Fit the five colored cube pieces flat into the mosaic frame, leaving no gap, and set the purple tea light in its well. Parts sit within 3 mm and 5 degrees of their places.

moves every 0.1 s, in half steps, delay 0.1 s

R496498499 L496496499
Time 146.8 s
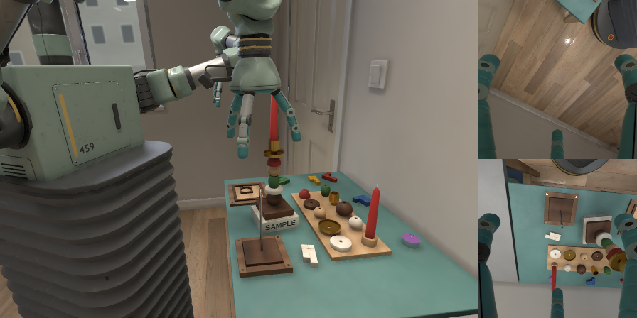C519 R509531371500600500533500594142t500418647i571541647m429541647e461457322 L486528521500600500467500406142t500582647i571459647m429459647e513487460

B498501497
B494502488
B487505474
B480508461
B474512449
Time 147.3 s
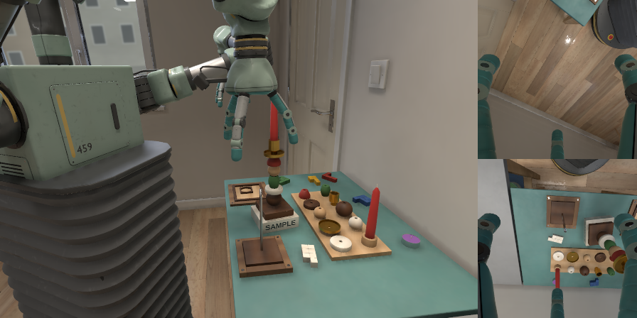C519 R506531368500600500538500593142t500418647i571541647m429541647e456457321 L490528519500600500462500407142t500582647i571459647m429459647e513487458

L493498502 B469514439
B465516429
B462518423
B460519418
B458520416
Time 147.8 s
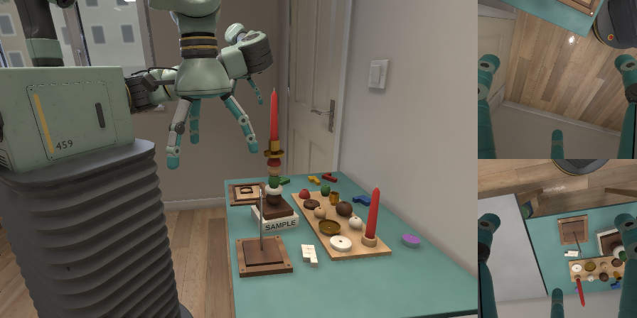C519 R484531358500600500558500582142t500418647i571541647m429541647e428457323 L503528509500600500443500418142t500582647i571459647m429459647e512487445

B458520416
B459519418
B462518423
B465516430
B469514439
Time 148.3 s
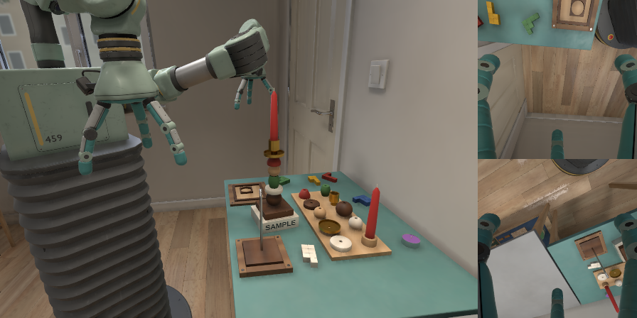C519 R455530353500600500578500563142t500418647i571541647m429541647e391457335 L515528493500600500422500437142t500582647i571459647m429459647e506487428

B475511449
B481508461
B487505475
B494503488
hold
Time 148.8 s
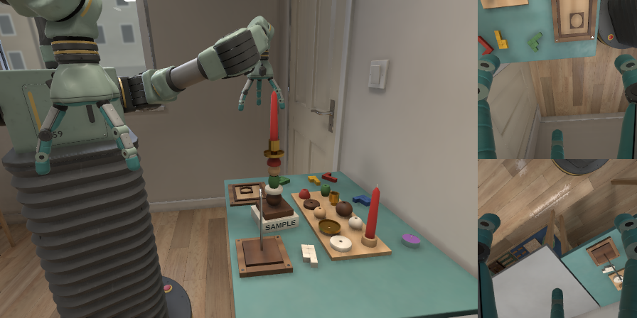C519 R441531353500600500586500551142t500418647i571541647m429541647e372457346 L520528483500600500414500449142t500582647i571459647m429459647e500488418

hold
hold
hold
hold
L495478502t500492500i493504500m507504500
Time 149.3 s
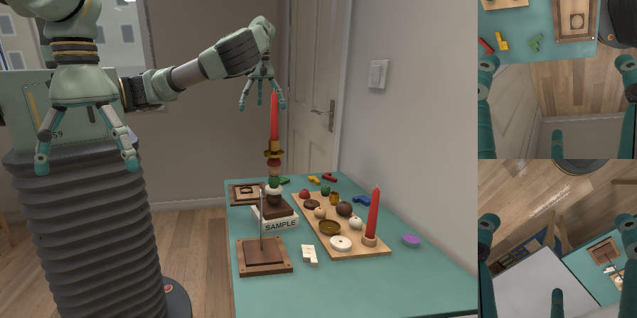C519 R441531353500600500586500551142t500418647i571541647m429541647e372457346 L520528482500600500414500449142t500582647i571459647m429459647e501487418

L503462503500502500500t500488500i489506500m511506500
L529454519500514500500t500489500i490506500m510506500
L557458541500528500500t500491500i491505500m509505500
L587472563500546500500t500494500i490506500m510506500
L606484570500556500500t500495500i490506500m510506500
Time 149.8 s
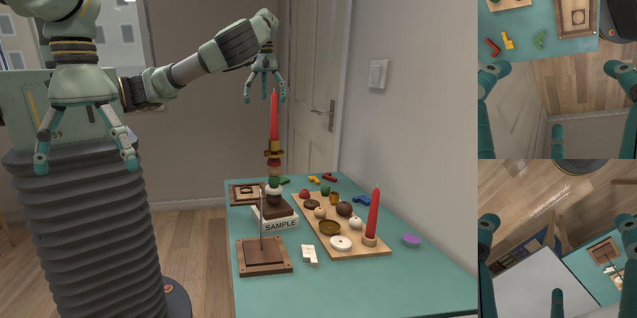C519 R441531353500600500586500551142t500418647i571541647m429541647e372457346 L525522486499600500410500456119t500568647i558466647m442466647e501482422

L621494558500564500500t500495500i491505500m509505500
R497498501 L630496536499566497500t500493500i490506500m510506500
L633498499499568497500t500492500i490506500m510506500
L628502467500568496500t500492500i490506500m510506500
L611528448499568497500t500492500i490506500m510506500
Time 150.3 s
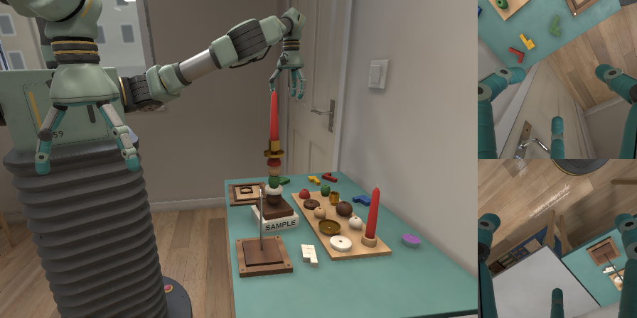C519 R441531353500600500586500551142t500418647i571541647m429541647e372457346 L550521494499600500400499498090t500558647i543475647m456475647e507479441

L594558443499568497500t500492500i495503500m505503500e518542520
L570594451499568497500t500491500i495503500m505502500e519558501
L550616463499568497500t500491500i496502500m504502500
L533630476499566497500t500497500i498501500m502501500
L521636484499566497500t500493498i488507497m512507497
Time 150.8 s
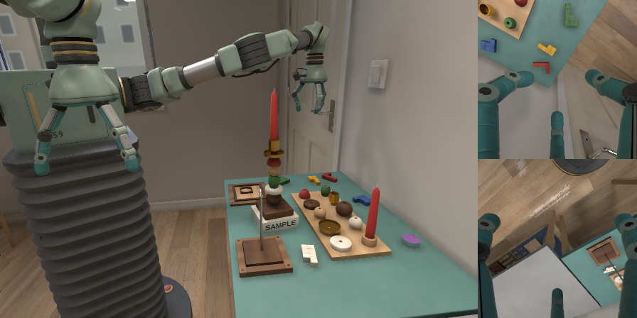C519 R441531353500600500586500551142t500418647i571541647m429541647e372457346 L567536484499600500410499544068t500545647i535480647m465480647e510487445

L513638488501566498500t500496500i499500500m501501500
L508640490501566498500t500495500
L505640493501566498500t500497501
L501638496498566499500t500498500
L500624500498568499500i501500500
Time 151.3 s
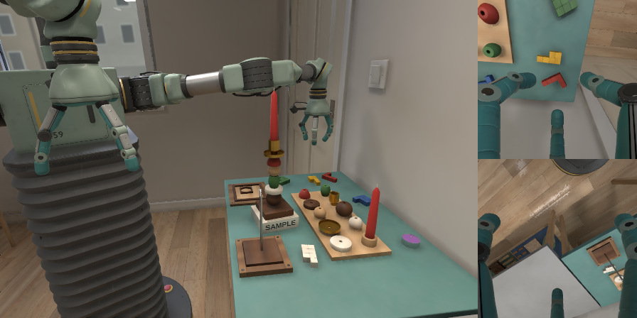C519 R441531353500600500586500551142t500418647i571541647m429541647e372457346 L570565482499600500439500579061t500539647i533481647m467481647e513502441

L497606501498564499500
L497580501501552498500e504538508
L496556500501536498500
L496530500501520498500
hold
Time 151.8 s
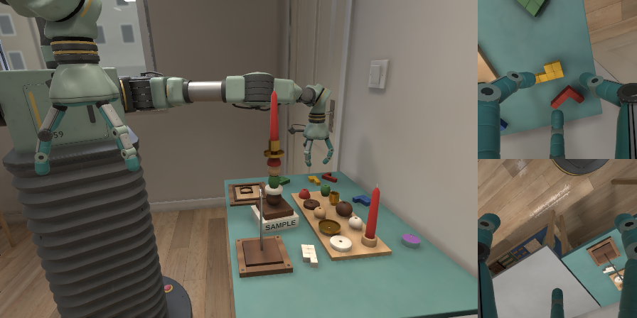C519 R441531353500600500586500551142t500418647i571541647m429541647e372457346 L570584482500600500472500596061t500539647i533481647m467481647e513512442

hold
hold
L497496501500500500500
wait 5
L494492500
hold
hold
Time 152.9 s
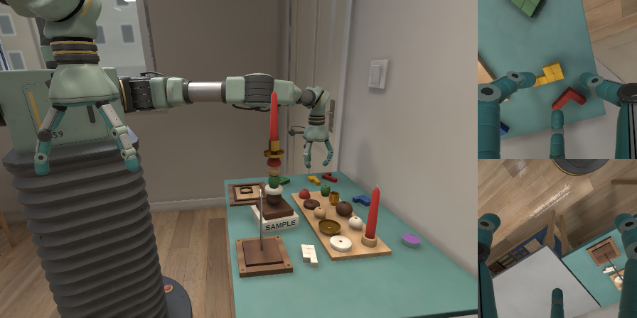C519 R441531353500600500586500551142t500418647i571541647m429541647e372457346 L570585482500600500474500597061t500539647i533481647m467481647e514513442

hold
hold
L500514489
L504532478500502500500
L505550474
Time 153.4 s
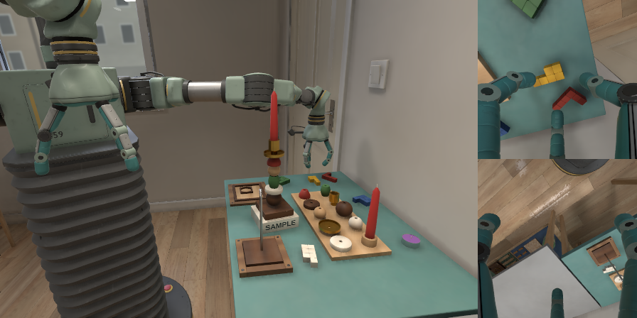C519 R441531353500600500586500551142t500418647i571541647m429541647e372457346 L570586481500600500474500597061t500539647i534481647m467481647e513512442

L503556480
L502554490
L499550497
L497538501501500498500
L496526500
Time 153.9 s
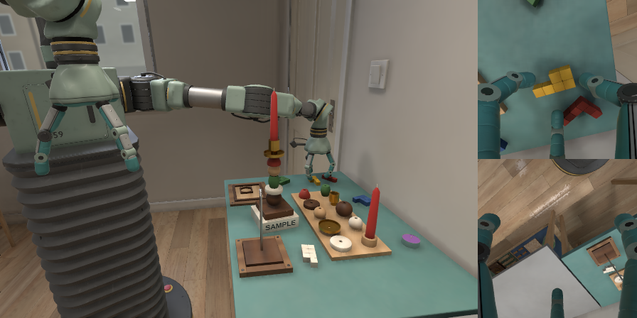C519 R441531353500600500586500551142t500418647i571541647m429541647e372457346 L571597478499600500475500597061t500539647i534481647m467481647e513520442

L496512500
hold
hold
hold
Lt500491500i491505500m509505500
Li491505501m507504502
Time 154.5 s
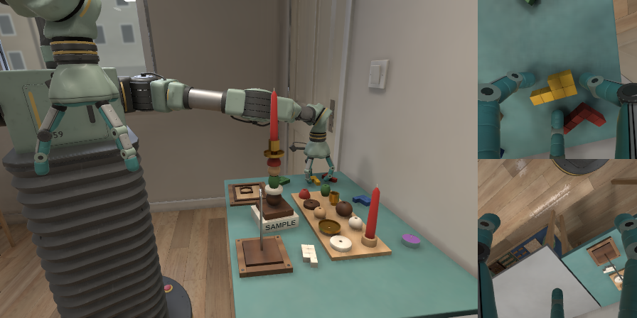C519 R441531353500600500586500551142t500418647i571541647m429541647e372457346 L571600478500600500475500597061t500539647i533481647m467481647e513523442

Li491505501m507504502
Li491505500m508505501
Li490506499m510506500
Li491505499m511506499
Lm511506498
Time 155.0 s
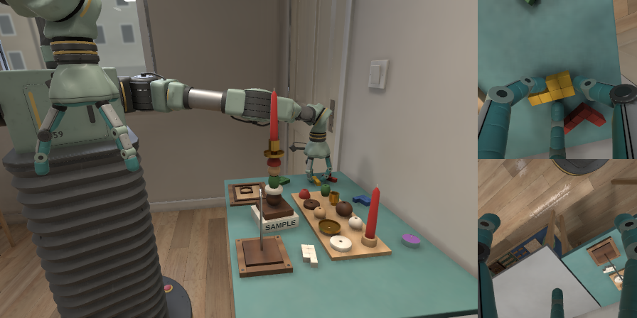C519 R441531353500600500586500551142t500418647i571541647m429541647e372457346 L571600478500600500475500597035t500530647i520489647m479488649e513523442

Li493504499
Li492506498
Li491507497m504502499
Lt500498499i491507495m506503497
Lt500496499i492507494m508503496
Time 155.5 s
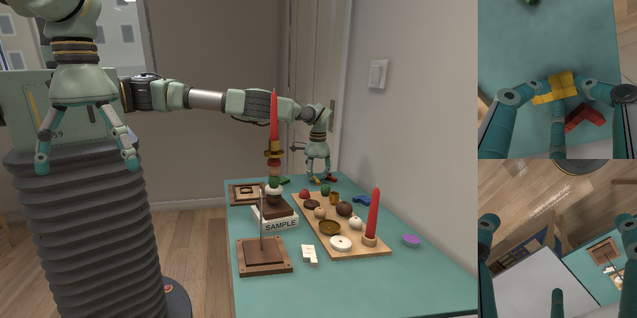C519 R441531353500600500586500551142t500418647i571541647m429541647e372457346 L571600478500600500475500597027t500532647i515491648m486493648e513523442

Lt500495498i494505495m510502495
hold
L497486501
L496468500
L496440500
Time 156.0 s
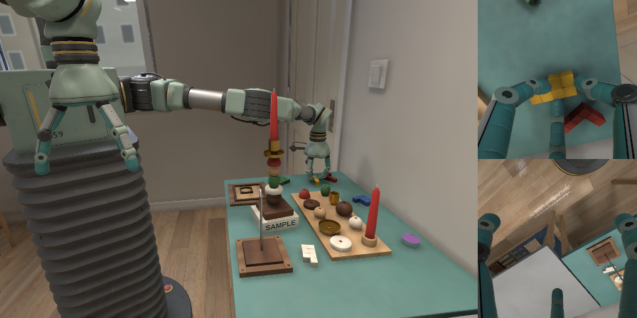C519 R441531353500600500586500551142t500418647i571541647m429541647e372457346 L571599478500600500475500597026t500531646i516492646m488493646e513523442

L494410500
L487384500
L478368502
L459366506500498500500
L437372508
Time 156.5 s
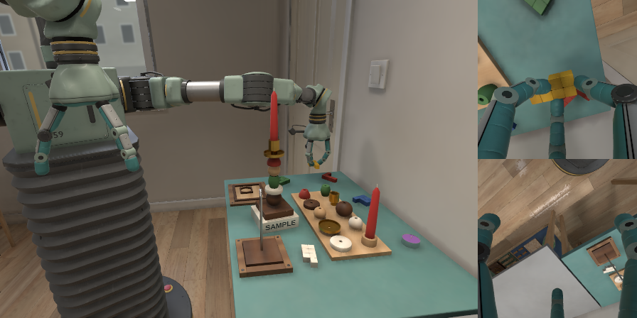C519 R441531353500600500586500551142t500418647i571541647m429541647e372457346 L570580478500600500475500597026t500531646i516492646m488493646e513511438

L411396509500498500500e471404446
L385426510e466418438
L368458504500498500500e460438429
L357480493e456454424
L359492472e449464414
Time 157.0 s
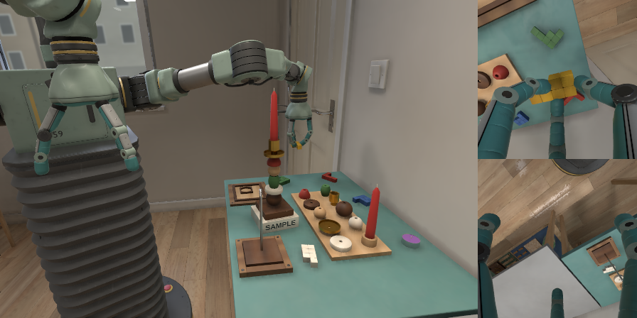C519 R441531353500600500586500551142t500418647i571541647m429541647e372457346 L551564480501600500474500596026t500531646i516492646m488493646e507493428

L365496449502498501500
L376500426
L390506407
L404526402
L418552405
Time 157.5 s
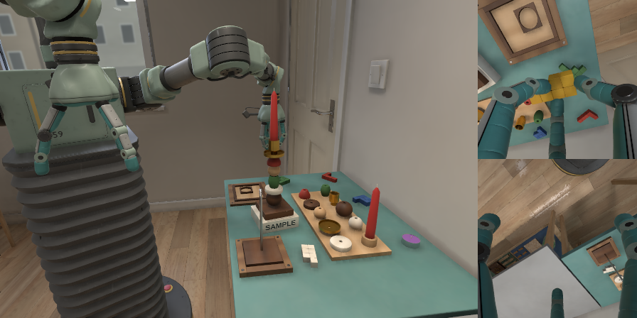C519 R441531353500600500586500551142t500418647i571541647m429541647e372457346 L526564468502600501473500596026t500531646i516492646m488493646e495488410

L435586422500498500500
L453610444e463596439
L470620465
L483614483500498500500
L489594494
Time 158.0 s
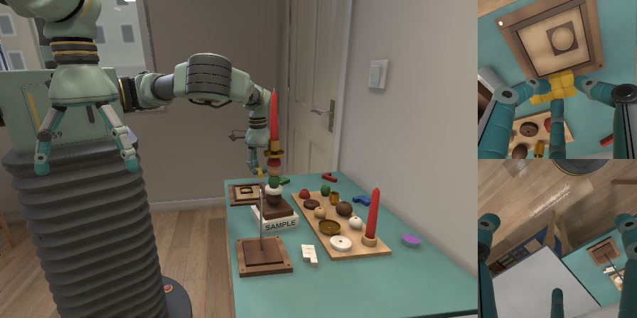C519 R441531353500600500586500551142t500418647i571541647m429541647e372457346 L516582454502600501472499596026t500531646i516492646m488493646e485501394

L494568500
L496542500
L496520500
L497506501
L497500501
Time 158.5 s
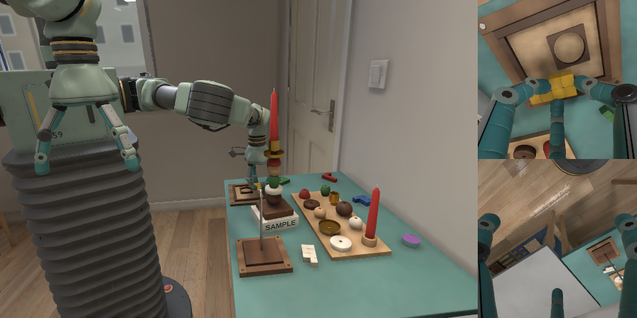C519 R441531353500600500586500551142t500418647i571541647m429541647e372457346 L515594454502600501471499596026t500531646i516492646m488493646e484515393

hold
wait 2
L500502500500494506500
L504506501502488511500
L504506501502488511500
L502504501
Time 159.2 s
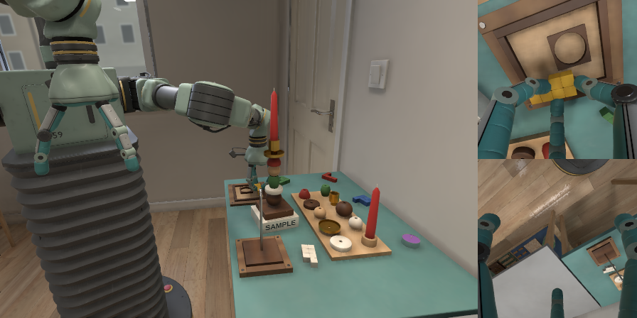C519 R441531353500600500586500551142t500418647i571541647m429541647e372457346 L515595454499600501469498595026t500531646i516492646m488493646e485515394

L500504500
L498506499
L498506499500498500500
L499504497500496500500
hold
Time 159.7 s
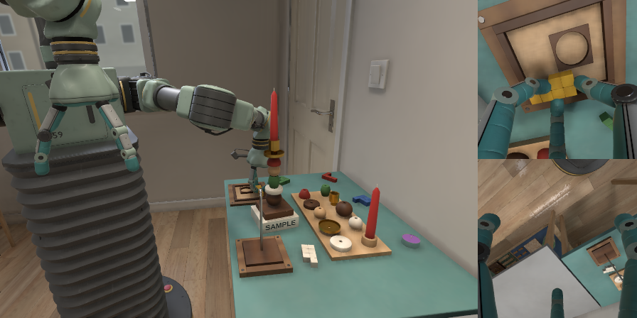C519 R441531353500600500586500551142t500418647i571541647m429541647e372457346 L516597454496600502466496594026t500531646i516492646m488493646e485517394

hold
hold
hold
Lt500503500i508495500m492495500
Lt500505500i508496499m493496499
Lt500506500i507496498m493496499
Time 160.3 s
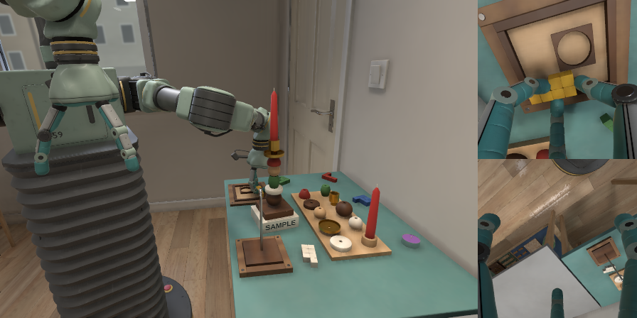C519 R441531353500600500586500551142t500418647i571541647m429541647e372457346 L516597453496600502464496593030t500532646i518491646m486492646e485518394

Lt500503500i505497500m496498500
Lt500500501i500499501m500500501
Lt500499500m502501501
Lt500499500i497500501
hold
Lm501501500
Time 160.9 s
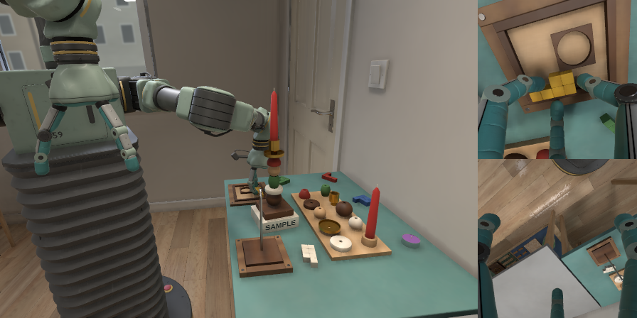C519 R441531353500600500586500551142t500418647i571541647m429541647e372457346 L516597453496600502464496593038t500536647i522487646m483490646e485518394

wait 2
L497478501t500502500i511494500m484491500
L497456501t500504500i513493500m482490500
L500422500500504500500t500504500i512493500e500428500
L500396500500510500500
L504372500500516500500
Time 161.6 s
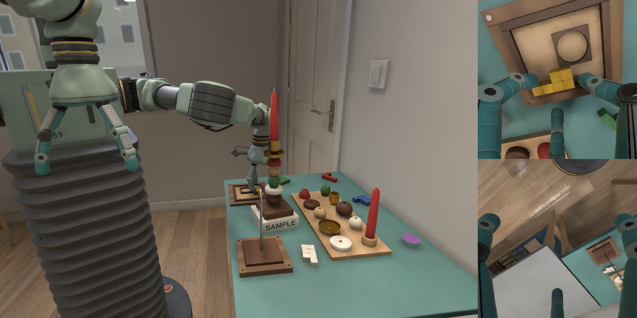C519 R441531353500600500586500551142t500418647i571541647m429541647e372457346 L516592453496600502464496593059t500539647i532482647m469482646e485513394

L509360499498520499500
L520354497498522499500
L532356495498522499500
L550364491500522500500
L569378487500522500500
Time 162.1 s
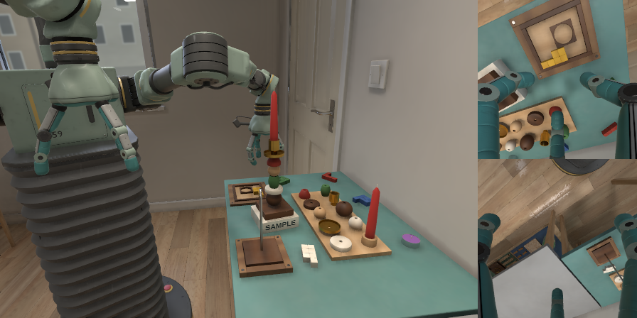C519 R441531353500600500586500551142t500418647i571541647m429541647e372457346 L519566453497600502477498597064t500540647i535480647m466480646e483489396

L595408480500524500500e513446539
L617438473500524500500
L628468461498524499500
L629486446498522499500
L618494425498522499500
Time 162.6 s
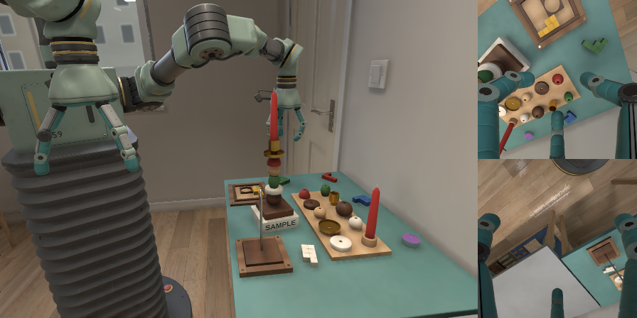C519 R441531353500600500586500551142t500418647i571541647m429541647e372457346 L538549448497600502492497600064t500540647i535480647m466480646e486479404

L604496407498522499500
L585496387497522497500
L567498373497522497500
L549498365497522497500
L532498358496524499500
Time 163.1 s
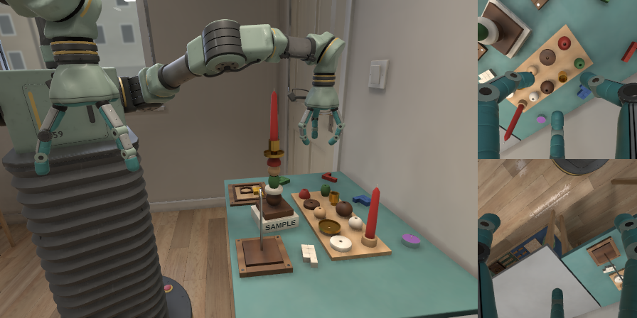C519 R441531353500600500586500551142t500418647i571541647m429541647e372457346 L559548430497600502508498600064t500540647i535480647m466480646e493486408

L512498355498524499500
L493498354498524499500e491522484
L467498360499522497500e476518461
L448498365497522497500e460508448
L428502374497522497500
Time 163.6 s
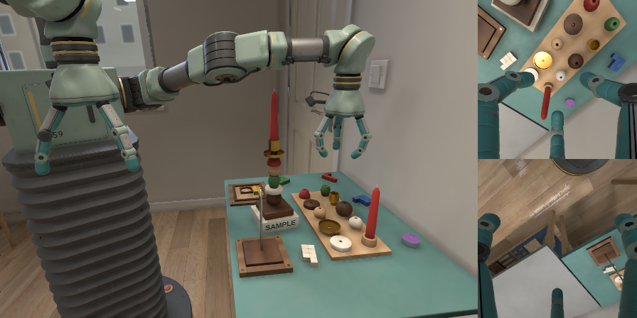C519 R441531353500600500586500551142t500418647i571541647m429541647e372457346 L562549402497600502524499597064t500540647i535480647m466480646e492491405

L415514385496524499500
L414542399498524499500
L422572417498524499500
L439604436498522499500
L454622453498522499500
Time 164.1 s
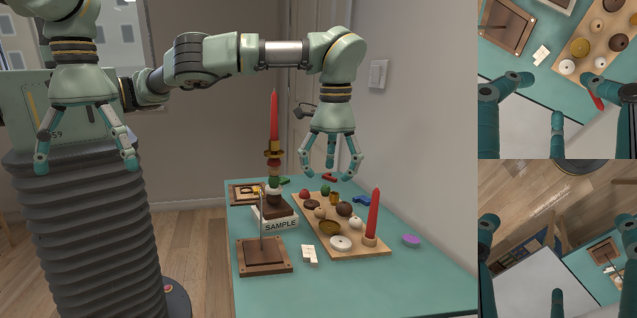C519 R441531353500600500586500551142t500418647i571541647m429541647e372457346 L547554379499600501539500592064t500540647i535480647m466480646e478493391

L469634469498522499500
L477636481498522499500e492582486
L486626491498522499500
L491608496499522497500
L494582500499518497500
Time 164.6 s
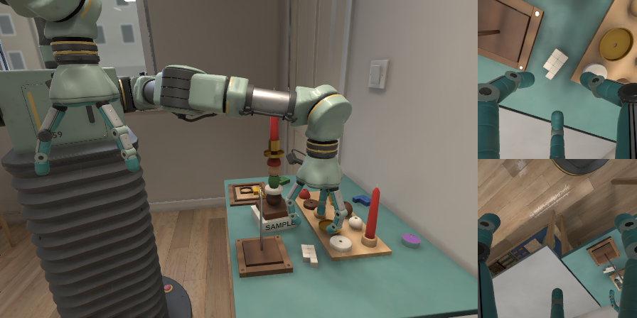C519 R441531353500600500586500551142t500418647i571541647m429541647e372457347 L541580372499600500552500585064t500540647i535480647m466480646e473508385

L496558500501514498500
L496532500
hold
hold
hold
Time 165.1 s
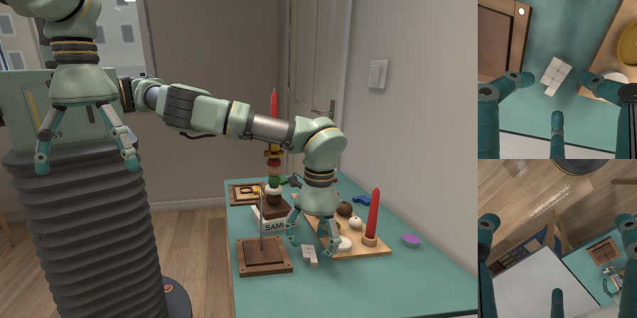C519 R441531353500600500586500551142t500418647i571541647m429541647e372457346 L541592371500600500560500580064t500540647i535480647m466480646e473516385

hold
L497508503
L495520502498500499500
L495530502
L495532502
L497528503
L497520501
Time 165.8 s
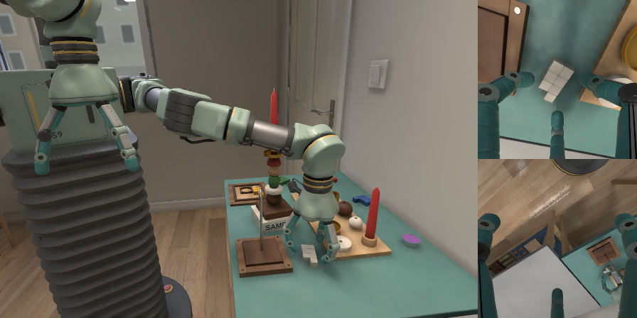C519 R441531353500600500586500551142t500418647i571541647m429541647e372457346 L540597372500600500560500580064t500540647i535480647m466480646e473518385

L497512501
hold
hold
hold
Lt500489500i492505500m508505500
Lt500485500i490506500m510506501
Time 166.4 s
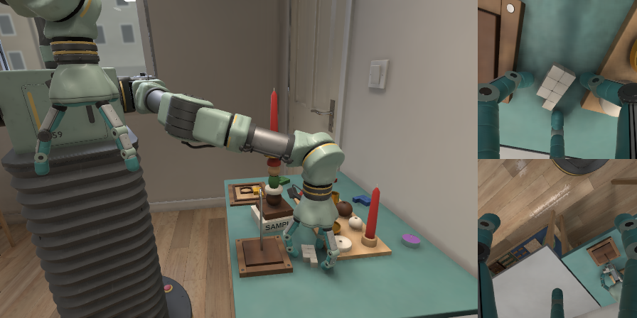C519 R441531353500600500586500551142t500418647i571541647m429541647e372457346 L541600372500600500560500580064t500540647i535480647m466480646e474521386

Lm510506501
Lm508504500
hold
Lt500497500i496502500m506503499
Lt500496500i495503499m507503499
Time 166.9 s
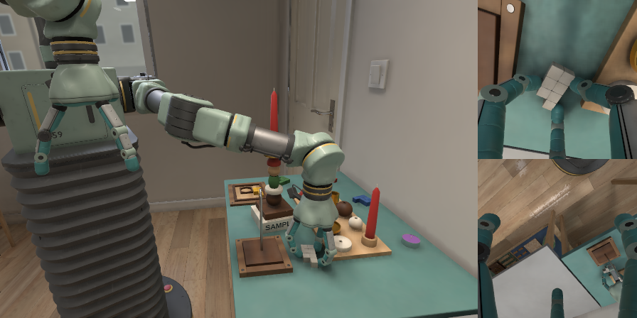C519 R441531353500600500586500551142t500418647i571541647m429541647e372457346 L541600372500600500560500580040t500526647i526485647m476487647e474521386

Li493504498m508503498
Lt500497499i492505497m507502498
Li490506496m505500498
Lt500499498i489507495m503498498
hold
hold
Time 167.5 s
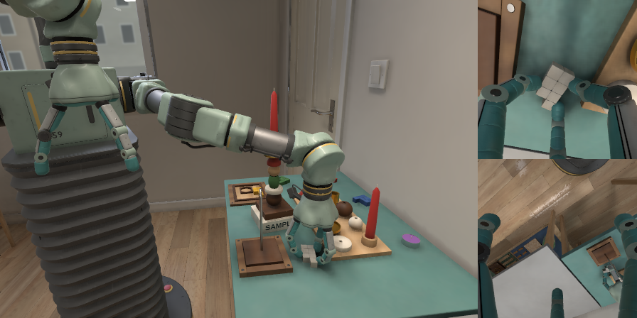C519 R441531353500600500586500551142t500418647i571541647m429541647e372457346 L541600372500600500560501580035t500524647i526485647m480490646e474521386

hold
L496480499
L495462496
L494436483
L490418470
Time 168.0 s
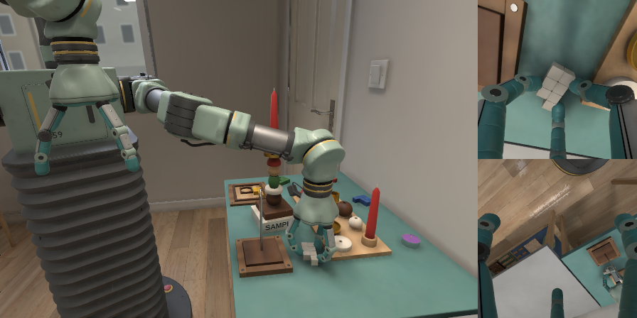C519 R441531353500600500586500551142t500418647i571541647m429541647e372457346 L540597371500600499560500580035t500525646i525485646m480490645e474519385

L485408449
L479406430
L475414414
L473424407
L474438409
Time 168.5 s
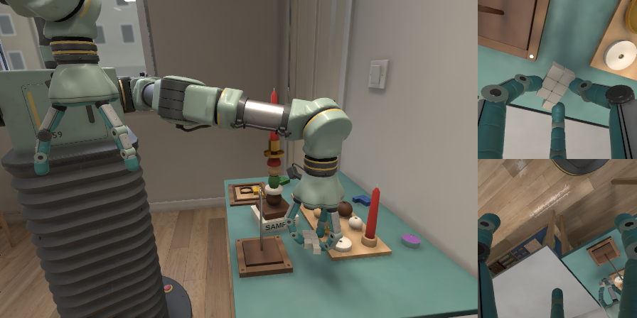C519 R441531353500600500586500551142t500418647i571541647m429541647e372457346 L538581359500600500560500580035t500525646i525485646m480490645e472511384

L476452421
L480466439
L484476458
L488484476
hold
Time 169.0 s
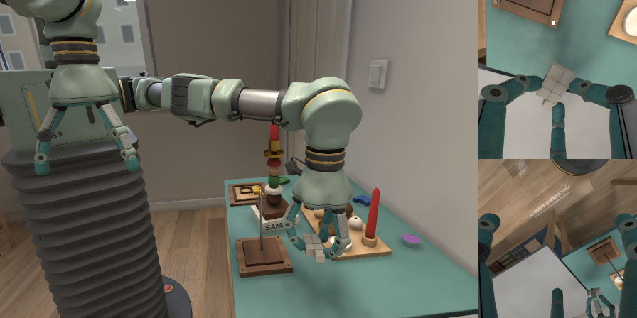C519 R441531353500600500586500551142t500418647i571541647m429541647e372457347 L534573345500600500560500580035t500525646i525485646m480490645e477510387

hold
hold
hold
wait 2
B499500499
L493496506 B495502495
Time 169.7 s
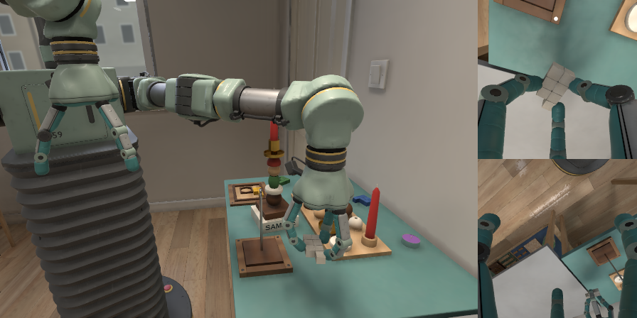C519 R441531353500600500586500551142t500418647i571541647m429541647e372457346 L534572343500600500560500580035t500525646i525485646m480490645e479510389

B490504489
B484507482
B479509476
B474511471
B469513465
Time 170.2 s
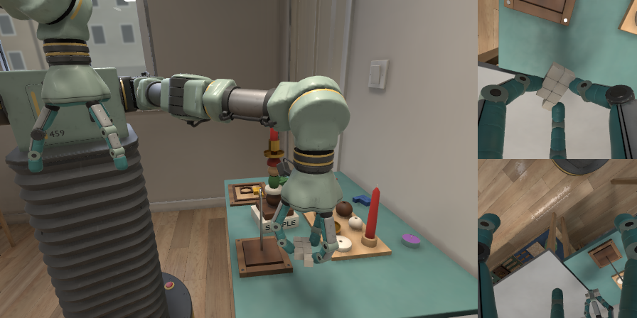C519 R435531357500600500589500546142t500418647i571541647m429541647e367457353 L528572342500600500564500577035t500525646i525485646m480490645e475510390

B463516459
L493498508 B458518453
B454520449
B451522444
B447525439
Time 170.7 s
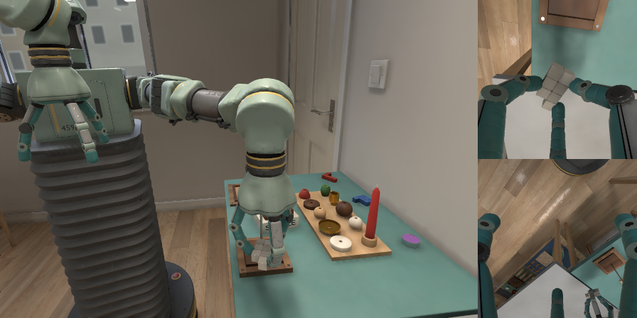C519 R419531369500600500595500532142t500418647i571541647m429541647e352457374 L508572341500600500575500566035t500525646i525485646m480490645e464510395

B443526435
B439528431
B436530428
B433532424
B431532422
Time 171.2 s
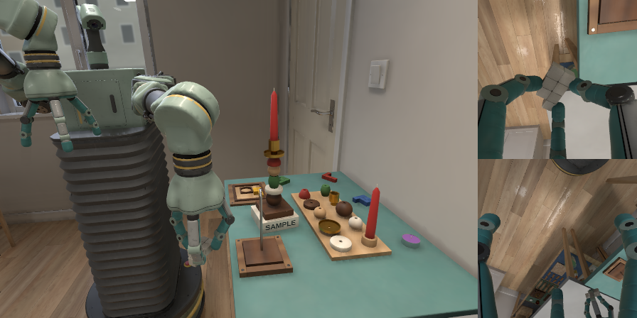C519 R399531393500600500600500509142t500418647i571541647m429541647e336457412 L479572345500600500588500547035t500525646i525485646m480490645e450510407

B430533420
B429534418
B427535417
B426535416
B426536416
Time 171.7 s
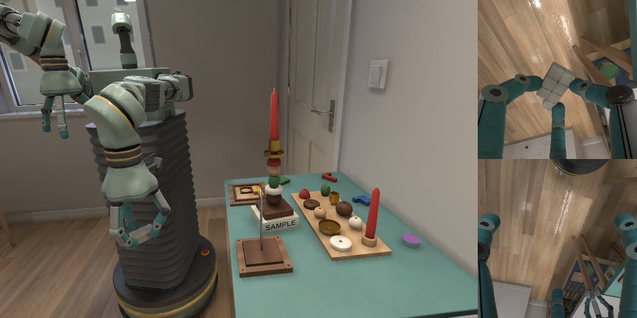C519 R383531426500600500598500481142t500418647i571541647m429541647e328457462 L447572358500600500598500520035t500525646i525485646m480490645e436510426

B426536415
B427535416
B428534417
B429534419
B430533421
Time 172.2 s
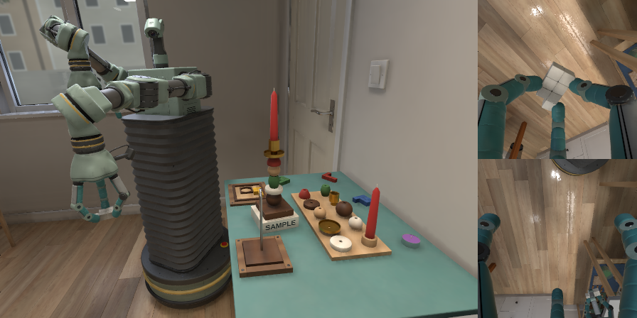C519 R377531464500600500589500454142t500418647i571541647m429541647e334457514 L419572380500600500600500492035t500525646i525485646m480490645e428510449

B433532423
B435531426
B438530429
B441527433
B444525437
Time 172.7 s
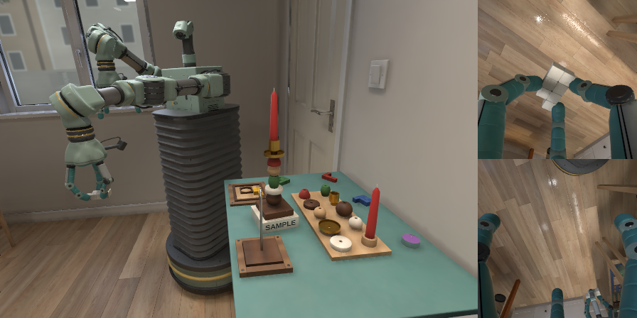C519 R382531498500600500574500433142t500418647i571541647m429541647e353457558 L400572406500600500594500466035t500525646i525485646m480490645e427510470

B448523441
B452522446
B457520451
B461517456
B466515461
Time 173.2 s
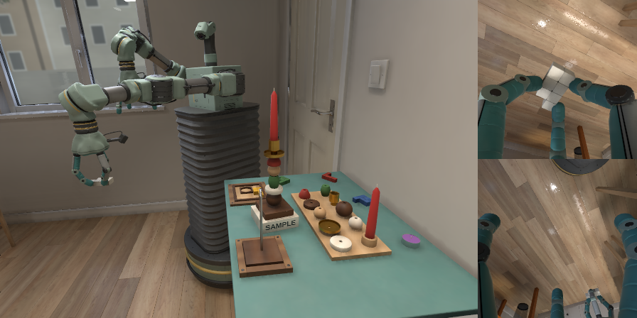C519 R390531521500600500560500420142t500418647i571541647m429541647e374457587 L391572428500600500586500449035t500525646i525485646m480490645e429511486

B471512467
B476510473
B481507480
B487505486
B493503492
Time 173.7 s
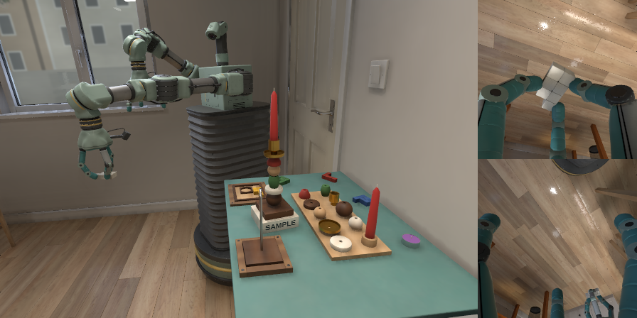C519 R396531533500600500552500414142t500418647i571541647m429541647e388457601 L388572440500600500581500441035t500525646i525485646m480490645e432511495

hold
hold
hold
hold
hold
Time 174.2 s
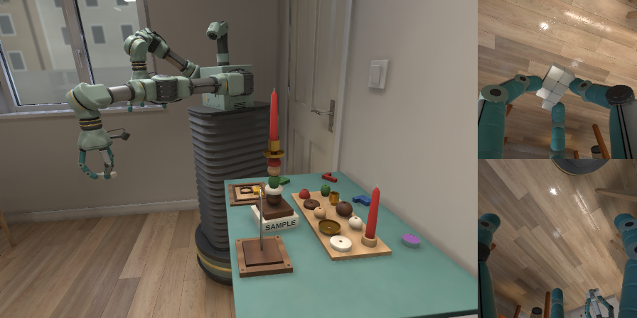C519 R396531534500600500551500414142t500418647i571541647m429541647e390457603 L387573441500600500580500440035t500525646i525485646m480490645e432510496

hold
hold
hold
R492498514 L521498506
R488498527 L542500507
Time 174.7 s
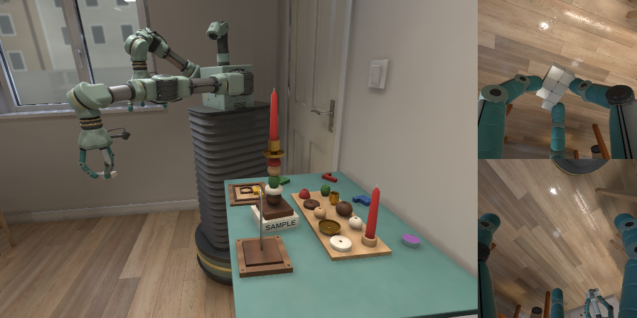C519 R397531534500600500551500414142t500418647i571541647m429541647e390457603 L387572441500600500580500440035t500525646i525485646m480490645e432510496

R476496547 L572502512
R469496559 L595504514500498500500
R464496568 L617506514500496500500
R461498571 L632510513500494500500
R463498563 L641512510501494498500
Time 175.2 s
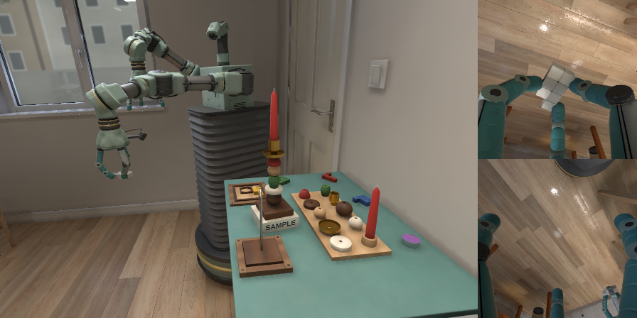C519 R391530543500600500551500414142t500418647i571541647m429541647e386456610 L403574442499600500581501441035t500525646i525485646m480490645e425506508

R470498553 L645512512501494498500e496480511
R482498536 L645512512501494498500
L645510512501492498500
L645510512501492498500
R501498503 L646512510501492498500
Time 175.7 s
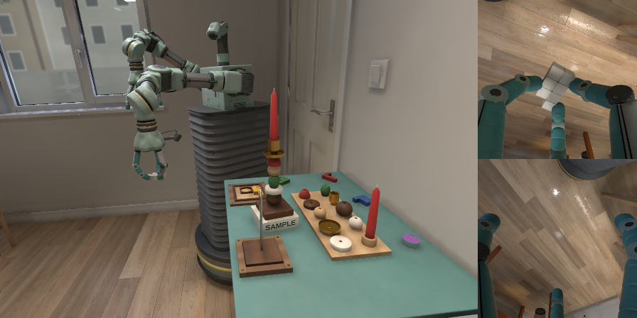C519 R386531551500600500551500414142t500418647i571541647m429541647e383455620 L431577443499600500583501445035t500525646i525485646m480490645e424502512

L644512509501494498500
L643512511502494501500e528488453
L643510511502494501500e536484445
L643510511502494501500e543486437
L643512511501494498500e545494436
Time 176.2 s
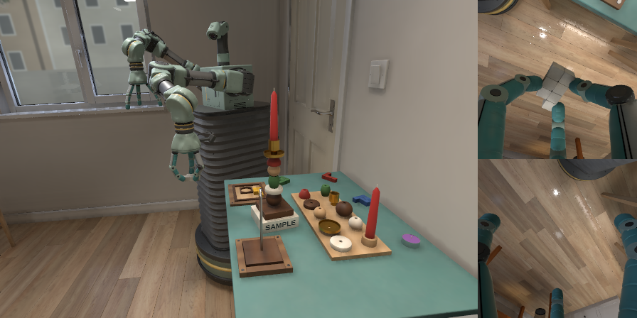C519 R386531551500600500551500414142t500418647i571541647m429541647e383455620 L459579445498600501586502449035t500525646i525485646m480490645e428499504

L643512511501494498500e551496434
L643512511501492498500e559498428
L643512511
L643512511500492500500
L641514510500494500500
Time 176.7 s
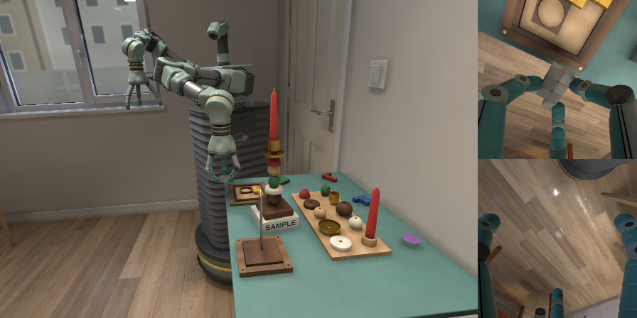C519 R386531551500600500551500414142t500418647i571541647m429541647e383455620 L488582446499600502588502452035t500525646i525485646m480490645e439497490

L624520510500492500500
L602528508
L566534508501494498500
L537534505
L513526505
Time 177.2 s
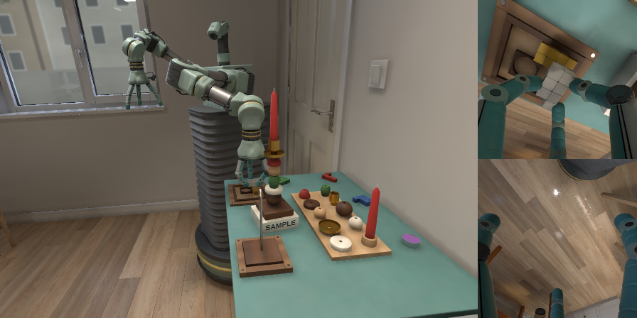C519 R387531551500600500551500414142t500418647i571541647m429541647e383455620 L509588447499600502590502456035t500525646i525485646m480490645e454499477

hold
hold
hold
hold
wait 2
R502496505
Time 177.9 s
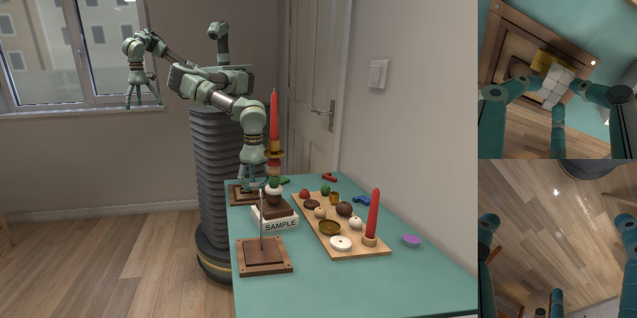C519 R387531551500600500551500414142t500418647i571541647m429541647e383455620 L510591447499600502590502457035t500525646i525485646m480490645e455503476

hold
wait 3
L487502495
L476508489497502501500
L473512488
L479514492
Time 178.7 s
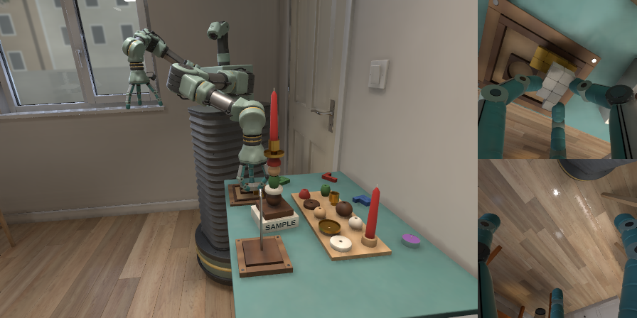C519 R387530551500600500551500414142t500418647i571541647m429541647e383455620 L509591446499600502590502457035t500525646i525485646m480490645e454503476

L490510498
L496508500
hold
hold
L501498503
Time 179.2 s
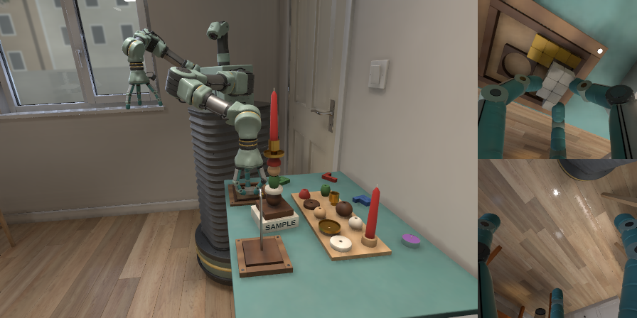C519 R387530551500600500551500414142t500418647i571541647m429541647e383455620 L506594445499600501590502456035t500525646i525485646m480490645e452506477

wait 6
L503498503500502500500
hold
L503504503
L501508503
hold
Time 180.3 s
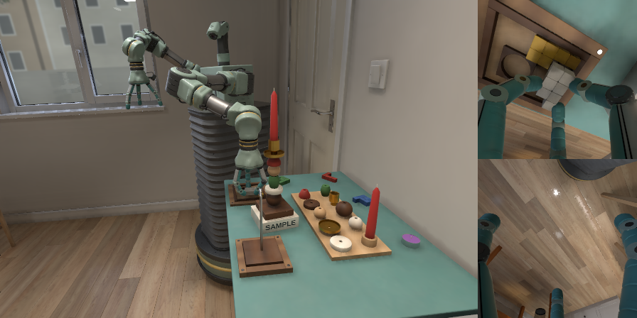C519 R387530551500600500551500414142t500418647i571541647m429541647e383455620 L506595445499600501589502455035t500525646i525485646m480490645e452506477

hold
L501498503498500499500
hold
hold
hold
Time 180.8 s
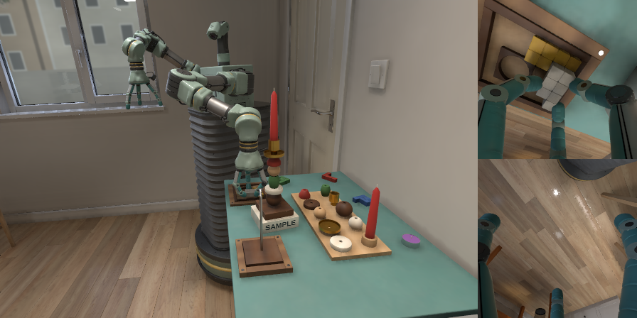C519 R387530551500600500551500414142t500418647i571541647m429541647e383455620 L506596445499600501589502455035t500525646i525485646m480490645e452507477

L499500502
hold
L499504504
L501506503
L503506503500496500500
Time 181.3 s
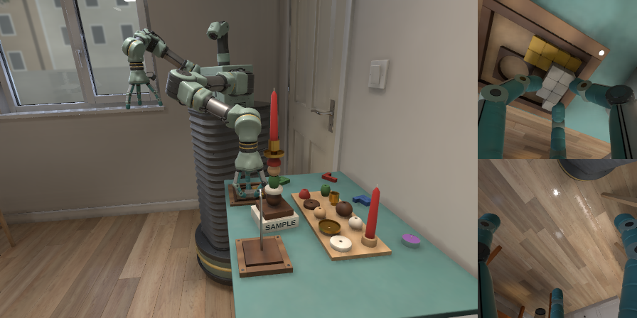C519 R387530551500600500551500414142t500418647i571541647m429541647e383455620 L506597445499600501589501455035t500525646i525485646m480490645e452508477

L506504502500494500500
hold
L504498501
hold
hold
Lt500515500i505497500m491495499
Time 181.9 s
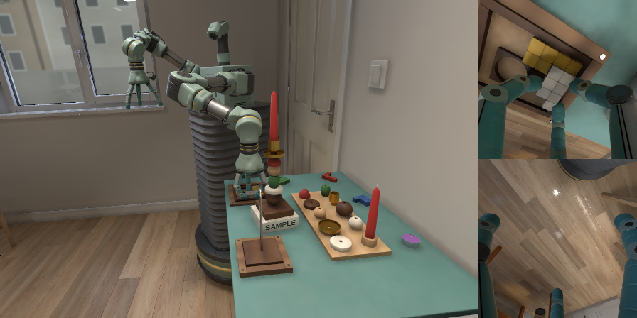C519 R387530551500600500551500414142t500418647i571541647m429541647e383455620 L507598445499600501591501458035t500525646i525485646m480490645e453509477

Lt500515499i508495500m493496498
Lt500514499i511494500m493496498
Lt500505500i506497500m490494500
Lt500498501i499500500m494496502
Li496502500m497497502
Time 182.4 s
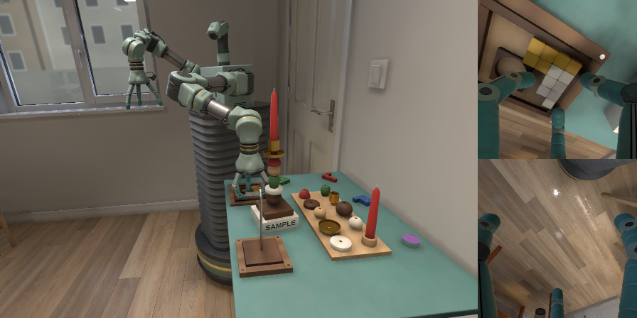C519 R387530551500600500551500414142t500418647i571541647m429541647e383455620 L507598445499600501591501458060t500540645i534480646m470484644e453509476

Li495502500m501499502
hold
Lt500499500
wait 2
L501480503t500506500i507496500m495497500e497484503
L504462506500502500500e502468501
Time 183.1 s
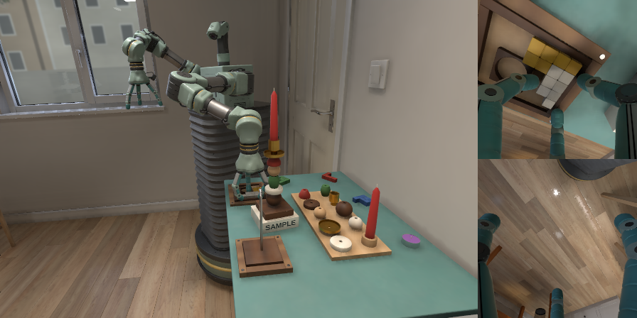C519 R387530551500600500551500414142t500418647i571541647m429541647e383455620 L507598445499600501591501458054t500536646i529483646m469482646e453509476

L520444520500512500500e506446500
R500496504 L540436543500526500500
L565446567500542500500
L581460586500552500500
L592476597500558500500
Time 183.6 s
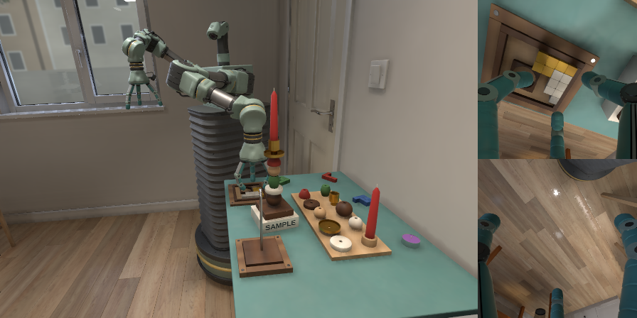C519 R387530551500600500551500414142t500418647i571541647m429541647e383455620 L511589450499600501585501448067t500542646i536479646m464479646e455499476

L595486600500562500500
L597492601500562500500
L594496602498564499500
L596500602498562499500
L592504601498564499500e617486467
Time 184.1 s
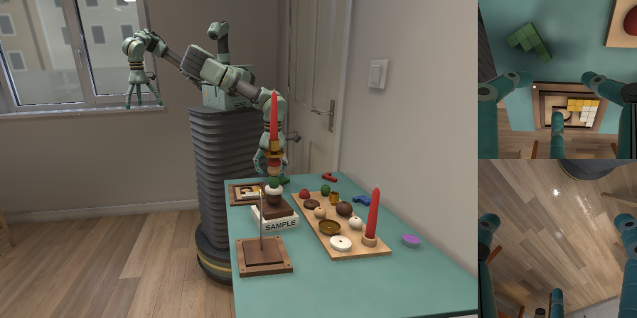C519 R387530551500600500551500414142t500418647i571541647m429541647e383455620 L530586468499600501558501418067t500542646i536479646m464479646e472490469

L581512586500564500500e611498471
L564522569500562500500e594508478
L540530543501550498500e561520485
L519532522501534498500
L505522508501520498500
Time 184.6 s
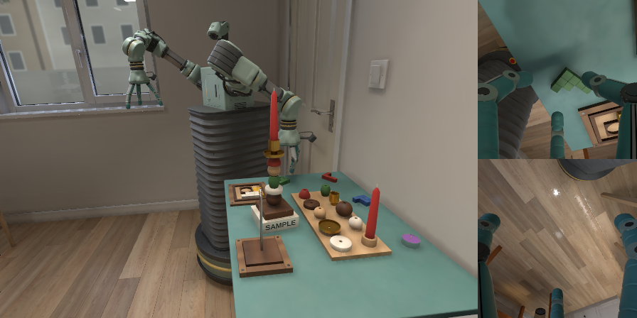C519 R387530551500600500551500414142t500418647i571541647m429541647e383455620 L545589484499600500520500402067t500542646i536479646m464479646e493490463

L500510504
hold
hold
hold
hold
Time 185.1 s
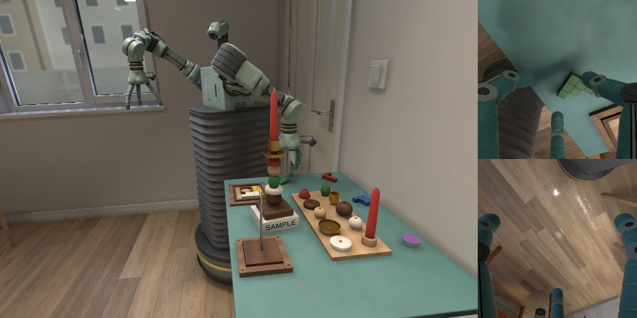C519 R387530551500600500551500414142t500418647i571541647m429541647e383455620 L546592485500600501511501401067t500542646i536479646m464479646e495492462

L501510503
L501522503
L501532503
L501534503
L501528503
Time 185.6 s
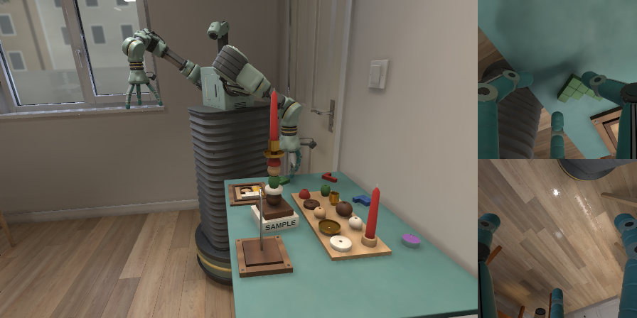C519 R387530551500600500551500414142t500418647i571541647m429541647e383455620 L546595485500600501511501401067t500542646i536479646m464479646e496494462

L501522503
hold
hold
hold
hold
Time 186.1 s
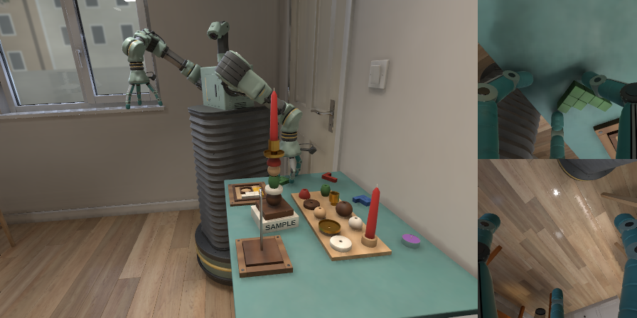C519 R387530551500600500551500414142t500418647i571541647m429541647e383455620 L546600485500600501511501401067t500542646i536479646m464479646e497497461

Lt500490500i490506500m508505500
hold
Li490506500
Li493504500
Lt500497500m504502500
Lt500496501i497502500m506504500
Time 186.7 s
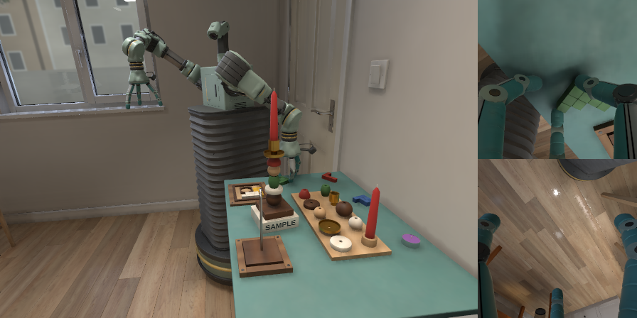C519 R387530551500600500551500414142t500418647i571541647m429541647e383455620 L546600485500600501511501401048t500533646i525485647m470483647e497497461

Lt500495501m507505500
Lt500494500m508507499
Lt500494499m507508498
Lt500494497m506509497
hold
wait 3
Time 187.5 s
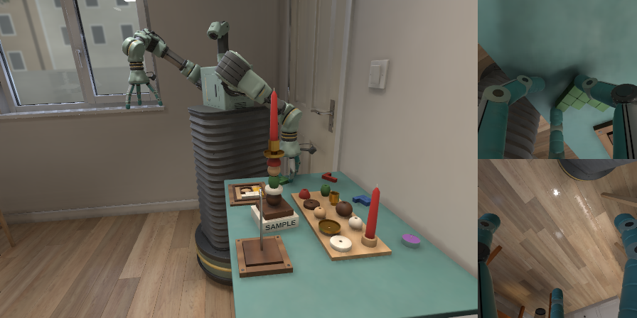C519 R387530551500600500551500414142t500418647i571541647m429541647e383455620 L546600485500600501511501401045t500533647i523487646m473483647e497497461

L501484503
L499470502500496500500
L489448494500478500500
L477436487500454500500
L456438470498428499500
L438448460498410499500
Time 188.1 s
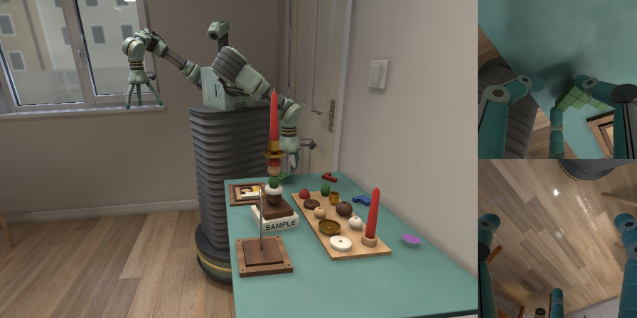C519 R387530551500600500551500414142t500418647i571541647m429541647e383455620 L545594484500600501520501402045t500533647i523487646m473483647e494493462

L423464450498400499500e387478534
L418476446499394502500
L415484442499392502500
L415488442499392502500
L413492442499392502500
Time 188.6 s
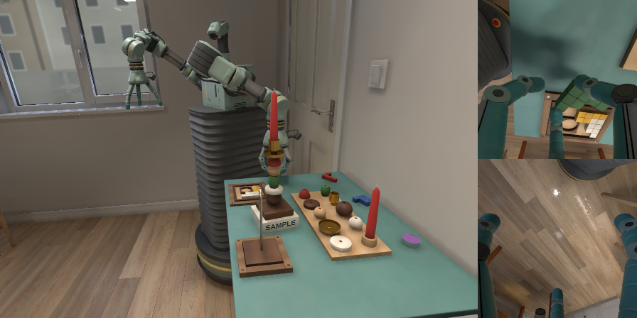C519 R386530551500600500551500414142t500418647i571541647m429541647e383455620 L531587474500600500576500435045t500533647i523487646m473483647e474489469

L413496442497392501500
L412498443497392501500e402536551
L412498443497392501500e410538552
L413498442497392501500e419542551
L413498442499392502500e426548549
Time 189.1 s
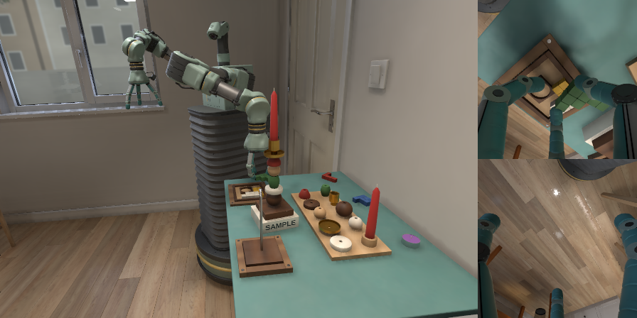C519 R387530551500600500551500414142t500418647i571541647m429541647e383455620 L513586462500600499600500502045t500533647i523487646m473483647e453495478

L415502442499390502500e433554547
L416508445499390502500e443560543
L431518455497390503500e454566536
L450528468497396503500e466572528
L472534483497416503500e479564516
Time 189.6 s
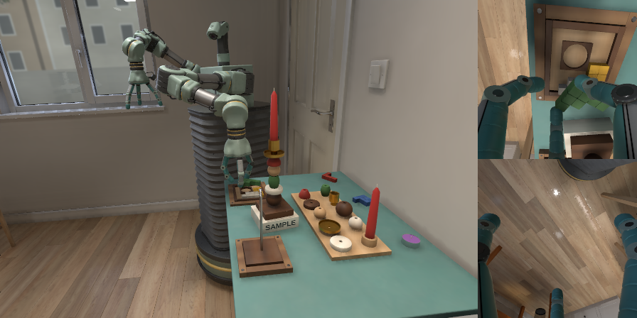C519 R387530551500600500551500414142t500418647i571541647m429541647e383455620 L496588450501600499572500569045t500533647i523487646m473483647e441505487

Re498506495 L488530493497440501500e489550511
L496518499497466501500
L501508503
hold
hold
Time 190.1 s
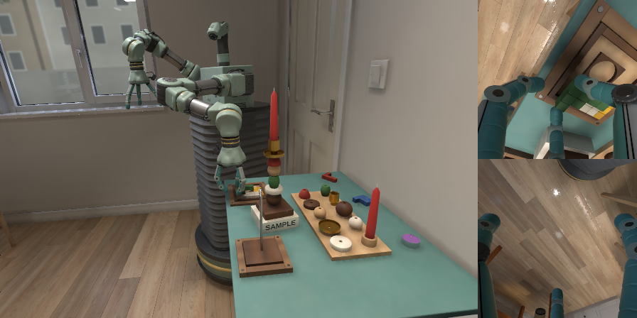C519 R387530551500600500551500414142t500418647i571541647m429541647e383456620 L492593448501600497538502592045t500533647i523487646m473483647e438514489

hold
L501500503
L499502502501502498500
L499506502
L499510502
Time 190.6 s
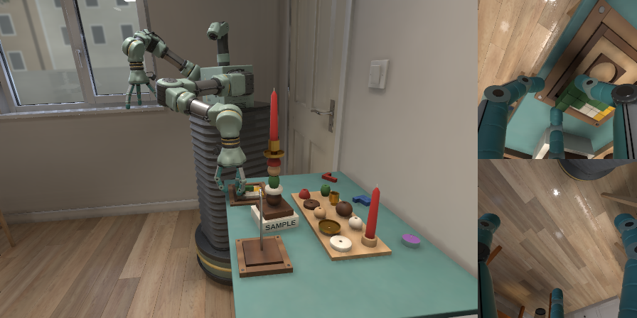C519 R387530551500600500551500414142t500418647i571541647m429541647e383456620 L493594448501600497538502593045t500533647i523487646m473483647e438514489

hold
L501504503
hold
hold
hold
L501498503
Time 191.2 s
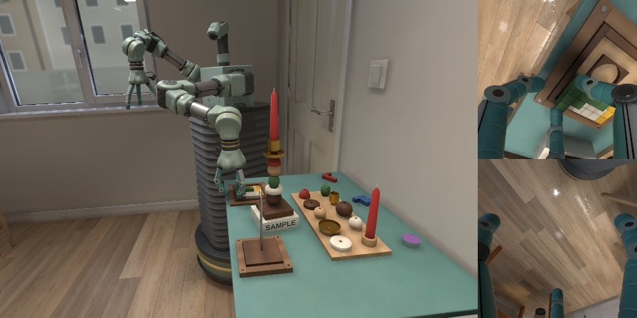C519 R387530551500600500551500414142t500418647i571541647m429541647e383456620 L492595448501600498538502592045t500533647i523487646m473483647e438516489

L501500503
L501506503
L501510503
L501508503498498499500
L500504500
L499500502
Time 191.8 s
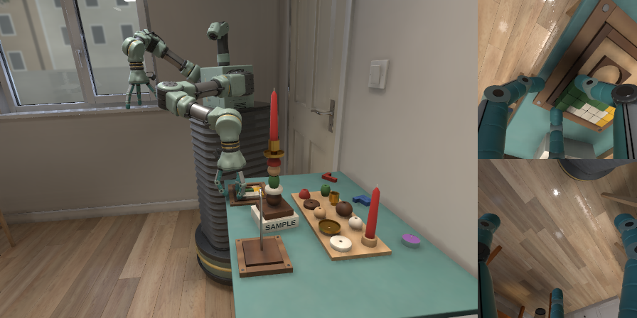C519 R387530551500600500551500414142t500418647i571541647m429541647e383456620 L493597448502600498538502592045t500533647i523487646m473483647e438517489

L499498502500498500500
hold
hold
hold
Lt500507500i502499500m494496500
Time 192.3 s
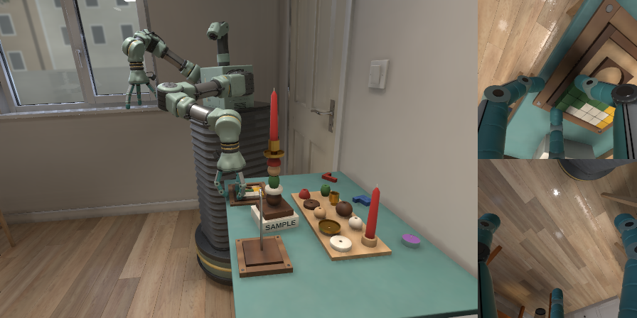C519 R387530551500600500551500414142t500418647i571541647m429541647e383456620 L492598448502600497537502593045t500533647i523487646m473483647e438518490

Lt500512500m490494500
Lt500516499m489493500
Lt500507500m493496500
Lt500498500m499501500
Lt500493500m502503499
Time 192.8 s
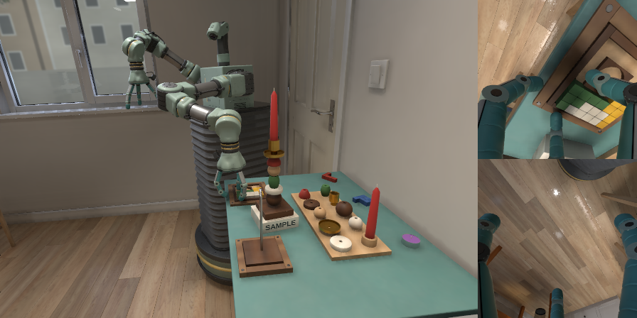C519 R387530551500600500551500414142t500418647i571541647m429541647e383456620 L492598448502600497537502593063t500546647i525486647m463477647e438518490

hold
hold
Lm501501500
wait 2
L501478503t500492500i499501500m507504500
L507460505500498500500t500488500m510506500
L531442514500494500500t500488500m510506500
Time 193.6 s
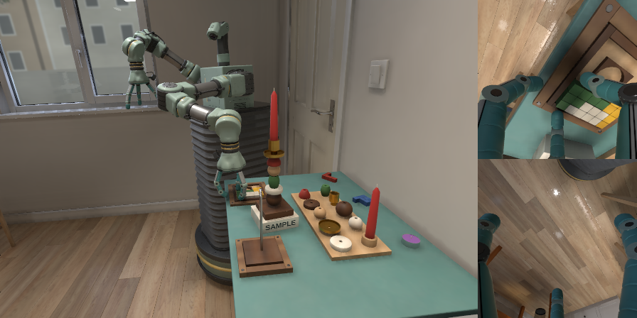C519 R387530551500600500551500414142t500418647i571541647m429541647e383456620 L492597448502600498537502593055t500539647i525486647m467481647e438518490

L563440530500486500500t500494498i491505497m508505497
L599448544500478500500t500498500i499500500m502501500
L621462554499474502500t500494499i493504498m507504498e565462441
L632478558501470503500t500487496i487507494m515508494e584474431
L636486560501470503500t500499500i501500500m501501500e593480428
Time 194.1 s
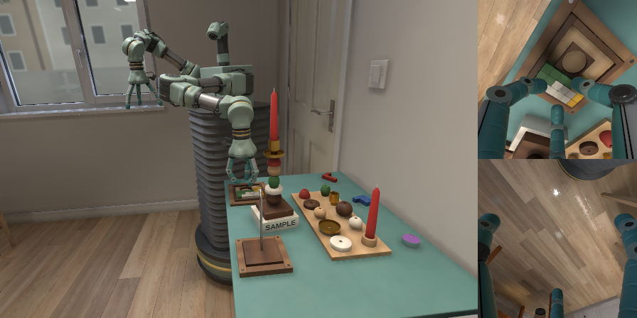C519 R387530551500600500551500414142t500418647i571541647m429541647e383456620 L505587453502600497528502596035t500527646i520488646m477487646e444510484

L638494560502468501500t500505501i507496502m495497502e603496430
L639494561500468500500t500508503e611500433
L639496561500468500500e620500436
L639498563500470500500
L639498563502470501500
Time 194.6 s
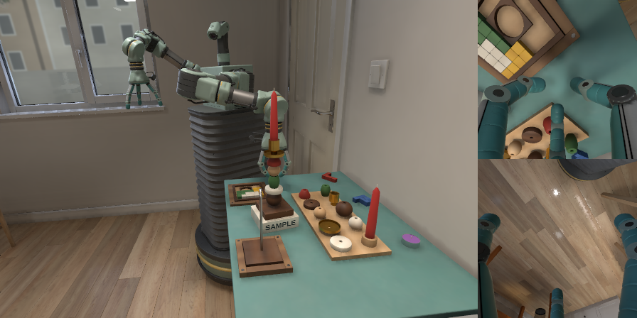C519 R387530551500600500551500414142t500418647i571541647m429541647e382455620 L532586464501600498507502600037t500527646i523487646m477487646e465507469

L639498563502470501500
L639496561502468501500
L638496560500468500500
L638498560500468500500
L634502559500468500500
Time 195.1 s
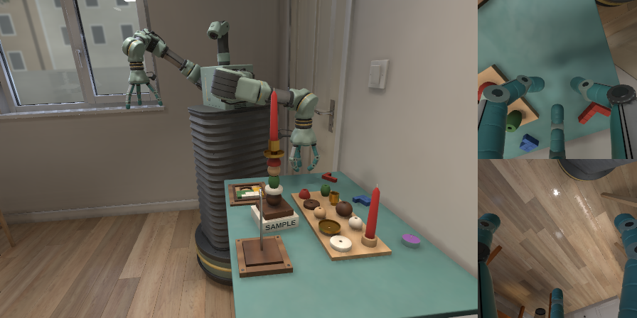C519 R387530551500600500551500414142t500418647i571541647m429541647e382455620 L560586475500600499485501599038t500527647i523487646m477487646e495508460

L619510553500468500500
L595520542502470501500
L560528529502476501500
L529532515501484498500
L509524505
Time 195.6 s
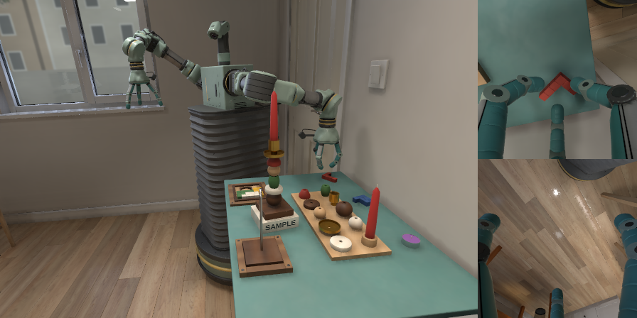C519 R387530551500600500551500414142t500418647i571541647m429541647e382455620 L582589484499600500465500594038t500527647i523487646m477487646e520511461

L501512503
L501502503500498500500
hold
hold
hold
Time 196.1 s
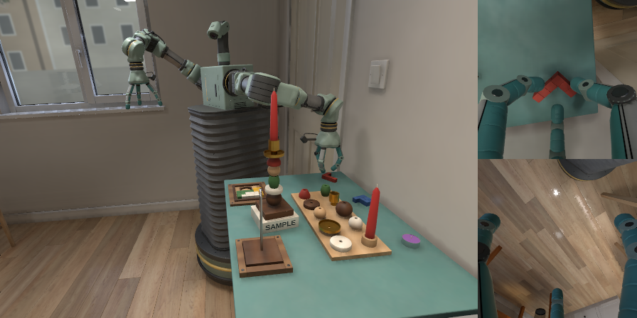C519 R386530551500600500551500414142t500418647i571541647m429541647e382455620 L583592485500600500461500592038t500527647i523487646m477487646e521513461

L499510504
L499522504
L500532504
L501534503
L501528503
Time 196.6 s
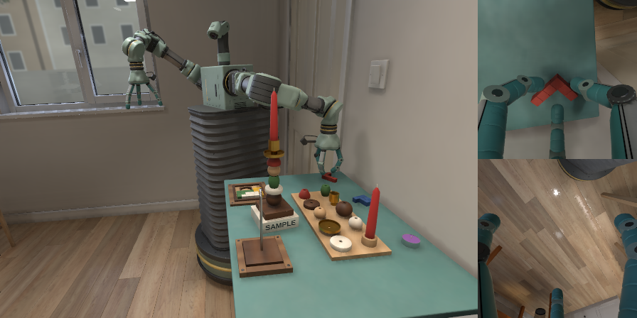C519 R387530551500600500551500414142t500418647i571541647m429541647e382455620 L583595485500600500461500592038t500527647i523487646m477487646e522514461

L501520503
L501510503
L501504503
hold
hold
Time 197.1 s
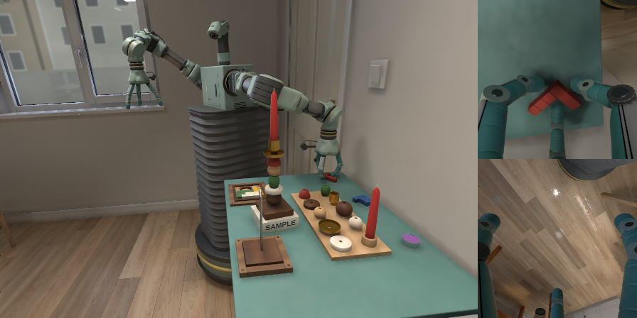C519 R387530551500600500551500414142t500418647i571541647m429541647e382455620 L583600485500600500461500592038t500527647i523487646m477487646e523515461

hold
Lt500490500i492505500m508505500
Lt500488500i492504501m508504501
Lt500490500i492505501m508505501
Li494503500m506503500
hold
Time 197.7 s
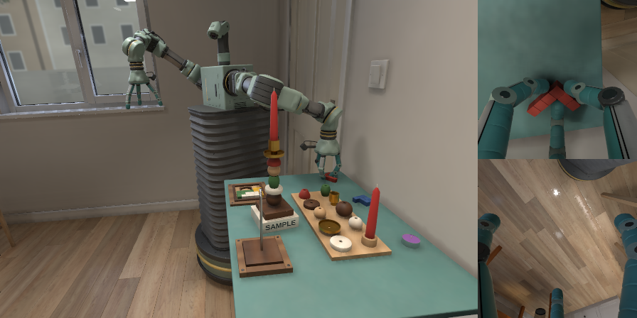C519 R387530551500600500551500414142t500418647i571541647m429541647e382455620 L583600485500600500461500592021t500517647i517490647m483490647e524515461

Lt500498500m505503498
Li496502498m507504497
Lt500497499i495503498m508505496
Lt500496498i494504497m509506495
Li493504497m510506495
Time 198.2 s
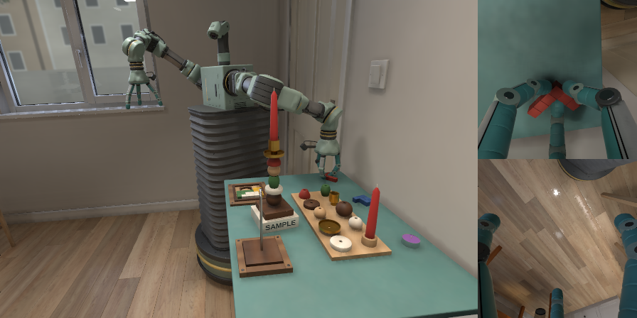C519 R387530551500600500551500414142t500418647i571541647m429541647e382455620 L583600485500600500461500592017t500516647i515492647m486492647e524515461

Lt500495497i492503496m510506495
hold
hold
L501480503
L497460501
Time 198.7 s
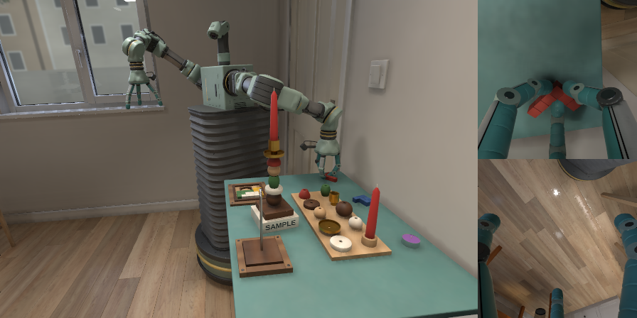C519 R387530551500600500551500414142t500418647i571541647m429541647e382455620 L583600485500600500461500592016t500516647i514493647m486492647e523515461

L475440497500504500500
L448430491500510500500
L413438482500516500500
L389452477500520500500
L373468474502522501500e359472500
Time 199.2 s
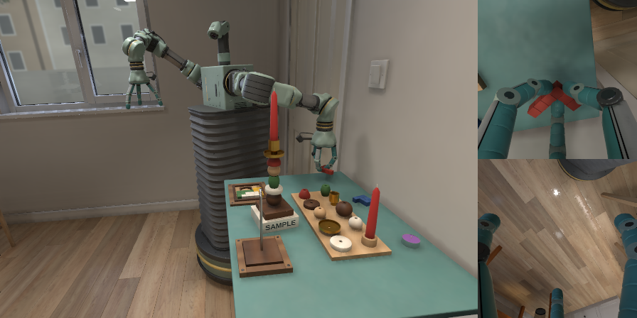C519 R387530551500600500551500414142t500418647i571541647m429541647e382455620 L577590484500600500465500594016t500516646i514493647m486492647e514512460

Re504502495 L367480473502524501500
L367486473501524503500
L367490473501524503500
L364494475501524503500
L364498475502524501500
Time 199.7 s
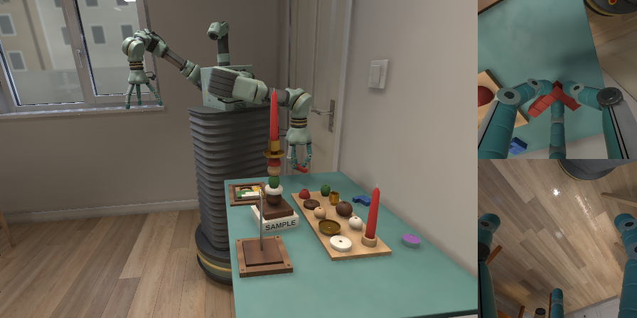C519 R386530551500600500551500414142t500418647i571541647m429541647e383455620 L551586478500600501480499598016t500516646i514493647m486492647e487506462

L364498475502524501500
L365498473501524503500
L365498473501524503500
L365498473501524503500e370496586
L365502473501524503500e378500591
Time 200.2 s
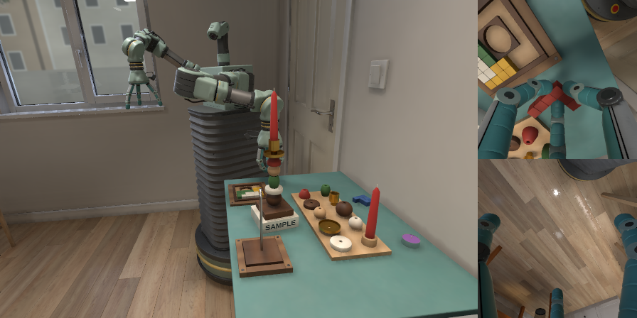C519 R386530551500600500551500414142t500418647i571541647m429541647e383455620 L524586472500600502497498600016t500516646i514493647m486492647e458506473

L369506474499524502500e393506592
L386518479499524502500e411516582
L412528484499522502500
L448534491501518503500
L475534497501512503500
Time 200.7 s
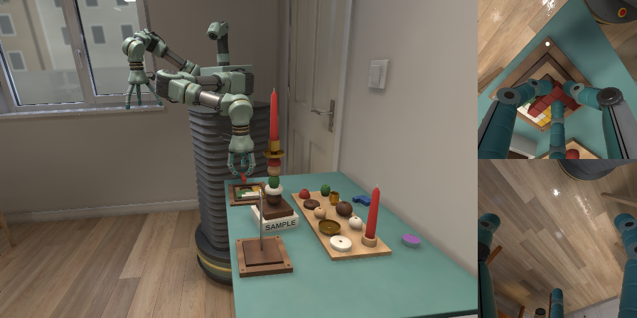C519 R386530551500600500551500414142t500418647i571541647m429541647e383455620 L499589468500600503513497599016t500516646i514493647m486492647e438508490

L494524500
L499512502500504500500
hold
hold
hold
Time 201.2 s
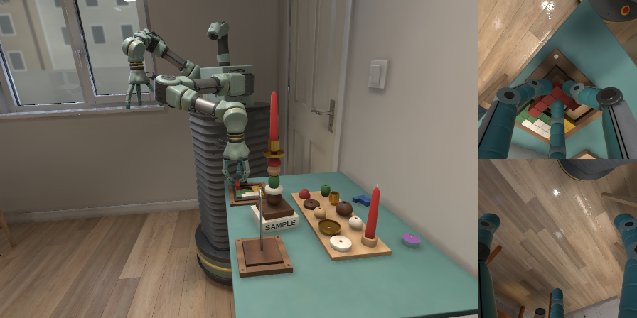C519 R387530551500600500551500414142t500418647i571541647m429541647e383455620 L496594467499600504519497598016t500516646i514493647m486492647e436512492

L501500503496502499500
L501504503495504496500
L501510503
L501512503497502497500
hold
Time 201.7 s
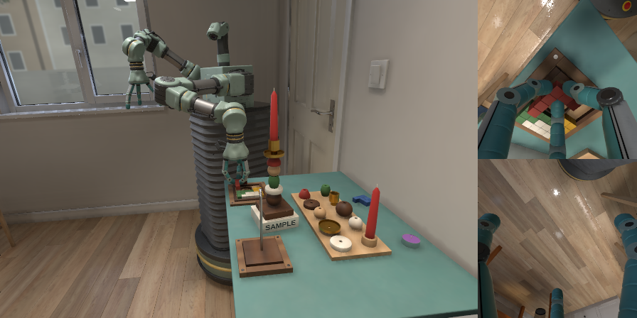C519 R387530551500600500551500414142t500418647i571541647m429541647e383455620 L496594467501600502521498598016t500516646i514493647m486492647e435513493

L501504503
hold
hold
hold
L499498504500498500500
L499500504
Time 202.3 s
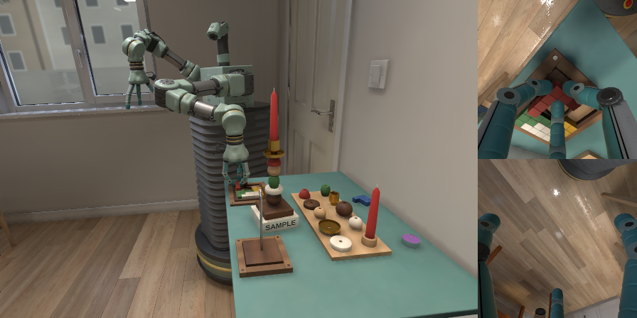C519 R387530551500600500551500414142t500418647i571541647m429541647e383455620 L496596467502600501521498598016t500516646i514493647m486492647e435515493

L499504502
L501506503
L501506503500498500500
L501504503
hold
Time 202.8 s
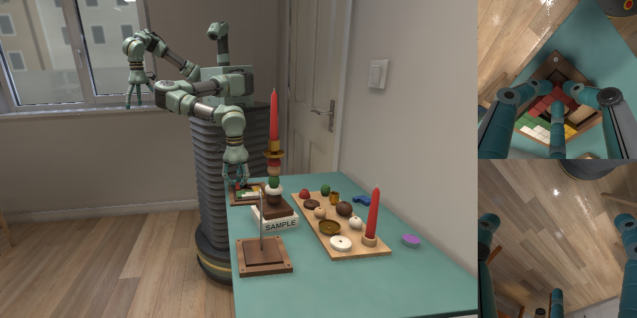C519 R387530551500600500551500414142t500418647i571541647m429541647e383455620 L496597467502600501520498598016t500516646i514493647m486492647e435517493

hold
Lt500499500i499499500m501500500
Lt500498500i498499500
Li497498501
Lt500496500i496498500m503500499
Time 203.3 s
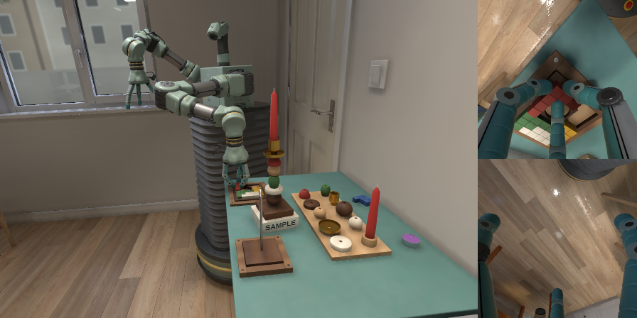C519 R387530551500600500551500414142t500418647i571541647m429541647e383455620 L496598467502600501519498598017t500517647i515492647m486492647e435517494

Lt500508500i503496500m493495500
Lt500511499i507494499m493496499
Lt500508497i507496499m493496499
Lt500504499i508497498m496498499
Lt500499500i507500499m500501500
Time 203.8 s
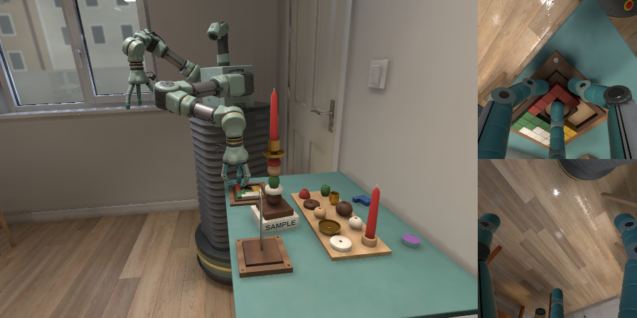C519 R387530551500600500551500414142t500418647i571541647m429541647e383455620 L496598467502600502519498598031t500525646i518488646m480488647e435517494

Lt500498502i502502501m502502501
Lt500497501i497502502
Lt500497500i495502501m502501500
Li495501500
hold
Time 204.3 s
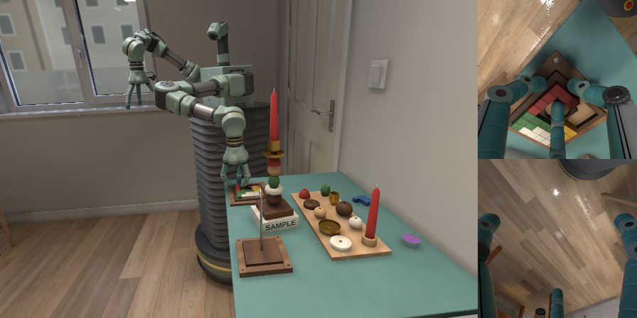C519 R387530551500600500551500414142t500418647i571541647m429541647e383455620 L496598467502600502519498598030t500522647i521489647m480489647e435517494

hold
L501478503t500509500i507495500m493496500
L504458501500498500500t500517500i517489499m486492500
L523430496500494500500t500516500i516490499m486492500
L547416490500486500500i510494500e535426464
L582418480500478500500i503499500
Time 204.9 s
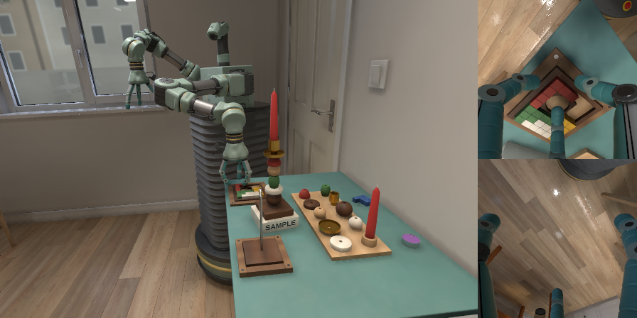C519 R387530551500600500551500414142t500418647i571541647m429541647e383455620 L496593467502600502518498598054t500535647i531482646m471483647e435513493

L611432471498474499500
L633452465498470499500
L642466464498470499500i499500500
L645476461499468502500
L644482463500470500500e631498425
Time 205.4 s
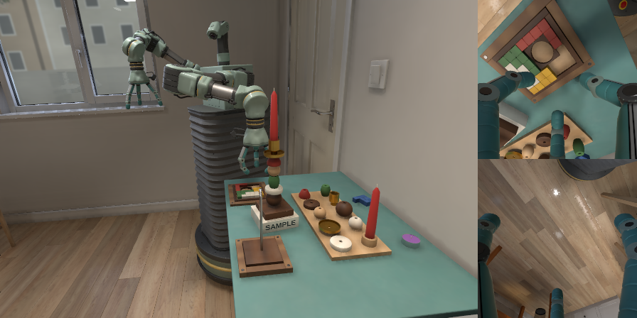C519 R387530551500600500551500414142t500418647i571541647m429541647e383455620 L517581460502600501501499600062t500539647i534481646m466481647e452502478

L646488463498470499500
L646492463498470499500
L647494461498468499500
L647496461498468499500
L647498461498468499500
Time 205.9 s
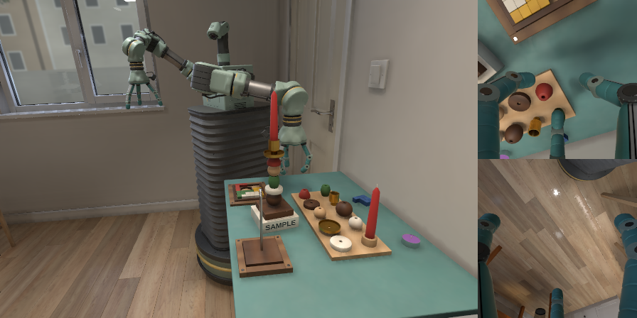C519 R387530551500600500551500414142t500418647i571541647m429541647e383455620 L545579452501600501480499598062t500539647i534480646m466481647e479503464

L644500463498470499500
L644502463498470499500
L644506463496470499500
L644514463496468499500
L637526464496468499500
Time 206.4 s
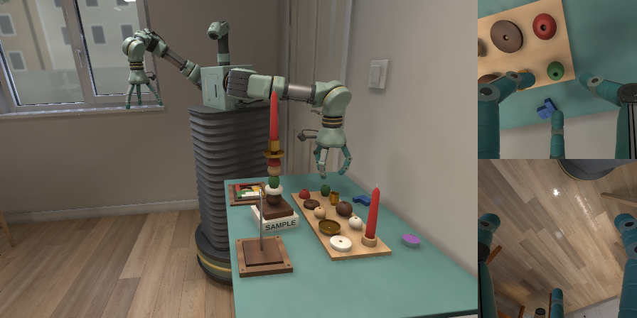C519 R387530551500600500551500414142t500418647i571541647m429541647e383455620 L574579444500600502460499592062t500539647i534480646m466481647e507509460

L613544472497468501500
L581558479497470501500
L545558489496476499500
L519548494496484499500
L504528500
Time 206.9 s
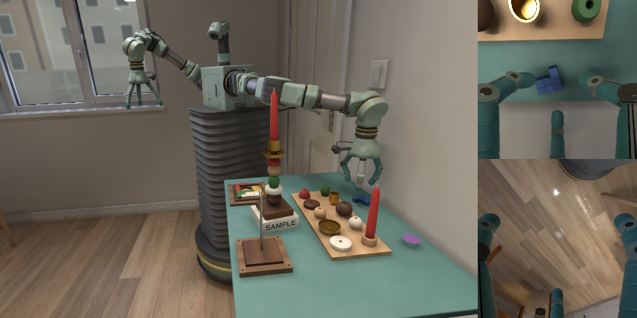C519 R387530551500600500551500414142t500418647i571541647m429541647e383455620 L595588438499600501442499581062t500539647i534480646m466481647e532516463

hold
hold
hold
hold
L501510503
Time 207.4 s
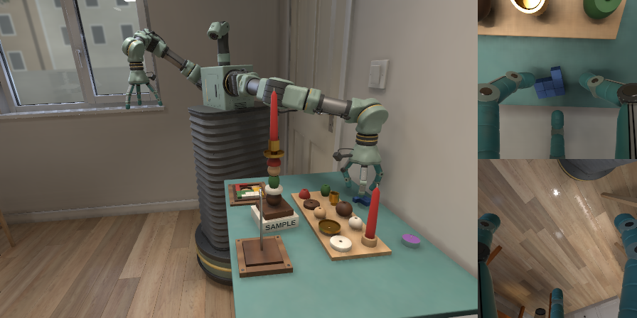C519 R387530551500600500551500414142t500418647i571541647m429541647e383455620 L596592437500600500439500579062t500539647i534480646m466481647e533517464

L501522503
L500532504
L500534504
L501528503
L501520503
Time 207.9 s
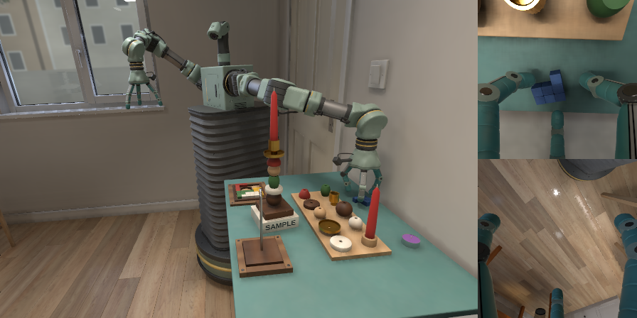C519 R387530551500600500551500414142t500418647i571541647m429541647e383455620 L596597437500600500439500579062t500539647i534480646m466481647e534518464

L499510502
hold
hold
hold
hold
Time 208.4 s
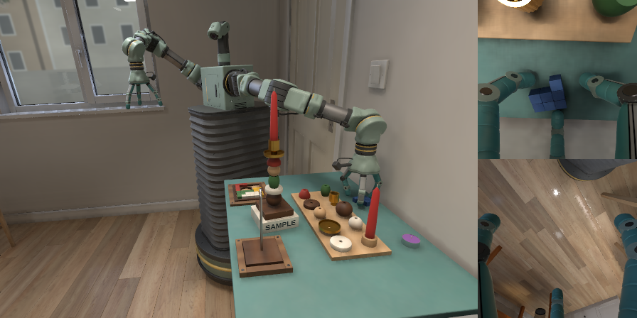C519 R387530551500600500551500414142t500418647i571541647m429541647e383455620 L596600437500600500439500579062t500539647i534480646m466481647e535519465

Lt500487502i492505502m508504500
Lt500489503
Lt500488502i492505502
Lt500484499i489506500
Lt500486498i488507499
Lt500489498i490506498
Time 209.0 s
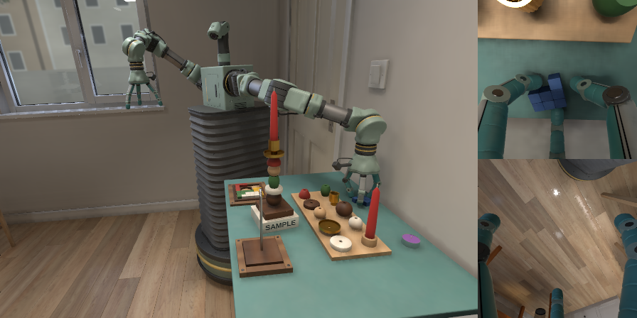C519 R387530551500600500551500414142t500418647i571541647m429541647e383455620 L596600437500600500439500579040t500524649i525486649m473484647e535519465

hold
Lt500498499i495503498
Lt500497498i493504496m501501499
Lt500496497i491505495
Lt500495497i490506495m502502499
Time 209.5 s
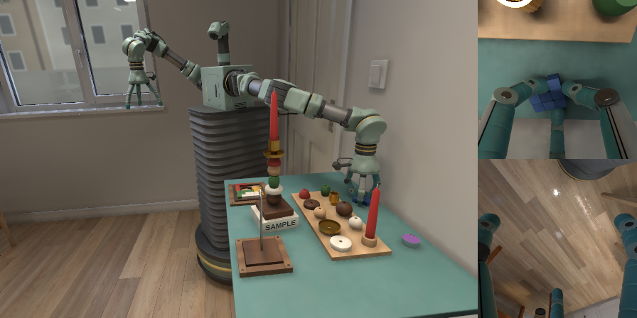C519 R387530551500600500551500414142t500418647i571541647m429541647e383455620 L596600437500600500439500579028t500515647i517490647m473484647e535519465

Li490507495m504502499
Lt500494498i489508495m505502499
hold
L501486503
L501470503
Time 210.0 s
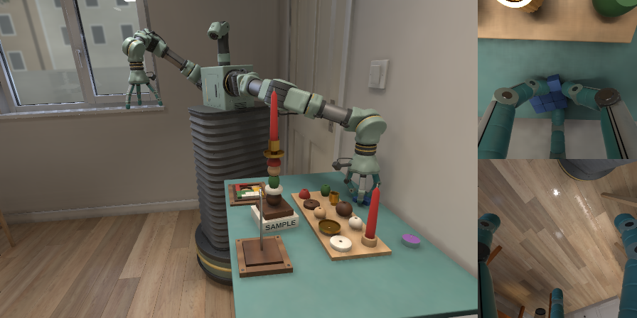C519 R387530551500600500551500414142t500418647i571541647m429541647e383455620 L596600437500600500439500579026t500514646i515491647m473485647e535519465

L495442507
L486416514500504500500
L467400530500506500500e435464480
L442402551498510499500
L418420570498510499500
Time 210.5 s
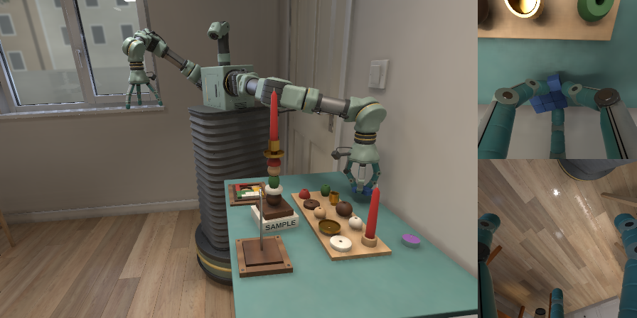C519 R387530551500600500551500414142t500418647i571541647m429541647e383455620 L595589439501600500440500580026t500514647i515491647m473485647e530516463

L402446585500512500500
L393468592501512498500
L386484594503512499500
L381494590503512499500
L373498581502512501500
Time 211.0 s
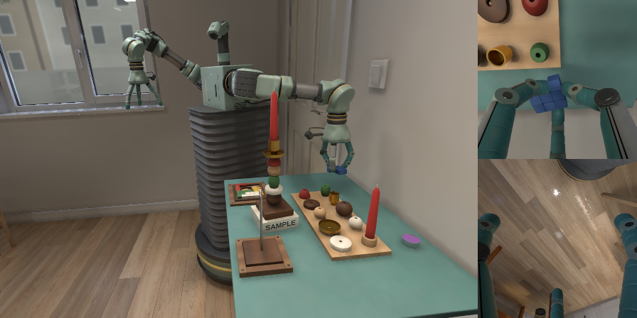C519 R386530551500600500551500414142t500418647i571541647m429541647e383455620 L576578454502600498446502584026t500514647i515491647m473485647e507508460

L369500570502512501500
L363500557502512501500
L360498543502512501500e361486535
L356498529502512501500e352490547
L354500518500512500500e347496560
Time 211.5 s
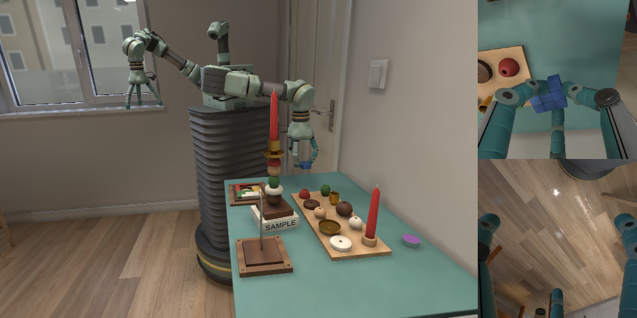C519 R387530551500600500551500414142t500418647i571541647m429541647e383455620 L550578467503600499453502588026t500514647i515491647m473485647e481505463

L353502509501512498500e344506574
L357512506501514498500
L360526503501512498500
L382546502500512500500
L414564502500512500500
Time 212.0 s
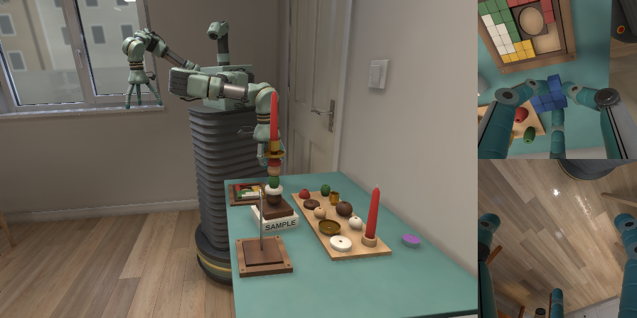C519 R386530551500600500551500414142t500418647i571541647m429541647e383455620 L521580469504600498461503592026t500514647i515491647m473485647e452506477

L450568503500510500500
L478560500500508500500
L493542502
L499522502
L501508503499502502500
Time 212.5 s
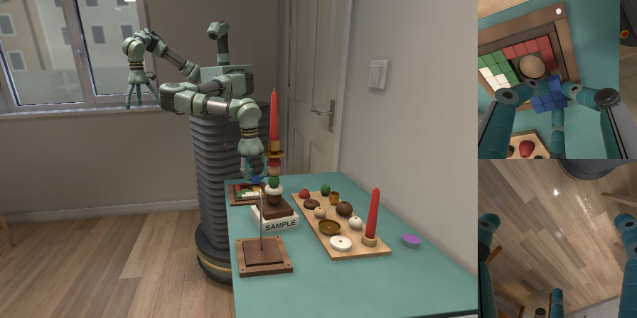C519 R387530551500600500551500414142t500418647i571541647m429541647e383455620 L510592469504600499467503594026t500514647i515491647m473485647e442519486

hold
hold
hold
L501498503
L502500501501498503500
L502506501
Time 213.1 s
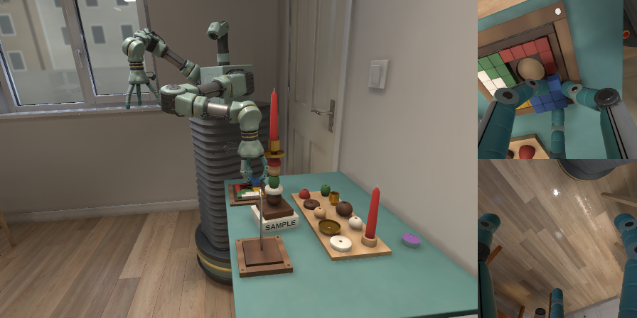C519 R387530551500600500551500414142t500418647i571541647m429541647e383455620 L510594469504600499468503595026t500514647i515491647m473485647e442520486

L501510503
L501508503
hold
hold
hold
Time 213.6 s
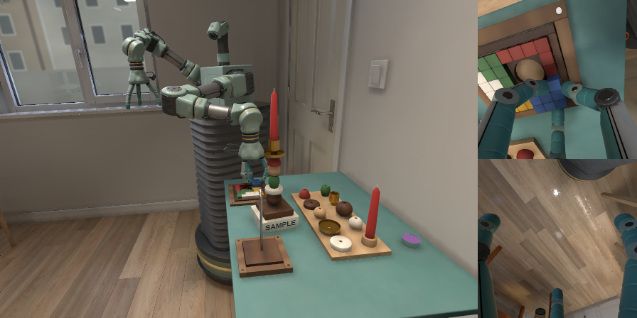C519 R387530551500600500551500414142t500418647i571541647m429541647e383455620 L510596469503600499467502594026t500514647i515491647m473485647e443521485

L501500503
L501502503
L501506503
L501508503
hold
hold
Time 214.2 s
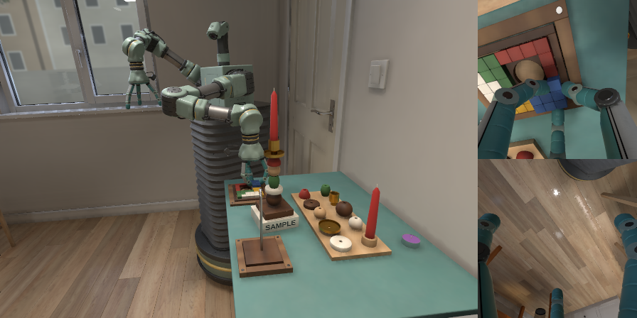C519 R387530551500600500551500414142t500418647i571541647m429541647e383455620 L510597469503600499467502594026t500514647i515491647m473485647e443522485

L499500502
L499498502
hold
hold
Lt500509500i508495500m495497500
Lt500511499i508496499m492495500
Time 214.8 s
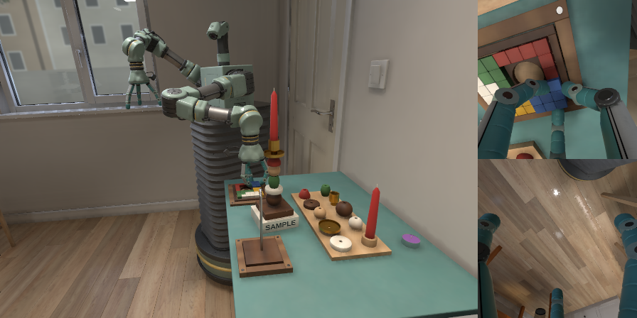C519 R387530551500600500551500414142t500418647i571541647m429541647e383455620 L510598469503600499467502594026t500514647i515491647m473485647e443523485

Lt500509497m489494499
Lt500504500i505497500m496497500
Lt500498501i501500501m501500500
Lt500496502i499501501m505502501
Lm504502500
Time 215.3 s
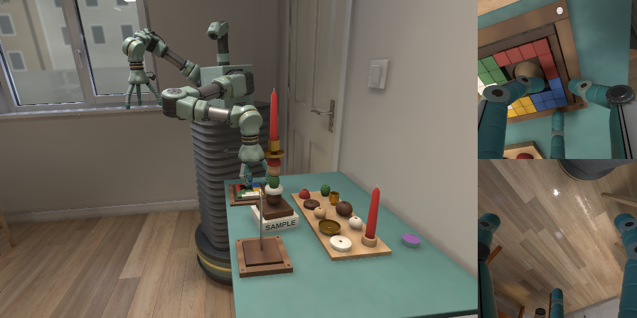C519 R387530551500600500551500414142t500418647i571541647m429541647e383455620 L510597469503600499467502594044t500524646i523486646m465480646e443523485

Lt500497500
hold
hold
L501476503e496478500
L501452503e496456499
L501424503e497426497
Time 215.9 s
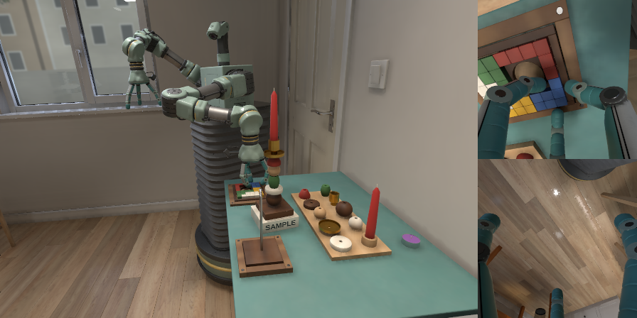C519 R387530551500600500551500414142t500418647i571541647m429541647e383455620 L510597469503600499467502594037t500519646i521488647m469482646e443523485

Re500502496 L501408503e496414500
L501414503e497420503
L501430503
L499458502
L501478503
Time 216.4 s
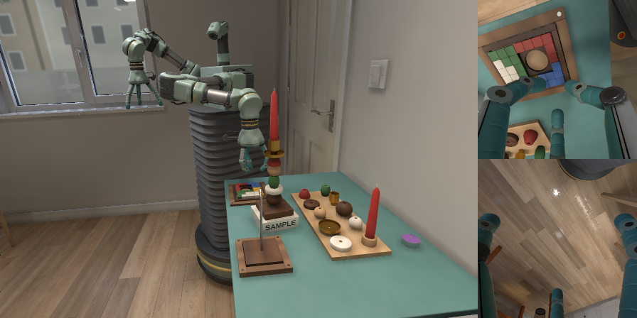C519 R387530551500600500551500414142t500418647i571541647m429541647e383455620 L510582468502600499467502594037t500519646i521488647m469482646e443508485

hold
L501496503
hold
hold
B499503500
B495512500
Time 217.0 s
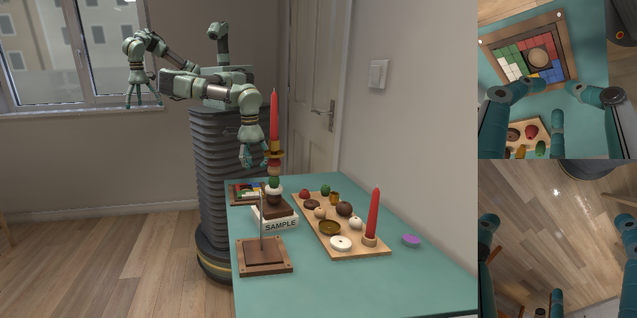C519 R387530551500600500551500414142t500418647i571541647m429541647e383455620 L510580468503600499467502594037t500519646i521488647m469482646e443505485

B490526500
B484540501
B480550501
B477557502
B477560501
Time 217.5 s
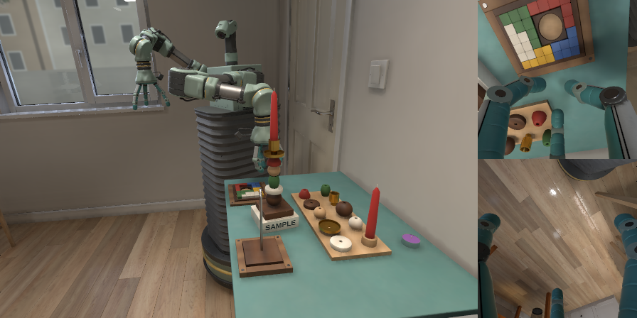C519 R401530540500600500551500414142t500418647i571541647m429541647e395455611 L524580458503600499467502594037t500519646i521488647m469482646e455506475

B477559501
B479553501
B483543501
B488531501
B493517501
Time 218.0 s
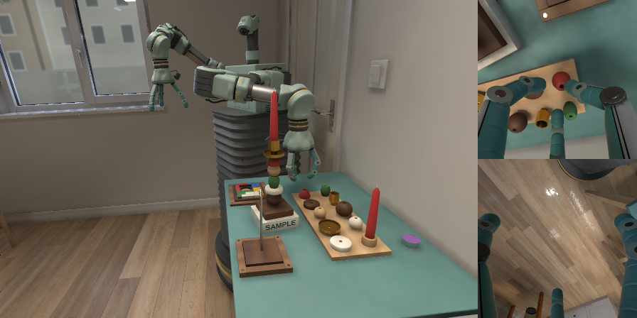C519 R424530522500600501551501414142t500418647i571541647m429541647e418455593 L547580440502600499467501594037t500519646i521488647m469482646e478505458

hold
hold
hold
hold
hold
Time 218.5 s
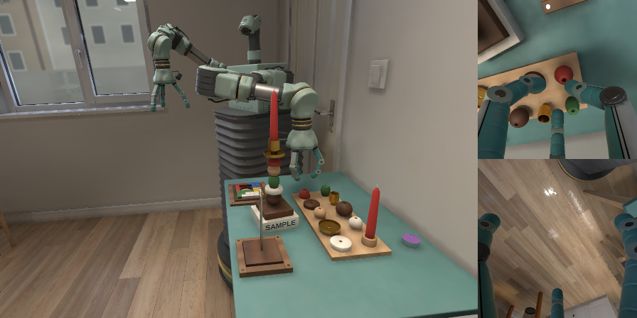C519 R424531522500600500551500414142t500418647i571541647m429541647e421455590 L548579440503600499467502594037t500519646i521488647m469482646e481505456

hold
hold
hold
hold
hold
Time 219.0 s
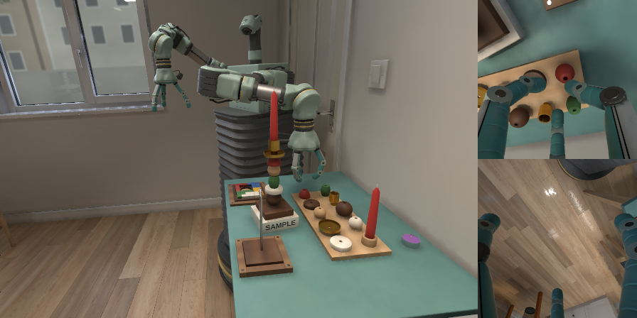C519 R426530521500600500551500414142t500418647i571541647m429541647e421455590 L549580439503600499466502594037t500519646i521488647m469482646e482505455

hold
hold
Lt500501500
Lt500511504i508495503m494496503
Lt500529506i525486505m480488504
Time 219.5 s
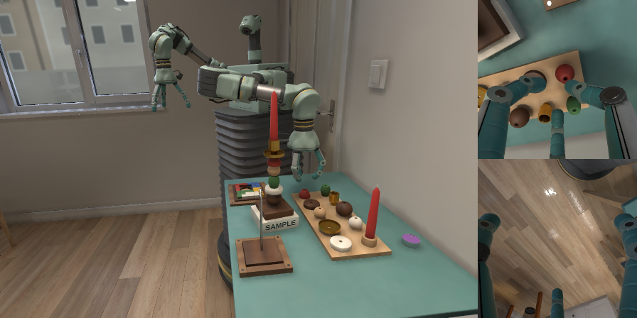C519 R426530521500600500551500414142t500418647i571541647m429541647e421455590 L549580439502600499466502594038t500520646i522488647m469482646e482505455

Lt500549503i540477502m471483502
Lt500548498i541476497m468481498
Lt500536494i529483494m476486496
Li515491495
Lt500508497
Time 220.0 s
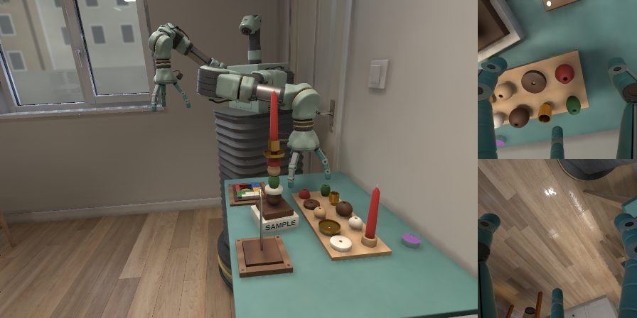C519 R425530521500600500551500414142t500418647i571541647m429541647e421455590 L549580439503600499466502594140t500578648i567461648m432461648e482505455

Lt500503499
Lt500501500
hold
L501492503t500493500i495503500m504503500
L501476503t500487500i489506500m510506500
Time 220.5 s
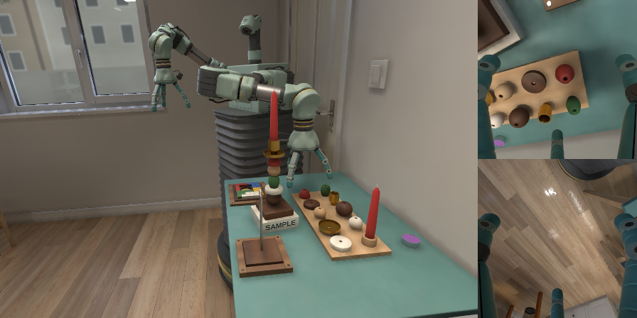C519 R425530521500600500551500414142t500418647i571541647m429541647e421455590 L549580439503600499466502594142t500582647i570459646m429459647e482505455

L501452503i489506500m510506500
L500420504500504500500t500491500i490506500m509505500
L500392504500508500500t500494500i490506500m509505499
L500370504500512500500t500495500i490506500m509505500e503384533
L503358503500514500500t500495500i490506500m509505500e508372541
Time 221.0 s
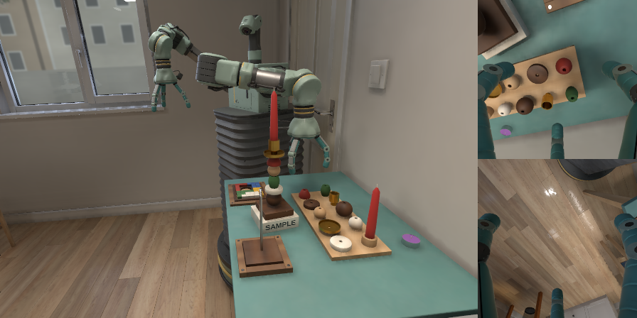C519 R425530521500600500551500414142t500418647i571541647m429541647e421455590 L549568439502600499469502595113t500566647i554469647m444468647e482497457

L506350507500514500500t500494500i490506500m510506500
L509348510500516500500t500492500i490506500m510506500
L514348514502516501500t500492500i490506499m510506500
L521352519502516501500t500491499i490506494m510506497e528384562
L532356529502514501500t500492500i490506491m510506494e539386562
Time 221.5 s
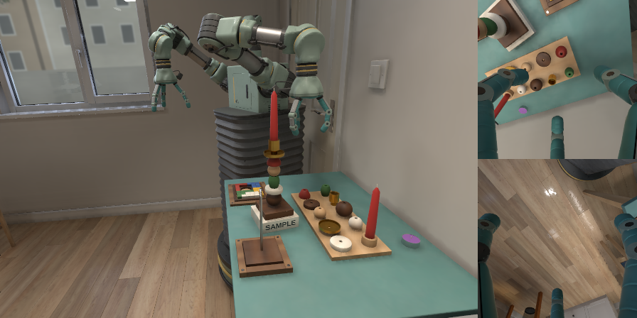C519 R425530521500600500551500414142t500418647i571541647m429541647e421455590 L550538440502600499479502598085t500556647i540477646m457476647e485471466

L547368539500514500500t500491500i490506487m510506490e548392561
L571396557500516500500t500490498i496502494m510505488e562404547
L593432561500516500500t500488493i496502495m504502494e576420524
L612464532502516501500t500488489m503502495e593440490
L618486487502516501500t500489489i499500500m499500500e607464459
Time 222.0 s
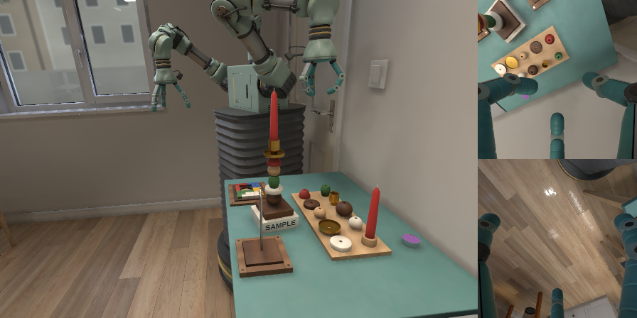C519 R425530521500600500551500414142t500418647i571541647m429541647e421455590 L562517449502600498489502599055t500540643i529483634m471483634e496449476

L610494435503516499500t500490497i493504496m508505495e607488438
L594498399501516498500t500501501i500500499m501500499e597506430
L576498377501516498500t500500498e589520429
L564500370498516499500m497498501e586528430
L558500368498516499500t500499497e587536432
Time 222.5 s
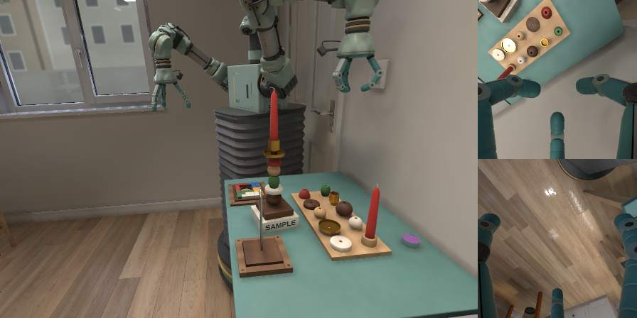C519 R426530521500600500551500414142t500418647i571541647m429541647e421455590 L582516433501600500500500600047t500533635i527485632m474485632e518445466

L556504367497516501500t500500499e589542433
L556514367497516501500t500500499e594552433
L556530369497516501500e596562432
L551552376498514499500e592574432
L547572385498516499500
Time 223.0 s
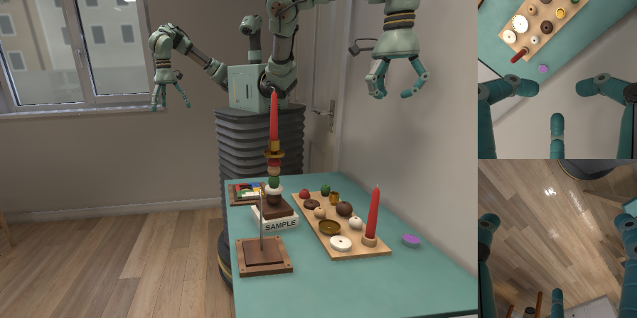C519 R426530521500600500551500414142t500418647i571541647m429541647e421455590 L593519407501600500512499599048t500532633i528484632m473484632e537453452

L540594400497516501500
L534610415497516501500
L528624431497514501500
R500498504 L522632446497514501500
L517638461497516501500e537590465
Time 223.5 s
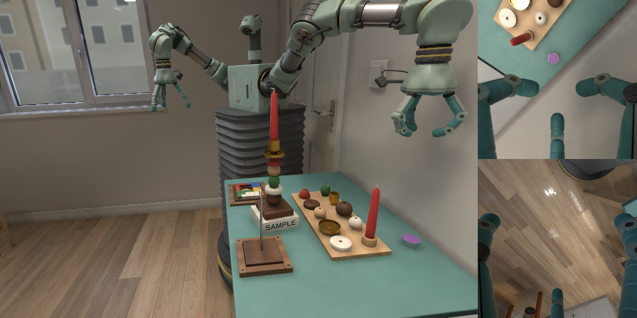C519 R426530521500600500551500414142t500418647i571541647m429541647e421455590 L601539388501600501522499598048t500532632i528484632m473484632e552471440

L512642473497516501500e534584472
L511642483498516499500e528580476
L506644489498516499500e525580479
L504644495498516499500
L503642499499516502500
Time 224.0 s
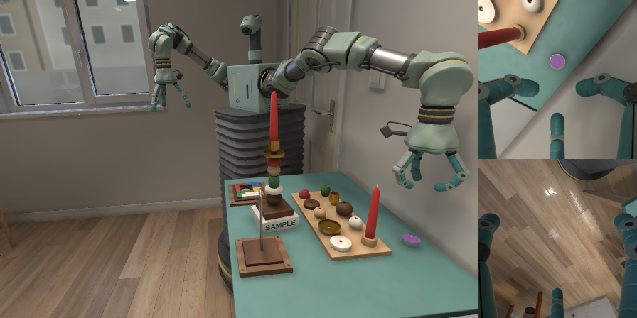C519 R425530521500600500551500414142t500418647i571541647m429541647e421455590 L603568382501600500533499594048t500532632i528484632m473484632e559488434

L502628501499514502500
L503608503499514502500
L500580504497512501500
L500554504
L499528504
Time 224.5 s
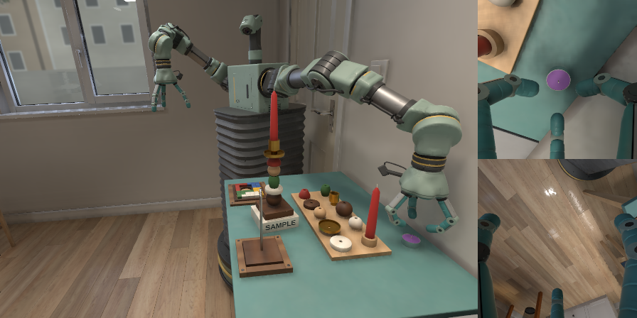C519 R426530521500600500551500414142t500418647i571541647m429541647e421455590 L603592382500600500542500591048t500532632i528484632m473484632e564503432

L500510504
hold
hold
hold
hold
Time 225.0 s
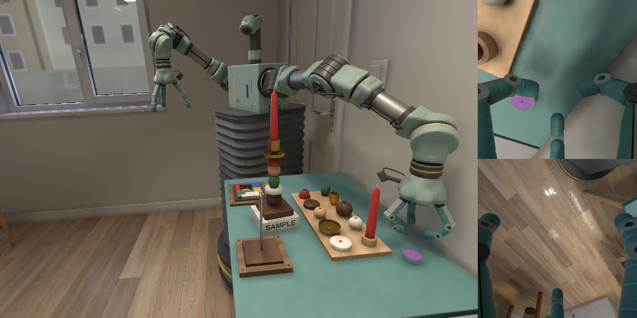C519 R425530521500600500551500414142t500418647i571541647m429541647e421455590 L603595382500600500543500590048t500532632i528484632m473484632e564505432

hold
L499496504
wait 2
L499478504
L500456504
L500424504
L500398504
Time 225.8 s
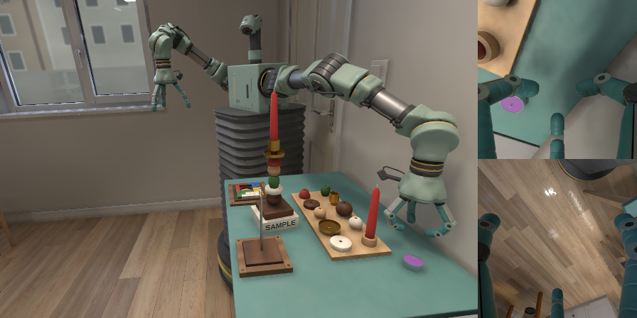C519 R425530521500600500551500414142t500418647i571541647m429541647e421455590 L603593382500600500543500590048t500532632i528484632m473484632e564503432

L499376504e482432508
L499364504e485430511
L499356502e490430515
L502358505e494438515
L503370503e499448515
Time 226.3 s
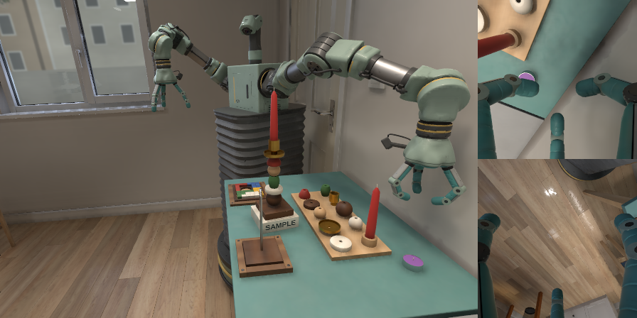C519 R425530521500600500551500414142t500418647i571541647m429541647e421455590 L603570382500600499543501590048t500532632i528484632m473484632e560490434

L501388503e501460513
L501414503e505474510
L499438504e502484505
L500464504e503494503
Le502500501
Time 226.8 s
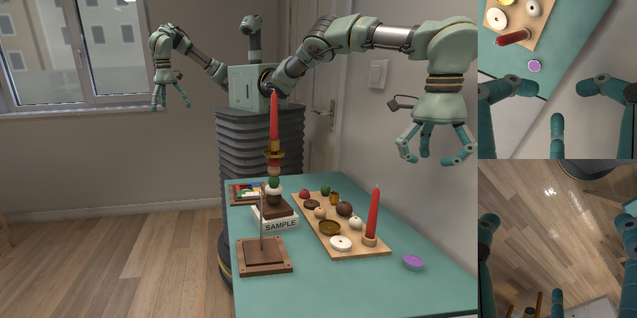C519 R425530521500600500551500414142t500418647i571541647m429541647e421455590 L603549382500600499543501590048t500532632i528484632m473484632e560481437

hold
hold
hold
B503503500
B511510500
B520517500
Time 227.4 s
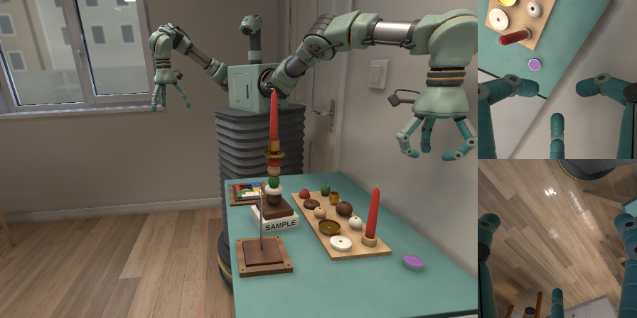C519 R425530521500600500551500414142t500418647i571541647m429541647e421455590 L603547382500600500543501590048t500532632i528484632m473484632e560480437

B522519500
L496504492 B515513500
hold
hold
hold
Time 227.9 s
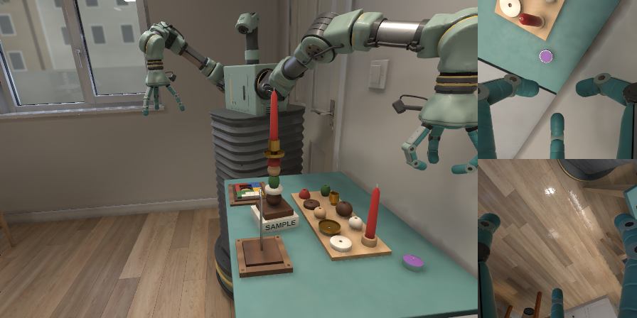C519 R421531508500600502552501414142t500418647i571541647m429541647e418455580 L599549369500600501543499590048t500532632i528484632m473484632e557480428

hold
hold
hold
hold
hold
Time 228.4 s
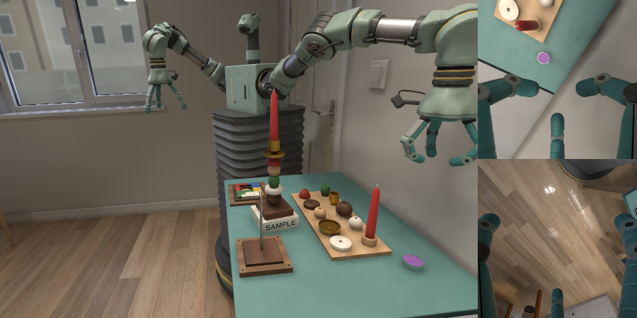C519 R422530512500600500551500414142t500418647i571541647m429541647e418456580 L600547372500600500543500590048t500532632i528484632m473484632e557480428

hold
hold
hold
hold
hold
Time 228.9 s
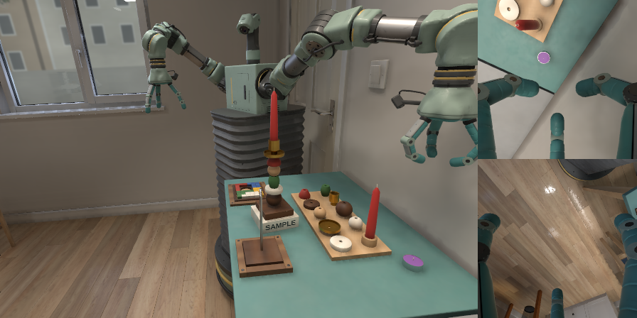C519 R422530512500600500551500414142t500418647i571541647m429541647e418455581 L600547373500600499543501590048t500532632i528484632m473484632e557480428

R501504503e500508496 L501504503e501510498
R500516504e500522496 L500516504e501524498
R502536507e500540496 L500534506e501542498
R500556504e498556493 L500552504e499558497
R501564503e496562492 L500562504e500566496
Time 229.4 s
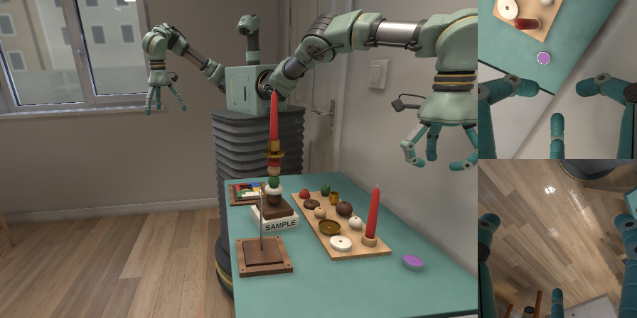C519 R422533512500600500551500414142t500418647i571541647m429541647e418458581 L600550372500600500543500590048t500532632i528484632m473484632e557482428

R501560503e498560493 L501560503e499564497
R501554503e500558496 L501556503e501560498
R500546504e501554496 L500546504e502556501
R500534504e505548498 L500532504e502550501
hold
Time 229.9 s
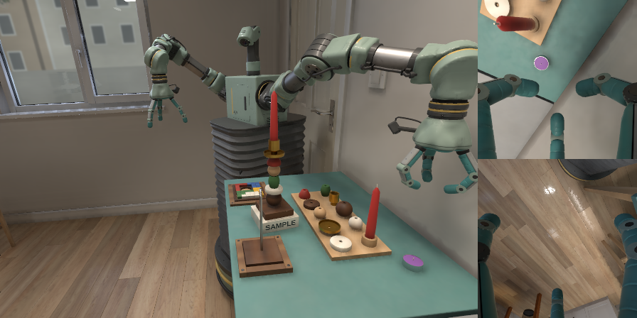C519 R422545512500600500551500414142t500418647i571541647m429541647e418469581 L600562372500600500543500590048t500532632i528484632m473484632e557494428

hold
hold
hold
hold
hold
L500480504
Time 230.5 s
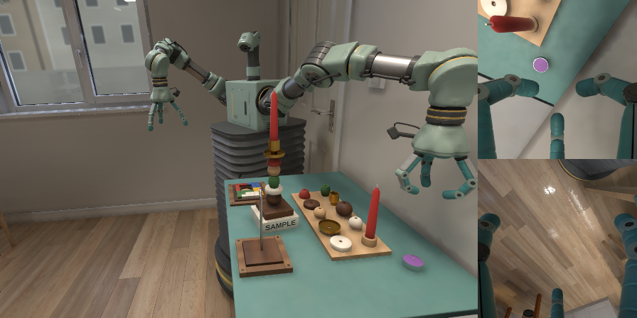C519 R422547512500600500551500414142t500418647i571541647m429541647e418473581 L600564372500600500543500590048t500532632i528484632m473484632e557497428

L499460504
L489428507500506500500
L474412512500512500500
L440418522500518500500
L417442527500522500500
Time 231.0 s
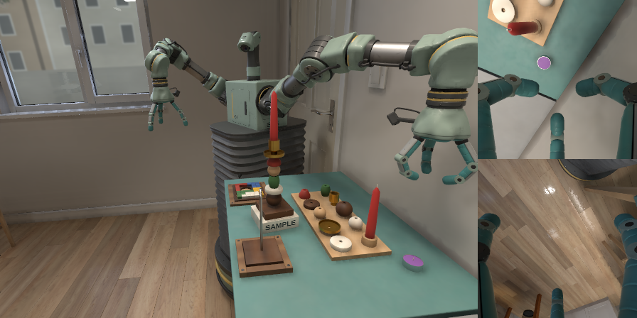C519 R423547512500600500551500414142t500418647i571541647m429541647e418473581 L598554373500600500546500589048t500532632i528484632m473484632e556494429

L434476501500524500500
L474502462500524500500
L512540440500524500500
L530580443500526500500e573590470
L527612461500526500500
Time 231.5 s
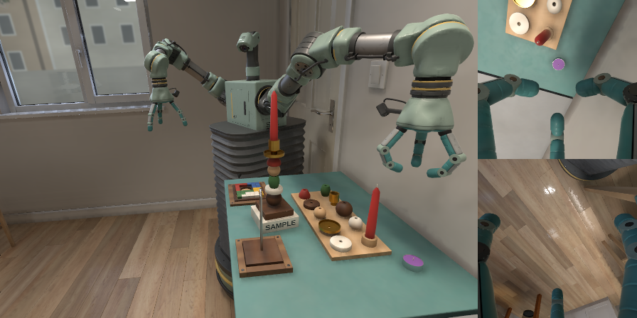C519 R422548512500600500551500414142t500418647i571541647m429541647e418473581 L589552369500600500559500580048t500532632i528484632m473484632e551491430

L517626477500528500500
L509630488497528501500
L504634495497528501500
L504628500497526501500
L504614500500526500500
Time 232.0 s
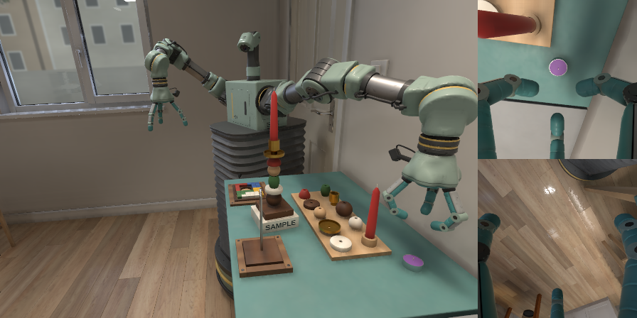C519 R422548512500600500551500414142t500418647i571541647m429541647e418473581 L592578364500600500574500567048t500532632i528484632m473484632e558507425

L504590501500522500500
L503564503498518499500
L500538504
hold
L499504504500502500500
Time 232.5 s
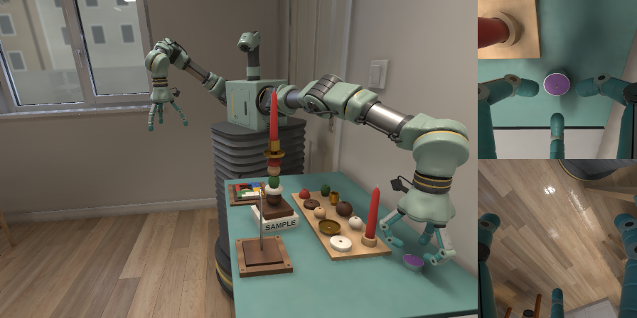C519 R422547512500600500551500414142t500418647i571541647m429541647e418473581 L593594364500600500582500557048t500532632i528484632m473484632e559517423

L500498504
hold
hold
L500508504
L499518504e508514501
L500530504
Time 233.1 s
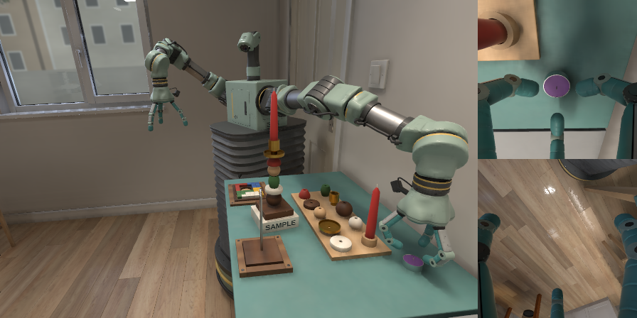C519 R422547512500600500551500414142t500418647i571541647m429541647e418473581 L593595364500600500582500557048t500532632i528484632m473484632e560518423

L500532504
L500528504
L500520504
hold
L499502504
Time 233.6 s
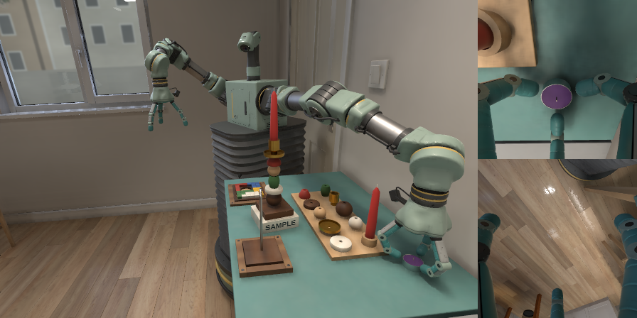C519 R422547512500600500551500414142t500418647i571541647m429541647e418473581 L593602364500600500582500557048t500532632i528484632m473484632e561521423

hold
hold
hold
Lt500496500i496503500m504502500
hold
Lt500496500m504502500
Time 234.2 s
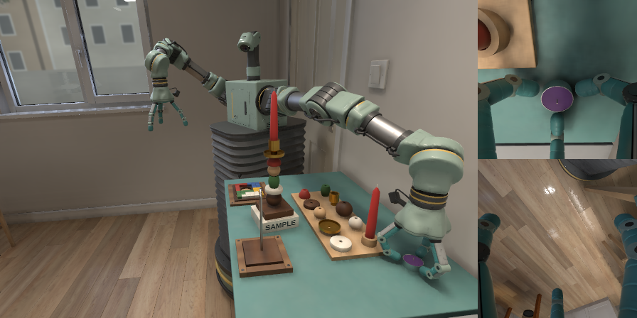C519 R422547512500600500551500414142t500418647i571541647m429541647e418473581 L593602364500600500582500557045t500530632i526485632m474485633e561522423

Lt500497500i496502500m504503500
Lt500495500i496502500m504503500
Lt500497499i498501499m502501499
Lt500496498i496502497m504502497
Lt500495498i493504496m506503496
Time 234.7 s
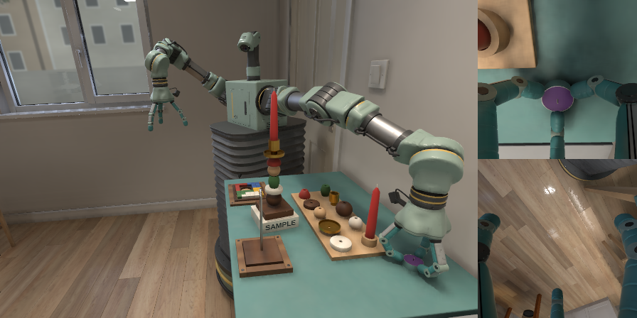C519 R422547512500600500551500414142t500418647i571541647m429541647e418473581 L593602364500600500582500557035t500525632i522487632m478487633e561522423

Lt500496498
Lt500495498m506504497
hold
hold
L500478504
L499460504
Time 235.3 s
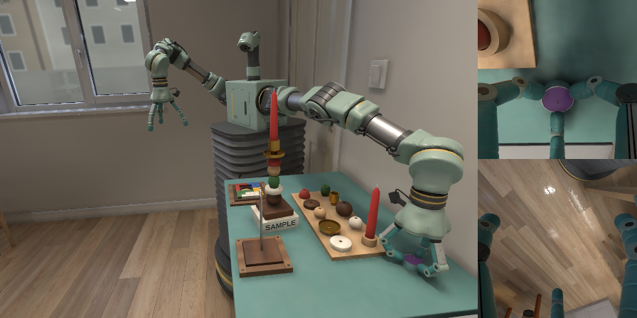C519 R422547512500600500551500414142t500418647i571541647m429541647e418473581 L593602364500600500582500557033t500524632i521488631m479488631e561522423

L497428503
L493404506
L491380507
L486368508
L482364508
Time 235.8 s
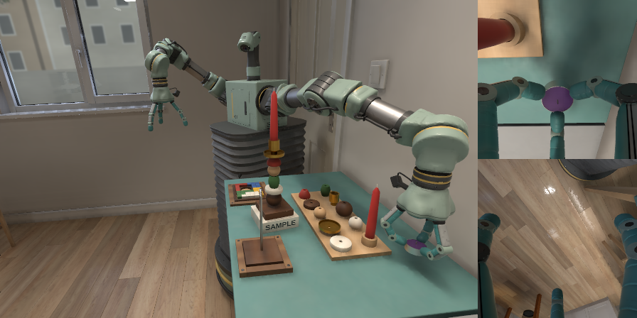C519 R422547512500600500551500414142t500418647i571541647m429541647e418473581 L592589364500600500582500557033t500524632i521488631m479488631e559513424

L479364511
L472364511e485434518
L467364513
L461366513
L456368515
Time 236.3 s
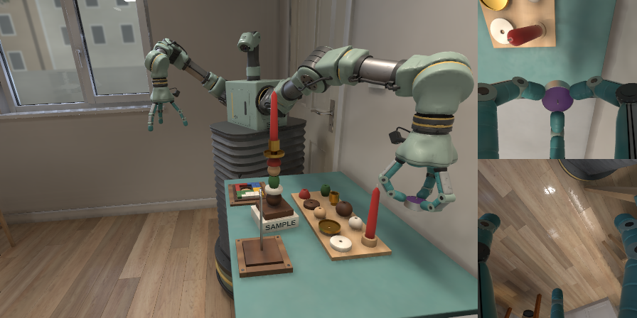C519 R422548512500600500551500414142t500418647i571541647m429541647e418473581 L588563365500600500582500557033t500524632i521488631m479488631e555498427

L449372515
L442374517
L435378518
L433382520
L435396518
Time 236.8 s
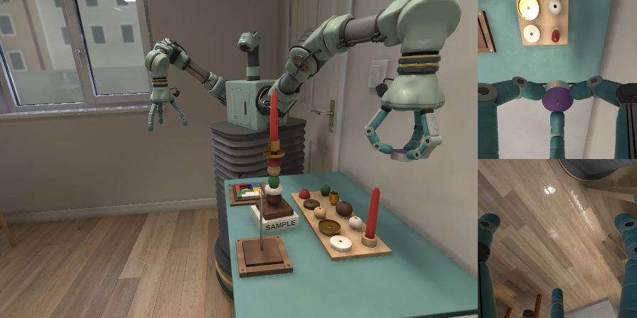C519 R422547512500600500551500414142t500418647i571541647m429541647e418473581 L578538367500600500582500557033t500524632i521488631m479488631e549487431

L442412517
L454434515
L467452513
L481472510
Lt500495497i494503498m506503498
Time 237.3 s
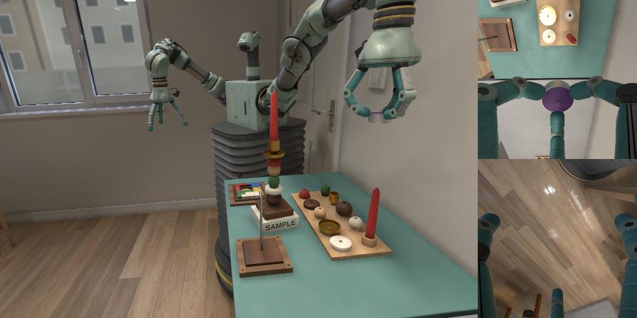C519 R422547512500600500551500414142t500418647i571541647m429541647e418473581 L566521370500600500582500557033t500524632i521488631m479488631e546482434

hold
hold
hold
hold
hold
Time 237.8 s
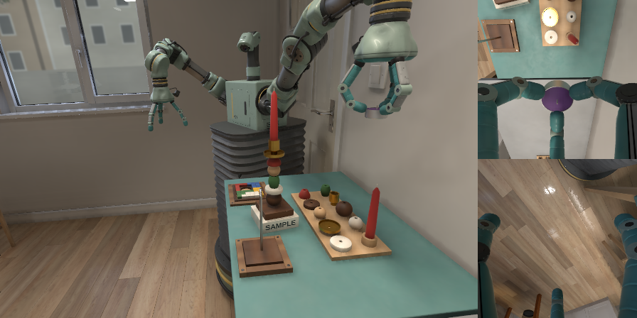C519 R422547512500600500551500414142t500418647i571541647m429541647e418473581 L565520370500600500582500557033t500524632i521488632m479487632e546482434

L500498506
hold
L500498506
hold
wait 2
B500497496
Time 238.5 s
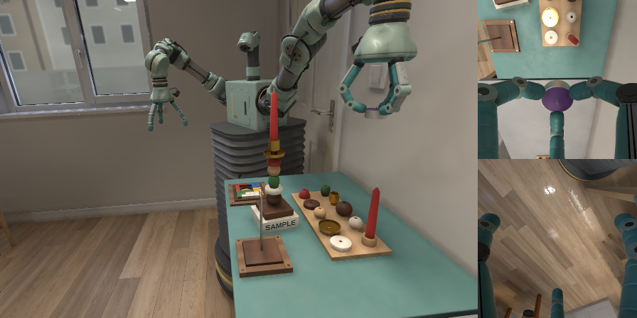C519 R422547512500600500551500414142t500418647i571541647m429541647e418473581 L565520370500600500582500557033t500524632i521488632m479487632e545482434

B499488483
B498475466
B496463448
B495454436
B493449428
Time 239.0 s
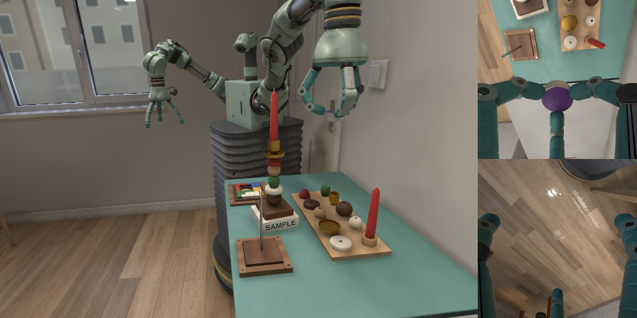C519 R413548531500600501542501409142t500418647i571541647m429541647e416473597 L541520375500600501588500548033t500524632i521488632m479487632e531481441

B493448428
B494452433
B496460444
B497471459
B498485478
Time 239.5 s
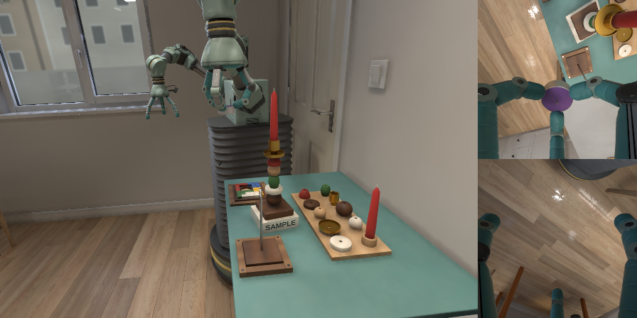C519 R400547579500600500521500402142t500418647i571541647m429541647e418472642 L490519399500600500596500528033t500524632i521487632m479487632e495482464

hold
hold
Lt500496498i493504496
hold
hold
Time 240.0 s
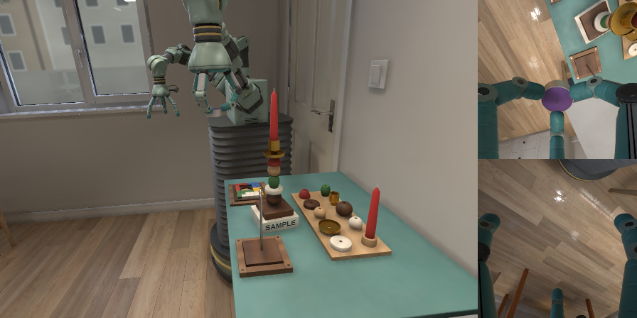C519 R400547582500600501519501402142t500418647i571541647m429541647e420473649 L486521400500600501597500525033t500524632i521488632m479487632e489482468

hold
hold
hold
hold
hold
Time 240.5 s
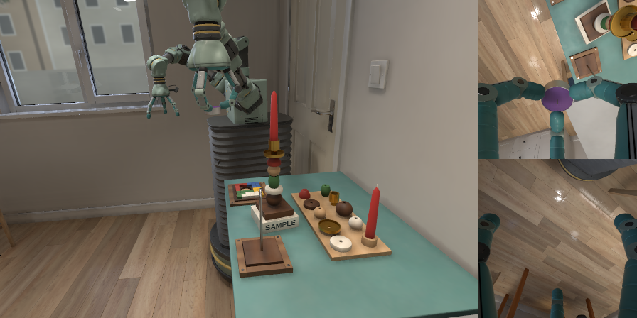C519 R400547583500600500519500402142t500418647i571541647m429541647e420473649 L486520401500600500597500525033t500524632i521488632m479487632e489482468

L502496505
hold
hold
L504508512
L508522524
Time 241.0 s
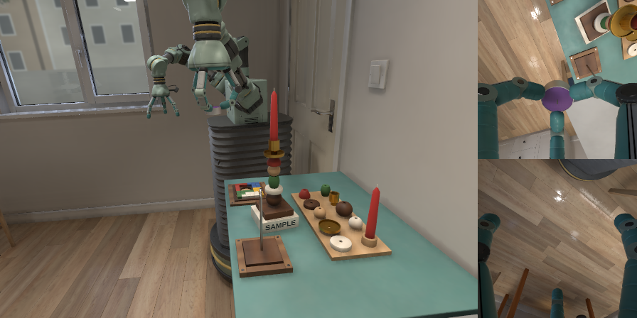C519 R400547583500600500519500402142t500418647i571541647m429541647e420473649 L486520401500600500597500525033t500524632i521488632m479487632e489482468

L514542544500494500500
L518556560500486500500
L521570574500478500500
L525584586500468500500
L529596594500462500500e411500556
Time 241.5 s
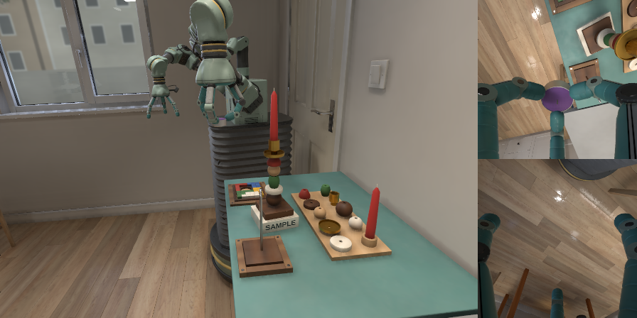C519 R400548583500600500519500402142t500418647i571541647m429541647e420473649 L488530410500600500595500532033t500524632i521488632m479487632e478475478

L531602599500456500500e415514549
L532604602500454500500e421524541
L531604604502454501500e426536532
L531604604503454499500e431544523
L530606603503454499500e439550515
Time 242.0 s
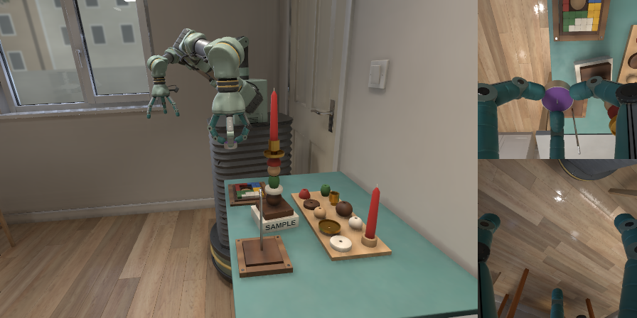C519 R400547583500600500519500402142t500418647i571541647m429541647e420473649 L494551429499600500581501558033t500524632i521488632m479487632e461477488

L530606601503454499500
L530606601500454500500
L530604601500454500500
L531606599500454500500
L528604592502454501500
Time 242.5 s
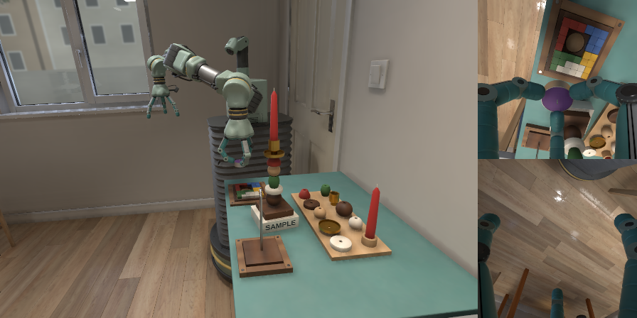C519 R400547583500600500519500402142t500418647i571541647m429541647e420473649 L500573449499600500559500581033t500524632i521488632m479487632e451487490

L525598576502454501500e479574477
L517584556502458501500
L511566532500468500500
L507546515500478500500
L502524505
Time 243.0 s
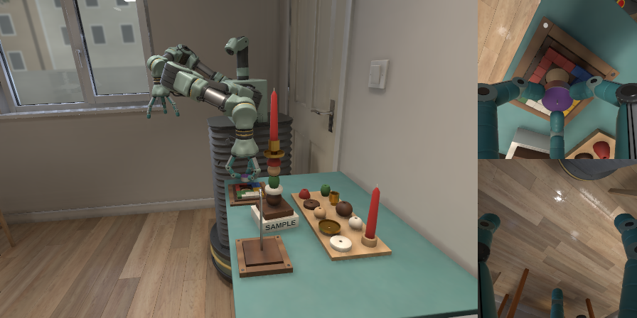C519 R400547583500600500519500402142t500418647i571541647m429541647e420473649 L503591461499600501534500594033t500524632i521488632m479487632e447501486

hold
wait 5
L500496500
hold
hold
hold
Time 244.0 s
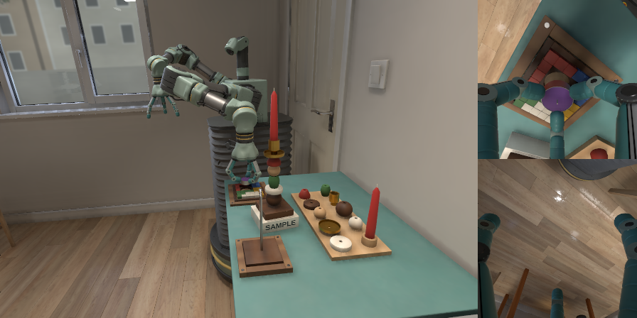C519 R400547583500600500519500402142t500418647i571541647m429541647e420473649 L503593461499600501531500595033t500524632i521488632m479487632e446505485

L502502501501500498500
L502508501500500496500
L502512501
L502512501
L502510501
L502508501
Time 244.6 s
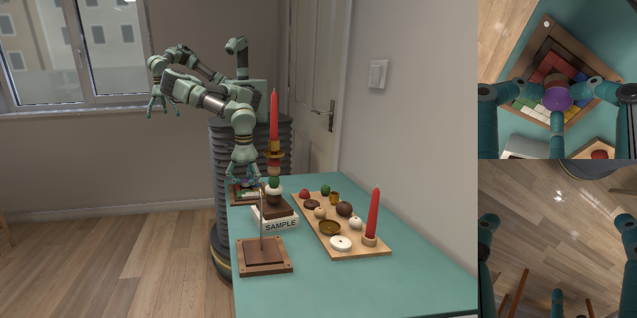C519 R400548583500600500519500402142t500418647i571541647m429541647e420473649 L503595461501600501531499595033t500524632i521488632m479487632e445507485

hold
hold
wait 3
L503498503
L503504503
L503510503
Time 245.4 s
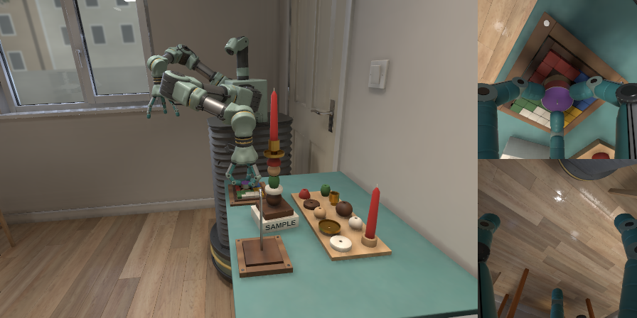C519 R400547583500600500519500402142t500418647i571541647m429541647e420473649 L503596460501600501531499595033t500524632i521488632m479487632e445508484

L501514503
L501512503
L501508503
hold
hold
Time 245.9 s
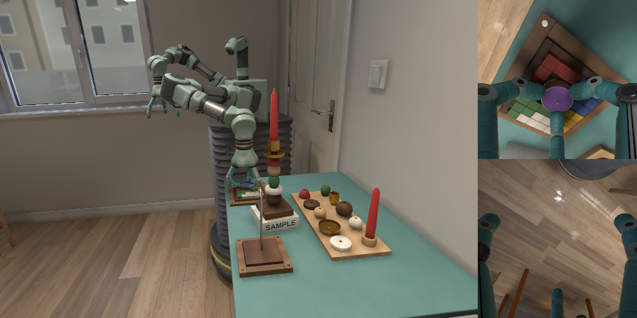C519 R400547583500600500519500402142t500418647i571541647m429541647e420473649 L503599461501600501531499595033t500524632i521488632m479487632e445511484

hold
Lt500497499i495503497m505503497
Lt500499500i498501499m502501499
Lt500501500i501500500m499500500
Lt500502500i502499500m498499500
Lt500503499i503498500m497498500
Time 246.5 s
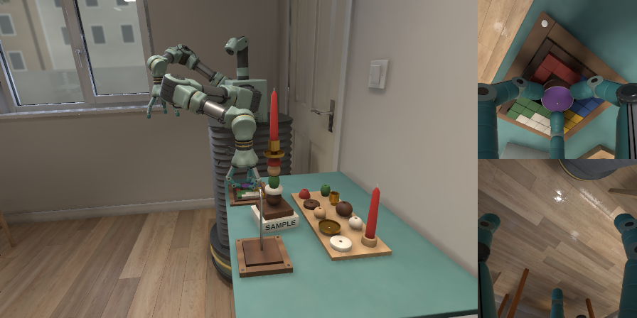C519 R400547583500600500519500402142t500418647i571541647m429541647e420473649 L503599461501600501531499595035t500525632i522487632m478487632e445511484

hold
Lt500502500
hold
Lt500501501
Li501500500
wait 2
L502478501t500505503i507496506m493496506
L502456501t500510510i513492514m486492514
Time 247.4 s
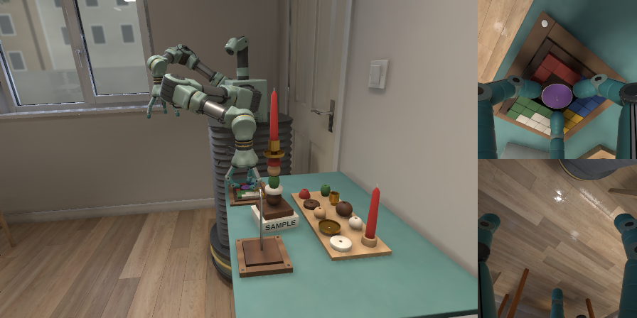C519 R400547583500600500519500402142t500418647i571541647m429541647e420473649 L503599461501600501531499595042t500529632i525485632m475485632e445511484

L502422501t500524514i516491512m483491512e499436525
L501398503t500526511i519489508m481489508e502416535
L501384503t500520505i516491503m484491503e503408542
L501386503e505416544
L503404503t500503499
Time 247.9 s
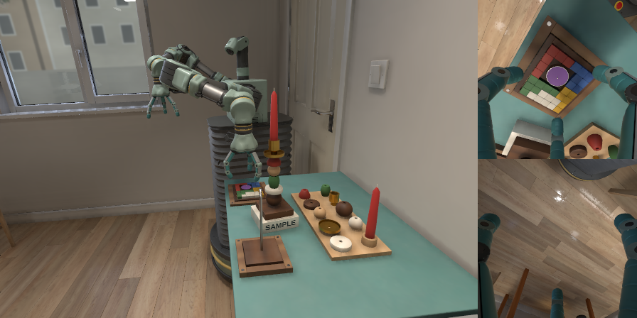C519 R400547583500600500519500402142t500418647i571541647m429541647e420473649 L503583460501600500531500595098t500558648i549472647m451472647e445499488

L501428503t500502499m498499500
L501456503
hold
hold
hold
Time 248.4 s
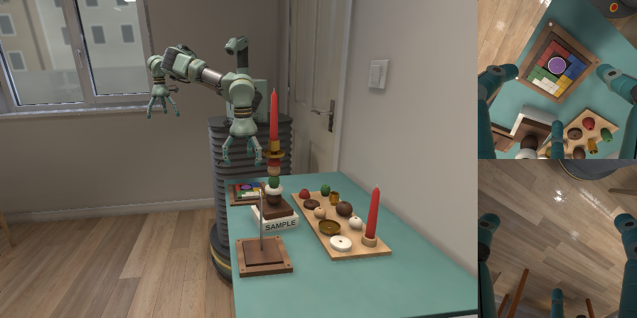C519 R400547583500600500519500402142t500418647i571541647m429541647e420473649 L503572461501600500531499595105t500560646i552470647m448470647e447489493

hold
hold
hold
hold
hold
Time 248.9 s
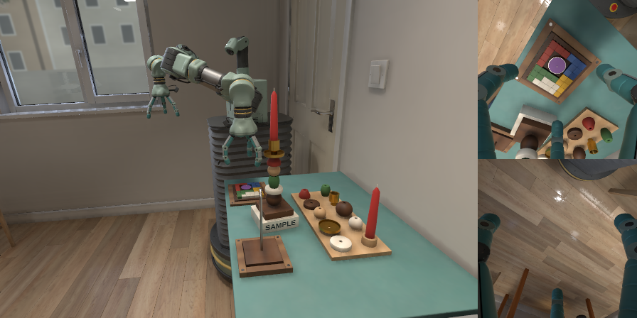C519 R400547583500600500519500402142t500418647i571541647m429541647e420473649 L503572461501600501531499595105t500560646i552470647m448470647e447489493

hold
hold
hold
hold
hold
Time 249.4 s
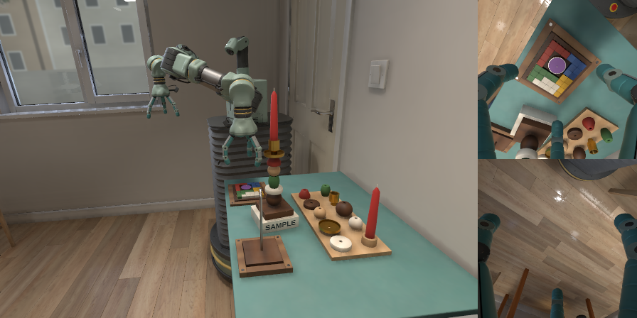C519 R400547583500600500519500402142t500418647i571541647m429541647e420473649 L503572461501600501531499595105t500560646i552470647m448470647e447489493

done
